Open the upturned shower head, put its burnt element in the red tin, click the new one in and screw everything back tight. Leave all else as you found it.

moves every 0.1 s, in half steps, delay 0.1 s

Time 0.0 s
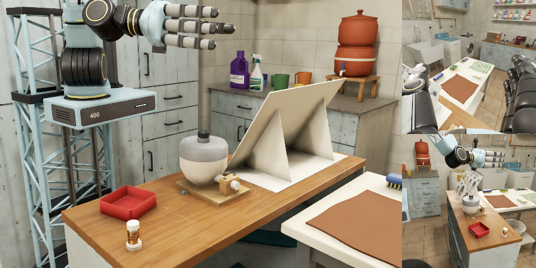C517 R510499452596507472472500404152t500408676i530590678m500590678r470590678e405409539

hold
R498506502500500506500t500503500i500497500m500497500r500497500
R498514508502500516500t500507500i500493500m500493500r500493500
R498522514503500524500t500510500i500490500m500490500r500490500
R500528518503498532500t500510499i500490499m500490499r500490499
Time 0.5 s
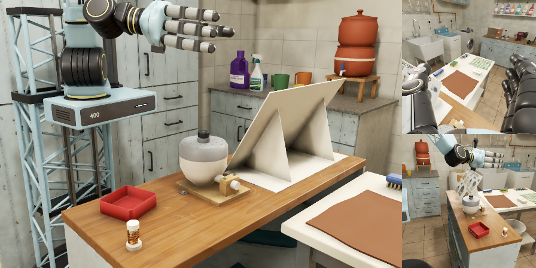C517 R509502454595516472472499404145t500415677i530583679m500583679r470583679e405408543

R498534518503498536500t500509499i500490499m500490499r500490499
R498534518503498538500t500507500i500490500m500490500r500490500
R498534520505498538500t500507500i500490500m500490500r500490500
R498534518505498538500t500507500i500489500m500489500r500489500
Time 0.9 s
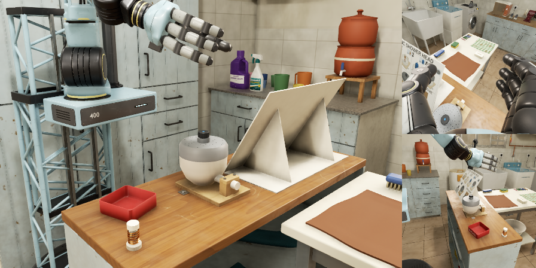C517 R509510458588541475475494403122t500424676i530570678m500570678r470570678e405407551

R498536518505496540500t500507500i500489500m500489500r500489500
R500534518505496538500t500508499i500489500m500489500r500489500
R500532518503496536500t500508499i500489500m500489500r500489500
R500530516503496534500t500509499i500488500m500488500r500488500
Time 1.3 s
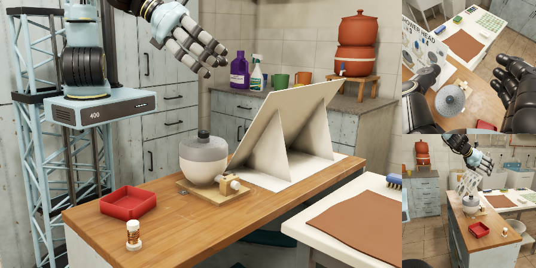C517 R509518462574564479480491402100t500433676i530556678m500556678r470556678e405407554

R500528514505496532500t500509500i500488500m500488500r500488500
R500528514505496530500t500510500i500488500m500488500r500488500
R498530514505496528500t500511500i500489500m500489500r500489500
R500528516505496528500t500510500i500489500m500489500r500489500
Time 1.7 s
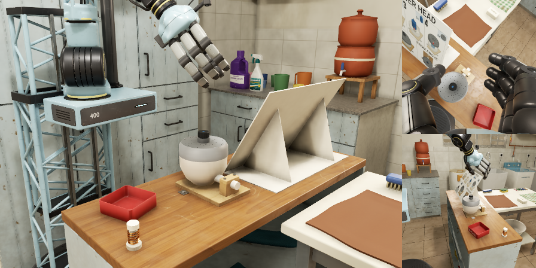C517 R508524464561577483484491402078t500442676i530544678m500544678r470544678e406407553

R500530516505494530500t500510500i500489500m500489500r500489500
R500532514507494532500t500511500i500495500m500495500r500495500
R500534516507494534500t500512500i500496500m500496500r500496500
R500536516507494536500t500512500
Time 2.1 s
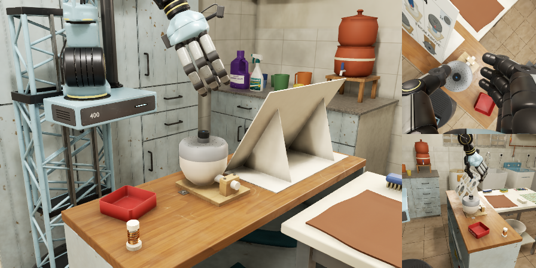C517 R508532468541591489491492401054t500456676i530533678m500533678r470533678e410408545

R500538518507494538500t500501500i500499500m500499500r500499500
R500540518507494538500t500506499i500495499m500495499r500495499
R502540518509494536500t500502500i500499500m500499500r500499500
R502536518509494534500t500505500
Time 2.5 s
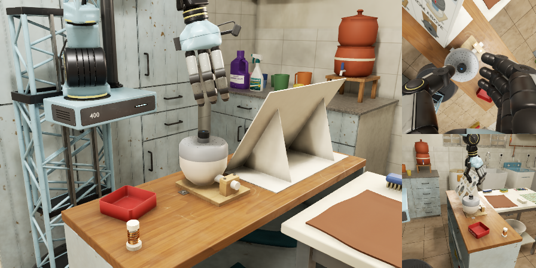C517 R508540472516599496497496400044t500462675i530530678m500530678r470530678e418411533

R500530514507494530500t500501500
R500522510505496522500t500509498i500496499m500496499r500496499
R500512506504498512500t500501500i500501500m500501500r500501500
Rt500502500i500499500m500499500r500499500
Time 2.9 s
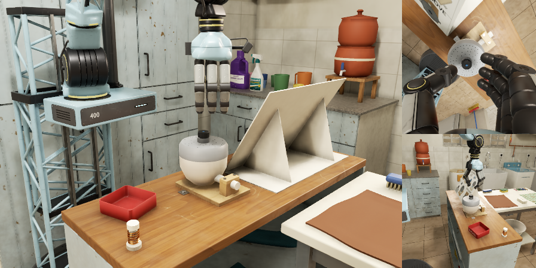C517 R508545474501600499500499400039t500466675i530529677m500529677r470529677e424414527

Rt500499501i500503501m500503501r500503501
hold
R498502500500508500500
R494510502500538500500
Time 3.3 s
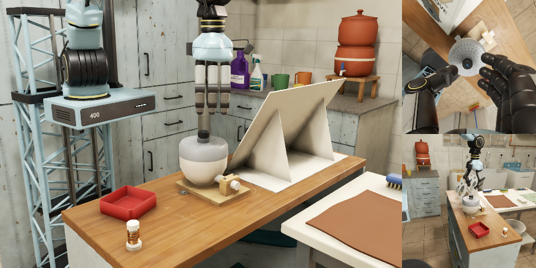C517 R508545474500600500498500400042t500466676i530531678m500531678r470531678e425414526

R492516504500568500500
R492518504500582500500
R492518502498586500500
R490518502498586500500
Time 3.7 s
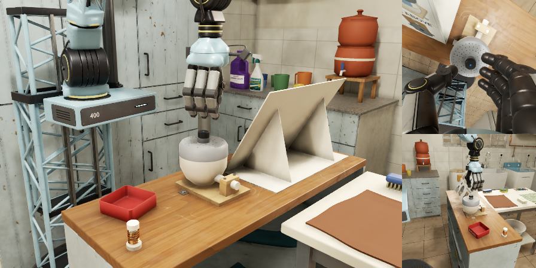C517 R506549475500600500444500417042t500466676i530532678m500532678r470532678e427414528

R490518504500584500500
R490518504500586500500
R490520502500588500500
R490520504500588502500
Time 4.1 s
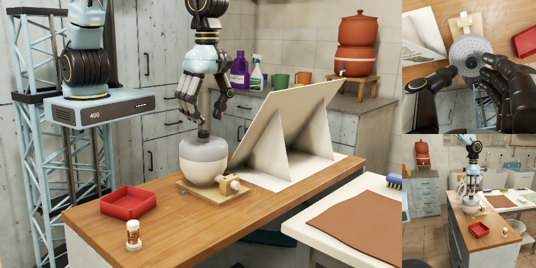C517 R504553476500600500405500467042t500466676i530532678m500532678r470532678e430414530

R490518504500586502500
R494512502498560500500
hold
R500500500500504500500
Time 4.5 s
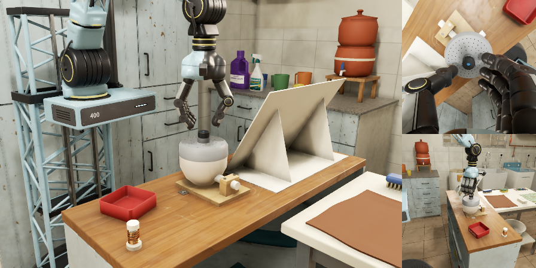C517 R502556476500600500401500510042t500466676i530532678m500532678r470532678e431414532

hold
hold
R502512498
R504528494t500501500i500498500m500498500r500498500
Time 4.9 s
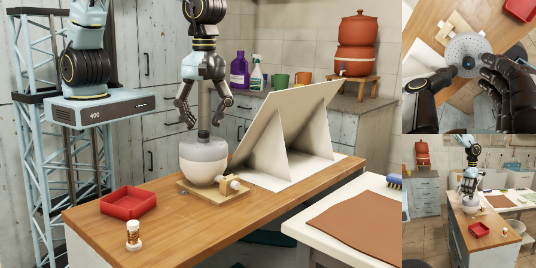C517 R503556476500600500401500510042t500466676i530532678m500532678r470532678e432415531

R506540494t500504500i500495500m500495500r500495500
R502538498t500508500i500492500m500492500r500492500e515512478
R500524500t500510500i500490500m500490500r500490500e506506484
Rt500511500i500489500m500499500r500489500
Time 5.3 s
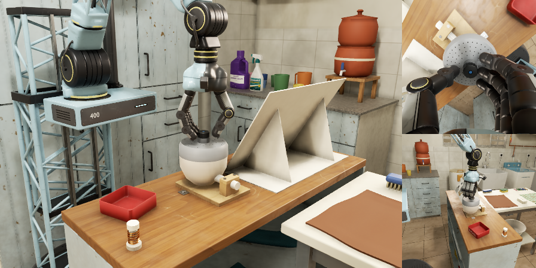C517 R503564475500600500401500510030t500472676i530524678m500526679r470524678e435417526

Rt500511500i500494499r500494499
Rt500499500i500494500r500494500
Rt500504498i500497499m500493498r500497499
Rt500511495i500494498m500488497r500494498
Rt500520492i500492496m500485496r500492496
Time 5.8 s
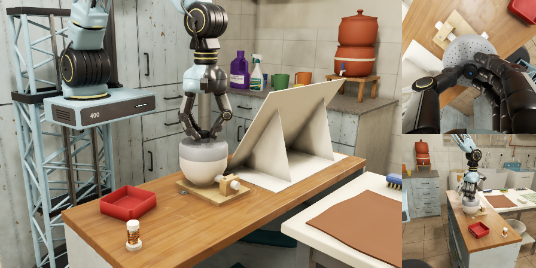C517 R503564475500600500401500510026t500477676i530516678m500527678r470516678e435417526

Rt500520492i500493497r500493497
R498500500500498500500i500495498m500484496r500495498
R498500502500470500500i500497499m500483495r500497499
R496500502500434500500
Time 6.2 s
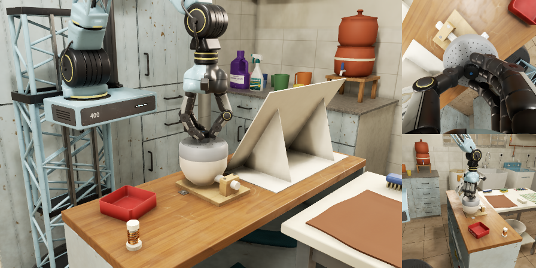C517 R504564475500600500400500507024t500480675i530508674m500527679r470508674e435417526

R496500502500412500500m500482495
R496500504500406500500i500499500r500499500
R496500502502406498500
R494500500502406498500
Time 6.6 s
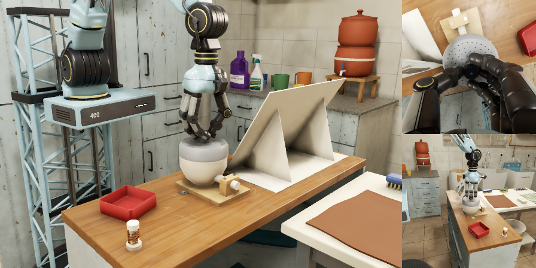C517 R504564476499600500415499447024t500480675i530507674m500527679r470507674e433417523

R494500500500406500500e477502479
R496500500500406500500
R496500498502406500500
R496500498502406498500
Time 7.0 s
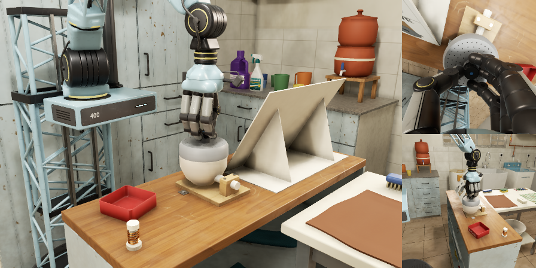C517 R503564477499600500468499405024t500480675i530507674m500527679r470507674e429418519

R496500498502406498500
R496500496502406500500
R498500496500406500500
R498498496500406500500e477506471
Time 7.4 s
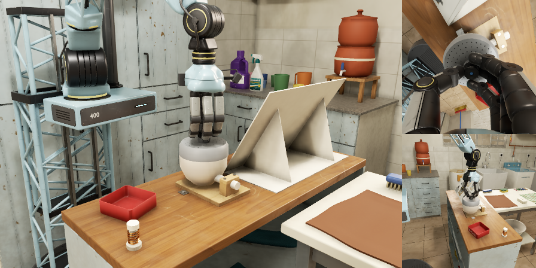C517 R502564477500600500536500407024t500480675i530507674m500527679r470507674e425418516

R498498496502408500500
R500500494502408500500i500499500m500480494r500499500
R500498496502406500500
R502500496502404500500
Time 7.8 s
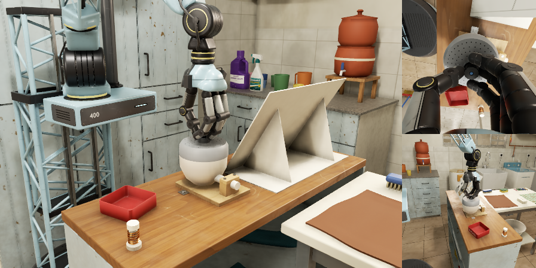C517 R502564476500600500587500451024t500480675i530506674m500528679r470506674e421420510

R502500496502404500500e475514461
R502498496500404500500
R504500496500402500500
R504498498500402500500e473522457
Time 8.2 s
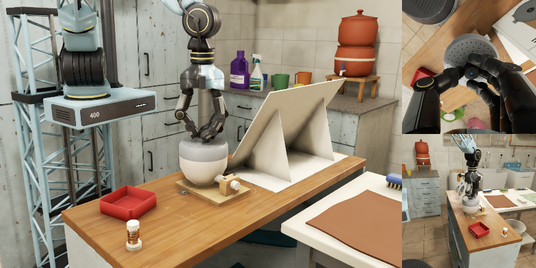C517 R501564475500600500598500519024t500480675i530506674m500527679r470506674e415422502

R504498498500400500500
R506498498500398500500
R506498500500398500500
R506500502500398500500e471536445
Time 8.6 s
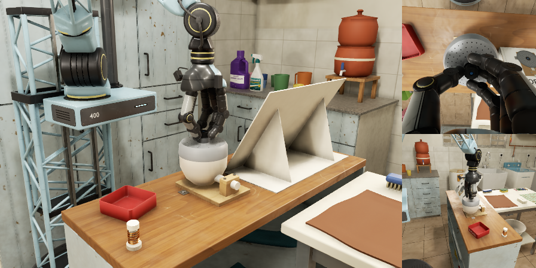C517 R502564475500600500559500581024t500480675i530506674m500527679r470506674e409428492

R504498502500398500500
R504498502500402500500
R504498504500432500500
R502498504500472500500
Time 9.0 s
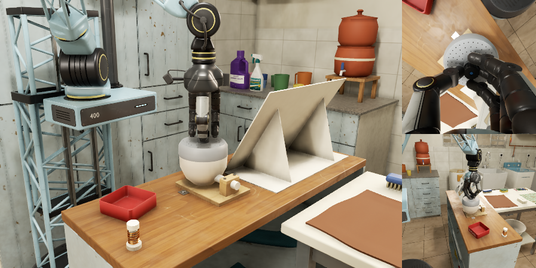C517 R503564474500600500492500600024t500480675i530506674m500527679r470506674e403436482

hold
hold
R500500500
hold
hold
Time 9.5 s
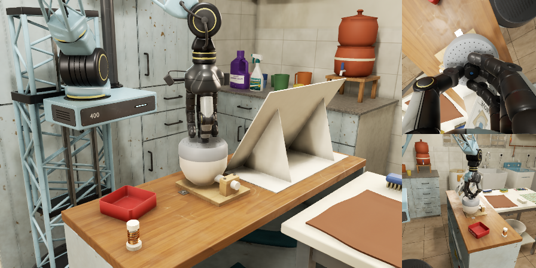C517 R503564474500600501486499599024t500480675i530506674m500528679r470506674e403436481

hold
R500498504500496500500t500512496m500485496
R500498504498492500500t500504499m500496499
Rt500500499m500501500
R500500504500504500500t500500499i500501500r500501500
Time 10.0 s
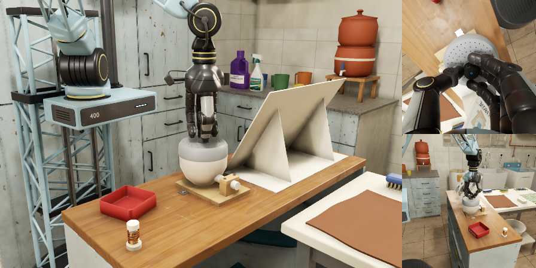C517 R503564474500600500483500599026t500479676i530506674m500528679r470506674e403436481

R498500502500542500500t500500499i500502500m500501500r500502500
R498500502500580500500t500500499m500501500
R498498504500598500500t500498500i500504500m500504500r500504500
R496498502500600500500t500494500i500512502m500506499r500512502e527466551
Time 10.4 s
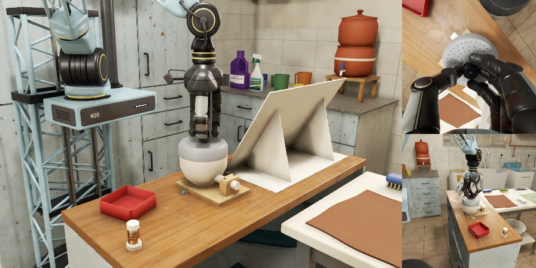C517 R503564475500600500531500595031t500476675i530508674m500530679r470508674e408430489

R496498500500602500500t500490500i500519503m500507499r500519503
R498500502500602500500i500517503m500504499r500517503
R498500502500600500500t500496500i500512502m500500499r500512502
R498498502500598502500m500498500e527480541
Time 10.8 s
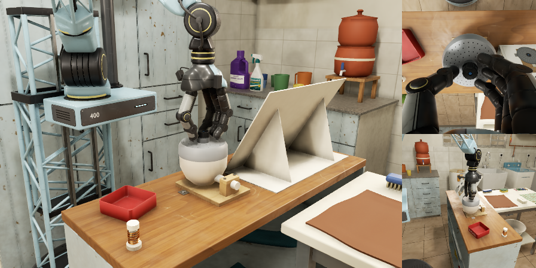C517 R502564475500600500588500548045t500467675i530527677m500536678r470527677e414424500

R500498502500596500500m500497500
R500500502500596500500m500497500
R498500502500596500500m500497500
R500500502500594500500i500501500m500497500r500501500
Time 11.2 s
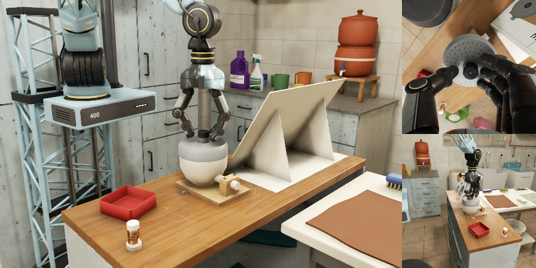C517 R502564476500600500597500477041t500467676i530529678m500532678r470529678e419420508

R500500502500592502500e519492526
R502500502500592502500
R502500502500592500500
R502498502498592500500
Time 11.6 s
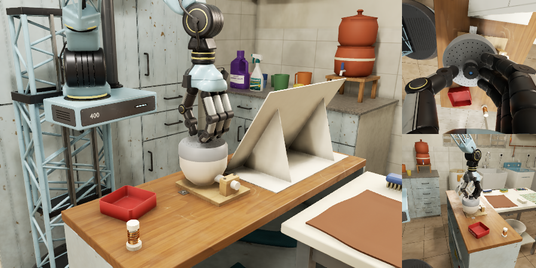C517 R502564476500600501560501420039t500467676i530530678m500530678r470530678e424419514

R502498502498592500500
R502500502500592500500e514496518
R502500500500590500500
R500500498500590500500
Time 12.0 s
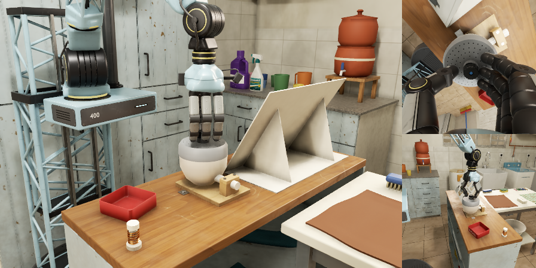C517 R502564476500600500496500400039t500467676i530530678m500530678r470530678e428418519

R502500500500590500500
R502500500500588500500
R502500498498588502500
R502500498498588502500e512498512
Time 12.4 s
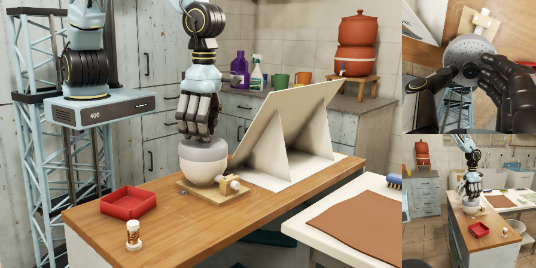C517 R503564476500600500435500424039t500467676i530530678m500530678r470530678e431417523

R502500498500588500500
R498500498500588500500t500501500i500499500m500498500r500499500
R500500500500588500500t500505500i500495500m500495500r500495500
R502500500498588500500t500508500i500492500m500492500r500492500
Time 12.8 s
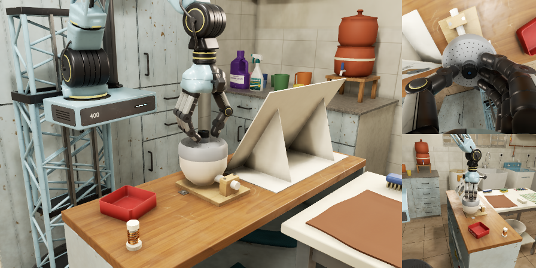C517 R503564476500600500402500481036t500469675i530529678m500528678r470529678e434417526

R500500496498566500500t500511500i500489500m500490500r500489500
R500498498500530500500t500501500i500501500m500500499r500501500
Rt500501499i500502500m500499499r500502500
R500500500t500506497i500501499m500496498r500501499
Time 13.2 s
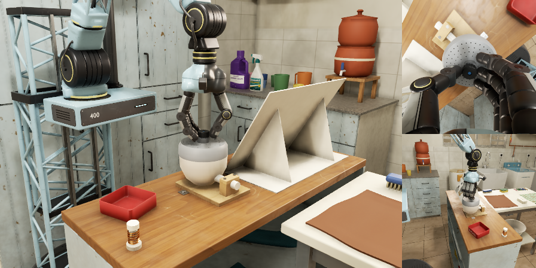C517 R503564475500600500401500511029t500474676i530524678m500526678r470524678e435417527

R500500502500476500500t500508496i500497498m500494498r500497498
R500500502500440500500t500510497i500494499m500491498r500494499
R498500500500418500500
R498498500500410500500i500497500e484502480
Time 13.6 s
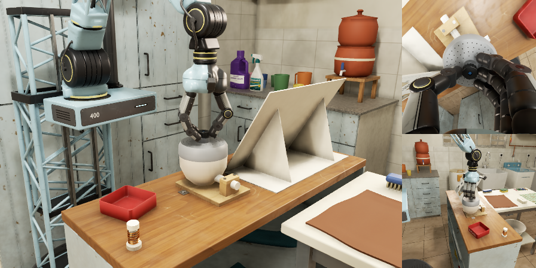C517 R503564476500600500403500474025t500477674i530519677m500526678r470519677e434417526

R498498500500408500500t500509498i500498500m500490498r500498500
R498500500500408500500
R498500500502408500500i500498499m500489497r500498499
R498500500502408500500t500510497
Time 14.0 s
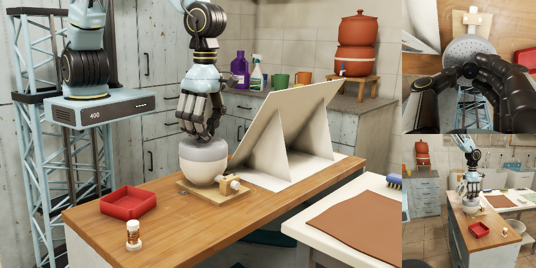C517 R503564476500600500442500419025t500477675i530518676m500526679r470517676e431417522

R498500498500408500500i500498500m500488497r500498500
R498500498500408498500e479504476
R498500498502408498500
R498500498502408500500m500487497
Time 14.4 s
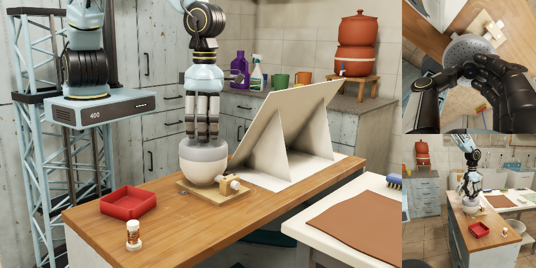C517 R502563476500600500507500400025t500477675i530516676m500526679r470516676e427418518

R500500498500410500500
R500500498500410500500
R500500498500408500500e479508470
R500500498502408500500
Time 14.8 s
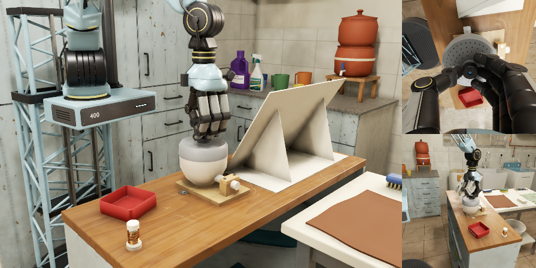C517 R502563476500600499568500427025t500477675i530516676m500525679r470516676e423419513

R500500498502408500500
R502500498500406500500
R502500498500406500500
R502500498502406500500
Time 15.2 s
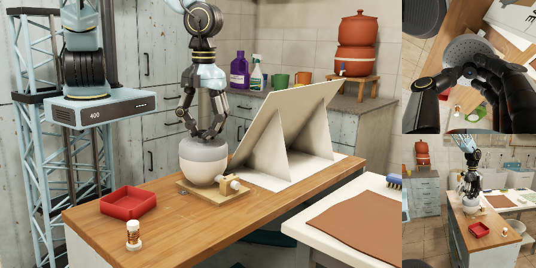C517 R502563476500600499599500488025t500477675i530516676m500525679r470516676e419421507

R502500500502404500500e473518459
R502500500500404500500
R502500500500402500500
R502500500500400500500e469524451
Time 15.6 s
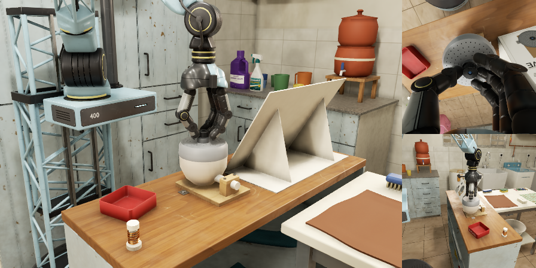C517 R502563475500600500582501557025t500477675i530516676m500525679r470516676e413424499

R502500500502400500500
R502500500502400500500
R502500502500400500500
R502500502500400500500
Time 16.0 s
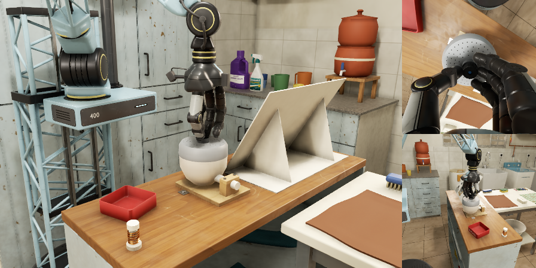C517 R503563475500600500521500598025t500477675i530516676m500525679r470516676e407431488

R502500502500422500500e475534455
R500500502500462500500
Rt500511497i500499500m500486496r500499500
R500500502500500500500
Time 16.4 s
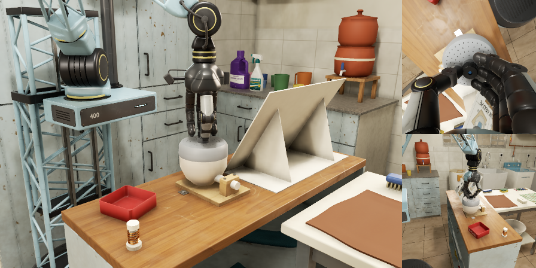C517 R503563475500600500486500599025t500477675i530516676m500525679r470515676e403435482

hold
hold
R500500502500496500500t500505498m500493498
R500500502500494500500t500500499m500499500
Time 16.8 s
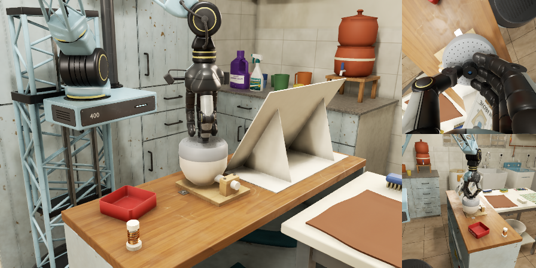C517 R503563475500600500485500599025t500477676i530515676m500525679r470515676e403435482

R500500502500496500500t500499500i500501500m500501500r500501500
R500500502500504500500i500502500r500502500
R500500500500540500500t500499500m500501500
R498500500500580500500i500502500m500501500r500502500
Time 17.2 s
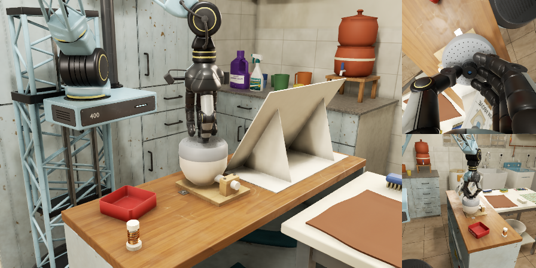C517 R503563475500600500495500600029t500475676i530516676m500527680r470516676e404434484

R500500502500598500500t500495499i500506500m500505499r500506500
R498500502500602502500t500491500i500511501m500506499r500511501
R498500500500602502500t500491500i500511502m500503499r500511502e531470547
R500498500500600500500t500496500i500508501r500508501
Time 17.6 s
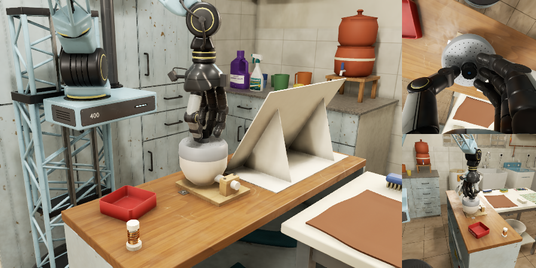C517 R502564475500600500564500577040t500468676i530525677m500532679r470525677e411426495

R498498500500600500500t500500501m500499500
R500500500500598500500t500502500i500502500r500502500
R500500502500596500500e525484537
R500500500500596500500
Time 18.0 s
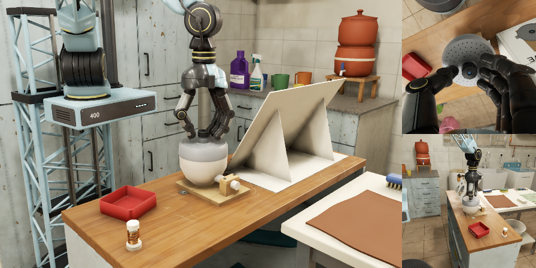C517 R502563475500600500599500514040t500467676i530529678m500531679r470529678e417422504

R498500500500596500500
R500498502498594500500
R500498502498592502500e519492528
R500500502500592502500
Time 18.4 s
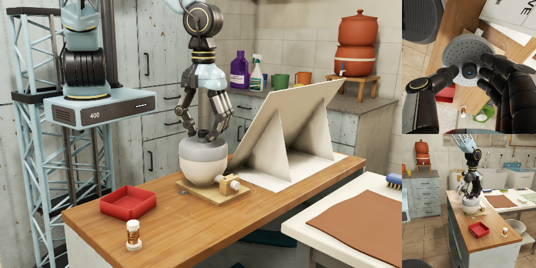C517 R502563476500600500588500453040t500468676i530529678m500531679r470529678e421420510

R500502500500592500500
R502500500500592500500
R502498502500592500500
R502500500500592500500
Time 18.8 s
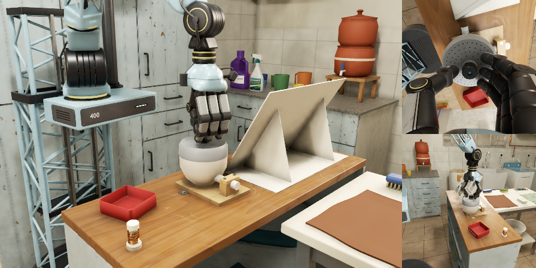C517 R503563476500600500530500405040t500468676i530529678m500531679r470529678e426418516

R500500500498592500500
R500500500498592500500e512496518
R500500500500592500500
R500500498500590500500
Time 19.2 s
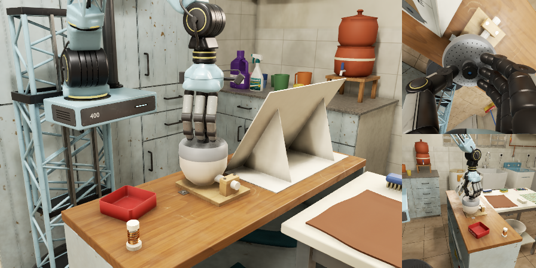C517 R503564476500600500462500408040t500468676i530529678m500531679r470529678e429417520

R502498500500588500500
R502498502500588500500
R500500498500590502500
R500502498500590502500t500502500i500498500m500496499r500498500
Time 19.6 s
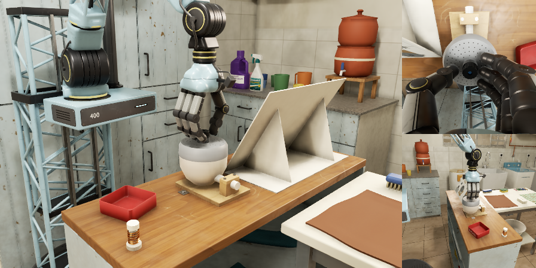C517 R503563476500600501413500451040t500468676i530529678m500531679r470529678e433417525

R500500500498588500500t500506500i500495500m500493499r500495500e510498512
R498500500498586500500t500509500i500492500m500490499r500492500
R498500498500562500500i500494500m500494500r500494500
R502500500500526500500t500502499i500501500m500500499r500501500
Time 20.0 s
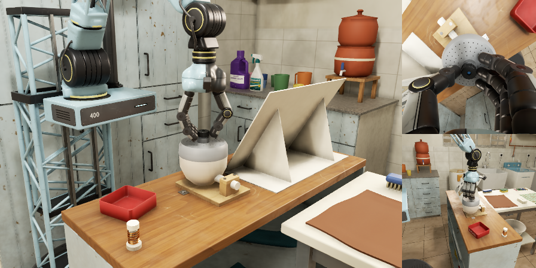C517 R503563475500600500400500508027t500474676i530523678m500525678r470523678e435416527

Rt500504497i500501499m500498498r500501499
Rt500508496i500498499m500494498r500498499
R500500500500474500500
R500498500500438500500t500509497i500496499m500492498r500496499
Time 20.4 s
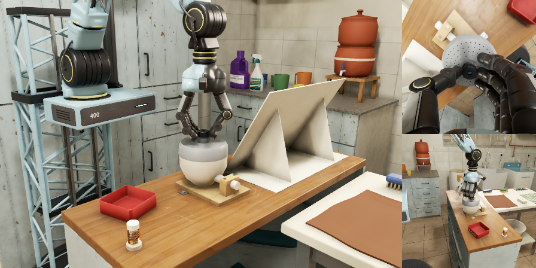C517 R503564475500600500400500503026t500476674i530522677m500526678r470522677e435417527

R498498500500416500500i500497499r500497499
R498498502500412500500m500491498
R498498502500412500500i500498500r500498500
R498498500502410500500e482502480
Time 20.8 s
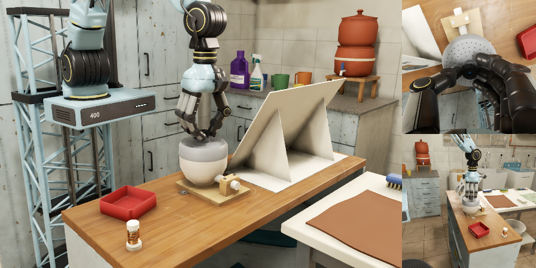C517 R503563476500600500418500443025t500476674i530519676m500525678r470519676e433417524

R498498500502408500500t500509498m500491498
R498498500500408498500m500490498
R498498500500408498500i500499500r500499500
R498500500502408500500t500510497m500489497
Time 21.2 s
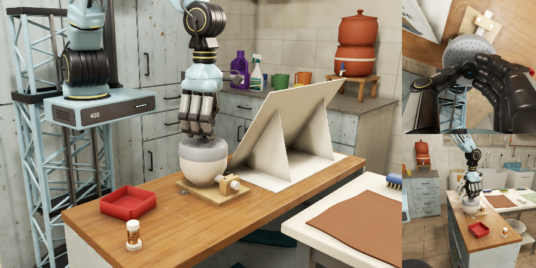C517 R503563476500600499473499404025t500476675i530518676m500525678r470518676e429417521

R500500500502410500500i500498500r500498500e481506474
R500498500500410500500
R498500498500408500500m500488497
R500500498502408500500t500510497
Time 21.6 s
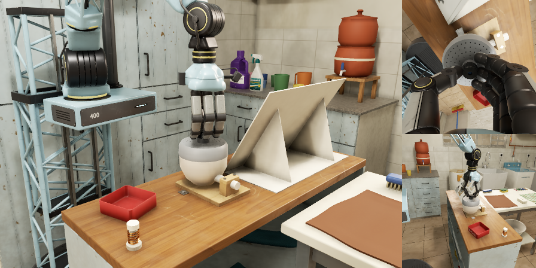C517 R502563476500600499540500408025t500477675i530517676m500525678r470516676e426418516

R500498498502408500500
R500500498500408500500e477508471
R500500500500408500500
R500500498502408500500
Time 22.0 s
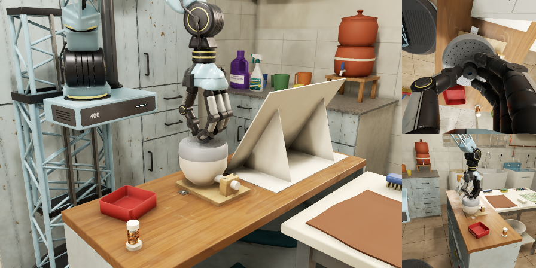C517 R502563476500600499585500447025t500476675i530516676m500525678r470516676e422419512

R500500498502406500500
R500500498500404500500
R502500500500404500500e475514461
R502500500502404500500
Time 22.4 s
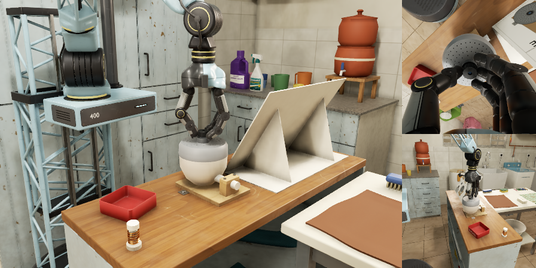C517 R502563475500600499597500524025t500476675i530516676m500525679r470516676e416422504

R502500498502402500500
R502500500500400500500
R502500500500400500500e471526453
R502500500500400500500
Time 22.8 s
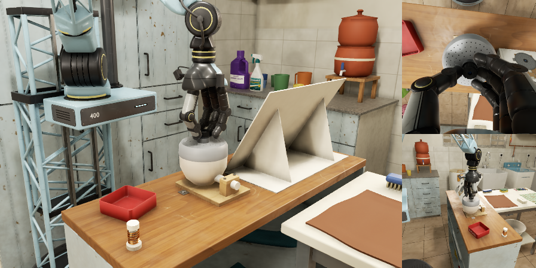C517 R502563475500600500555500583025t500476676i530516676m500525679r470516676e410427494

R502500500500400500500
R502500502500400500500i500499500m500487496r500499500e469538445
R502500502500422500500
R500500502500462500500
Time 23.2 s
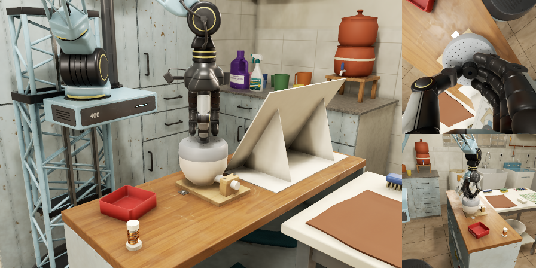C517 R503563475500600500490500599025t500477675i530516676m500525679r470516676e404434484

hold
hold
hold
R500500502500496500500t500505498m500493498
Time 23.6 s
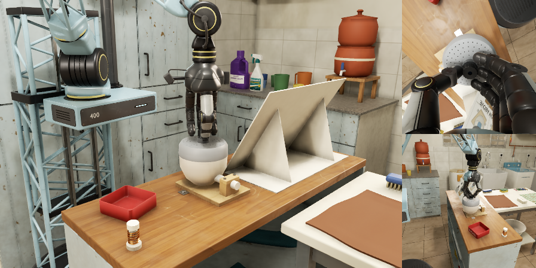C517 R503563475500600500486500599025t500477676i530516676m500525679r470515676e404435483

R500500502500494500500t500499500m500499500
R500500502500496500500i500501500m500501500r500501500
R500500500500506500500
R500500500500542500500t500500499i500502500m500501500r500502500
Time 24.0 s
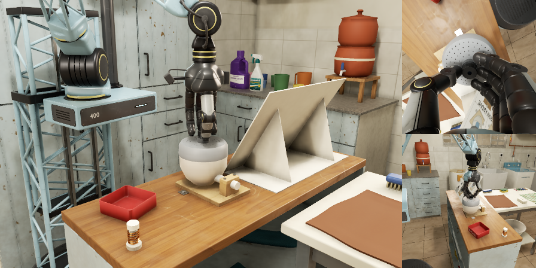C517 R503563475500600500484500599028t500475676i530516676m500526679r470516676e404435483

R500500500500580500500t500499500i500502500m500501500r500502500
R500498502500598500500t500495500i500506500m500505500r500506500e527464549
R498498502500600500500t500492500i500511501m500506499r500511501
R496498500500600500500t500491500i500510501m500504499r500511501
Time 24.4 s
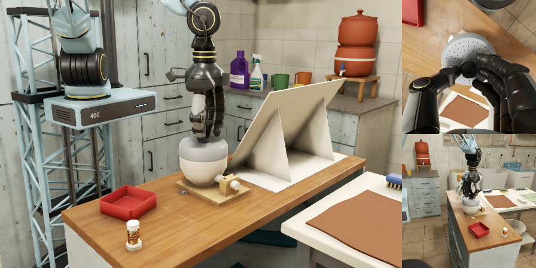C517 R503563475500600500540500592034t500472676i530520676m500529679r470520676e408429490

R500498500500600500500t500496500i500508501m500500499r500508501
R500498502500600500500t500499500i500504501r500504501
R498498500500598500500t500501500e525482539
R500498500500596500500m500499500
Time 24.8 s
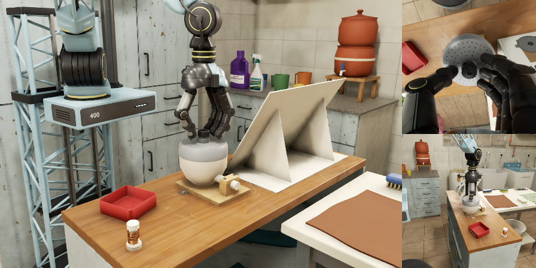C517 R502563475500600500595500531041t500467676i530529678m500531678r470529678e416422503

R500500500500596500500t500501500
R500500502500596502500
R500498502500594502500
R500498500500594500500e517492528
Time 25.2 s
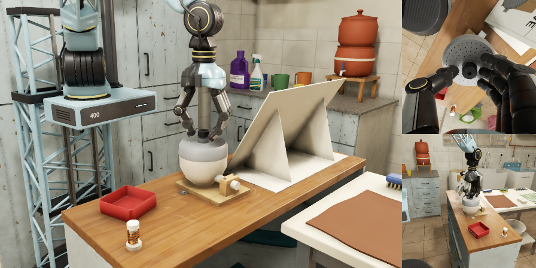C517 R502563476500600500592501461040t500467676i530530678m500530678r470530678e421419510

R500500500500592500500
R498500500500592500500
R502498502498592500500
R500498502498592500500
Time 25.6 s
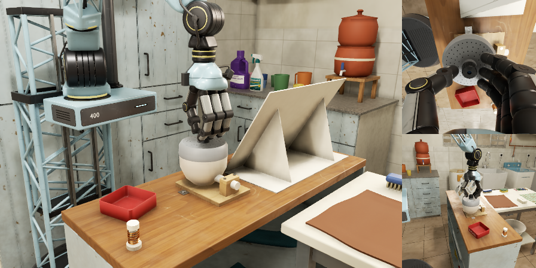C517 R502563476500600500545500411039t500467676i530530678m500530678r470530678e425418516

R500500500500592500500e514496516
R500500500500590500500
R502498500500590500500
R502498500500588502500
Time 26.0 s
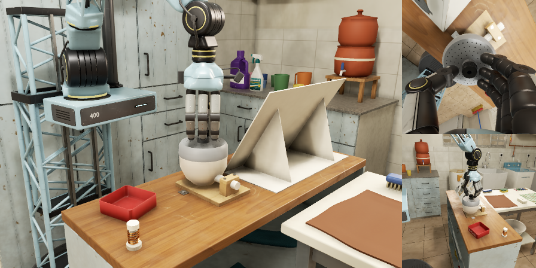C517 R503562476500600500479500402039t500467676i530530678m500530678r470530678e428417520

R500500500500588502500
R500500498498588500500
R500498500498588500500e508498514
R500498500500588500500
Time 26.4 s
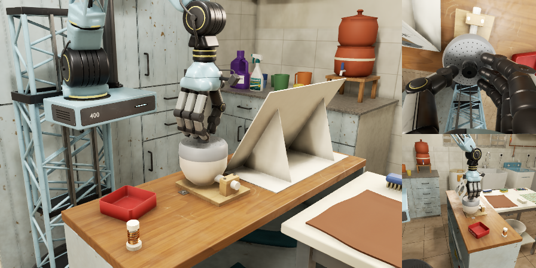C517 R503562476500600500423500436039t500467676i530530678m500530678r470530678e431416524

R500500498500590500500t500502500i500499500m500499500r500499500
R500500500500588500500t500505500i500495500m500495500r500495500
R500500500500588500500t500509500i500492500m500492500r500492500
R500500498500566502500t500510500i500490500m500490500r500490500
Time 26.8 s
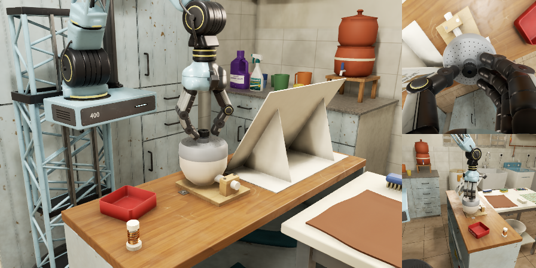C517 R503562476500600500400500497031t500471676i530526678m500526678r470526678e434416527

R500500500500530502500t500503499i500499500m500499500r500499500
Rt500504498i500500499m500498499r500500499
Rt500506497i500500499m500496498r500500499
R500500500500476500500
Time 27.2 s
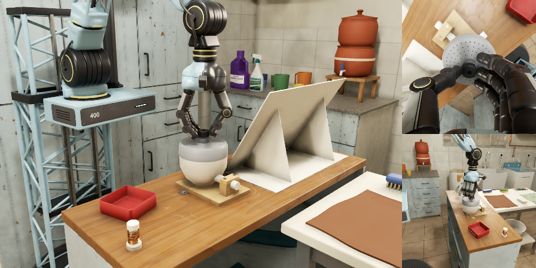C517 R503562475500600500401500511026t500475675i530522677m500525678r470522677e435416528

R500498500500440500500t500507498i500497500m500495499r500497500
R498498500500418498500e482500484
R498498502500412498500m500494499
R498498500500412500500
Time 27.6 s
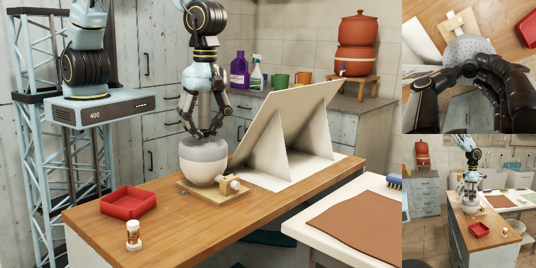C517 R503562476500600500409500459026t500476675i530520677m500525678r470520677e432416525

R500498500500412500500t500507498m500493498
R498498500500412500500i500499500r500499500
R498498500500412500500
R500500500502410500500e481504478
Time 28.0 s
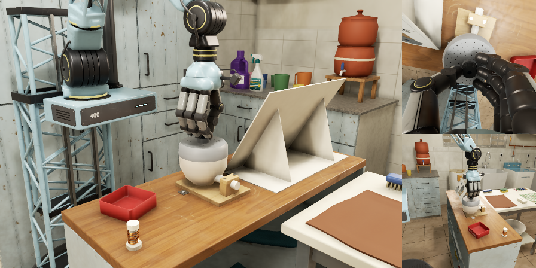C517 R503562476499600499454499411025t500476675i530519677m500525678r470519677e430417522

R498498500502408500500
R498498498502408498500t500507498i500499500m500492498r500499500
R500498500500408498500
R500498498500408500500
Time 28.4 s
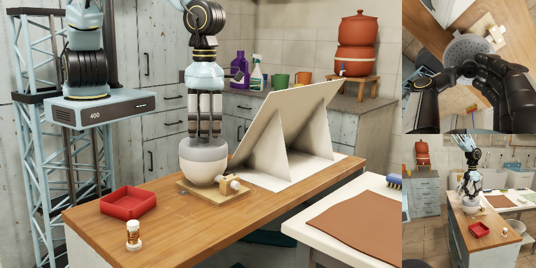C517 R503562476500600500521500402025t500476675i530518677m500525678r470518677e426417518

R500498498500408500500e481506472
R500498498502410500500
R500498498502410500500
R500500498500408500500
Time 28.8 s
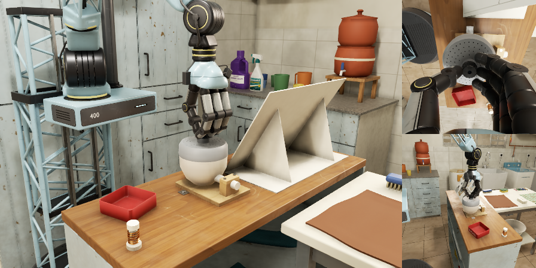C517 R502562476500600500578500437025t500476675i530518677m500525678r470518677e422419513

R500498498500406500500
R500498498502406500500t500508498
R502500498502404500500m500492498e475514463
R502498500500404500500
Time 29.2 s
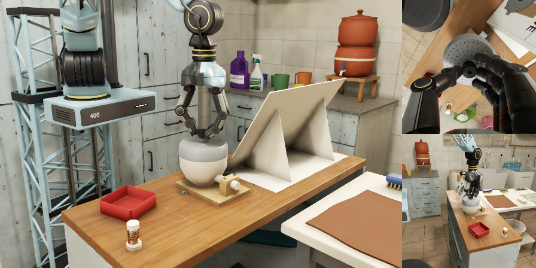C517 R502562475500600500600500503025t500476676i530518677m500525678r470518677e418421507

R502498500500404500500
R502500500500404500500e471518457
R502498500502402498500
R502498500502400500500i500499500r500499500
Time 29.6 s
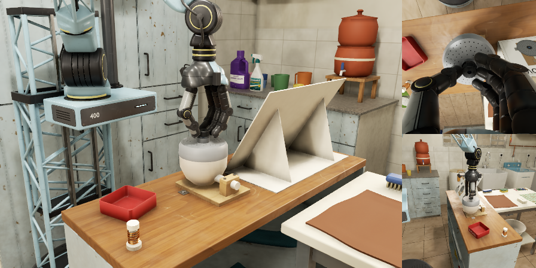C517 R502562475500600500573500568025t500476676i530518677m500525679r470518677e412425498

R502500500500398500500m500491498
R502500500500400500500
R500500500500400500500t500508498e467536443
R502498502500416500500
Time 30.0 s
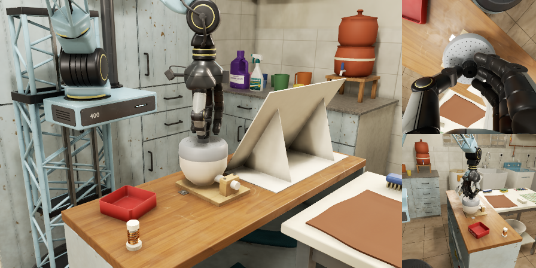C517 R503562475500600500516500599025t500476676i530517677m500525679r470517677e407429491

R500496502500454500500
R500494502i500499500m500489497r500499500
R500496502
hold
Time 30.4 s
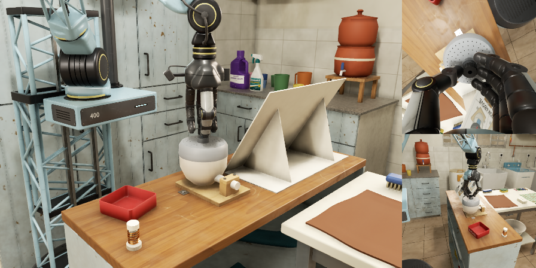C517 R503561475500600500486500599025t500477676i530516677m500525679r470516677e403433485

hold
R500502500
R500504500500494500500
R500504502500464500500
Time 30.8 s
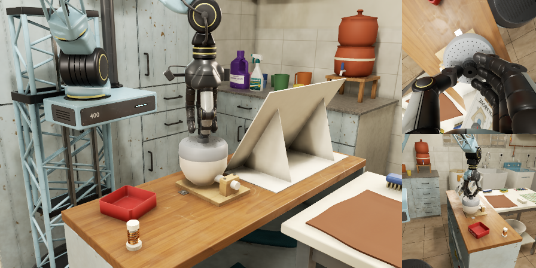C517 R503561475500600500484500599025t500477676i530516677m500525679r470516677e404433484

R500502502500434500500
R500500500502420500500
R500500500502422500500e475544451
R500498502500450498500
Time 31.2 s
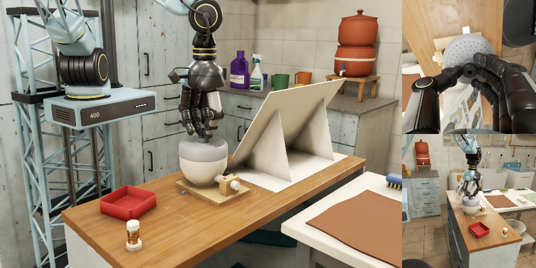C517 R503561475500600500436500577025t500477676i530516677m500525679r470516677e399441476

R500496500
R500496502500498500500
hold
hold
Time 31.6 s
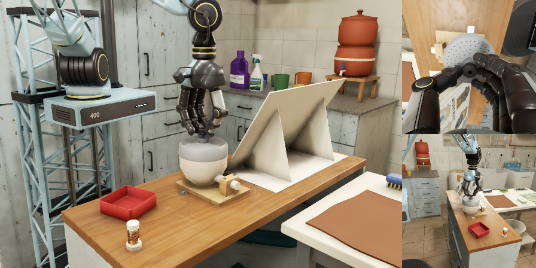C517 R503561475500600500430500571025t500477676i530516677m500525679r470516677e398442474

R500478504500516500500
R502460512500532500500
R509464544500552500500
R516484576500566502500
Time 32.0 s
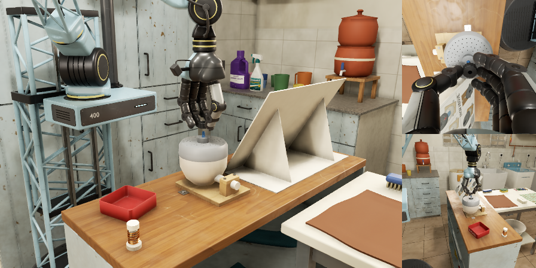C517 R503556477500600500443500582025t500477676i530516677m500525679r470516677e398438478

R520500600500574502500
R521510604500576500500
R516526592500576500500e556464567
R514540576502576500500e557478551
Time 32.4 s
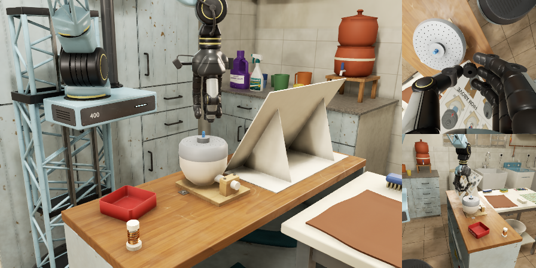C517 R508558500500600499501501600025t500477676i530516677m500525679r470516677e412424498

R511556554502574500500e559490533
R507570536500570500500e562500518
R505582522500568500500e564510504
R500590510500566498500
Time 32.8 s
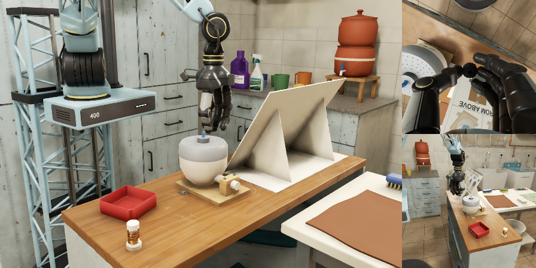C517 R509572509499600500552501585025t500477676i530516677m500525679r470516677e426424503

R498594502500564498500m500488496
R498594500500562500500
R500588500500556500500
R500566500500536498500
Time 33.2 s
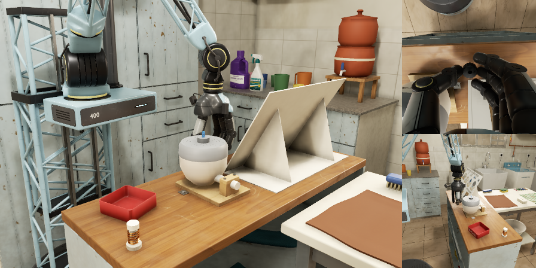C517 R509592509499600500585501553025t500477676i530516677m500525679r470516677e442430502

R498542500
R498520498498502500500
hold
Rm500490497
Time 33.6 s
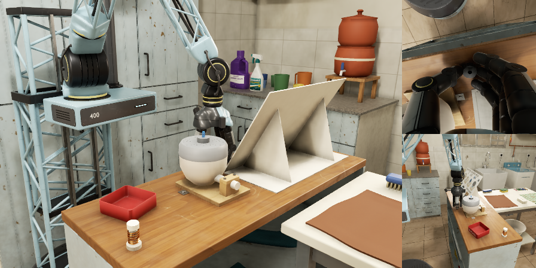C517 R509598509499600500588500547024t500477676i530516677m500525679r470516677e446432501

hold
R500500500
hold
Rm500489497
hold
Rt500506498m500491497
R500502500500504500500t500502499m500496499
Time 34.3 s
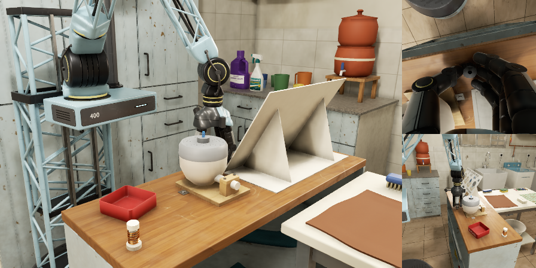C517 R509598509500600500588500548025t500477676i530516677m500525679r470516677e446432501

R500504498500508500500t500499500m500501500
Ri500501500r500501500
Rt500499500i500502500m500501500r500502500
Rt500499500m500501500
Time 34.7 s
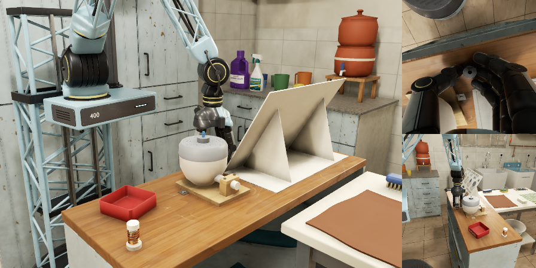C517 R509598509500600500590500545027t500475676i530517677m500526678r470517677e446432502

R500500500t500497500i500503500m500503500r500503500
R500480500t500492500i500509500m500507500r500509500
R500452500500504500500t500489500i500513501m500511500r500512501
R500424500500526500500t500489500i500514501m500510500r500514501
R500408500500552500500t500490500i500514501m500510500r500513501
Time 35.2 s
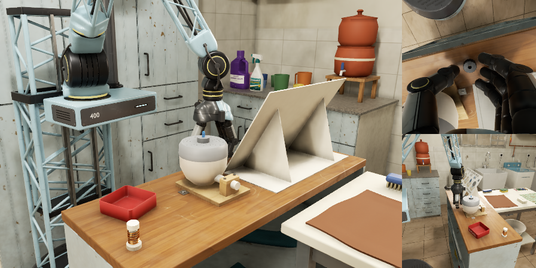C517 R509591509500600500591500541043t500467676i530527677m500534678r470527677e443430504

R500404500500570500500t500490500i500513501m500509500r500513501
R500402500500576500500t500489500i500512500m500510500r500513500
R500408494502576500500t500488500i500512500m500511500r500512500
R498416486502576500500t500488500i500512500m500511500r500512500
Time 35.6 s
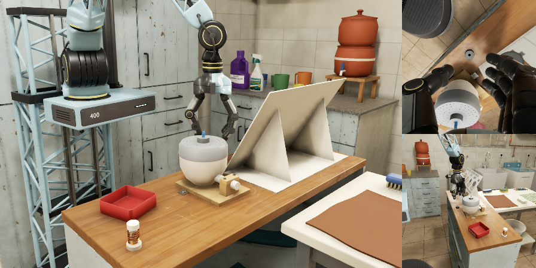C517 R509568509501600500599499485070t500454676i530544678m500547678r470544678e429416523

R495432470502576502500t500488500i500512500m500512500r500512500
R493446456500576502500t500488500i500512500m500512500r500512500e479488525
R488468436500574502500t500487500i500512500m500512500r500512500
R484484418500574500500t500487500i500511500m500511500r500511500
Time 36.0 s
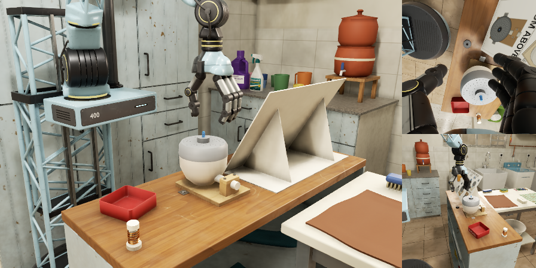C517 R508557502500600500580500440094t500442676i530557678m500560679r470557678e425413530

R482494410500574500500t500487500i500511500m500511500r500511500
R482500408500574500500t500487499i500511499m500511499r500511499
R484514418500574500500t500488499i500511499m500511499r500512499
R486528432498572502500t500492500i500512500m500511500r500512500
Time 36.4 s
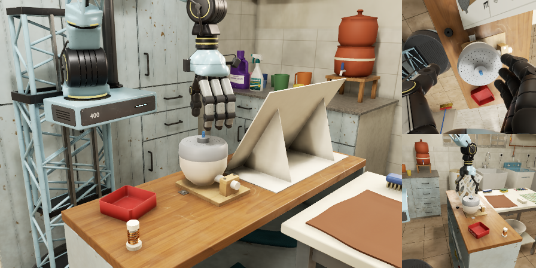C517 R504557481500600501528501404126t500426676i530572678m500576678r470572678e425415525

R493538460498560502500t500490500i500511500m500510500r500511500
R496542486498546500500
R498530498498526500500t500493500m500501500
hold
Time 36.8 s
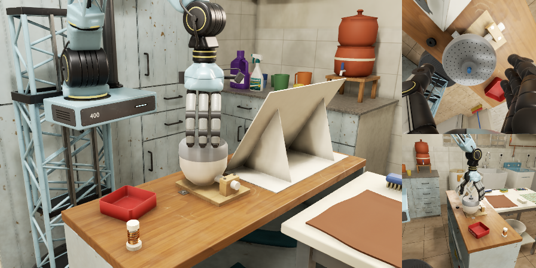C517 R503564476500600501493501400145t500416676i530583678m500585678r470583678e430418520

Rm500498500
hold
R500502502
R500518500
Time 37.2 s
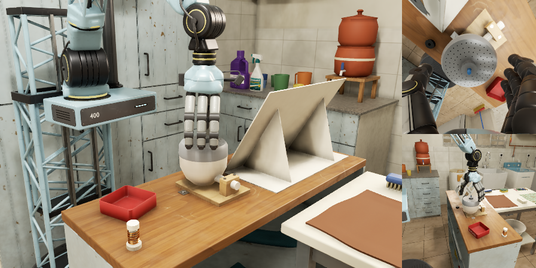C517 R503564476500600500493500400146t500414676i530583678m500583678r470584678e430418520

R500536500t500502500i500498500m500499500r500498500
R500544500t500505500i500495500m500496500r500495500
R500540502t500508500i500492500m500492500r500492500e513514476
R500524502t500510500i500490500m500490500r500490500
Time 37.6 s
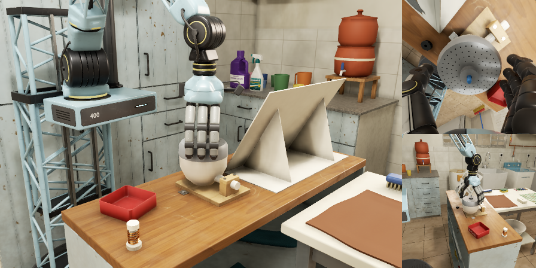C517 R503573476500600500493500400137t500419676i530578678m500579678r470578678e434420516

Rt500509500i500489500m500490500r500489500
Rt500505500i500489500m500502500r500489500
Rt500494500i500489500r500489500
Rt500501501i500499500m500495501r500499500
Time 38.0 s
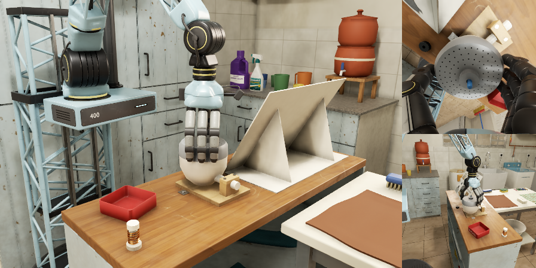C517 R503574476500600500493500400132t500422676i530568678m500577678r470568678e434421515

Rt500509502i500498501m500491501r500498501
Rt500516502i500494501m500489501r500494501
Rt500514502i500492501
Rt500515502i500488501m500487501r500489501
Rr500489501
Rm500487501
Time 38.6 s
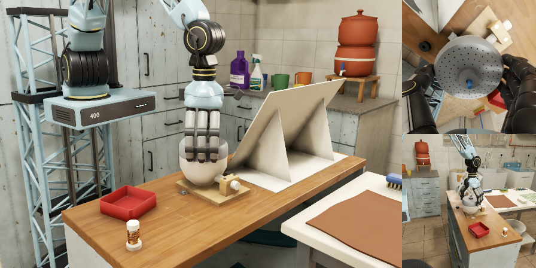C517 R503574476500600500493500400127t500424677i530568678m500574678r470568678e434421515

R500482502500504500500
R500464502500510500500
R498448502500514500500
R498442500500516500500
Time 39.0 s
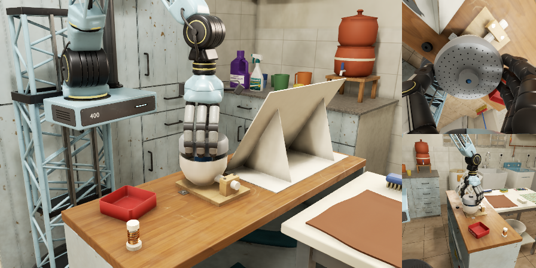C517 R503567476500600500487500401127t500423677i530568678m500574678r470567678e431418519

R498432486500522500500
R497426462500530500500
R492450432500532500500
R490484406500530500500
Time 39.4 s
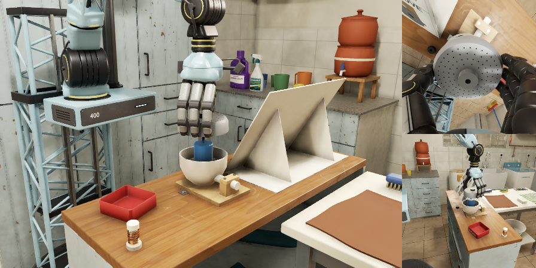C517 R502554468500600500468500405127t500422676i530567678m500573678r470566678e427416524

R487504394500528502500
R487506390500528502500e513526442
R485506394498530500500
R485512396498530500500
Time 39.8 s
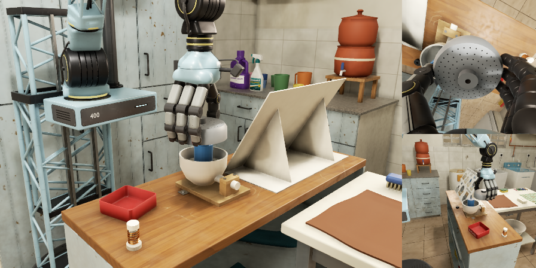C517 R499555445500600501448500415127t500422676i530567678m500573678r470566678e430421512

R490532404498532500500t500517502i500491501r500492501
R490554416498536500500
R493578440498536500500
R495594466498534500500
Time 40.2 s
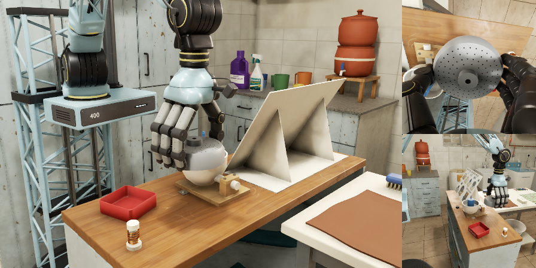C517 R497566427500600501428500431127t500423676i530567678m500573678r470567678e436430499

R498606488498532500500e533542457
R500606498498530498500
R500596504498526498500
R500584506498522500500
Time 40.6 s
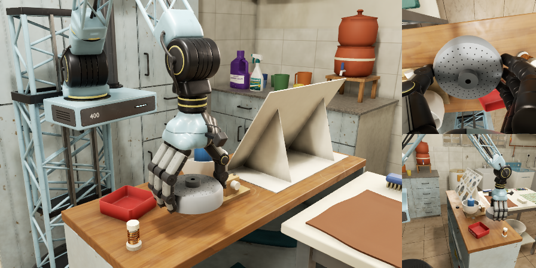C517 R496587426500600501414500449127t500423676i530567678m500573678r470567678e444439490

R500564504498512500500
R500544500
R500520500
R500506502
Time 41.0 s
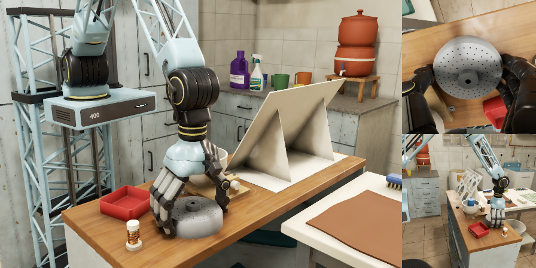C517 R496597426500600500411500454127t500423676i530567678m500573678r470567678e448444487

hold
R500504502500500500500
R500500500
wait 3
R500502502500504500500t500515502i500492500m500489501r500493500
R500504502500508500500t500507501i500497500m500495501r500497500
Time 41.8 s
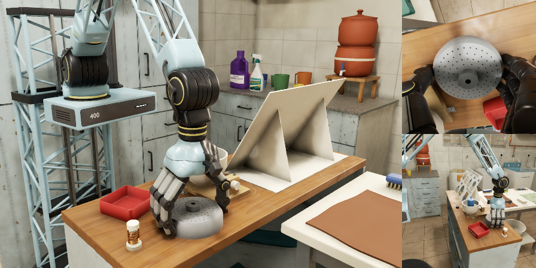C517 R496597426500600500411500455127t500422676i530567678m500573678r470567678e448444487

Rt500499500i500501500m500501500r500501500
hold
Rm500501500
R498498500t500500501i500501500m500501500r500501500
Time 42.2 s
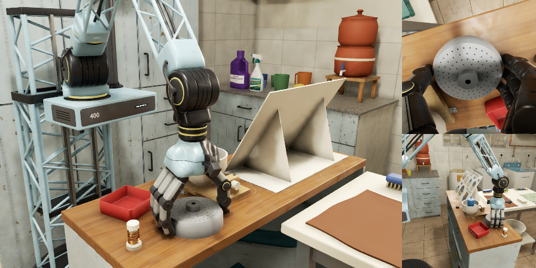C517 R497598426500600500410500457131t500420676i530568678m500574678r470568678e448444487

R498472500t500499500i500502500m500502500r500502500
R500442500500502500500t500505500i500498500m500497500r500498500
R500412500500516500500i500494500m500493500r500494500
R500398500500530500500t500504500i500490500m500490500r500491500
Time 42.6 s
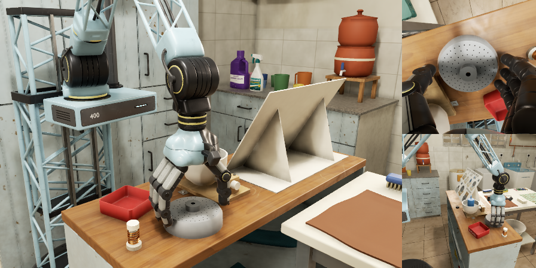C517 R496587426500600500408500461125t500423676i530567678m500572678r470567678e446438493

R502390500500536500500t500501500i500489500m500489500r500489500
R502390504500540502500i500489500m500489500r500489500e479458551
R505398522502546502500i500489500m500489500r500488500e481458556
R507412546502550500500i500489500m500489500r500488500e486458566
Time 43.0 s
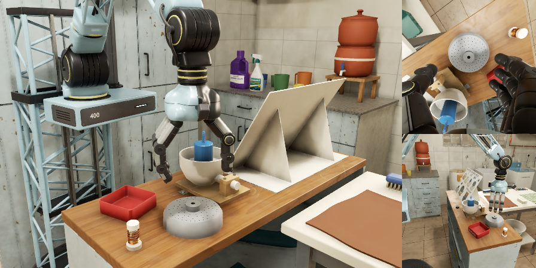C517 R496566427500600499401500486113t500424676i530555678m500561678r470555678e443431502

R512442576500548500500i500488500m500489500r500488500e490460572
R512470598500546502500i500495500m500488500r500495500
R513490608502542502500i500495500m500488500r500495500
R513496608502540502500t500513500i500499500m500499500r500498500
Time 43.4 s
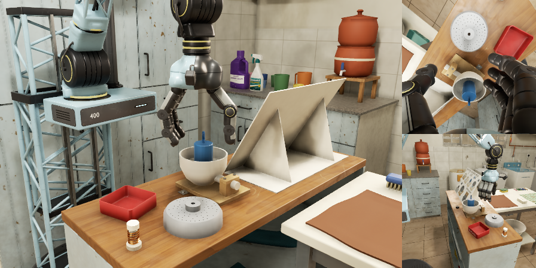C517 R499556447500600500403500525097t500424676i530544678m500545678r470544678e439420521

R515500608500540500500t500520500i500495499m500499500r500495499
R514500602500538500500t500511500i500498500m500498500r500498500
R510504576502528502500t500507500i500498500m500496500
R505508542502518502500t500506500
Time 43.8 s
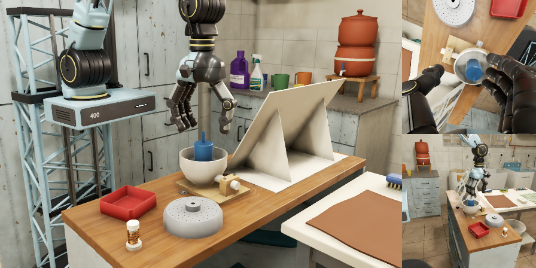C517 R502556466500600499413501548082t500438676i530541678m500543678r470540678e438417531

R503512526502514500500t500509500
R503512526502514500500t500511500
R503510528500512500500t500512500e510500516
R505514524500512500500t500511500e521502526
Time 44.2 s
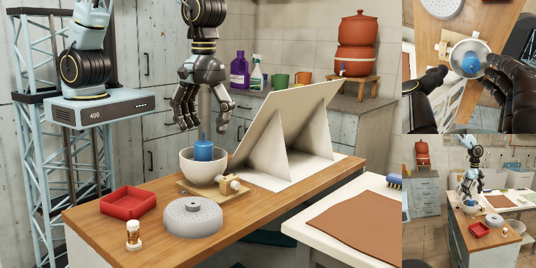C517 R502558473500600500419500559069t500449676i530541678m500541678r470541678e439416535

R502526516500516500500t500504500i500497500m500496500r500497500e537508527
R500542506500518500500i500500501m500499500r500500501e551516521
R500550502500520500500t500502500r500501500e556520515
R500554500500520500500t500505500i500499500m500499500r500499500e558522513
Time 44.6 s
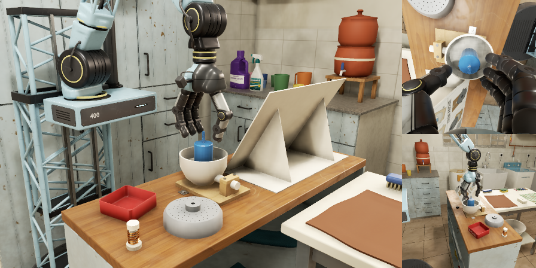C517 R503566475500600500428500569062t500454676i530540678m500540678r470540678e448418540

R500550500500518500500t500510499i500495499m500496500r500496499e554524509
R500532500500512500500t500502500i500500499m500501501r500501500
Ri500502500m500502500r500502500
hold
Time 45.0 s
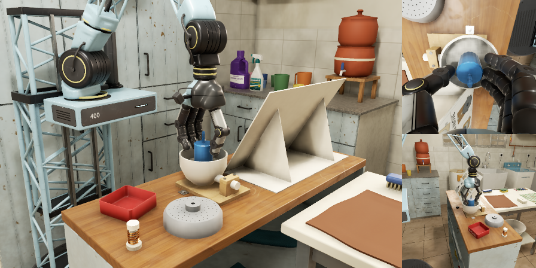C517 R503573475500600500434500575056t500460676i530538678m500539678r470539678e456422541

hold
R500502500500496500500t500502500i500498500m500498500r500498500
R498500500500492500500t500506500i500495500m500494500r500494500e506502508
Rt500509500i500491500m500491500r500491500e506502508
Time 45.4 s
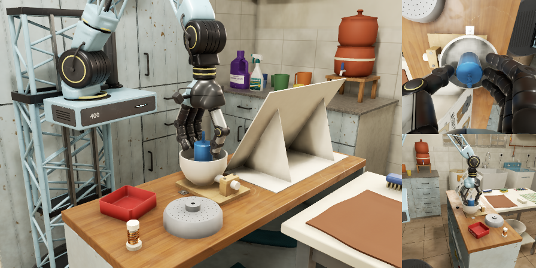C517 R503573475500600500432500574055t500459676i530539678m500538678r470538678e456422541

Rt500511500i500489500m500489500r500489500
Rt500503499i500499500m500499500r500499500
Rt500510497i500498499m500495499r500498499
Rt500519494i500495498m500490497r500495498
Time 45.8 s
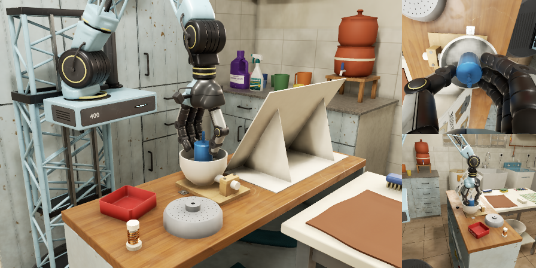C517 R503573475500600500432500573048t500464676i530532678m500535678r470532678e456422542

Rt500524492i500491497m500487496r500491497
R498500500500494500500m500486496
R498500502500460500500t500524492i500493499m500481496r500492499
R498498504500422500500m500480496
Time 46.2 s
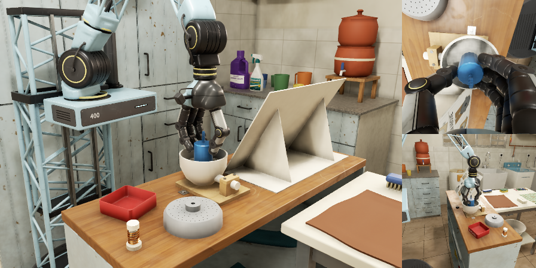C517 R503573475500600500424500565045t500468675i530523675m500537678r470523675e456422540

R498498506500406500500t500523493i500496500m500479496
R498498506500402500500m500479495
R496498506500402500500r500496499
R496498506500404498500m500478495
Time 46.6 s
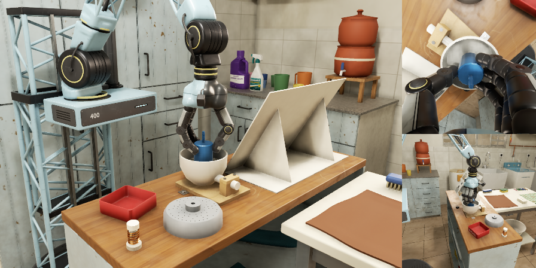C517 R504573475499600500400499500045t500468675i530520675m500536678r470521676e452421536

R496498504502406498500
R494498504502406500500
R494498504500404500500
R494498502500404500500
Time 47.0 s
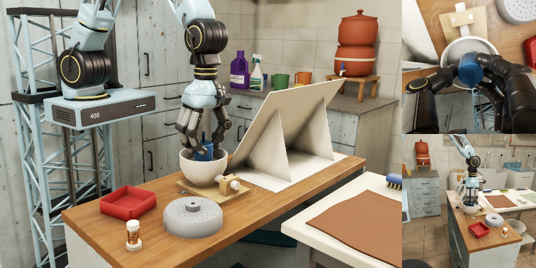C517 R503573476500600500423499436045t500468675i530520675m500537678r470521676e447420532

R494498502502406500500
R494498500502406500500
R494498500502406498500
R496498500502406498500
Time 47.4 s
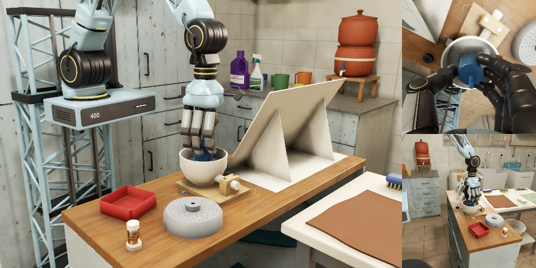C517 R503573476500600500482500402045t500469675i530520675m500537679r470521676e443420528

R496498498502406500500
R496498498502406500500e477500471
R498498498502404500500
R498498496502404500500
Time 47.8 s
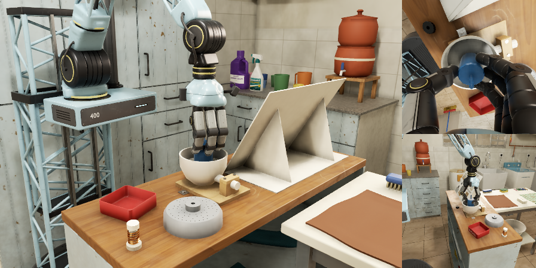C517 R502573476500600500542500409045t500469675i530520675m500537679r470521676e440419524

R500498496500406500500
R500498496502406500500
R500498496502406500500
R502498498502406500500
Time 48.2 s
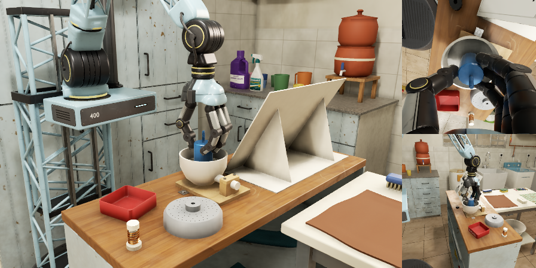C517 R502573476500600500594500466045t500469675i530520675m500537679r470521676e435420518

R502498498500406500500
R504498498500406500500
R504498500500406500500
R504498500502404500500
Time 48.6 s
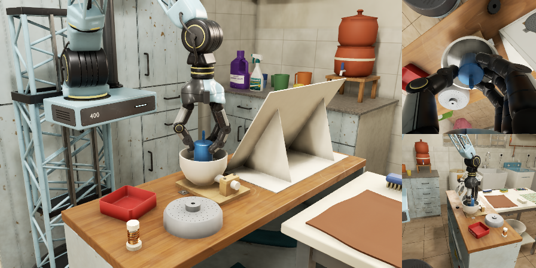C517 R502573475500600500594500534045t500469675i530520675m500537679r470521676e431421513

R504498500502402500500
R504498502500400500500
R504498504500400500500e477512467
R504498504500402500500
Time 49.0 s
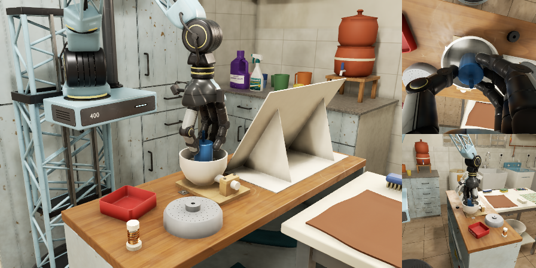C517 R502573475500600500548500588045t500468676i530520675m500536679r470521676e426423506

R504498504500402500500
R504498506500400500500
R504498506500400500500
R502498506500402500500
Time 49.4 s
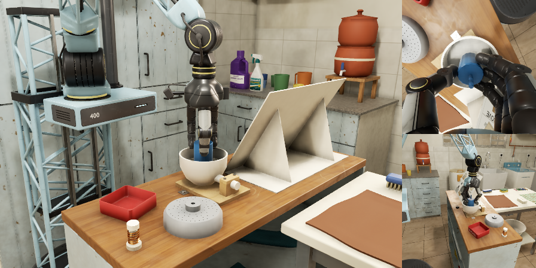C517 R503573475500600500477500597045t500468676i530520675m500536679r470521676e421426499

R502498508500402500500e469522457
R500498508500404498500
R500498506500434498500
R500498506500472500500
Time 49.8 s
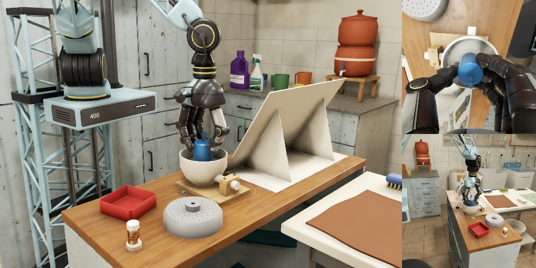C517 R503573475500600500424500565045t500468676i530520675m500536679r470521676e415430491

hold
hold
R500500500
hold
Rm500477494r500496498
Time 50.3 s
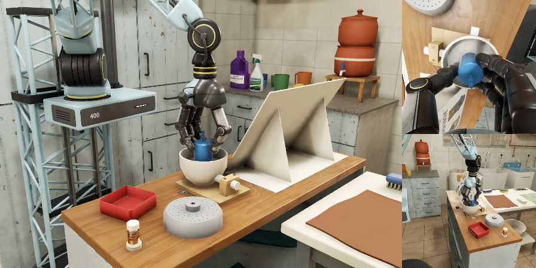C517 R503573475500600500422500563045t500469676i530520675m500537679r470521676e415431490

hold
R498498502t500516495m500484496r500497498
R498498504500496500500t500505499i500499500m500495499r500499500
R498498506500492500500t500499500i500501500m500501500r500500501
Rr500501500
Ri500502500m500501500r500502500
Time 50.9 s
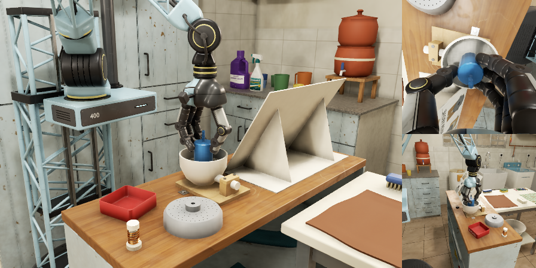C517 R503572475500600500420500560048t500466676i530520675m500538679r470521676e414430490

Rt500501499i500502500m500501500
Rt500499499i500504500m500504500r500504500
Rt500494499i500511501m500506500r500511501
R500500502500508500500t500492500i500515502m500506500r500514502
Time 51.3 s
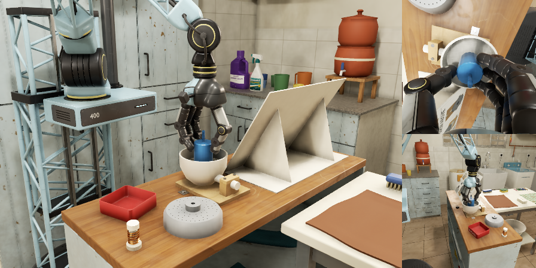C517 R503572475500600500420500560052t500464676i530524676m500540679r470524676e414430490

R498500500500544500500t500493500i500513502m500503500r500512502
R498500500500580500500t500497500m500500499r500508501
R500500500500596500500m500498499
R500500500500598500500t500501500i500502500
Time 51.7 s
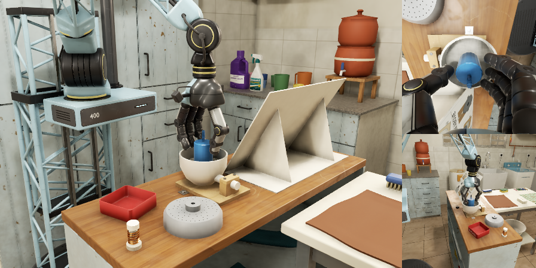C517 R503573476500600500450500587062t500457676i530538678m500543678r470538678e419427496

R498498498500598500500m500498500
R498498500500598500500m500497500
R498500502500598502500
R498500500500598502500
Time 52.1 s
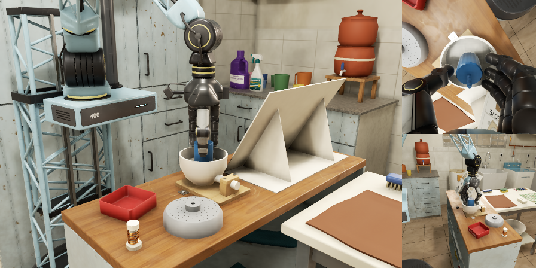C517 R502573475500600500521500598059t500458676i530539678m500540678r470539678e424423504

R498500500498598500500
R498498500498596500500
R500498502500594500500
R500500502500594500500
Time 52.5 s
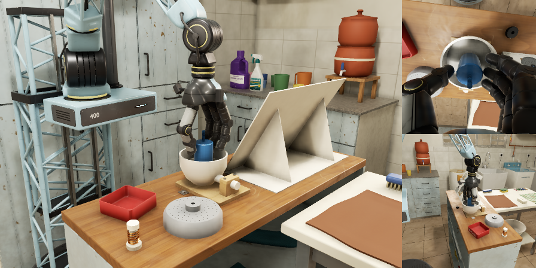C517 R502572475500600500576500565058t500458676i530539678m500540678r470539678e428421510

R500500502500594502500
R500500502500592502500
R500500500500592500500
R498500500500594500500
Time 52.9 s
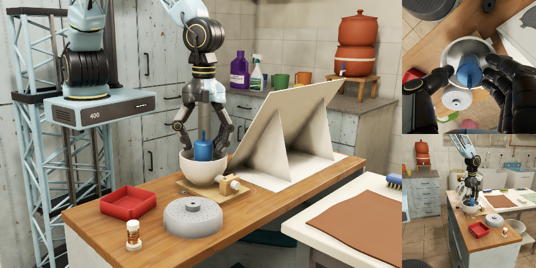C517 R502573476500600500600500492058t500458676i530539678m500540678r470539678e434420517

R500500502500594500500e514498518
R502500502498594500500
R500500500498594500500
R500498502500592500500
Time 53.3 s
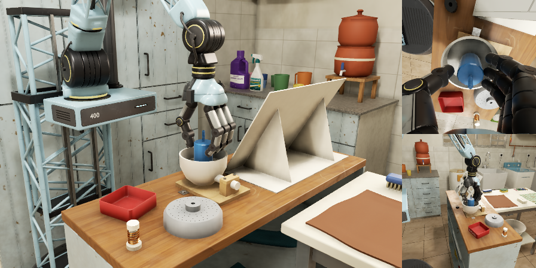C517 R502573476500600500570500429058t500458676i530539678m500540678r470539678e438419522

R502498502500592500500
R502500500500594500500
R502500500500594500500
R500500500500594502500
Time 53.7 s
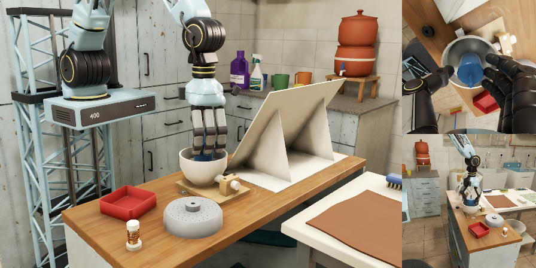C517 R503572476500600500517500401058t500458676i530539678m500540678r470539678e440419525

R500500500500594502500
R502500500498594500500
R500500500498592500500
R500500500498592500500
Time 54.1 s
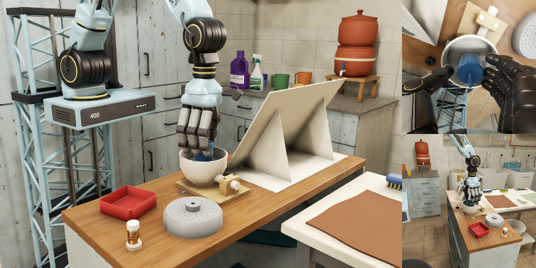C517 R503572476500600500441500419058t500458676i530539678m500540678r470539678e446420531

R500500498500594500500e514502516
R500500498500594500500
R500500498500594500500
R502500500498594502500
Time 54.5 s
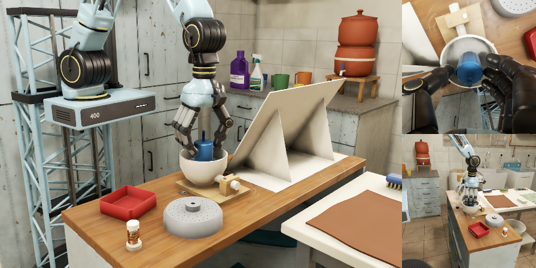C517 R503572476500600500403500476058t500458676i530539678m500540678r470539678e449420535

R500500500498594502500
R498500500500592500500t500501500i500499500m500499500r500499500
R498500498500592500500t500505500i500495500m500495500r500495500
R500500498500592500500t500508500i500492500m500492500r500492500
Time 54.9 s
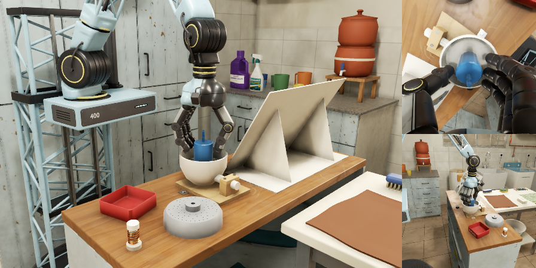C517 R503572476500600500411500545057t500458676i530539678m500539678r470539678e454421540

R500500500500566500500i500495500m500495500r500495500e512504514
R498500500498528500500t500503500i500499500m500499500r500499500
Rt500506498i500499499m500497499r500499499
Rt500510497i500497499m500495499r500497499
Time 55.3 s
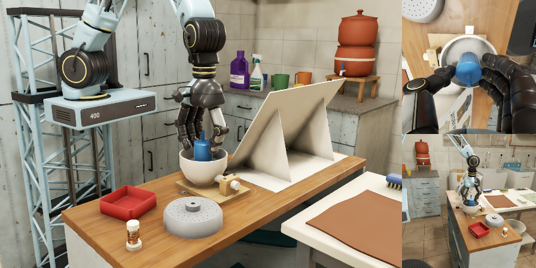C517 R503573476500600500434501575049t500463676i530533678m500535678r470533678e456422542

R500500500500472502500
R498498500502434502500t500511498i500496500m500493499r500496500
R498498502502410500500m500492499
R498498502500404498500t500511498i500497500r500497500
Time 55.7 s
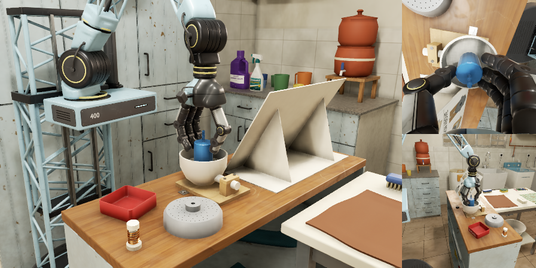C517 R503573475499600500415499552047t500465675i530530677m500535678r470530677e453421539

R498498502500404500500
R498500502500404500500m500491498
R498500502502402500500
R496498502502402500500
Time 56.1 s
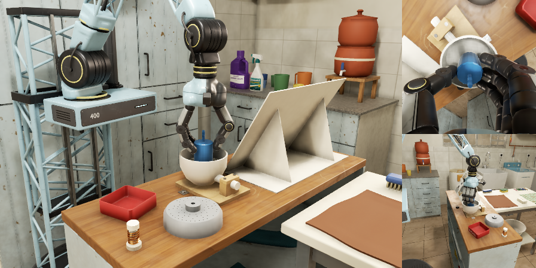C517 R503572476500600500401500484046t500466675i530528677m500535678r470527677e449420535

R498500500502404500500
R496500500500404498500
R496498500500404498500t500511498i500498500m500489498r500498500
R498498500502404500500
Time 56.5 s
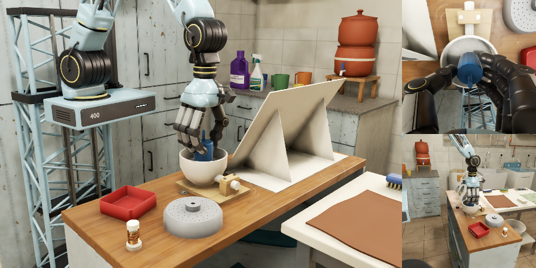C517 R503572476500600500436500423046t500466675i530527677m500535678r470527677e445419531

R498500500502404500500
R498500500500404500500e475498473
R498498500500404500500
R498500498502404500500
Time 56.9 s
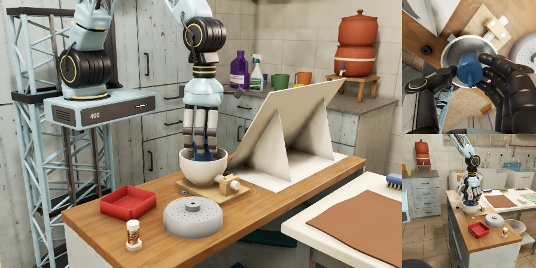C517 R503572476500600499501499400046t500467676i530526677m500536678r470526677e441419525

R500500498502404500500
R500500498502406498500
R500500498502406498500
R500500500502406500500
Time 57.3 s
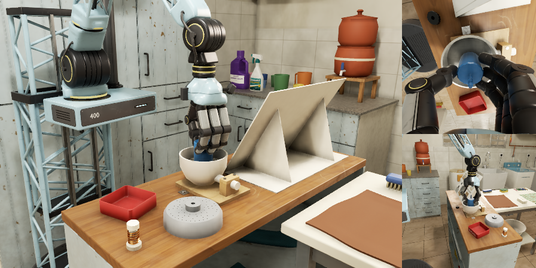C517 R502572476500600500566500425046t500467676i530526677m500536678r470526677e436419521

R500500500500406500500
R502500500500406500500
R502500500500406500500
R502500500502406500500
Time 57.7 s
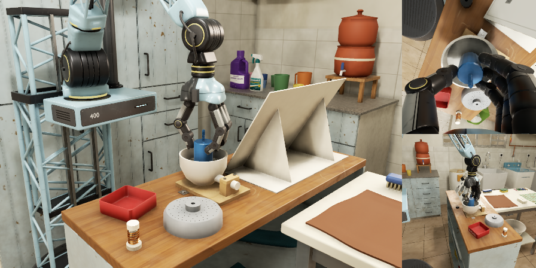C517 R502572476500600500599500485046t500467676i530526677m500536678r470526677e433420516

R502500502502406500500
R502500502500406500500
R502500502500406500500
R502500502500406500500
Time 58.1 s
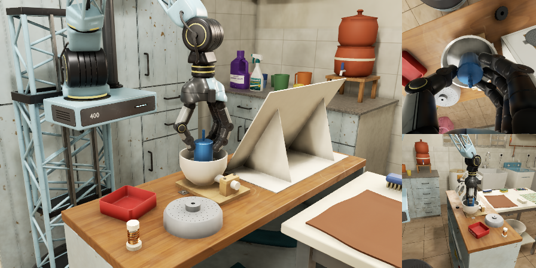C517 R502572475500600500585500553046t500466676i530526677m500536678r470526677e429421511

R502500502500406500500
R500500504500404500500
R500500504502404500500
R500500504502402500500
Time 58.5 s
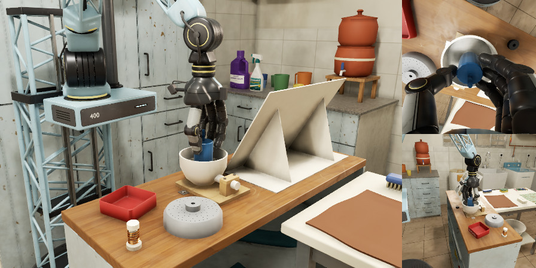C517 R502572475500600500530500595046t500466676i530526677m500536678r470526677e424423505

R500500504500402500500e473516459
R500500504500402500500
R500500504500402500500
R500500504500402500500
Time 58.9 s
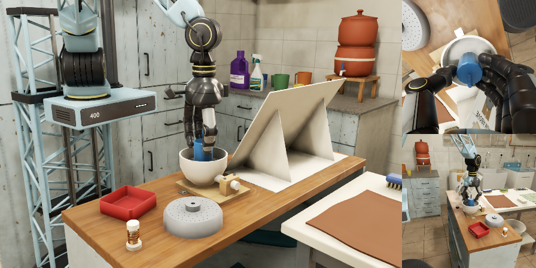C517 R503572475500600500458500591046t500466676i530526677m500536678r470526677e418427496

R498498504500414500500
R498494502500450500500
R498494502
Rt500511497i500499500m500486497r500499500
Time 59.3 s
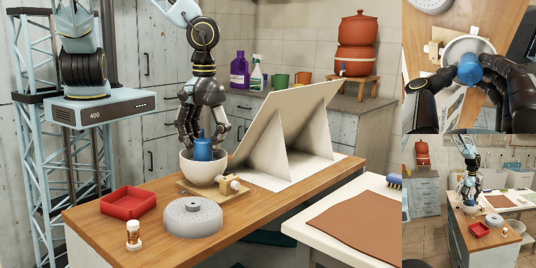C517 R503571475500600500420500560046t500467676i530526677m500536679r470526677e414429492

hold
hold
R500478500500504500500
R500454500500510500500
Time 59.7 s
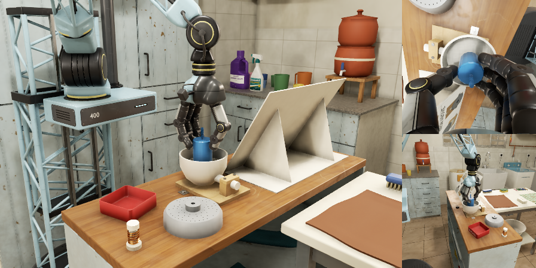C517 R503571476500600500420500560046t500467676i530525677m500537679r470525677e413428493

R494430498500518500500
R482422492500526500500
R450444483500528500500
R417478476502528502500
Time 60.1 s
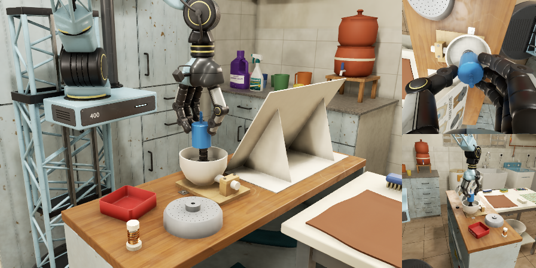C517 R500556475501600499430501572046t500467676i530525677m500537679r470525677e407421504

R401504470502528500500
R403520470502528500500
R417546478500530502500
R438570482500532502500
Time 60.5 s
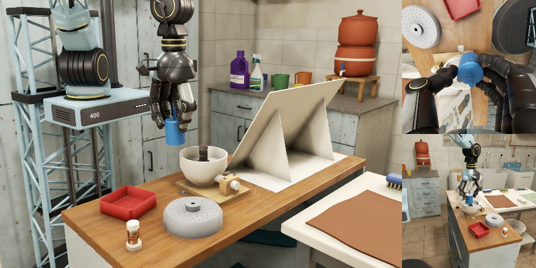C517 R480558469501600500447500585046t500467676i530525677m500537679r470525677e399417511

R462590487500532502500
R480596494500528500500
R494592500500524500500
R500578502498518502500
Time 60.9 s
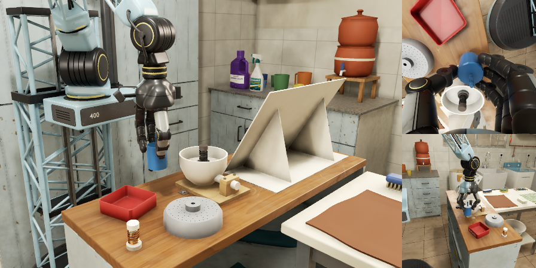C517 R472577467500600501467499594046t500467676i530525677m500537679r470525677e404423499

R502558502498510502500
R502540502
R498520500
hold
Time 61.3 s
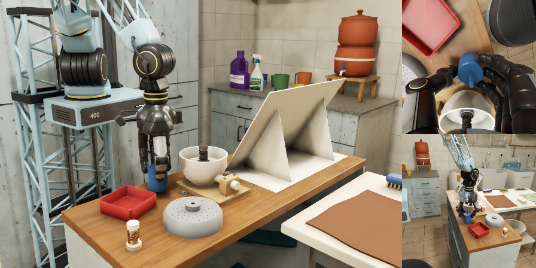C517 R472589467500600501474499596046t500467676i530525677m500537679r470525677e409427493

hold
hold
R500500500500496500500t500508498m500488498
R500500500500492500500t500503500m500496500
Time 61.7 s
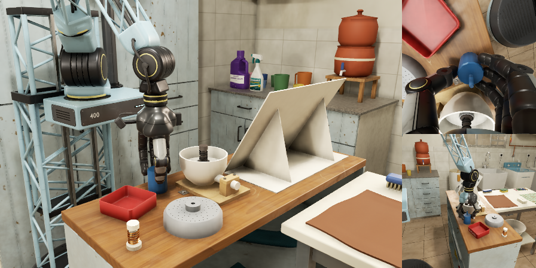C517 R472589467500600500473500596046t500467676i530525677m500537679r470525677e409427493

Rt500499500m500501500
Ri500501500r500501500
Rt500499500i500502500r500502500
R500496500t500499500m500501500
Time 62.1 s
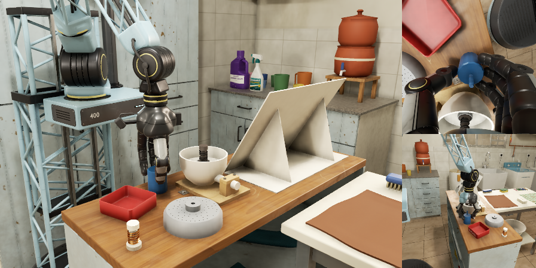C517 R472589467500600500470500595049t500466676i530525677m500539679r470525677e408427493

R500472500t500497500i500504500m500503500r500504500
R502444500500504500500t500500499i500501501m500498499r500501501
R506418502500526500500t500508498i500499500m500494498r500498500
R518408506500550500500t500516496i500494499m500490498r500493499
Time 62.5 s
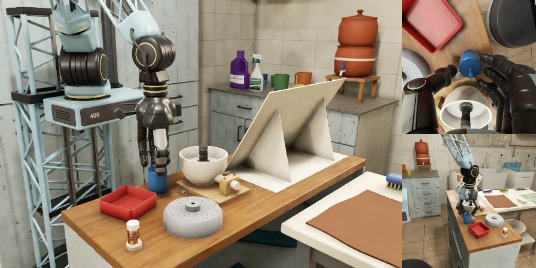C517 R473578467500600500477500597048t500466675i530527677m500537678r470527677e405422501

R546420513500566500500t500501501i500500501m500498500r500500501
R573444520500570500500t500500502i500501501m500497501r500502501
R585472524500564500500t500497502m500497501
R589490526502556500500m500496500
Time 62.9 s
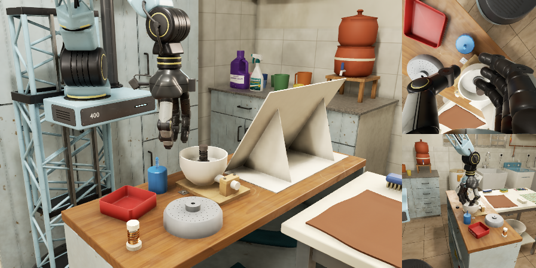C517 R486565471500600499526501597038t500471676i530526678m500532678r470526678e412417512

R585508524502554500500m500495500
R579524522500556500500m500499500r500499500
R554538517500550500500t500504500i500497500m500497500r500496500e552522479
R524546509500540500500t500505500i500496500m500495500r500495500e535522477
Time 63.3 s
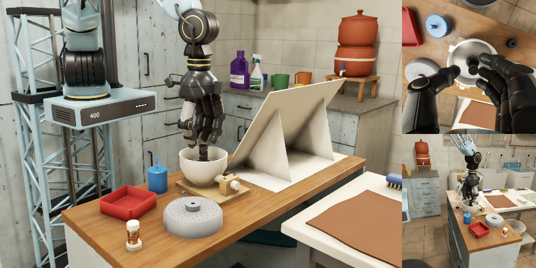C517 R501569475500600500558500581034t500471676i530527678m500529678r470526678e422420509

R504536500500524498500t500505500i500496500r500495500
Rt500505500i500496500m500495500r500495500
R498500502t500505500i500496500m500495500r500495500
Rt500505500i500496500m500495500r500495500
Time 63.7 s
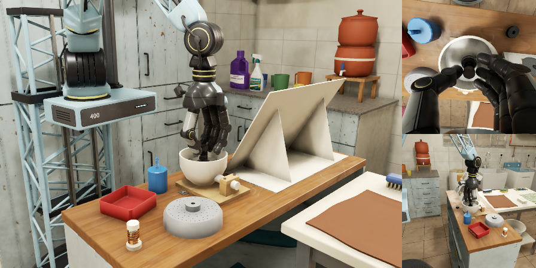C517 R502574475500600500569500572022t500477676i530521678m500523678r470520678e427423506

Rt500499500i500496500m500495500r500495500
Rt500499500i500496500m500500499r500495500
Ri500496500m500500499r500495500
Ri500496500r500495500
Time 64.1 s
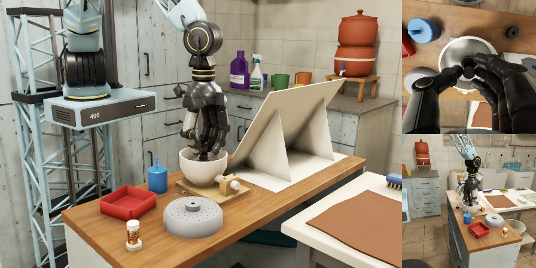C517 R502574475500600500569500572022t500476676i530516678m500522678r470514678e427423506

Ri500496500r500495500
R500500500i500496500r500495500
Ri500496500r500496500
Ri500496500
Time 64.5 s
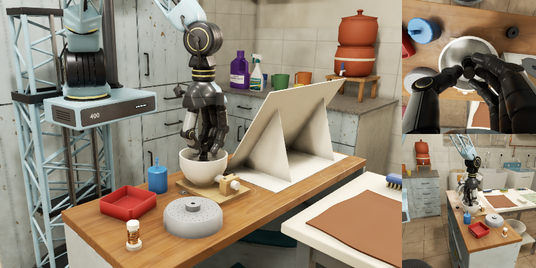C517 R502574475500600500569500572022t500476676i530512678m500522678r470508678e427423506

Ri500496500
Rt500502499i500501500
Rt500510497i500497499m500496499r500496498
Rt500517494i500494497m500492498r500492497
Rt500520492i500491496m500489497r500490496
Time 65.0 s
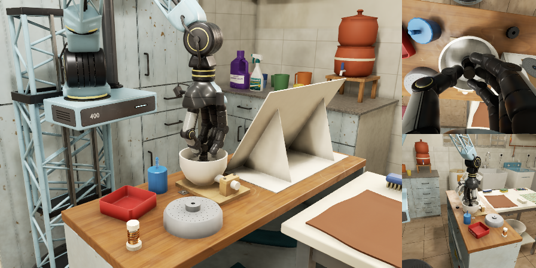C517 R502574475500600500569500572020t500478676i530509677m500522678r470505677e427423506

Rt500518492m500489496r500493497
Rt500518493i500495499m500486496r500495498
Rt500517493
hold
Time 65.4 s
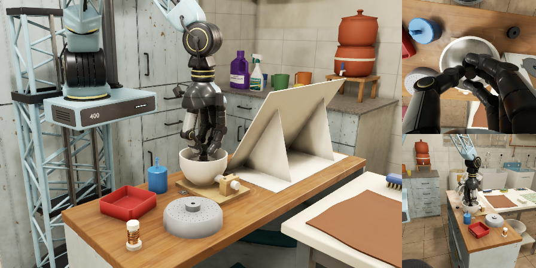C517 R502575475500600500569500572018t500481675i530501674m500523678r470497674e427423506

hold
R504496504
R504492504
R502488502i500499499m500483494r500499500
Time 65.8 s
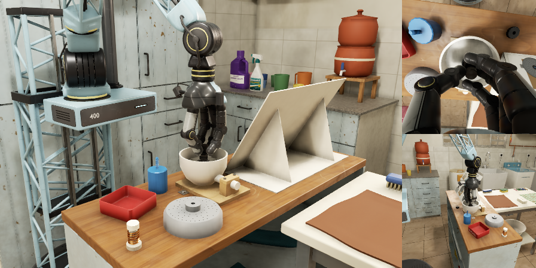C517 R503574476500600500569499572018t500484674i530499674m500525679r470496674e427423506

R500488498m500480493
R500488498t500513495m500479493
R500490500
R498492500
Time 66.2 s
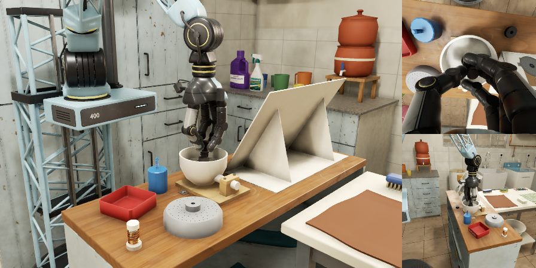C517 R503571475500600500569500572017t500485674i530499673m500526679r470495674e426422508

R498496500
hold
Rm500478492r500499500
Rt500512495m500481494
R500478500500506500500t500509497i500501501m500483495r500501501
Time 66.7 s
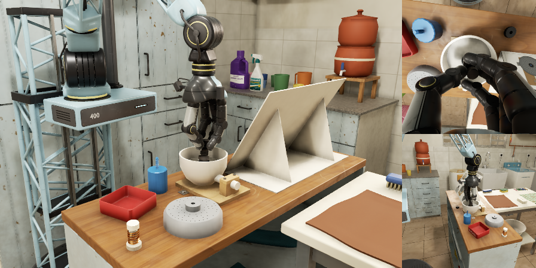C517 R502571475500600500569500572017t500485674i530499673m500526679r470494674e425422508

R498448498500514500500t500506498i500502502m500484495r500503502
R474442481500520500500t500505499i500503502m500485495
R443460455500526502500t500504498i500503501r500503501
R420484436500528502500t500504499m500484495
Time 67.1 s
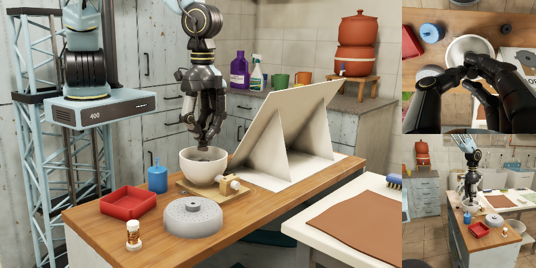C517 R499562473500600500577500564018t500483675i530501675m500525679r470497675e420418515

R412496430500528500500m500483495
R410502432500526500500t500506498m500485495
R408504432500526500500i500500501
R410506430500526500500
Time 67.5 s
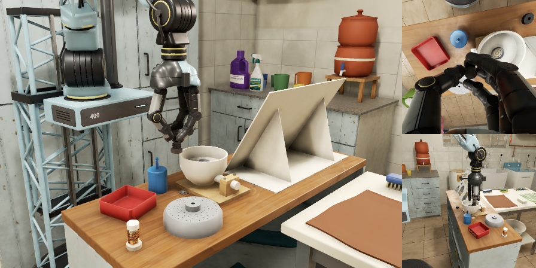C517 R480561458500600500588500547018t500481676i530502675m500523679r470498675e413417515

R410508432500526502500
R421530440500530502500r500501501
R439560451498532502500
R461574471498528502500
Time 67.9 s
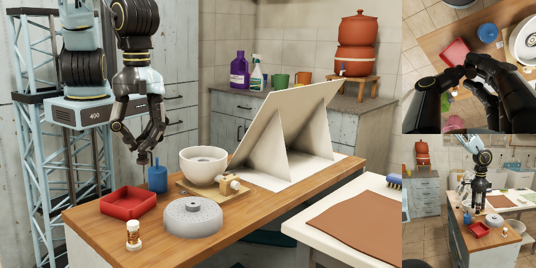C517 R462566445500600501596499527018t500481676i530502676m500523679r470499676e409419509

R486570488498520500500
R498546500498510500500
R502518502
hold
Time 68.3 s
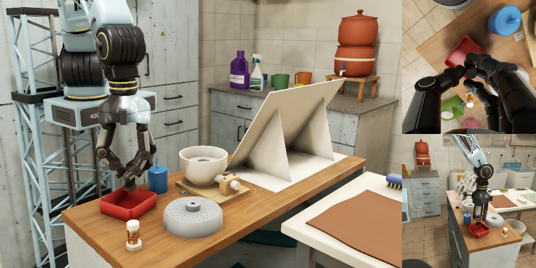C517 R459578442500600500599500515018t500481676i530502676m500523679r470499676e411423502

hold
R500526500
R500552500e507522460
R500556500
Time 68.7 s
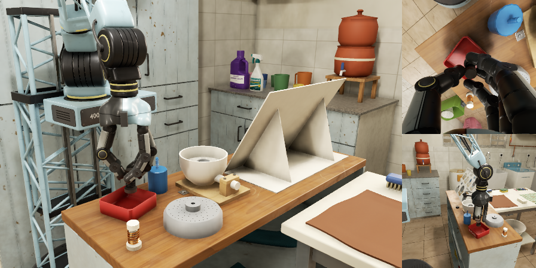C517 R459582442500600500599500515018t500481676i530502676m500523679r470499676e412425498

R500542500
R500522502
hold
hold
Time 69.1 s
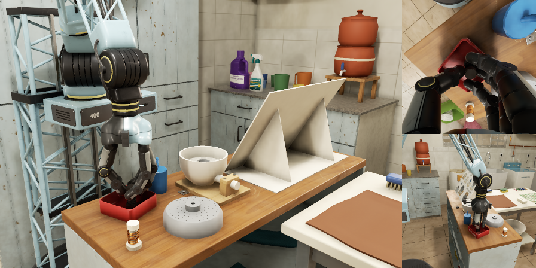C517 R459589442500600500599500515018t500481676i530502676m500522678r470499676e414427494

R500502502500498500500t500505498m500491497
R500502500500494500500t500502499m500497499
Rt500499500m500501500
Ri500501500r500501500
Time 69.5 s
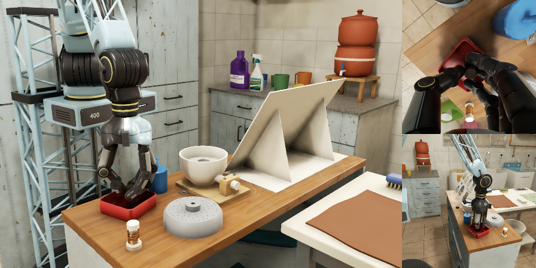C517 R459589442500600500599500517019t500480676i530502676m500523678r470499676e413427494

Rt500499500i500502500m500501500r500502500
R500494502t500499500
R500468502t500497500i500504500m500503500r500504500
R500438498500498500500t500498500i500502500m500501500r500502500
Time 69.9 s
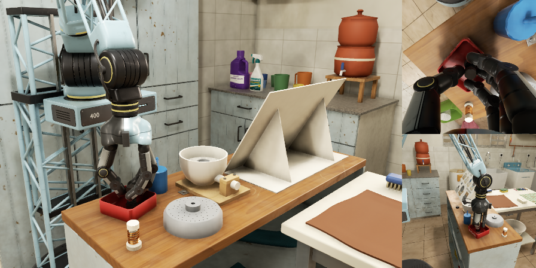C517 R459588442500600500598500517023t500479676i530504676m500525679r470501676e413426496

R502412492500494500500t500496500i500507501m500504500r500507501
R506406480500492500500t500494499i500514501m500506499r500514501
R515434444502492500500t500491499i500518501m500509499r500520501
R522472409502492500500t500493500i500516501r500518501
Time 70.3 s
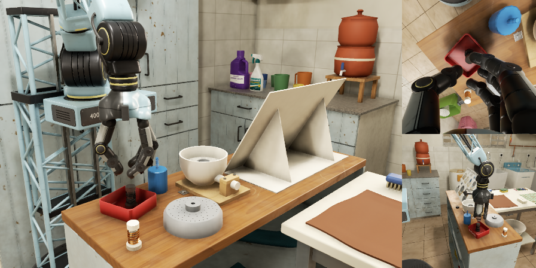C517 R459570439500600499598500522032t500474676i530514677m500530678r470511677e409421504

R527496389502492500500t500496500m500503500r500513501
R527504389500492500500t500499500m500499500
R527514393498490500500t500501500i500502500m500498500
R526530399498490500500m500497500
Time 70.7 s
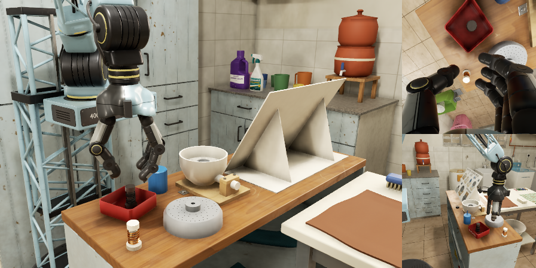C517 R465569416500600501596500528041t500469676i530527678m500534678r470526678e411431488

R516546430498492500500m500497500r500501500
R507550464498494500500m500497500
R504532488m500497500
R502512498m500497500
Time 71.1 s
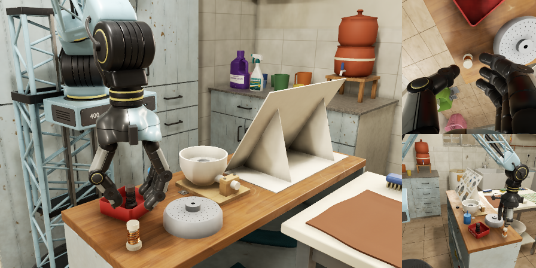C517 R468578403500600501594500533037t500470676i530527678m500530678r470527678e413440478

R500502502
hold
R500504500
R498522498
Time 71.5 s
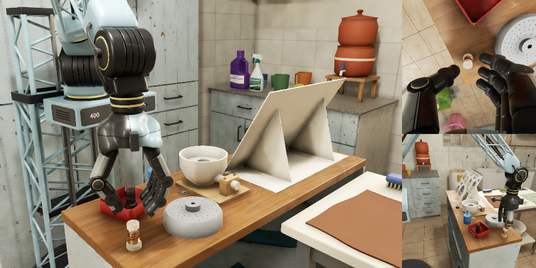C517 R468578403500600500594500533035t500470676i530527678m500528678r470527678e413440478

R498544496t500502500i500499500m500499500r500498500
R498552494t500505500i500495500m500496500r500495500
R500544498t500508500i500492500m500492500r500491500
R500526500t500510500i500489500m500490500r500489500
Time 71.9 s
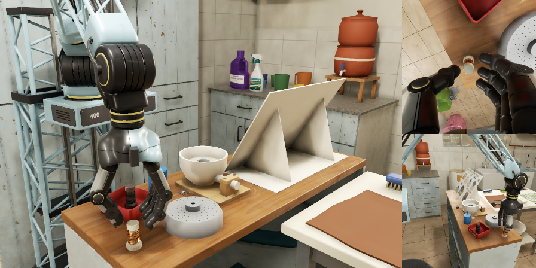C517 R468587402500600500594500533030t500473676i530525678m500526678r470524678e415445473

Rt500505500i500495500m500490500r500495500
Rt500499500i500495500m500501500r500495500
Rt500502499i500500499m500499500r500500499
Rt500506498i500499499m500498499r500498499
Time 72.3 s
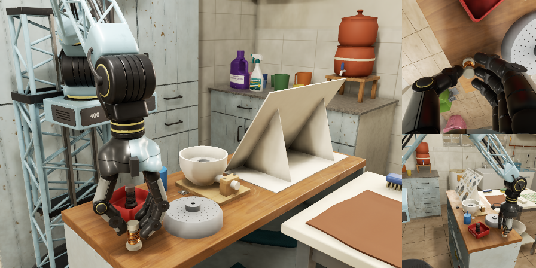C517 R468589402500600500594500533021t500476676i530517678m500521678r470516678e415445473

Rt500509497i500498499m500496499r500498499
Rm500495498
Rm500494498
R500496500m500492498r500498500
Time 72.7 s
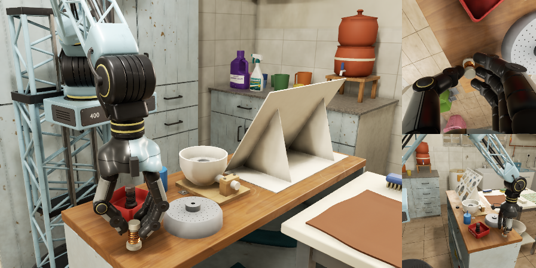C517 R468589402500600500594500533019t500480675i530515677m500522679r470515677e415445473

R500474500500496500500i500499500
R500448502500492500500t500505499
R500422502500490500500
R504408508500486500500
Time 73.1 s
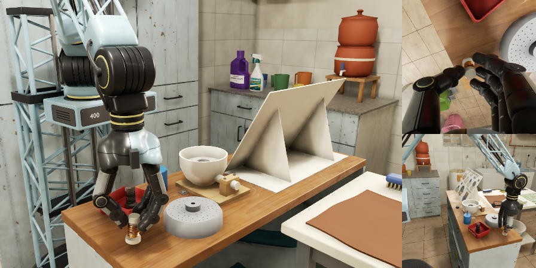C517 R468582403500600500593500537019t500480675i530514677m500522679r470513677e413441477

R513406526500484500500
R523418549502482500500t500506498i500499500m500491497r500499499e487458550
R534448571502482500500e495464548
R542476585502484502500e505468546
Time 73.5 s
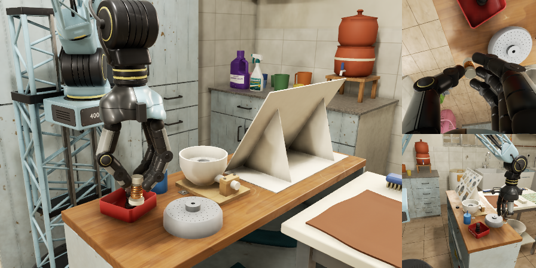C517 R471563410500600500588500548018t500480675i530514677m500522679r470512677e411431488

R546492595500486502500
R546496597500486500500
R544498595502486500500
R544498595502486500500
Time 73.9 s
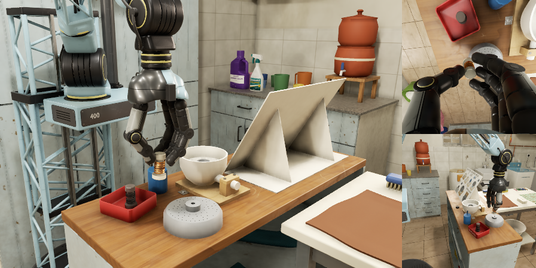C517 R481562430500600499582501557018t500480675i530513677m500522679r470512676e414425498

R546500595502486500500
R544498595502486500500
R544498595502486500500
R546498595500484500500
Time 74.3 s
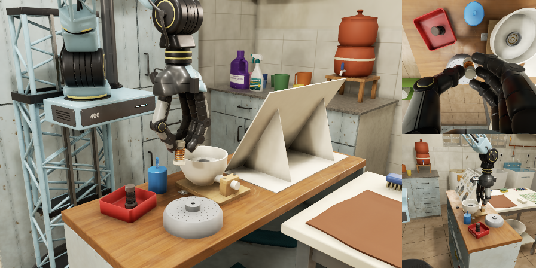C517 R491561450500600500576501565018t500480675i530513677m500522679r470512676e418421506

R546498595500484500500
R542502593502486500500
R534516575502488498500
R527530555502488498500
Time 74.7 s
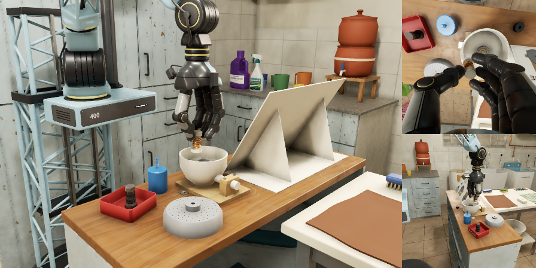C517 R500562471499600499568501573018t500480675i530513677m500522679r470512676e422419512

R515540530502490500500
R504544510502492500500
R500530502
hold
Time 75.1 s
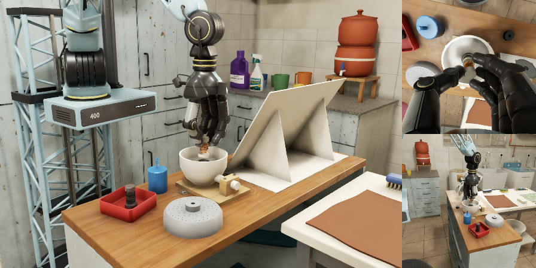C517 R503569476500600500563500577018t500480675i530513677m500522679r470512676e425421509

hold
Rt500505499m500490497
hold
R500502498
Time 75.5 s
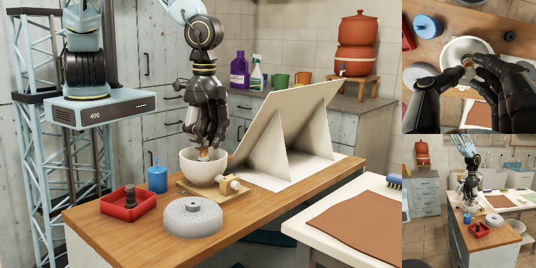C517 R503571476500600500563500578018t500480676i530513677m500522679r470512676e426422508

R500504498
R500506498
R500508498
R500510500
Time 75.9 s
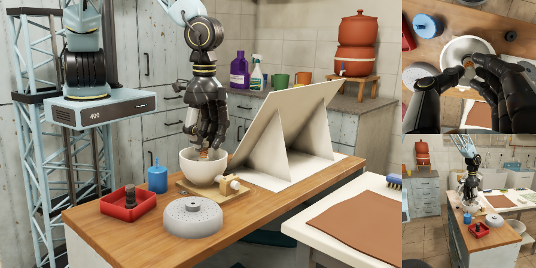C517 R503572476500600500563500578018t500480676i530513677m500522679r470512676e426423507

R500512500
R498512500
R500510500
R500498500
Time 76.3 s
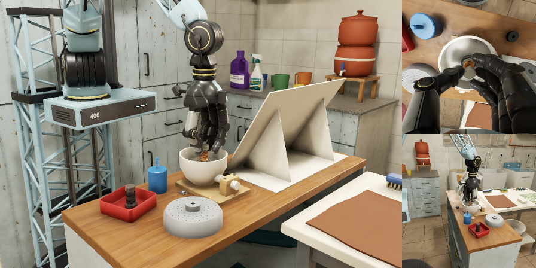C517 R503574476500600500563500578018t500480676i530513677m500522679r470512676e427423506

hold
hold
hold
hold
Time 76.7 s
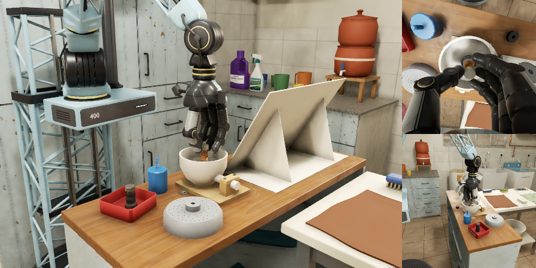C517 R503574476500600500563500578018t500480676i530513677m500522679r470512676e427423506

hold
Rt500509497i500498499m500488496r500498500
R498502498t500515494i500495498m500485495r500495499
R498502496t500517493i500494498m500484494r500494498
R496502496t500517493i500495498m500483494
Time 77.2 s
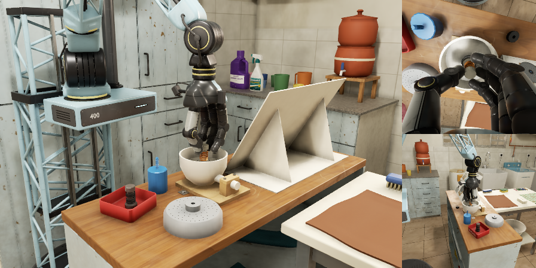C517 R502574475500600500563500578017t500482675i530509675m500522679r470508675e427423506

R496504496t500515494i500497499m500482494
R498506496t500513495r500499500
R500510498t500512495
R500512498
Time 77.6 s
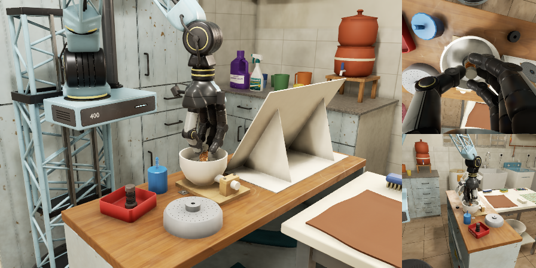C517 R502574475500600501563499578017t500483675i530507674m500523679r470506675e426423505

R498514500t500511496i500501501m500483495r500501501
R498516500m500484495
R498518500t500510496
R500520500t500513495m500486497
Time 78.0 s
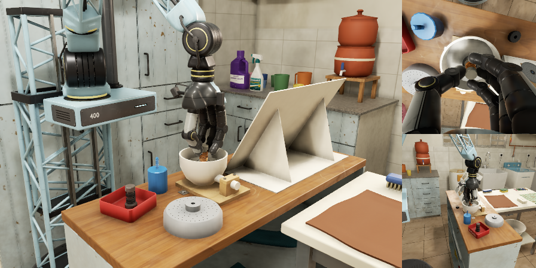C517 R502575475501600500563499578017t500483675i530507675m500524678r470507675e427424505

R502500500500500500500
hold
R502502500
hold
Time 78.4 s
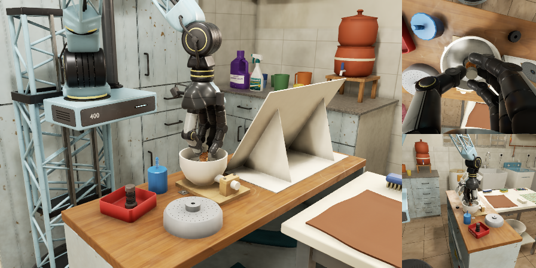C517 R502574475501600501563499578017t500484675i530508675m500525679r470507676e426423505

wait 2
R502500502498500502500t500511495
R502498502t500510496i500501500m500486496r500501500
R502498502t500509497i500502501
R502496502t500509497m500487497r500502501
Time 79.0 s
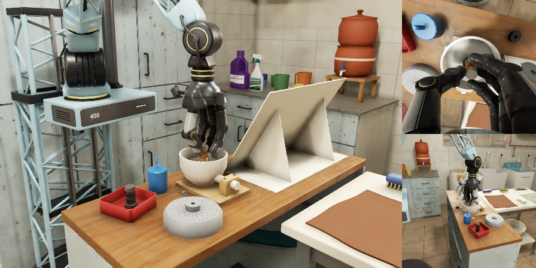C517 R502574475500600500563500578018t500483675i530508675m500524679r470507676e427423506

Rt500508497
R502496502m500488497
Ri500501500r500501500
Rt500508497m500489497
R502498502t500506498m500492498r500501500
R502500502t500502499m500497499r500500501
Rt500500499m500501500r500499500
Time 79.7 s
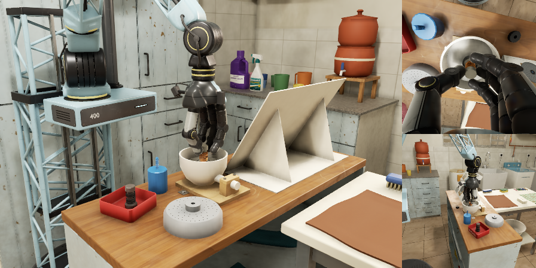C517 R502574475500600500563500578019t500481676i530510676m500524680r470509677e427423506

R502502500t500500499r500501500
Rt500500499i500501500m500501500
Rt500499500i500502500m500502500r500502500
R500496502500496500500r500502500
R500476502500486500500t500495500i500506500m500505499r500506500
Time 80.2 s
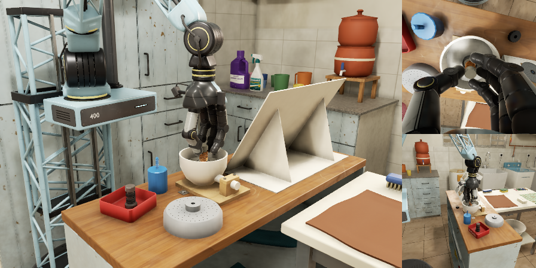C517 R502574475500600500563500578022t500480676i530511676m500525680r470510676e427423506

R494456498500474500500t500492500i500512501m500506499r500513501
R466454489500458500500t500488500i500515502m500507499r500516502
R436468482502446500500t500488500i500516502m500508499r500516501
R413484476502444500500t500489500i500514501m500509499r500514501
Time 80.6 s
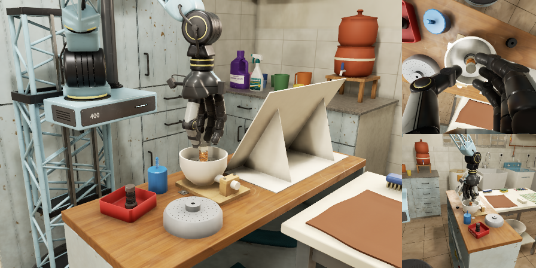C517 R498566474500600499542501591039t500470676i530524677m500532679r470524678e418419510

R407498474500446500500t500490499i500513500m500510499r500513500
R411510474500444500500t500489500i500513500m500511500r500513500
R419520476500442500500
R442530483500452500500m500503500
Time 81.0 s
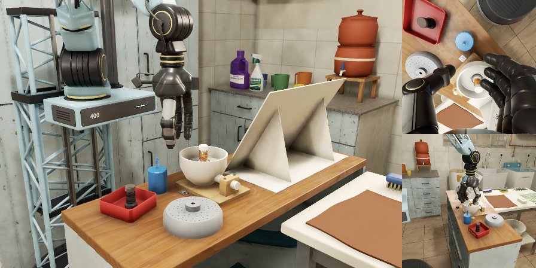C517 R481566469500600500507500600059t500460676i530538678m500542678r470538678e408418512

R468536493500466500500
R488524498500484502500m500498500
R496508498500496502500m500498500
hold
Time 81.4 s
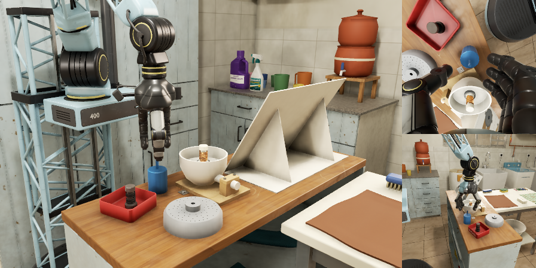C517 R472572467500600500480500598067t500455676i530543678m500545678r470543678e404419507

hold
R500522500
R498546504
R500558504
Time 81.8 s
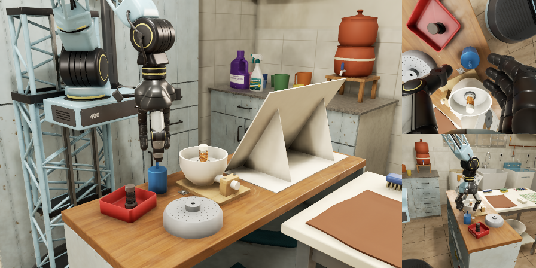C517 R472575467500600500480500598066t500455676i530543678m500544678r470543678e405421504

R498558504t500502500i500498500m500498500r500498500
R498550502t500506500i500495500m500495500r500495500
R500540500t500509500i500491500m500491500r500491500
R500522500t500511500i500489500m500489500r500489500
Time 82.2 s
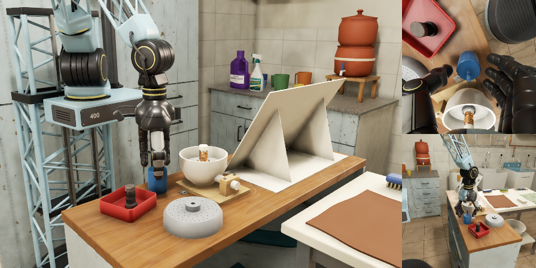C517 R472587467500600500480500598060t500457676i530540678m500541678r470540678e409426496

Rt500507500i500490500m500489500r500490500
Rt500504499i500498500m500498500r500498500
Rt500507498i500499499m500497499r500499499
Rt500512497i500498499m500495498r500498499
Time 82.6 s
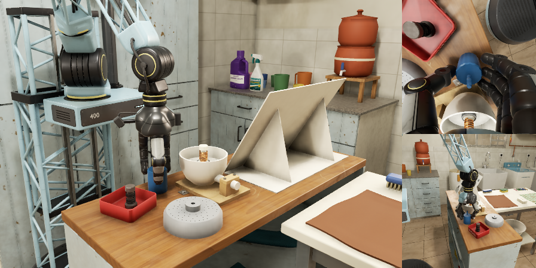C517 R472589467500600500480500598048t500464676i530531678m500535679r470531678e410426496

Rm500493498
Rt500511497i500496499m500489497r500496499
Rt500509498i500496500m500487498r500496500
Ri500497500r500497500
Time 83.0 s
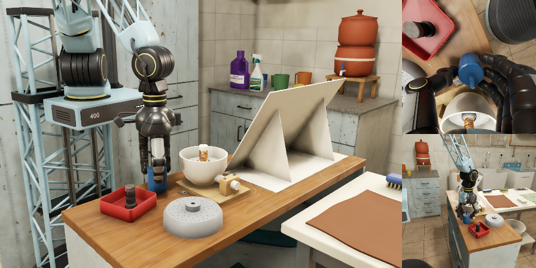C517 R472589467500600500480500598046t500468675i530528677m500538678r470528677e410426496

Ri500498500m500486497
R500496500500498500500t500509498i500498500m500485497r500498500
R500476500500494500500
R500450500500488500500
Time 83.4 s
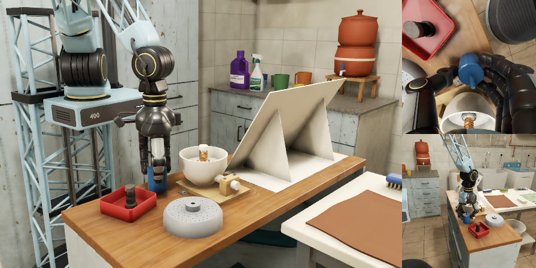C517 R472588467500600500479500598046t500468675i530525677m500537679r470525677e409425497

R500422500500482500500
R502404500500476500500
R510398502500472500500
R522404505502470500500
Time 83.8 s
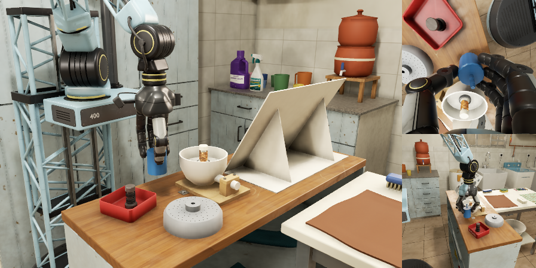C517 R472571467500600499465501594046t500468675i530525677m500537679r470525677e401418510

R550422513502468500500
R576446518502468500500
R597472524502470500500
R601492526502472500500
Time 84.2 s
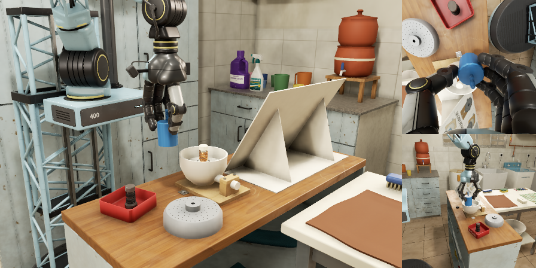C517 R484556470500600500444500583046t500468675i530525677m500537679r470525677e403418511

R591510522500474500500
R574522518500476500500
R544540511500478498500
R518554506500482498500
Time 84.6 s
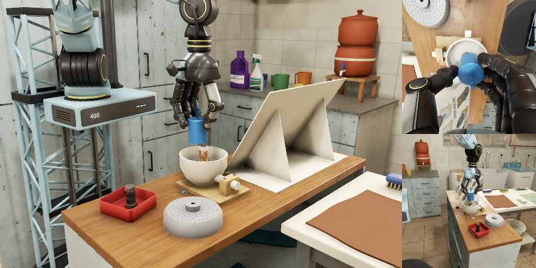C517 R502558475499600500429499571046t500468675i530525677m500537679r470525677e412424499

R502556502500486498500e513526458
R498550500500488498500
R498530500
hold
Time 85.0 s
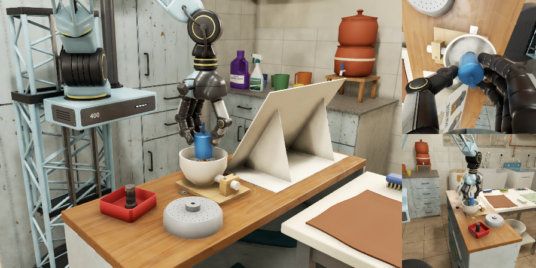C517 R503570475500600501422499563046t500468675i530525677m500537679r470525677e414429492

hold
hold
R500500500500498500500
hold
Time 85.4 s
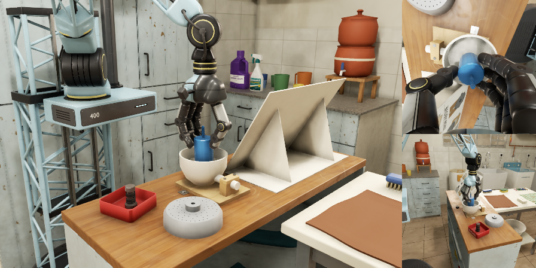C517 R503570475500600500422500563046t500468675i530525677m500537679r470525677e414429492

R500500500
R498502498
R498506498
R498508498
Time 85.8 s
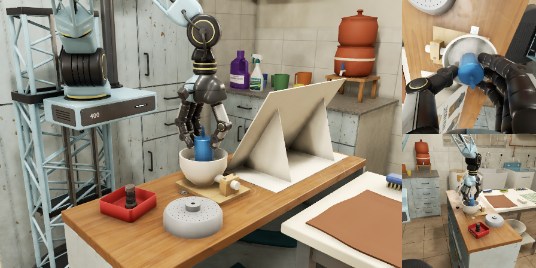C517 R503570475500600500422500562046t500468675i530525677m500537679r470525677e414429492

R500508500
R500508500
R500508500
R500508500
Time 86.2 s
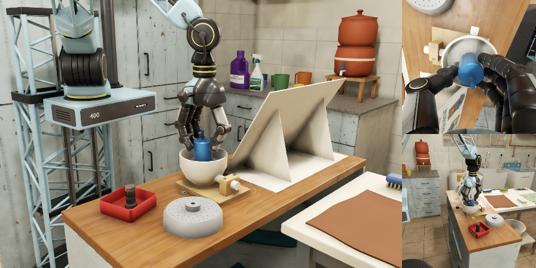C517 R503572475500600500422500562045t500468676i530525677m500536678r470525677e415430491

R500500500
R500498500
hold
hold
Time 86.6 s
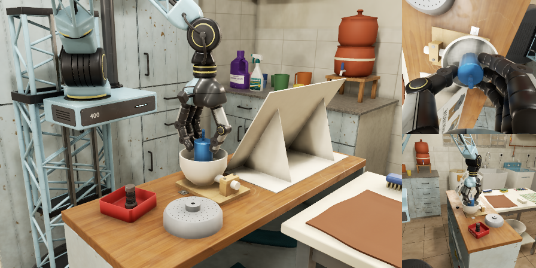C517 R503572475500600500422500562045t500467676i530525677m500536678r470525677e415430491

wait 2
R498500500498542500500
R496500500498582500500
R496500500500598500500
R496500500500598500500
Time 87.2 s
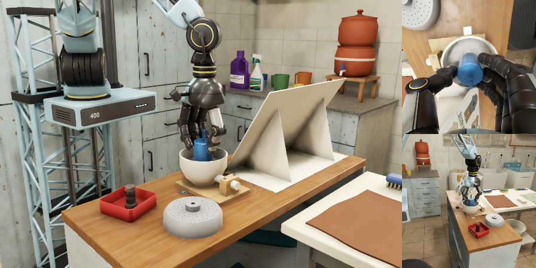C517 R503572475500600500459500591045t500467676i530525677m500536678r470525677e419426497

R496502500500598500500
R496502502498598500500
R496502502498598500500
R496502504500598502500
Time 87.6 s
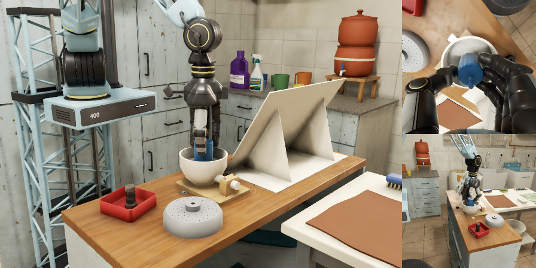C517 R502572475500600500531500595045t500467676i530525677m500536678r470525677e425423506

R496500504500598502500
R496502504500596502500
R498502504498594500500
R498502504498594500500
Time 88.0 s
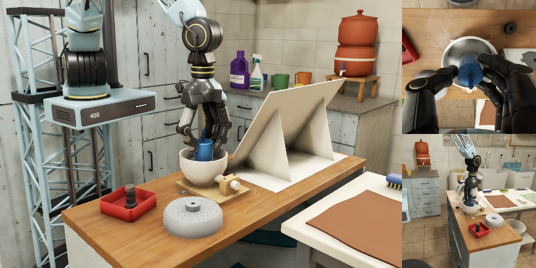C517 R502572475500600500586500551045t500467676i530525677m500536678r470525677e430421512

R498502506500594502500
R500502506500592502500
R500502504500592502500
R500502506500594502500
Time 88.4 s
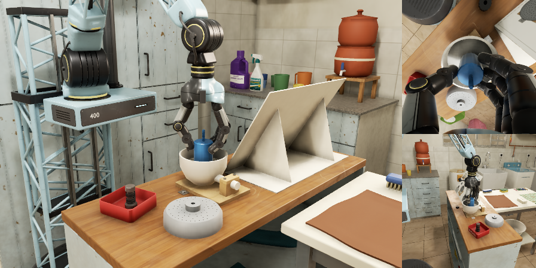C517 R502572476500600500599500483046t500468676i530525677m500537678r470525677e434420518

R500502504500594502500
R502502504500592500500
R502502504500592500500e516500516
R502502504500594502500
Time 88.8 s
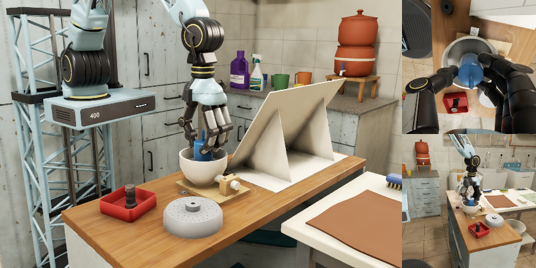C517 R502572476501600500565499424046t500468676i530525677m500537678r470525677e438419523

R504502502500594502500m500485497
R504502502500592502500
R502502502500592502500
R502502500500594500500
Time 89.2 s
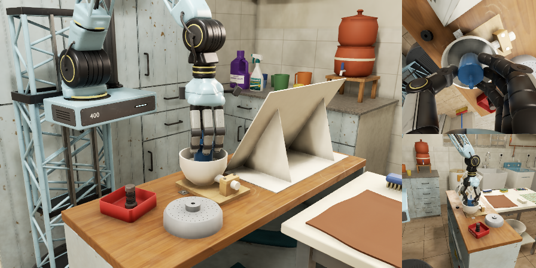C517 R503572476500600500500500400045t500468676i530525677m500537678r470525677e442419527

R502502500500594500500
R502502498500594500500
R502502498500594500500
R502502498500594500500
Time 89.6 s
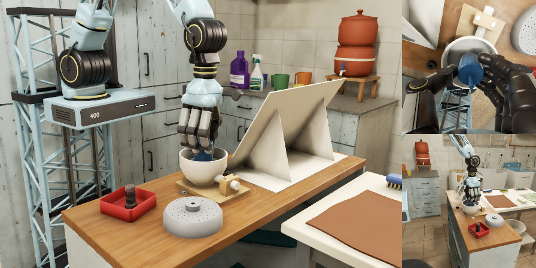C517 R503573476500600499435500424045t500468676i530525677m500537678r470525677e447420531

R500502498500592500500
R500502498500592500500e514504514
R500502498500594500500
R498502496500594500500
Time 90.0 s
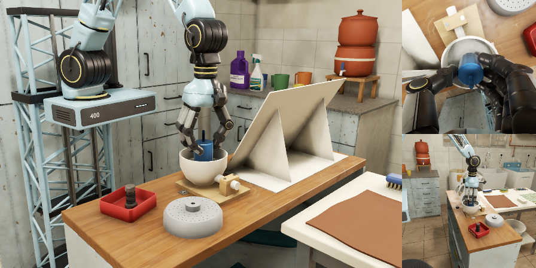C517 R504573475500600500401500484045t500468676i530525677m500537678r470525677e450420535

R498502498500594500500
R498502498500594500500
R496502498500594500500
R496500498498594500500
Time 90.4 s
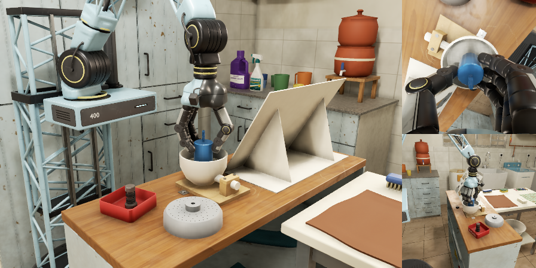C517 R503573475500600500414500552045t500467676i530525677m500536678r470525677e455422540

R496500498498568500500
R498502500500530500500
hold
hold
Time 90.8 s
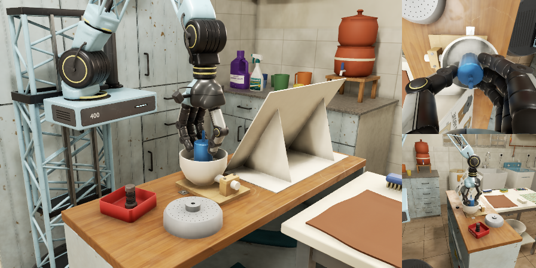C517 R503573475500600500435500576045t500467676i530525677m500536678r470525677e457422542

R500500500500500500500
hold
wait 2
R498500500500502500500t500508499m500489498
R498500500498506500500t500503500m500496500e508502510
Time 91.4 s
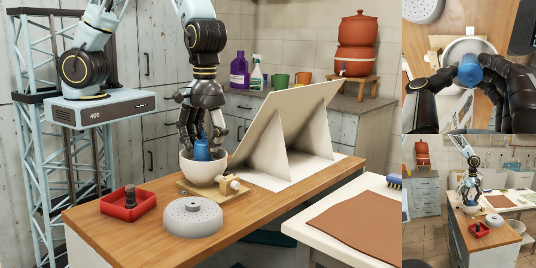C517 R503573475500600501435499576045t500467676i530525677m500536678r470525677e457422542

Rt500499500m500501500e508502512
Ri500501500r500501500
Ri500502500m500501500r500502500
Rt500499500m500501500
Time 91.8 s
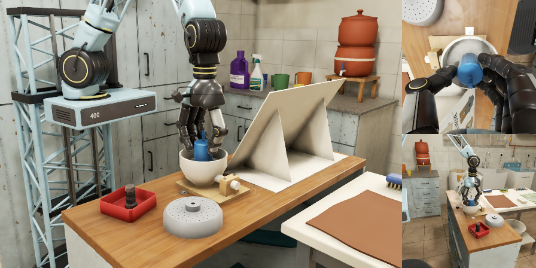C517 R503573475500600500437500577049t500465676i530525677m500538678r470525677e458423544

Rt500497500i500504500m500503500r500504500
R500500500500496500500t500493500i500509501m500506500r500509501
R500500500500470500500t500492500i500512501m500506500r500512501e500500498
R502500500500442500500t500495500m500503500
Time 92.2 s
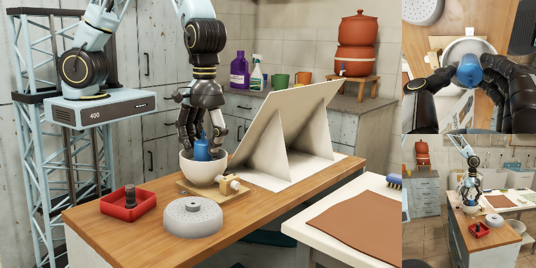C517 R503573475500600500430500571059t500460676i530533678m500543678r470534678e458423544

R502500502500428500500i500506500
R502500502502418500500m500498500
R502500504502408500500
R502500502500404500500m500497500r500501500
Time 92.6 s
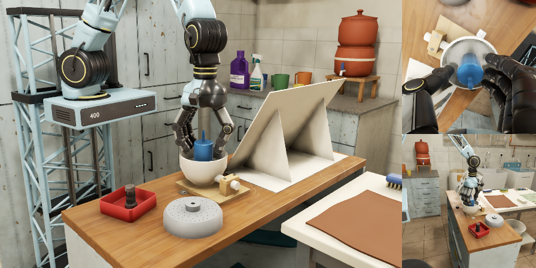C517 R503573475500600500402500518061t500458676i530539678m500543678r470539678e455421539

R500500504500404500500m500497500
R500498504502406500500
R500498504502406500500
R500500502502406498500
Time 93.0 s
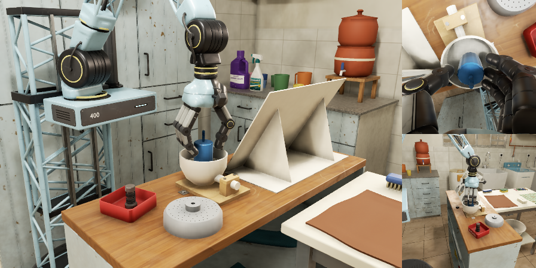C517 R503573476499600500414499449058t500458676i530539678m500540679r470539678e450420535

R498500504502406498500
R498500502500408500500
R498500502500408500500
R498500502500406500500
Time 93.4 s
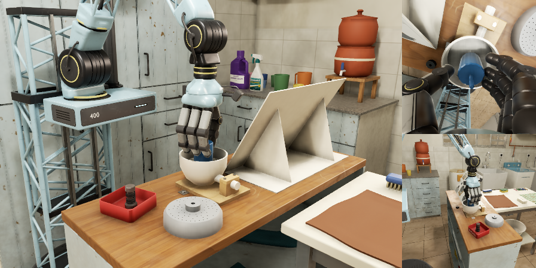C517 R503573477500600500467500406058t500458676i530539678m500540679r470539678e446420531

R496500502502406500500
R496498502502406500500
R496498502502406500500
R496500500500406500500m500499499
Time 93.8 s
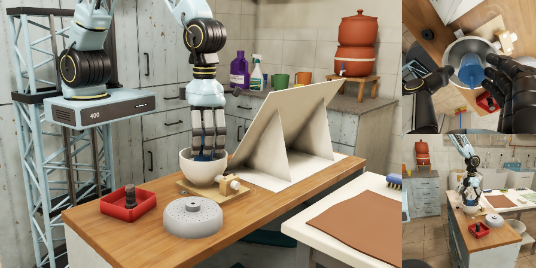C517 R502573477500600500536500407059t500458676i530539678m500541679r470539678e442419526

R496500500500406500500
R498500500502408500500m500498499
R498500498502408500500
R498500498502406500500
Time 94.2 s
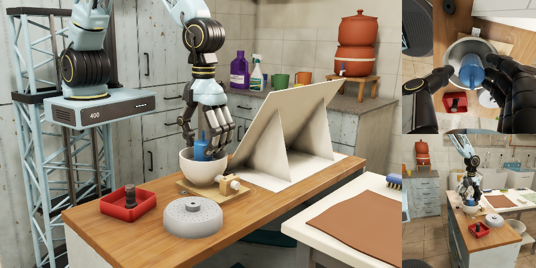C517 R502573477500600500588500452059t500458676i530539678m500540678r470539678e438419522

R498500498500406498500m500498500
R498500498500406498500
R498498496500406500500m500499500
R500498496500406500500
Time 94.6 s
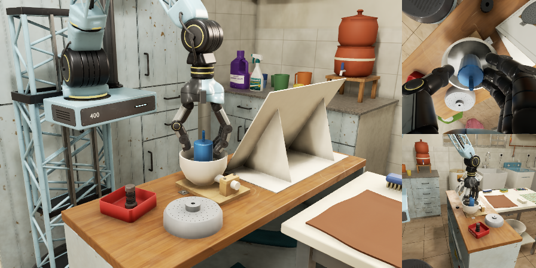C517 R502573476500600500598500521057t500458676i530539678m500539678r470539678e434420517

R500500496502406500500
R500500498502408500500m500501500
R502500496500408500500
R502500498500406500500
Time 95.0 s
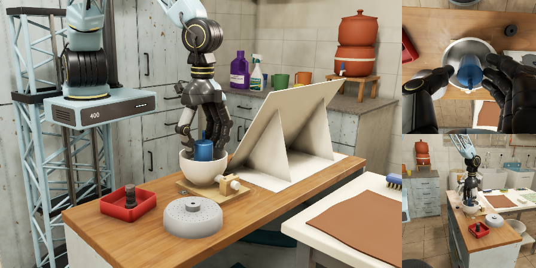C517 R502573475500600500561500579058t500458676i530539678m500539678r470539678e430421512

R502500498500404500500
R502500498500404500500
R502500500500404498500e473514463
R504500500500402498500
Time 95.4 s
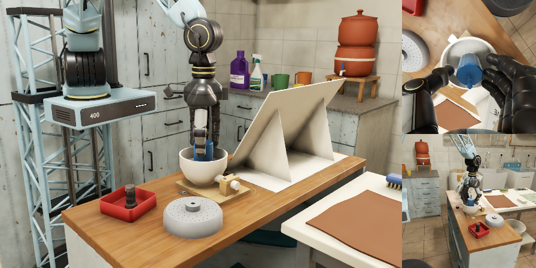C517 R502573475500600500493500600058t500458676i530539678m500540678r470539678e425423505

R502500498500402500500t500503500i500498500m500498500r500498500
R504500500500402500500t500506500i500495500m500495500r500495500
R504500502502406500500t500509500i500491500m500492500r500491500
R500500502502440500500i500489500m500490500r500489500
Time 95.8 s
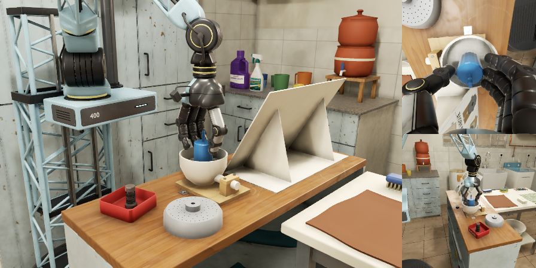C517 R503572475500600500428500570050t500463676i530535678m500536678r470535678e419427496

R500500500500478500500t500506499i500495500m500501500r500495500
Rt500500499i500496500r500496500
Rt500509497i500498499m500495499r500498499
R500500500500506500500t500518495i500493498m500488498r500493498
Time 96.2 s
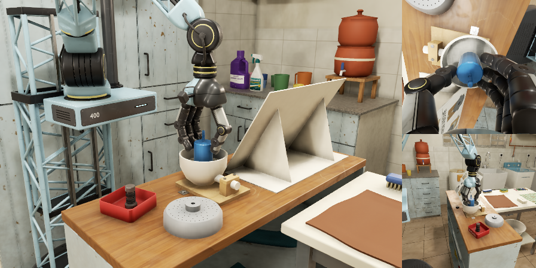C517 R503573475500600500422500562048t500465676i530528678m500537678r470528678e418427495

R500500500500538500500t500526492i500489497m500484497r500489497
R498500500500576500500t500525492
R496500502500596500500t500524492i500493498m500481496r500493498
R494500502500602500500t500524492m500479496
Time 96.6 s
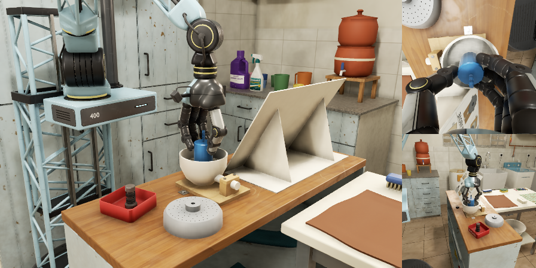C517 R503573475500600500458500591045t500469675i530521676m500537678r470520676e422425500

R496500502500602500500
R496500504498600500500i500496499m500480495
R496500504498598500500
R496500504500596502500
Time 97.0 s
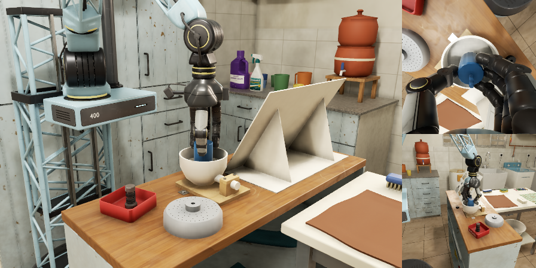C517 R502573475500600500530500596045t500469675i530520676m500537678r470520676e427422508

R498500504500596502500
R498500506500598500500
R498500506498598500500
R500500506498596502500
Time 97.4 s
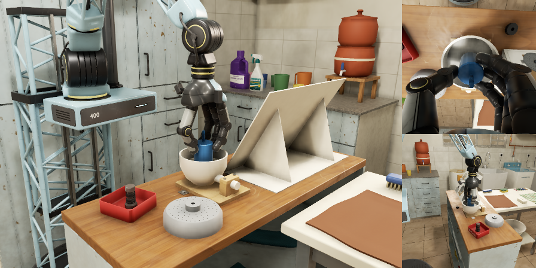C517 R502573475500600500585499553045t500469675i530521676m500537678r470520676e432421514

R500500506500596502500
R500500506500596500500
R502500504498596500500
R502500504498594502500
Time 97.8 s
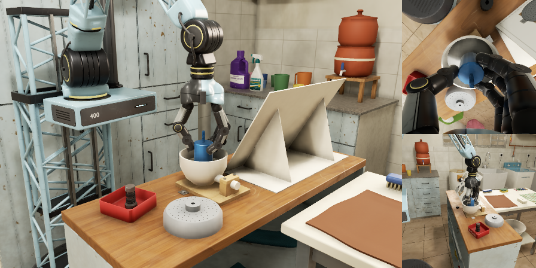C517 R502573476501600500599499485045t500469675i530521676m500537678r470520676e436420519

R502500504500594502500
R502500502500594500500
R504500502500592500500
R504500502500592502500
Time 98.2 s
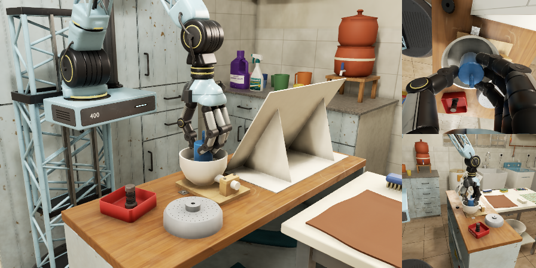C517 R502573476501600500567499425045t500469675i530521676m500537678r470520676e440419524

R504500500500592502500
R502500500500592502500
R502500500500592500500
R502500498500592500500e514502514
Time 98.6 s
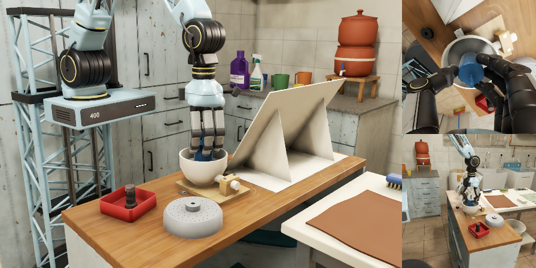C517 R503573477500600500504500400045t500469675i530521676m500537678r470520676e444419529

R502500498500590500500
R502500498500592500500
R500500498500594500500
R500500496500596500500
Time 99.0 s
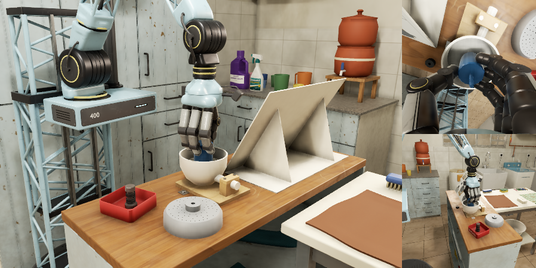C517 R503573476500600499439500420045t500469675i530521676m500537678r470520676e448420533

R498500496500596500500
R498500496500596500500
R498500496500594500500
R496500498500594500500
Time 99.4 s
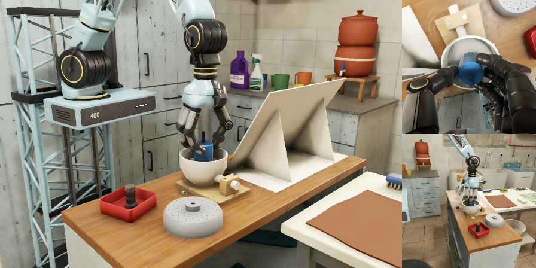C517 R504573476500600500402500480045t500469675i530521676m500537678r470520676e452421538

R496500498500584500500
R496500498500562500500
R496500500500544500500
R494500500500538500500
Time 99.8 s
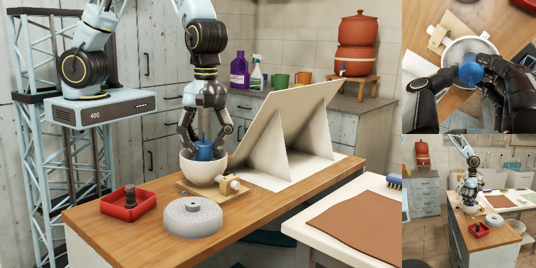C517 R504573475500600500403500525045t500469675i530520676m500537678r470520676e456422541

R494500500500538500500
R494500500500538500500
R496500500500538500500
R496500500500538500500
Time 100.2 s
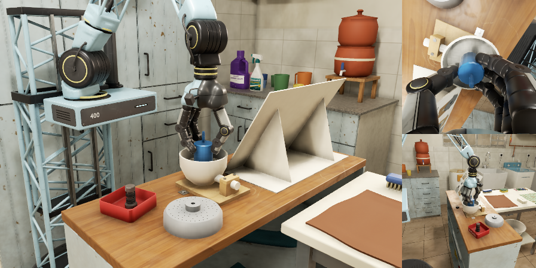C517 R504573475500600500416500554045t500469675i530520676m500537678r470520676e458423543

R494500502500534500500
R494500502500524500500m500478495r500496499
R500500500500498500500
hold
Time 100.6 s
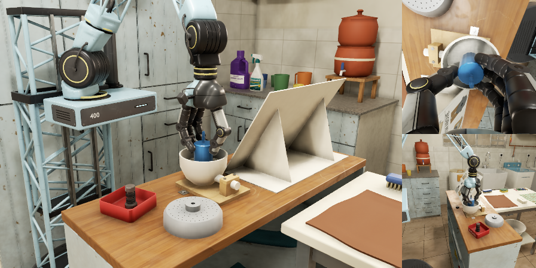C517 R504573475500600500423500564044t500469675i530519676m500537678r470520676e460423544

hold
hold
hold
R498500502500496500500t500519494m500481496r500497499
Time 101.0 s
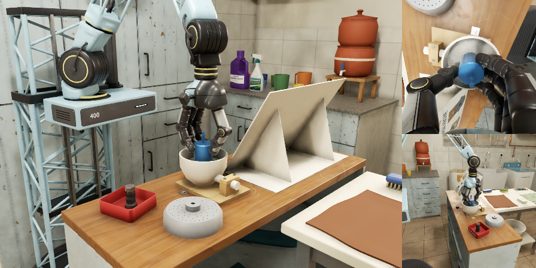C517 R504573475500600500422500563044t500470675i530520676m500538678r470520676e460423544

R498500502500494500500t500508498i500499500m500492499r500499500
R498500502500496500500t500499500i500501500m500500501r500501500
Rm500501500
Ri500501500r500502500
Rt500500499i500502500m500501500
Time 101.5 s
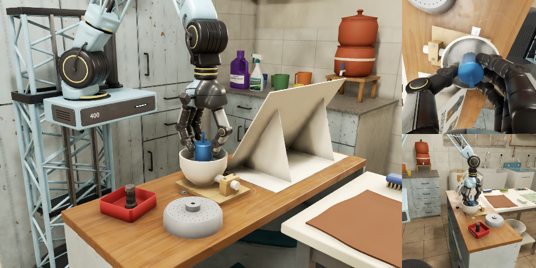C517 R504573475500600500420500560049t500467676i530520676m500539679r470520675e459423544

Rt500499500i500503500m500502500r500504500
R500494500500496500500t500494500i500510501m500506500r500511501
R500470500500488500500t500490500i500519502m500508499r500520502
R498440498500478498500t500487500i500525501m500510499r500523502
R496420484500466498500t500488500i500518501m500511499r500517501
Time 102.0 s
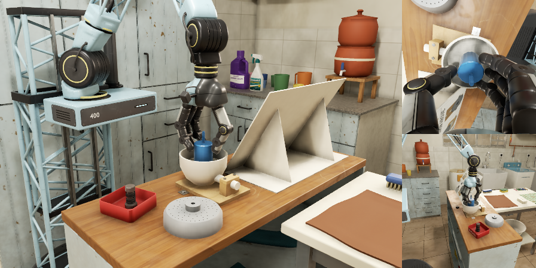C517 R504569475500600500417500555061t500461676i530534677m500546678r470534677e454420545

R493418462500458500500t500488500i500513501m500511500r500512501
R490448428502456502500t500489500i500509500m500511500r500510500
R486480402502458502500t500488500i500510500m500511500r500511500
R485500388500458500500t500488500i500511500m500511500r500512500
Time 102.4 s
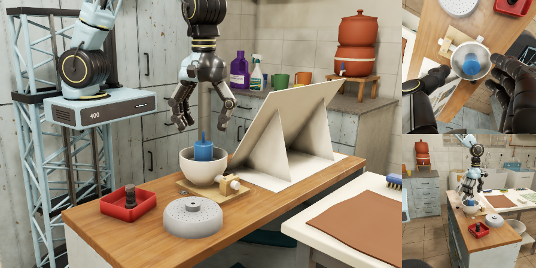C517 R502555464500600500404500528088t500447676i530551678m500559678r470551678e450419540

R483502388500460500500t500488500i500512500m500512500r500512500
R481504390500460500500t500488500i500512500m500512500r500511500
R483512390500458498500t500487500i500511500m500511500r500511500
R486536404500452498500t500486500i500511500m500511500r500511500
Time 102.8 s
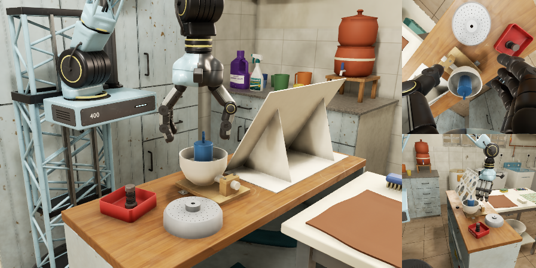C517 R498556440500600501400500497116t500434676i530565678m500574678r470565678e455426524

R486562420498450498500t500488500i500511500m500510500r500512500
R493590452498452498500t500489500i500511500m500507501r500511500
R498602480498458498500t500488500i500511500m500507500r500511500
R500590496498466500500t500492500i500508500m500505500
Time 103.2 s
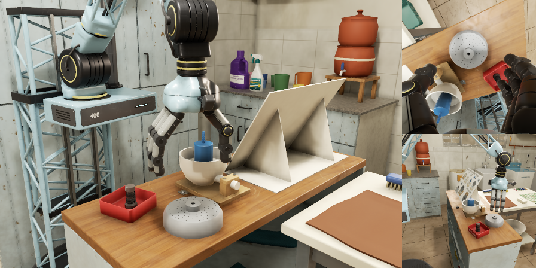C517 R496571426500600501408500462143t500419676i530580678m500586679r470580678e459435509

R500568502498476500500t500494500r500504500
R500538504498488498500t500498500
R498512502498496498500
R500500502m500499500
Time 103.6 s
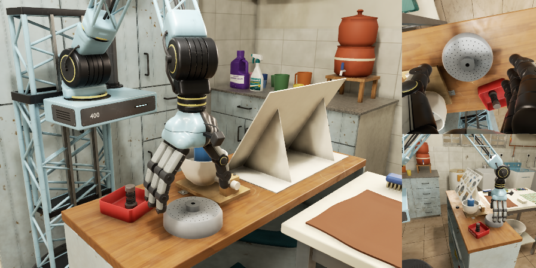C517 R496583426500600500414500448152t500412676i530586678m500590678r470586678e460438505

Rm500498500
Rm500497500
Rm500497500
R502510502
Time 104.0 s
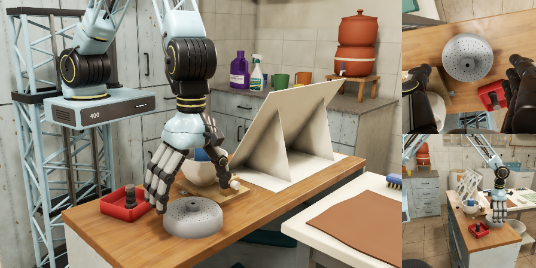C517 R496583426500600500414500448151t500412676i530586678m500587679r470586678e460438505

R504530502
R504546502
R502550500
R500546500t500503500i500497500m500498500r500497500
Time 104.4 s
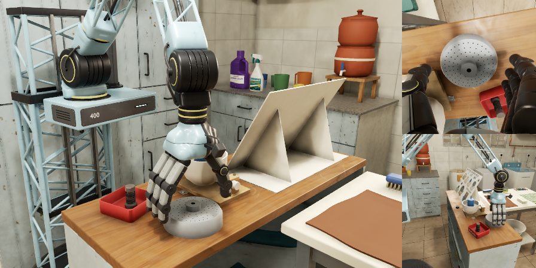C517 R497591426500600500414500448150t500412676i530586678m500586679r470586678e463442502

R500540500t500507500i500493500m500494500r500493500
R500528500t500509500i500491500m500491500r500491500
R498514500t500510500i500490500m500490500r500490500
Rt500508500i500490500m500490500r500490500
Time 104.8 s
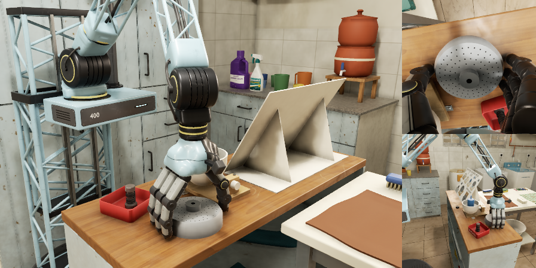C517 R497597426500600500414500448132t500421676i530576678m500577679r470576678e465445500

Rt500503500i500489500m500500499r500489500
Rt500494500i500489500m500502500r500489500
Rt500500501i500501500m500498501r500501500
Rt500509502i500501500m500495501r500501500
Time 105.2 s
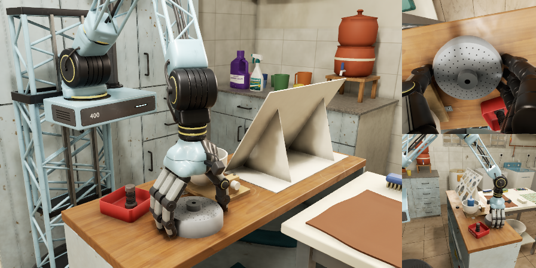C517 R497597426500600500414500448136t500417676i530567678m500577678r470567678e465445500

Rt500519503i500500501m500491501r500500501
Ri500493501m500492501r500494501
Rt500516502i500489501m500488501r500490501
Rr500489501
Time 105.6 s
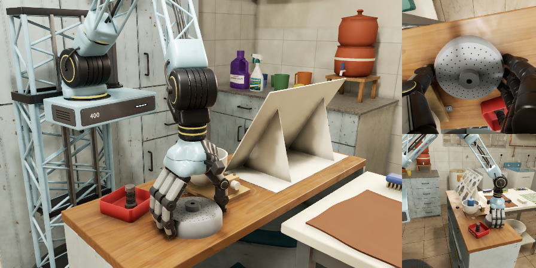C517 R497597426500600500414500448128t500423677i530569678m500575678r470569678e465445500

R500486500500494500500m500487501
R500458500500482500500r500491501
R500428500500468500500
R500404502500456500500
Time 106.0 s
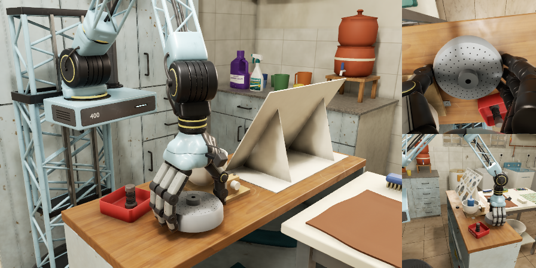C517 R497589426500600500422500438128t500422676i530568678m500574678r470568679e461440502

R500390502500450500500
R500386502502448500500
R502392514502442502500
R505402534502436502500
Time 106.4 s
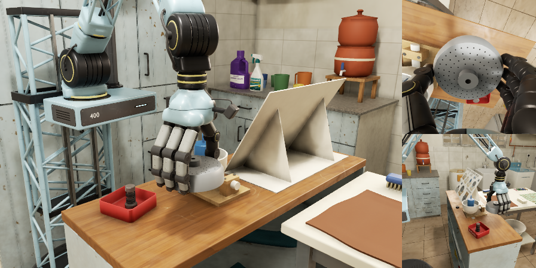C517 R497566427500600500452500412128t500422676i530568678m500574678r470568679e450430509

R510424566502436500500
R512454592500438500500
R513480606500442500500
R515494612502446502500
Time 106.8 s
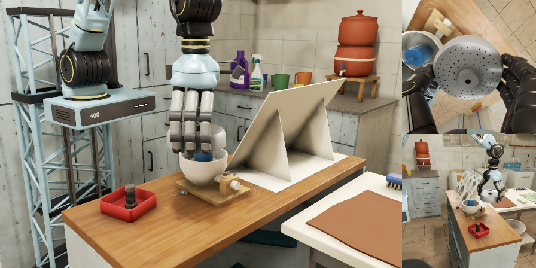C517 R499555445501600499498499400128t500422676i530568678m500574678r470568679e440420521

R515498612502448502500
R515498612502450500500
R512506602502450500500
R510522580502452500500
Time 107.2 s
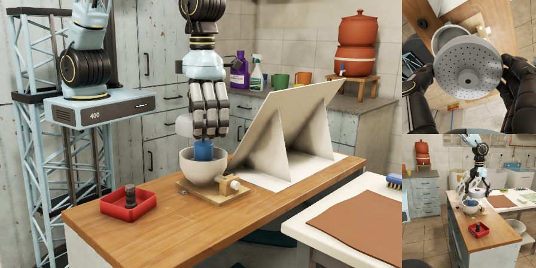C517 R502555469501600499536499407128t500422676i530568678m500574678r470568679e435415531

R507540552502458500500
R505548524502468500500
R500540506502480500500
hold
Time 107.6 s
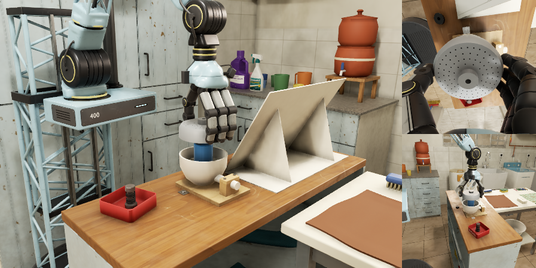C517 R503564476500600500558500418128t500422676i530568678m500574678r470568679e437417530

R498504498500498500500
hold
hold
hold
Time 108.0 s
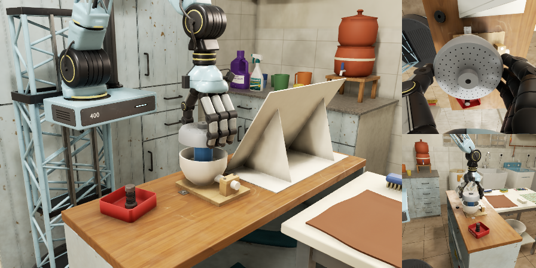C517 R503564475500600500559500419128t500422676i530568678m500574678r470568679e437417529

R500498500
R500500500
R500504498
R498506498
R500508498
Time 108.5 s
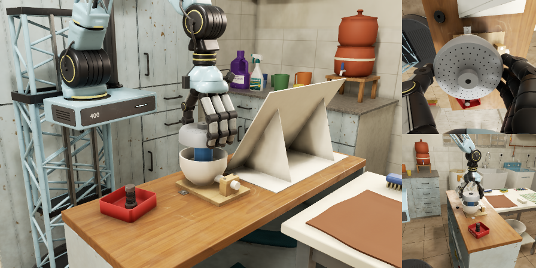C517 R503565475500600500559500419128t500422676i530568678m500574678r470568679e438417529

R500510500
R500512500
R498510500
R500508500
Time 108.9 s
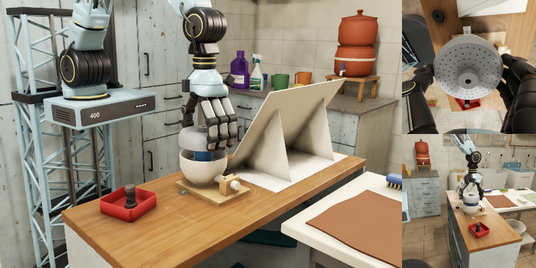C517 R503567475500600500559500419128t500422676i530568678m500574678r470568679e439418528

R500510500
R500510500
R500510500
R500510500
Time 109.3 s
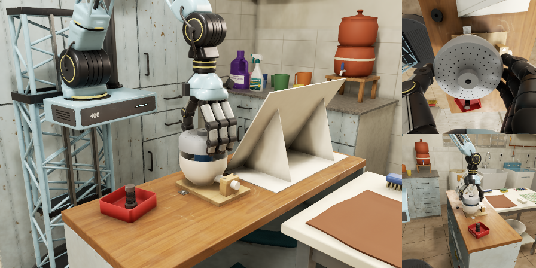C517 R503569475500600500559500419128t500422676i530568678m500574678r470568679e440419527

R500510502
R498510500
R498510500
R500510500
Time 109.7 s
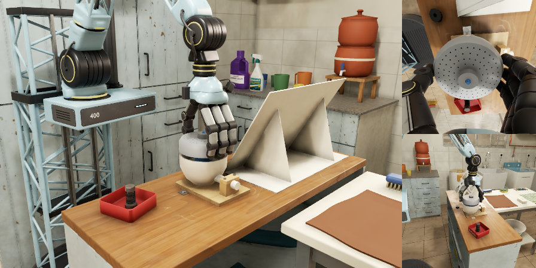C517 R503572475500600500559500419128t500422676i530568678m500574678r470568679e441419526

R500510500
R500510500
R500510500
R500510500
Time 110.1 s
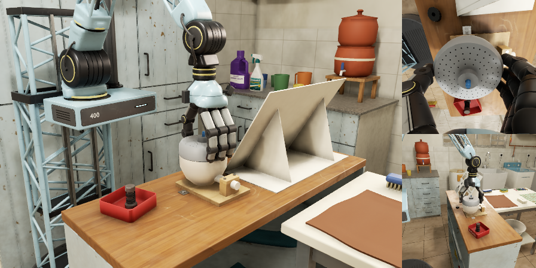C517 R503574475500600500559500419128t500422676i530567678m500574678r470568678e442420525

R500500500
hold
hold
hold
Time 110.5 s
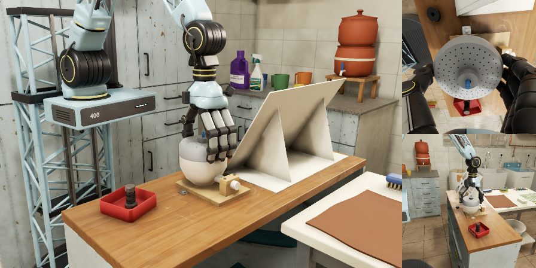C517 R503574475500600500559500419128t500422676i530567678m500574678r470567678e442420525

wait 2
R500500502500496500500t500512502i500494501m500491502r500495501
R500500502500494500500t500504501i500498500m500497501r500498500
R498500500500496500500t500499500i500501500m500501500r500501500
R498500498500498500500
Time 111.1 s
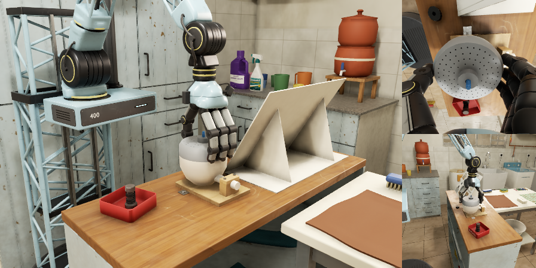C517 R503574475500600500561500421130t500421676i530568678m500575678r470568678e442420525

Rt500499500i500501500m500501500r500501500
R500496500500498500500i500501500m500501500r500501500
R500474500500488500500t500498500i500503500m500503500r500503500
R500446502500476500500t500504500i500499500m500498500r500499500
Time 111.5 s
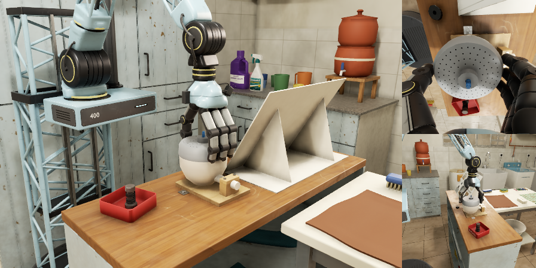C517 R503572475500600500564500423134t500419676i530570678m500576678r470570678e441419525

R502422508500464500500i500495500m500494500r500495500
R504414520500454500500i500491500m500490500r500491500
R511438550502450500500i500489500m500489500r500489500
R516470582502450502500i500489500m500489500r500489500
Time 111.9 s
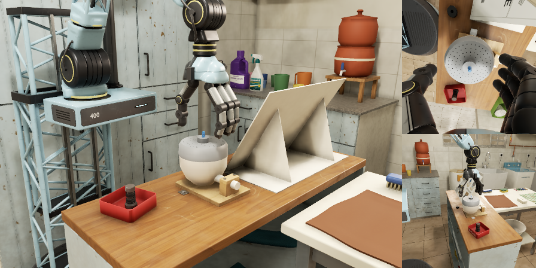C517 R503557478501600499582499443122t500423676i530564678m500569678r470564678e433415531

R522494597500452502500i500489500m500489500r500489500
R522504599500454500500i500489500m500488500r500489500
R518524594502448500500i500488500m500488500r500489500
R514548580502444500500i500488500m500488500r500488500
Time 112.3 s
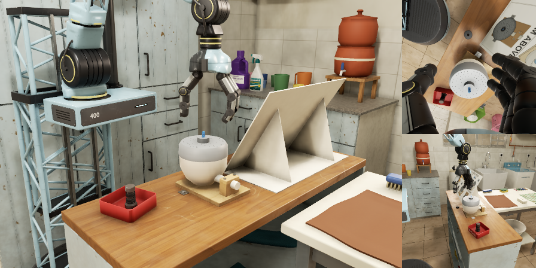C517 R508557501500600499598500482107t500423676i530548678m500553678r470549678e430412539

R511574554502444500500i500488500m500489500r500488500
R507590530500448500500i500488500m500489500r500488500
R502600510500452500500i500495500m500488500r500495500
R500598504502456498500i500495500m500488500r500495500
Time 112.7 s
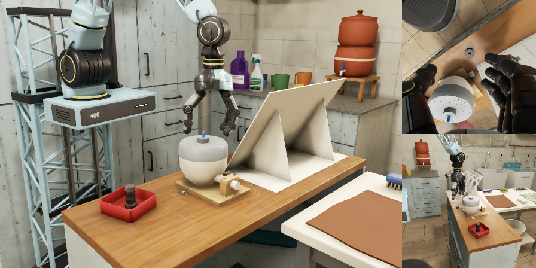C517 R510576509499600499598501521093t500423676i530535678m500540678r470536678e441417532

R498582500502464498500t500514500i500498499m500501500r500498499
R498560498500474498500t500521501i500495499m500500499r500494499
R500532500500486498500t500511500i500498500m500498500r500497500
Rt500507499
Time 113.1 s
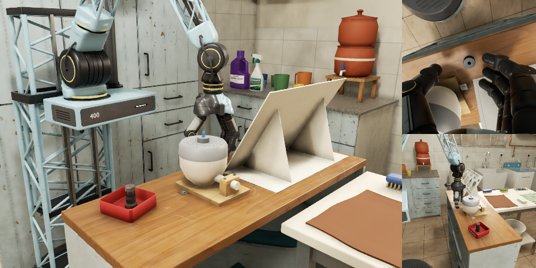C517 R510589509500600500591500541074t500438677i530532678m500536677r470532678e449423524

Rt500506499
Rt500509500m500497500
Rt500511500
Rt500512500
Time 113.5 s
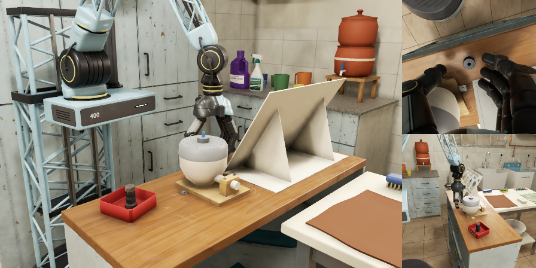C517 R510589509501600500591499541063t500446676i530532678m500532678r470532678e449423524

Rt500512500
Rt500512500
R500510502t500512500
R500526504t500502500i500498500m500499500r500499500
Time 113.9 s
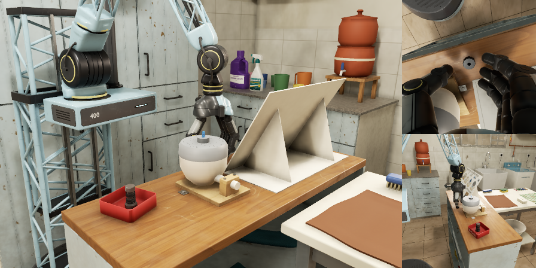C517 R510590509501600500591499541049t500459676i530532678m500532678r470532678e449423524

R500538502t500504499i500494499m500495500r500494499
R500540500t500502500i500497500m500498500r500497500
R500528500t500506500i500495500m500495500r500495500
R500514502t500509500i500493500m500493500r500493500
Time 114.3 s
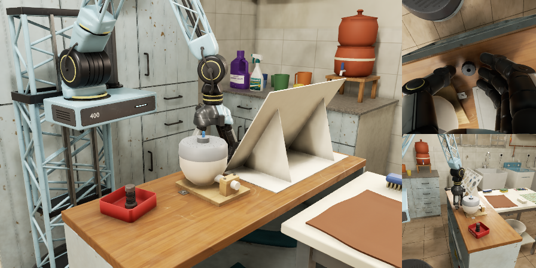C517 R510597509500600501591499541042t500463676i530528678m500528678r470528678e455427521

R500502502498500500500t500511500i500495500m500490500r500495500
Rt500512500i500495500m500496500r500495500
Rt500511500i500496500m500496500r500495500
Rt500501500i500499500m500499500r500499500
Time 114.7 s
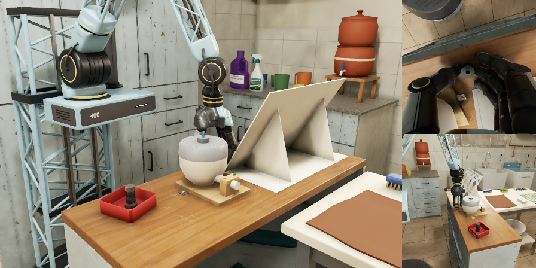C517 R510598510500600500591500541026t500473676i530521678m500523678r470521678e456427522

Rt500501499m500495499
R500502500t500503498i500499499m500493498r500499499
Rt500505498
Rt500507498i500496499m500492498r500496499
hold
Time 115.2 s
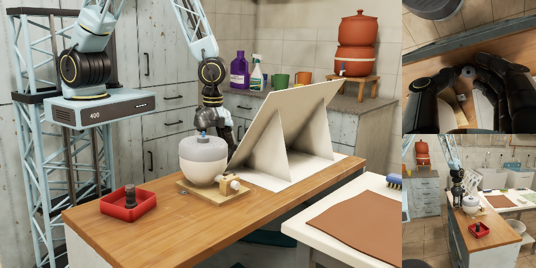C517 R510598510500600500591500541026t500473676i530520677m500522678r470519677e456427522

R500486500500494500500i500498500
R500460500500482500500i500499500
R498430498500468500500t500506498m500491497
R500406500500458500500
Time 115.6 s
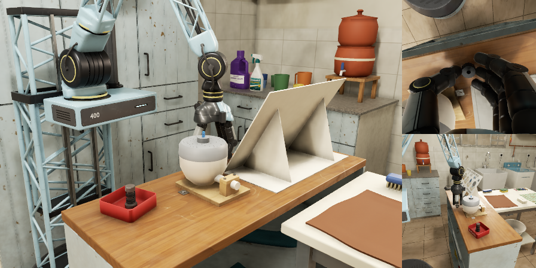C517 R510590510501600500585500552025t500474676i530517677m500523679r470517677e449423523

R500392500500452500500
R500388498502448502500
R498394486502444502500
R495406468502442500500
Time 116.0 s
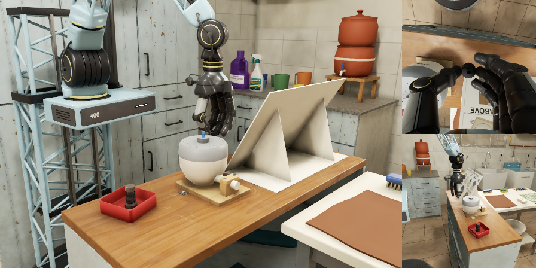C517 R509567509500600500559500580025t500474675i530517677m500523679r470517677e431415530

R491424446500440500500
R484450418500440502500
R480474398500442502500
R477492389502446500500
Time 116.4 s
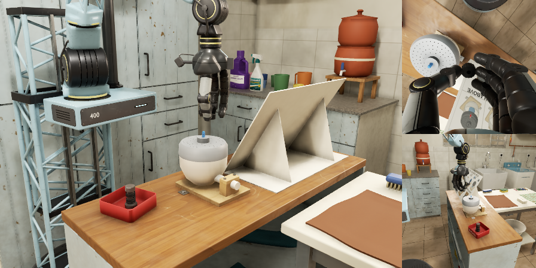C517 R506555493500600500519500598025t500474675i530517677m500523679r470517677e423413529

R478502399500452500500
R484514424498458500500
R491520454498468500500
R496512480
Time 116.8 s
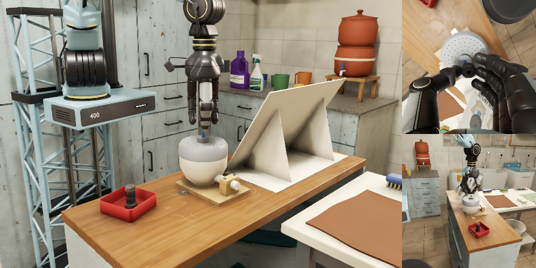C517 R503557476500600500488500599025t500474675i530517677m500523679r470517677e422416518

hold
hold
hold
R500502500
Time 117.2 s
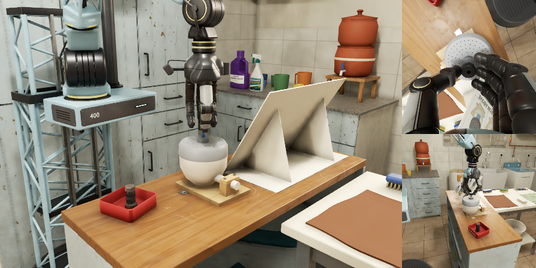C517 R502557476500600500487500599025t500474675i530517677m500523679r470517677e422417518

R498504502
R498506502
R498508500
R500510500
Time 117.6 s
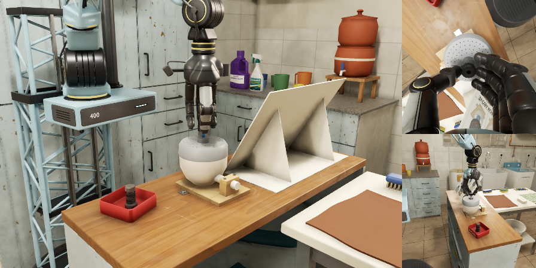C517 R502558476500600500487500599025t500474675i530517677m500523679r470517677e422417518

R500510500
R500510500
R500510500
R500512500
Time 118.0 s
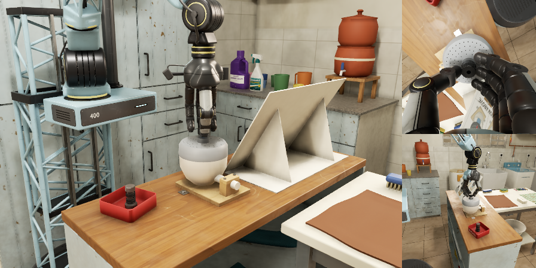C517 R502561476500600500487500599025t500474675i530517677m500523679r470517677e423418516

R500512500m500490497
R500510500
R500498500
hold
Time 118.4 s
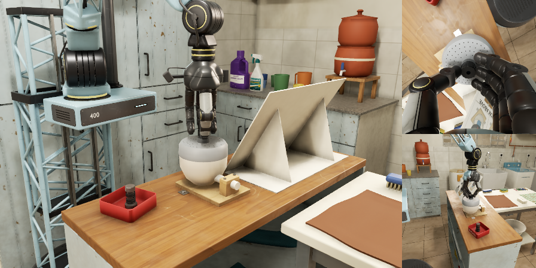C517 R502562476500600500487500599025t500474675i530517677m500522678r470517677e424418516

hold
hold
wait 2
R500500502500538500500
R500500502500576500500
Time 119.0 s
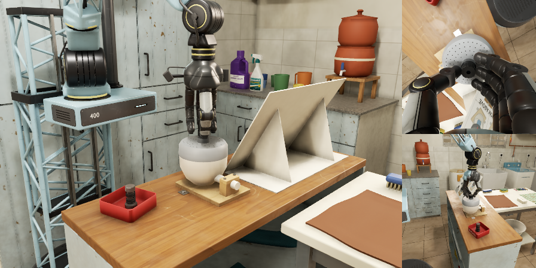C517 R502562476500600500490500599025t500473675i530517677m500522678r470517677e424418516

R500500502500590500500
R500500502500592500500
R500502502500592500500
R500502502500590502500
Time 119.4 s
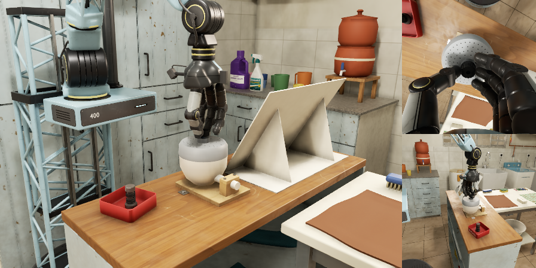C517 R502562476501600500561500579025t500473675i530517677m500522678r470517677e427417521

R500500500500588502500
R502500500500588500500
R500500502500588500500
R500502502500588500500
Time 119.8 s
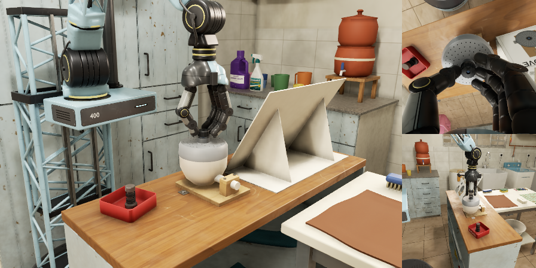C517 R503562476501600500597499525025t500473675i530517677m500522678r470517677e431416524

R502502500500588500500
R500500500500588502500
R500500500500588502500
R502502500500588500500
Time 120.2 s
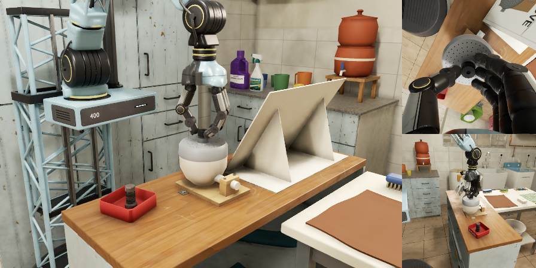C517 R503562476500600500595500468025t500473675i530517677m500522678r470517677e433416527

R500502500500588500500
R500500500500588500500
R500500500500588500500
R500502500500588500500
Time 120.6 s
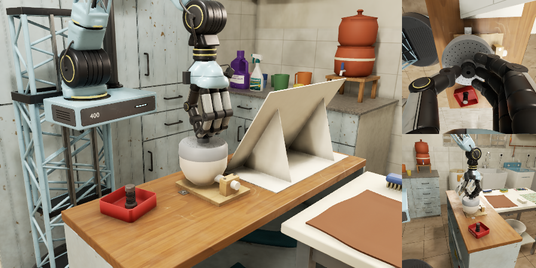C517 R503562476501600500548500412025t500473675i530517677m500522678r470517677e436416531

R500502500500588502500
R500500500500588502500
R500502500500588500500
R500502500500588500500
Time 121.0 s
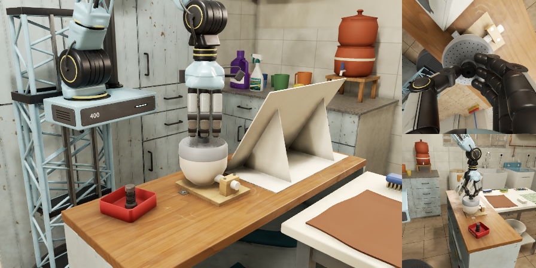C517 R503562475500600500484500401025t500473675i530517677m500522678r470517677e439416534

R500500500500588500500
R500502500500588500500
R498502500500588500500
R500500500500588500500
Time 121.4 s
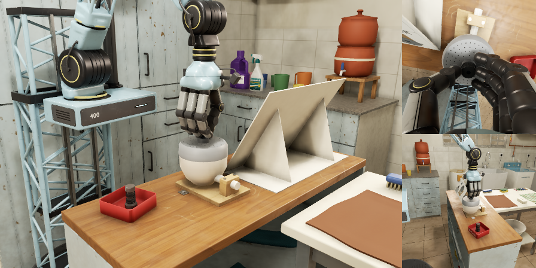C517 R503562475500600500427500432025t500474675i530517677m500522678r470517677e442416537

R500500500500588500500
R498502500500588500500
R498502500500590500500e510502512
R498500500500578500500
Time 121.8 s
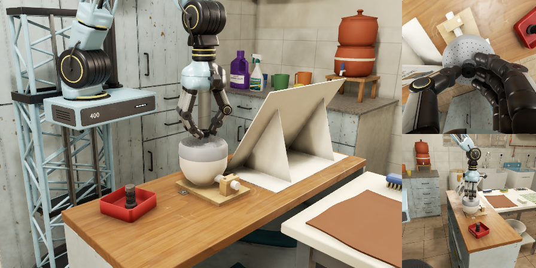C517 R502562475500600500400500492025t500474675i530517677m500522678r470517677e444417540

R500500500500542500500
R500502500500512500500
hold
hold
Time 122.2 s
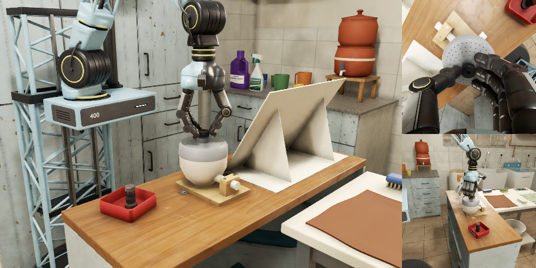C517 R502562475500600500401500511025t500473675i530517677m500522678r470517677e445417541

R500500500500504500500t500503499m500494498
R500500500500508500500t500501500m500499500
Rt500499500i500501500m500501500r500501500
R500502500500496500500
R500502498500464500500t500499500i500502500m500501500r500502500
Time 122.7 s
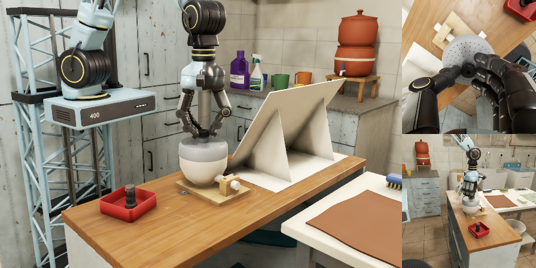C517 R502562475500600500401500514028t500472676i530518677m500524679r470517677e445417541

R502502498500430500500t500499500i500502500m500501500r500502500
R502500500500412500500t500495500i500505500m500504500r500505500
R502500500500410500500t500494500i500509501m500508500r500510501
R502500500500412500500i500509501m500506499r500510501
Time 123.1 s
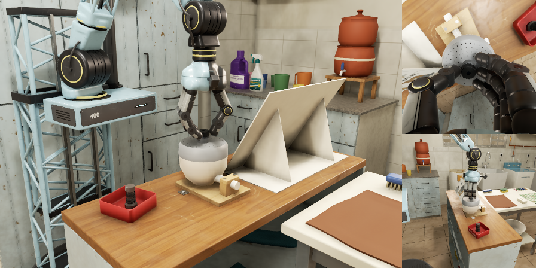C517 R503562475500600500407500463033t500470676i530521677m500526679r470521677e443417538

R502500500500412500500t500498500i500507501m500503499
R502500500500412498500t500501500
R500500502502412498500
R500500502502412500500
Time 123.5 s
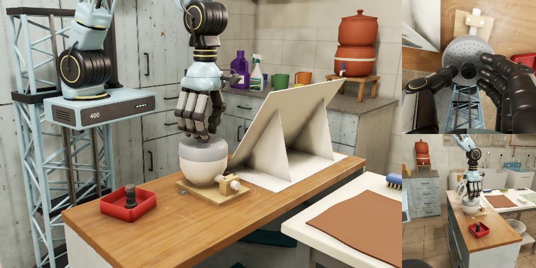C517 R503562475500600500449500414040t500467676i530529678m500531678r470529678e440417534

R502500502500410500500r500501500
R502500502500410500500
R500500500500412500500
R500500500500412500500
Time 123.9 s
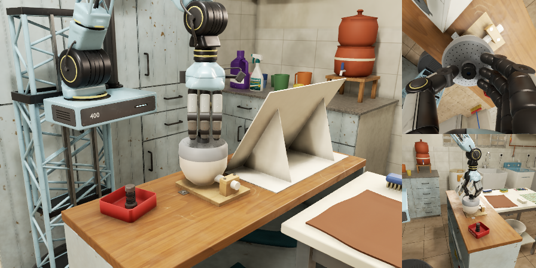C517 R503562475500600500514500401039t500468676i530529678m500530678r470530678e438417531

R500500502500412500500
R500500502500412500500
R498500500502412500500
R498500500502412500500
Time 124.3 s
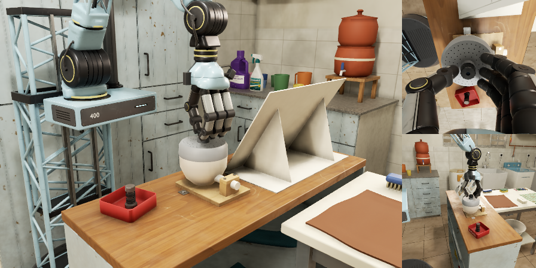C517 R503562476500600500572500430039t500468676i530529678m500530678r470530678e435417528

R500500500500412500500
R500502502500412500500
R498502502500412500500
R498500500500412500500
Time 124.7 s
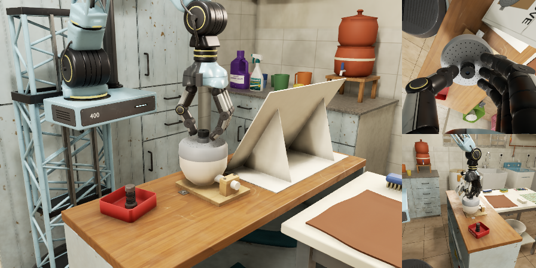C517 R503563476500600500599500489039t500468676i530529678m500530678r470530678e433417525

R498500500500412500500
R500500500502412500500
R500500498502412500500
R498500498500410498500
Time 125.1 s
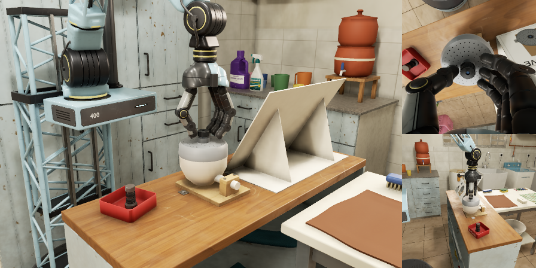C517 R503563476500600500585500553039t500468676i530529678m500530678r470530678e430417522

R498502500500410498500
R498500500500408500500
R500500498500408500500t500504500i500496500m500497500r500497500
R500500498500408500500t500507500i500493500m500493500r500493500e481506470
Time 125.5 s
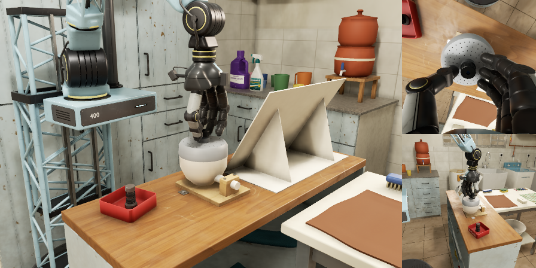C517 R503563476500600500532500595039t500468676i530529678m500530678r470530678e426418518

R500500498500420500500t500510500i500490500m500490500r500490500
R500500498500454500500t500505500i500495500m500490500r500491500
Rt500501500i500495500m500501500r500496500
Rt500502499i500499500m500499499r500501500
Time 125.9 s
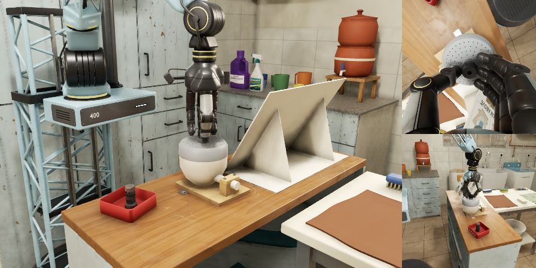C517 R503563475500600500486500599027t500474676i530521678m500524679r470520678e424418514

R500502500500512500500t500507497i500498499m500497498r500500499
R500502500500546500500t500512496i500496498m500493498r500497498
R500500500500578500500t500513496i500495498m500492498r500495498
R500500502500590500500r500496499
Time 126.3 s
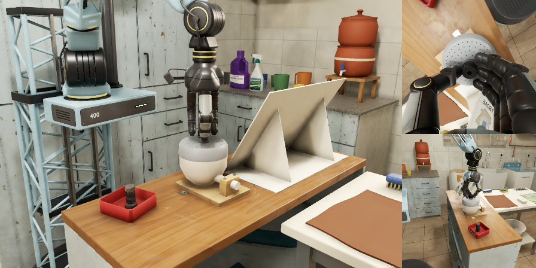C517 R503563475500600500509500600025t500476675i530517677m500525678r470519676e426418516

R498500502500592500500m500491498
R500500502500594500500
R500500504500594500500
R500500504500592500500
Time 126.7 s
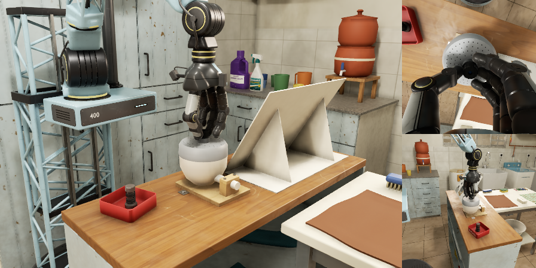C517 R502563475500600500570500571025t500477675i530515676m500525678r470516676e429417520

R500500504500590500500
R502500504500590502500
R502500502500590502500
R502500502500588500500m500490497
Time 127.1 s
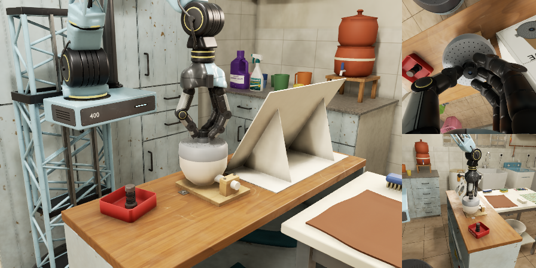C517 R502563475500600500599500512025t500477675i530515676m500525678r470516676e432417524

R502500502500588500500
R502500502500590500500
R504500502500590500500i500499500
R504500502500588500500
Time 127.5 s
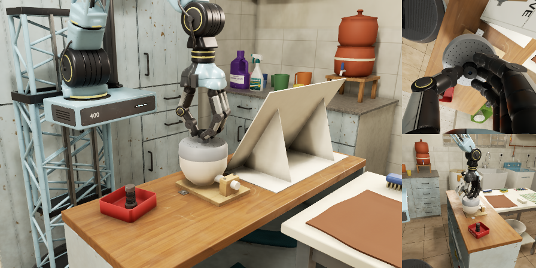C517 R502563476501600500586500448025t500477675i530515676m500525678r470516676e435416528

R504500500500588502500
R502500500500590502500
R502500500498590500500
R502500500498588500500
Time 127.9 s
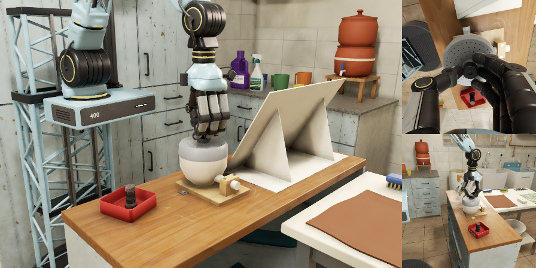C517 R502563476500600500536500407025t500477675i530514676m500526678r470516676e437416531

R502500500500588500500
R502500498500588500500
R502500498500588500500
R502500498500588500500
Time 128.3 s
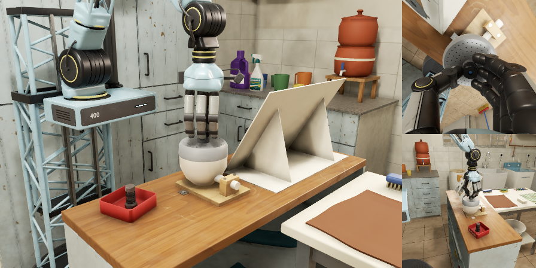C517 R503563476500600500471500404025t500477675i530514676m500526678r470516676e440416535

R500500498500588500500
R500500498500590500500
R500500498500590500500
R500500498500592500500e510504510
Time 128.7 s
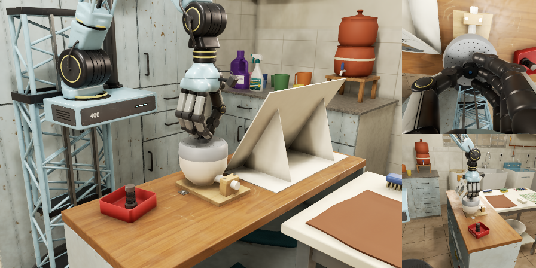C517 R503563476500600500418500443025t500478675i530514676m500526678r470516676e444417538

R498500498500592500500
R498500498500590500500
R498500500500564500500
R498500500500528500500
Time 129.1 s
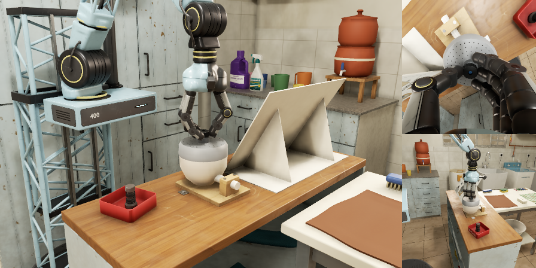C517 R503563476501600500400501505025t500478675i530514676m500526678r470516676e446417540

hold
hold
R498500500500502500500t500507498m500492498
R498500500500506500500t500502500m500498500
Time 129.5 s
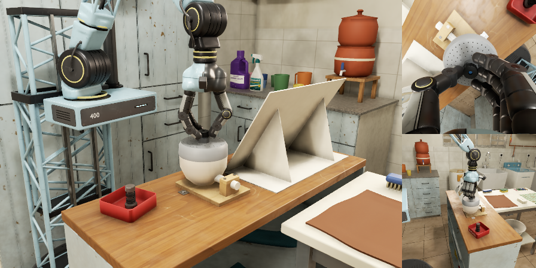C517 R503563476501600500401501512025t500478675i530514676m500526678r470516676e446417541

Rt500499500m500501500
R498500500500496500500i500501500r500501500
R498500500500462500500t500499499i500502500m500501500r500502500
R498500500500426500500m500501500
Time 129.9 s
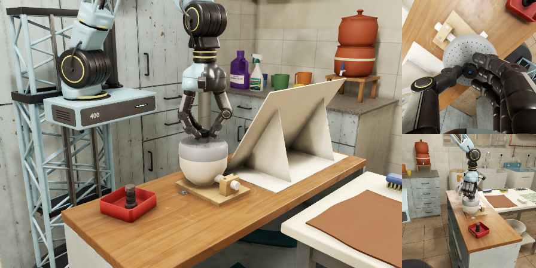C517 R503563476500600500400500510028t500475676i530514676m500527678r470516676e446417540

R500500502500410500500t500497500i500504500m500504500r500504500
R500500502500410500500t500493500i500511501m500507500r500510501
R500500502500412500500t500492500i500512502m500505500r500510502
R498500500500412500500t500495500i500510502m500502500r500509502
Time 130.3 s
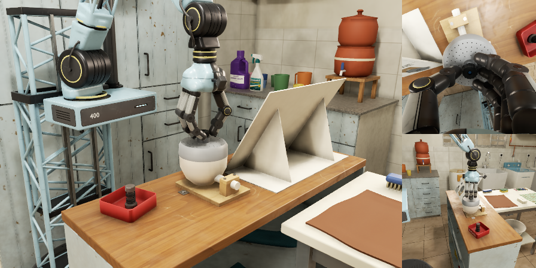C517 R503563476500600500415500447037t500471676i530522677m500532678r470523676e442417537

R500500500502410500500i500506501m500499500
R500500500502410500500m500497499
R500500500500412500500m500497500
R498500502500412500500m500498500r500501500
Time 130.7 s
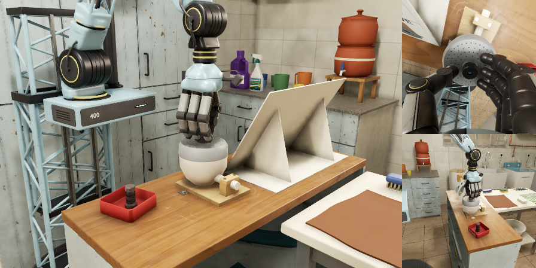C517 R503563476500600500466500406040t500468676i530529678m500531678r470529678e440417534

R498498502500412500500
R498500498500412500500
R500500498500412500500
R500500500502412500500
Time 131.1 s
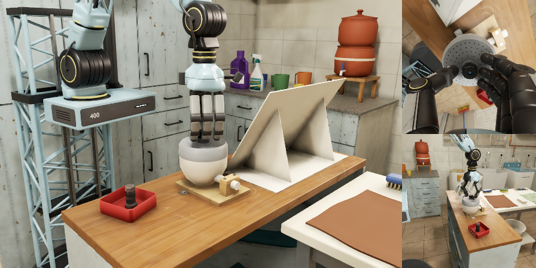C517 R502563476500600499531500405039t500468676i530530678m500530678r470530678e437416531

R500500500502412500500
R498500498500412500500
R498500498500412498500
R500498500500412500500
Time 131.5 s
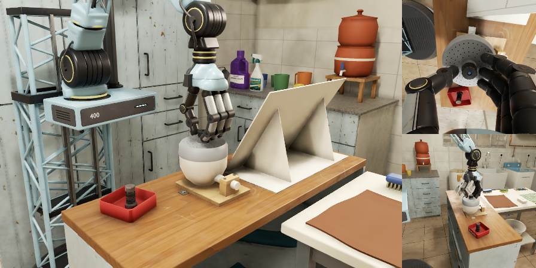C517 R503563476500600500583500444039t500468676i530530678m500530678r470530678e434416527

R500498498500412500500
R500500498500412500500
R498500498502412500500
R500500500500410500500
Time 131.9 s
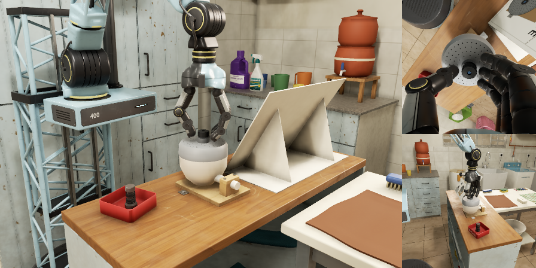C517 R502563476500600500600500507039t500468676i530530678m500530678r470530678e432417524

R500500500500410500500
R500500500500412500500
R500500498500412500500
R500500498500410500500
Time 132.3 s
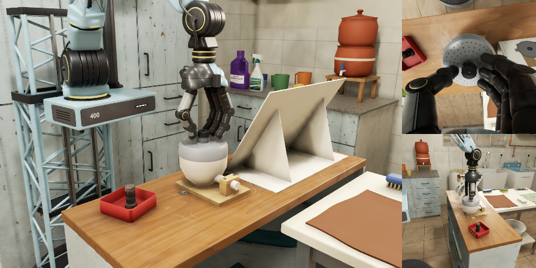C517 R503563475500600500574500568039t500468676i530530678m500530678r470530678e429417520

R502500500500410500500m500499500r500499500
R502500500500408500500t500504500i500496500m500496500r500496500
R500500500500408500500t500507500i500493500m500492500r500493500
R500500500500422500500t500510500i500490500m500490500r500490500
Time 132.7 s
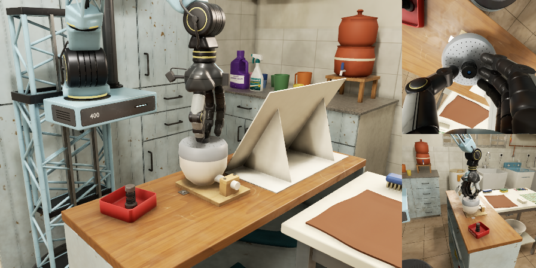C517 R503563475500600500514500599035t500469676i530528678m500528678r470528678e426418516

R500500500502458500500t500509500i500495500m500495500r500495500
Rt500499500i500495500m500500499r500495500
R500502500500500500500t500503499i500499500m500496499r500499500
R500502500500514500500t500507497i500497499m500492498r500497499
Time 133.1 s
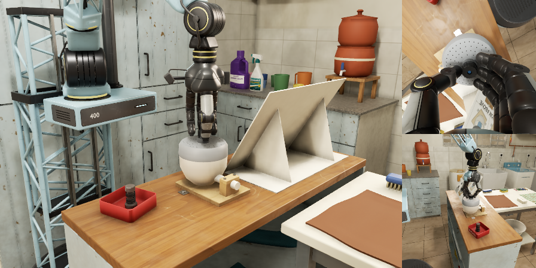C517 R503563475500600500487500599028t500474676i530520678m500526679r470520678e425419514

R498500500500550500500t500512496i500496498m500490497r500496498
R498500500500580500500t500512496r500496498
R498500502500590500500i500497499m500489497r500496499
R498500502500592500500
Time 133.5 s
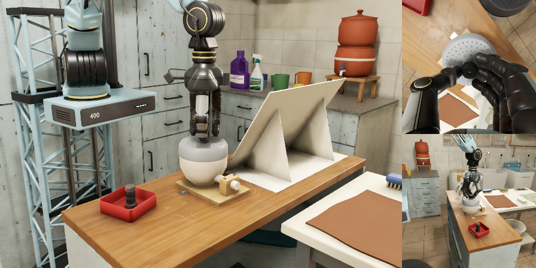C517 R503563475500600500527500596026t500476675i530517676m500525678r470517676e427418518

R498500502500594500500
R500500502500594502500t500511496i500499500
R500500504500592502500
R500500504500590500500
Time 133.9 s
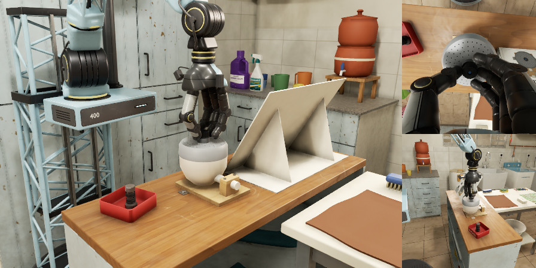C517 R502563475500600500582500557025t500476675i530515676m500525679r470515676e430417522

R500500504498590500500
R500500504500588502500
R502500502500588502500
R502500502500588500500
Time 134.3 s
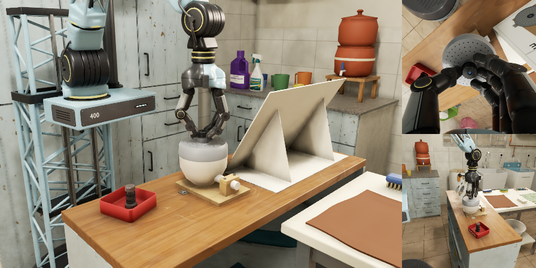C517 R502563475500600500600500494025t500476675i530515676m500525679r470515676e433417526

R502500504500588500500
R502500502500590500500
R502500502500590500500
R502500502500588500500
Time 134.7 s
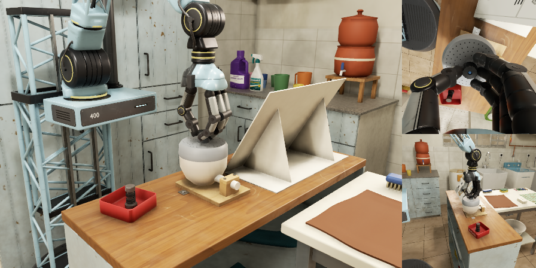C517 R502563476501600500575500434025t500476675i530515676m500525679r470515676e436416529

R502500502500588502500
R504500500500588502500e510500510
R504500500500588500500
R502500500500588500500
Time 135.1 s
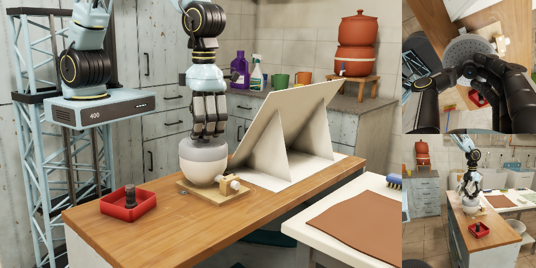C517 R502563476500600500518500402025t500476675i530515676m500525679r470515676e438417532

R502500500500588500500
R502500500500588500500
R502500498500588500500
R502500498500588500500
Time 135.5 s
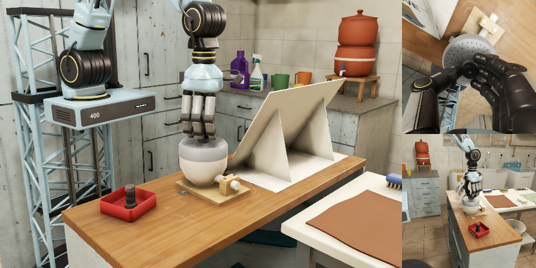C517 R503563476501600500454500411025t500477675i530515676m500526679r470515676e441417535

R502500498500590500500
R500500498500590500500
R500500498500592500500
R500500498500592500500t500510497m500487497
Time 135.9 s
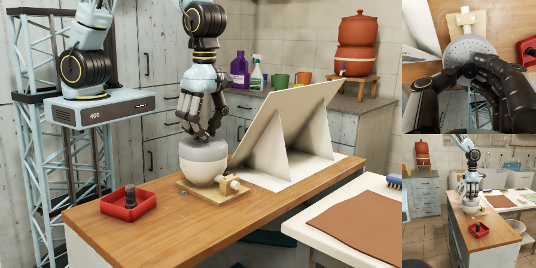C517 R503563476501600500409500459025t500477675i530515676m500526679r470515676e444417538

R500500498500590500500
R500500498500560500500
R500500500500524500500
hold
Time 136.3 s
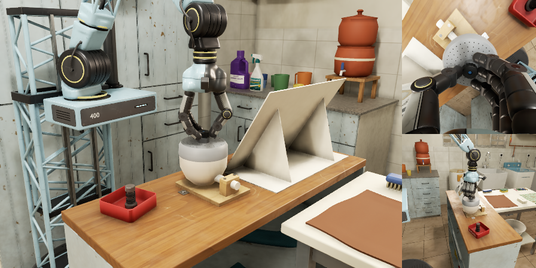C517 R503563476500600500400500509025t500477675i530515676m500526679r470515676e447418541

hold
R498500500500504500500t500509497i500499500m500489497
R498500500500506500500t500504499m500495499
R498500500500504500500t500499500i500501500m500501500
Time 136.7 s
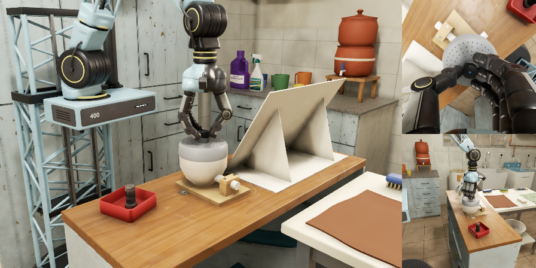C517 R503563476500600500401500513026t500476675i530515676m500525679r470515676e447418541

R498500500500496500500r500501500
R500500500500462500500i500502500m500501500r500502500
R500500500500428500500t500500499i500502500m500501500
R500500500500412500500t500498500i500503500m500502500r500503500
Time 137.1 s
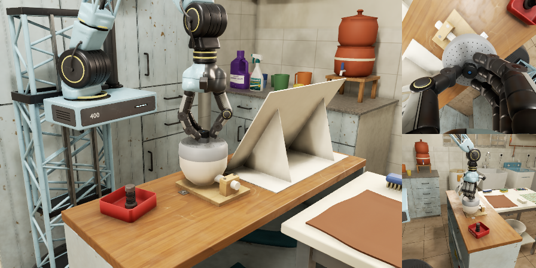C517 R503563476500600500400500495029t500475676i530516676m500527679r470516676e446417540

R498500500500410500500t500493500i500508501m500505500r500508501
R498500502502410500500t500491500i500511501m500504499r500512501
R500500500502410500500t500494500i500510501m500502499
R500500500500412498500t500498500i500507501m500500499r500507501
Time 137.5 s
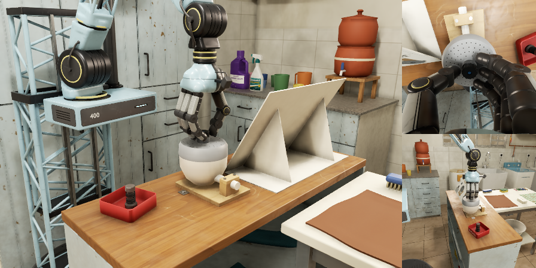C517 R503563476500600500420500440037t500470676i530523677m500531679r470523677e443417537

R498500500500412498500
R498500500500412500500
R500500498500412500500
R500500500500412500500
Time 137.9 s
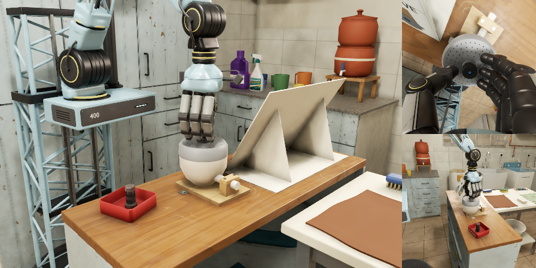C517 R503563476500600500474500404040t500467676i530529678m500530678r470529678e440417534

R498498500500412500500
R500498500502412500500
R500500500502412500500
R500500500500412500500
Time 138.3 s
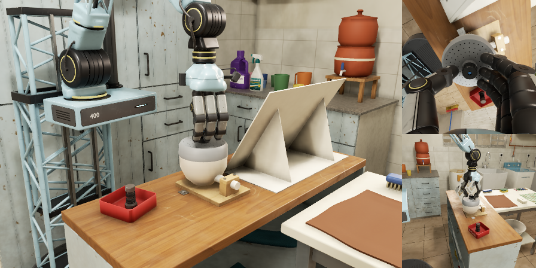C517 R503563476500600500546500411040t500467676i530529678m500530678r470529678e437417530

R498500500500410500500
R500500498500410500500
R500500498500412500500
R500500500500412500500
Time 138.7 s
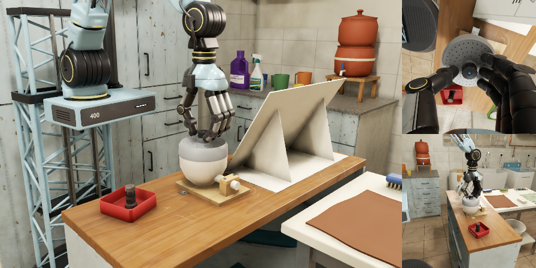C517 R503563475500600500591500459040t500467676i530529678m500530678r470529678e434417527

R498500500502412500500
R500500498502412500500
R500500498500412500500
R500500498500412500500
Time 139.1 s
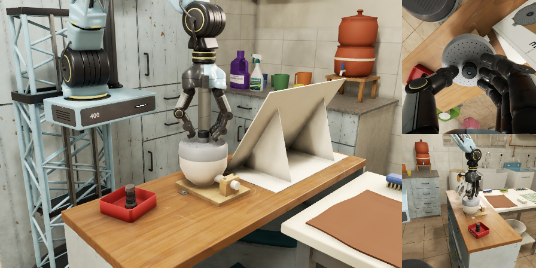C517 R503563475500600500597500524040t500467676i530529678m500530678r470529678e431417523

R500500500500412500500
R500500498500412500500e481504474
R500500500500410500500
R500500498500408498500m500499500
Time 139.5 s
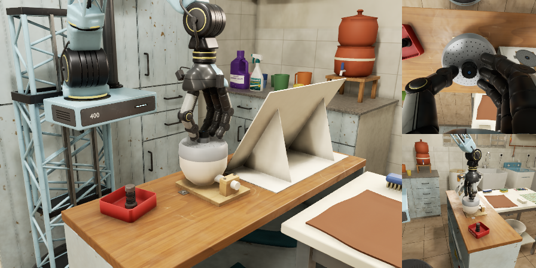C517 R503563475500600500562500579040t500467676i530529678m500530678r470529678e428418518

R502500500502408498500t500504500i500496500m500496500r500496500
R502500500500408500500t500507500i500493500m500492500r500493500
R500500500500422500500t500510500i500490500m500490500r500490500
R500500500500458500500t500511500i500489500m500493500r500489500
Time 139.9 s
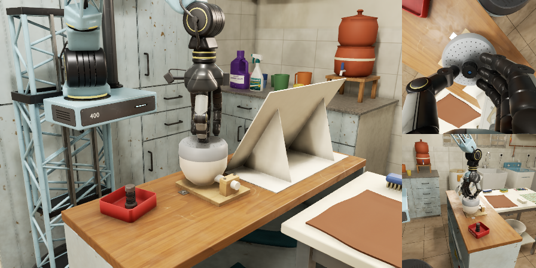C517 R503563475500600500506500600033t500470676i530526678m500527678r470526678e425419515

R500500498500488500500t500500499i500501500m500499499r500501500
Rt500504498i500501499m500495498r500501499
Rt500511495i500498498m500490496r500498498
R498500500500516500500t500516493i500493497m500488496r500493497
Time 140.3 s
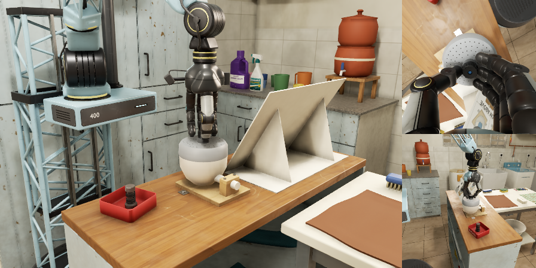C517 R503564475500600500487500599026t500476675i530521677m500526679r470521677e424419513

R498500500500550500500t500514494i500494498
R498498502500580500500t500515495i500494499m500485496r500494499
R498498502500592500500
R498498504500592500500t500515495m500484496
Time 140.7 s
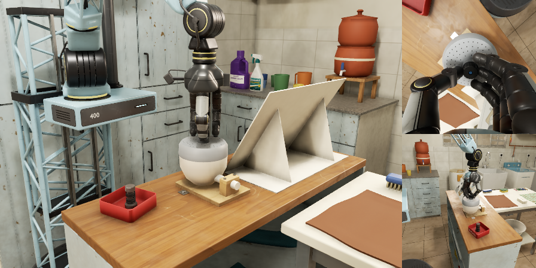C517 R503564475500600500528500596024t500478674i530514675m500526678r470514675e427418517

R498500504500592500500t500516494i500498499m500482495r500498499
R498500504500592502500r500498500
R500500504500592502500i500498500
R500500506500592502500i500499500r500499500
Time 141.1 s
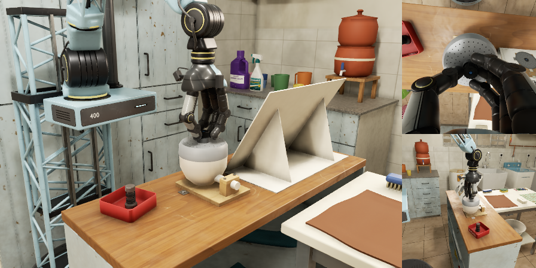C517 R502564475500600500577499564024t500479674i530511674m500526679r470511675e429417520

R500500506500590500500
R502500506500590500500t500516494i500499500m500481495r500499500
R502500506500592502500
R504500504500592502500
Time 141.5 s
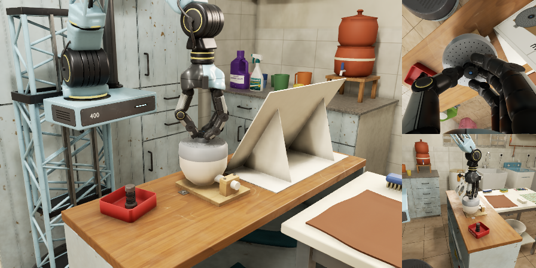C517 R502564475501600500600499494024t500479675i530510675m500526679r470510675e433417525

R504500504500592500500
R504500504498590500500
R504500504500590502500
R504500502500592502500
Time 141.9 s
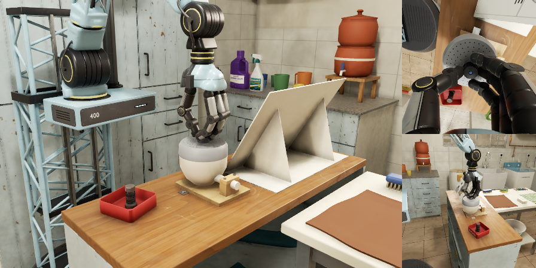C517 R502564476500600500574500433024t500479675i530510675m500526679r470510675e435416529

R506500502500592500500t500517494i500499500m500480494r500499500
R506500502500590500500
R506500500500590500500
R506500500500592500500
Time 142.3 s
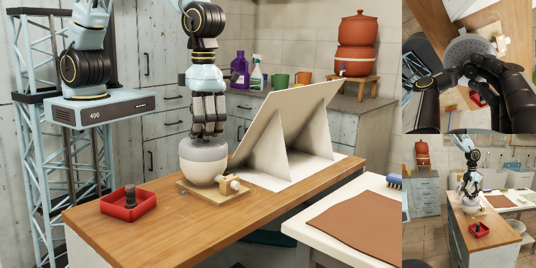C517 R502564476500600500516500401024t500479675i530509675m500526679r470509675e438416532

R504500498500592500500
R504502498500592500500
R504502498500582500500
R502500498500560500500
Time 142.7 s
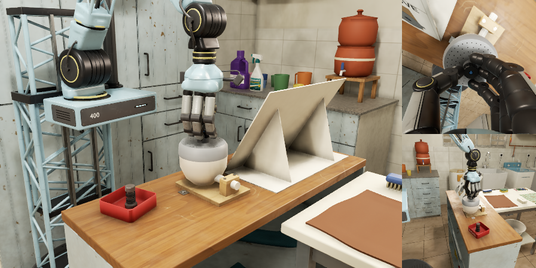C517 R503564476500600500452500413024t500479675i530509675m500527679r470509675e442417535

R502500496500544500500
R500502496500540500500
R500502498500538500500
R500500498500538500500
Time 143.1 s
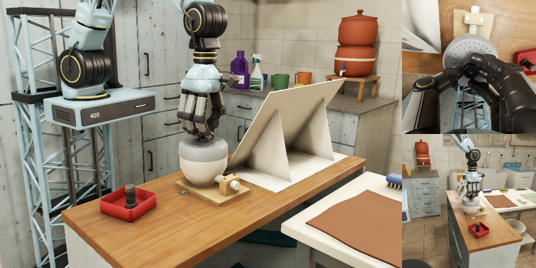C517 R503564476500600500425500433024t500479675i530509675m500527680r470509675e443417537

R500500498500534500500
R500502498500526500500
R500502498500518500500t500516494m500478493
R500500498500514500500
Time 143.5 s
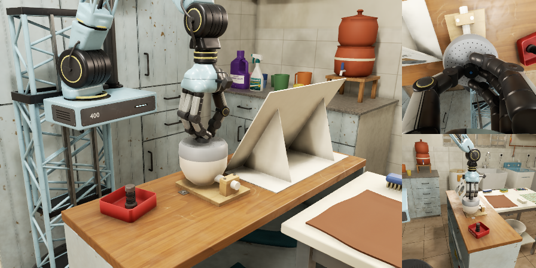C517 R503564476500600500413500450024t500479675i530509675m500527680r470509675e444417538

R500500500500496500500
hold
hold
hold
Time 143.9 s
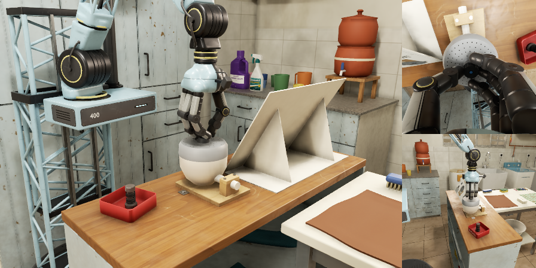C517 R503564476500600499414499449024t500479675i530509675m500527680r470509675e444417538

hold
R500500498500498500500t500510497m500487496
R500500498500494500500t500502500m500498500
Rt500499500i500501500m500501500r500501500
hold
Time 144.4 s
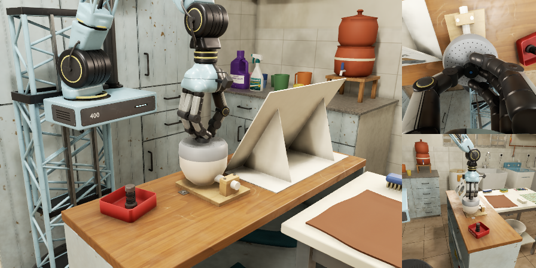C517 R503563476500600499415499447027t500478676i530509675m500528680r470509675e444417538

Rt500499499i500502500m500501499r500502500
Ri500502500r500502500
Rt500496499i500505500m500504499r500505500
R500496500t500492500i500513502m500505500r500513502
R500474500t500488500i500518502m500507499r500518502
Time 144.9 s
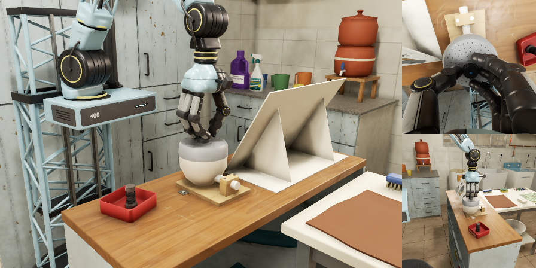C517 R503563476500600499415499447034t500474675i530515675m500532679r470515675e444417538

R498450502502500496500t500497500i500509502m500498499r500509502
R494442502506498486500t500498500i500507501m500499499r500507501
R492448502507498478500t500497500i500507501m500502500r500507501
R490456500509498470500t500492500i500510501m500507500r500510501
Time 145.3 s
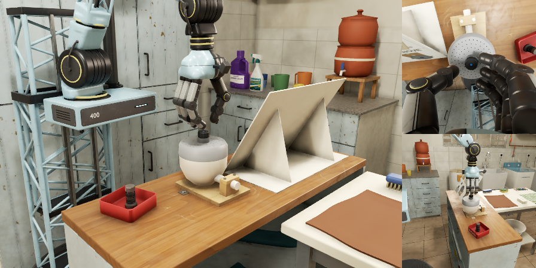C517 R503553477509600502416508446041t500468675i530528677m500533678r470528677e434413541

R490460502509498466500t500490501i500512501m500510500r500512501
R488462502509498466500t500488500i500512501m500511500r500512500
R490462502509498466500t500489500i500511500m500511500r500511500
R490464504511498464500t500493500m500506500
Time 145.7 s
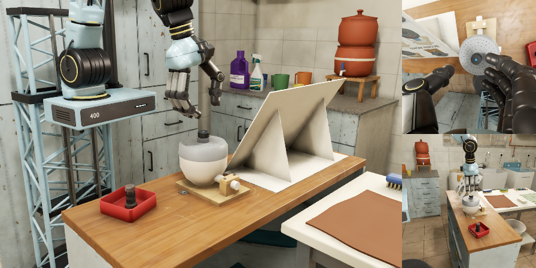C517 R501544477533594509422532446065t500456676i530542678m500545678r470542678e421410543

R490464504511498464500m500502500
R490464502509498464500m500499500
R490464502509498464500m500498500
R490464502509498464500
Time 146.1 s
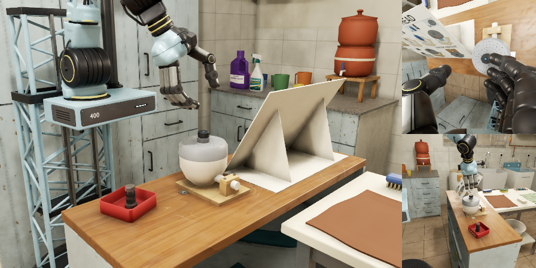C517 R500536478556582515434555448070t500453676i530545678m500547678r470545678e413408545

R492466502507498466500
R494472502505498472500
R494480502506498480500
R496490500504500488500
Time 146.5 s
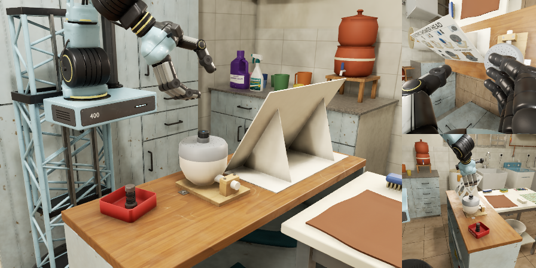C517 R499529479571568519448569450069t500453676i530546678m500546678r470545678e411408545

hold
hold
R500500500
hold
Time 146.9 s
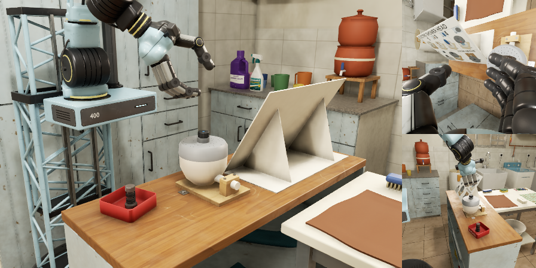C517 R499529479572566519449570450069t500453676i530546678m500546678r470545678e411408545

hold
hold
hold
hold
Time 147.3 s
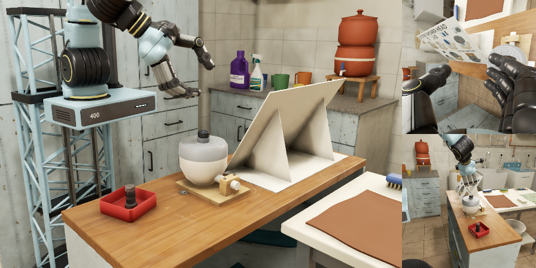C517 R498529479572566519449570450069t500453676i530546678m500546678r470545678e411408545

hold
hold
hold
hold
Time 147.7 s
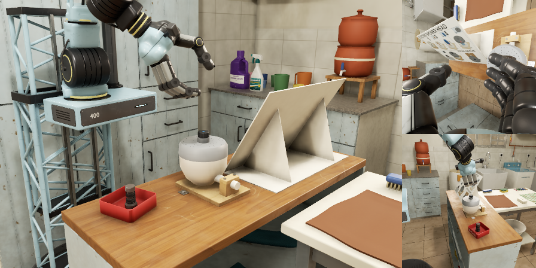C517 R498529479572566519449570450069t500453676i530546678m500546678r470545678e411408545

done
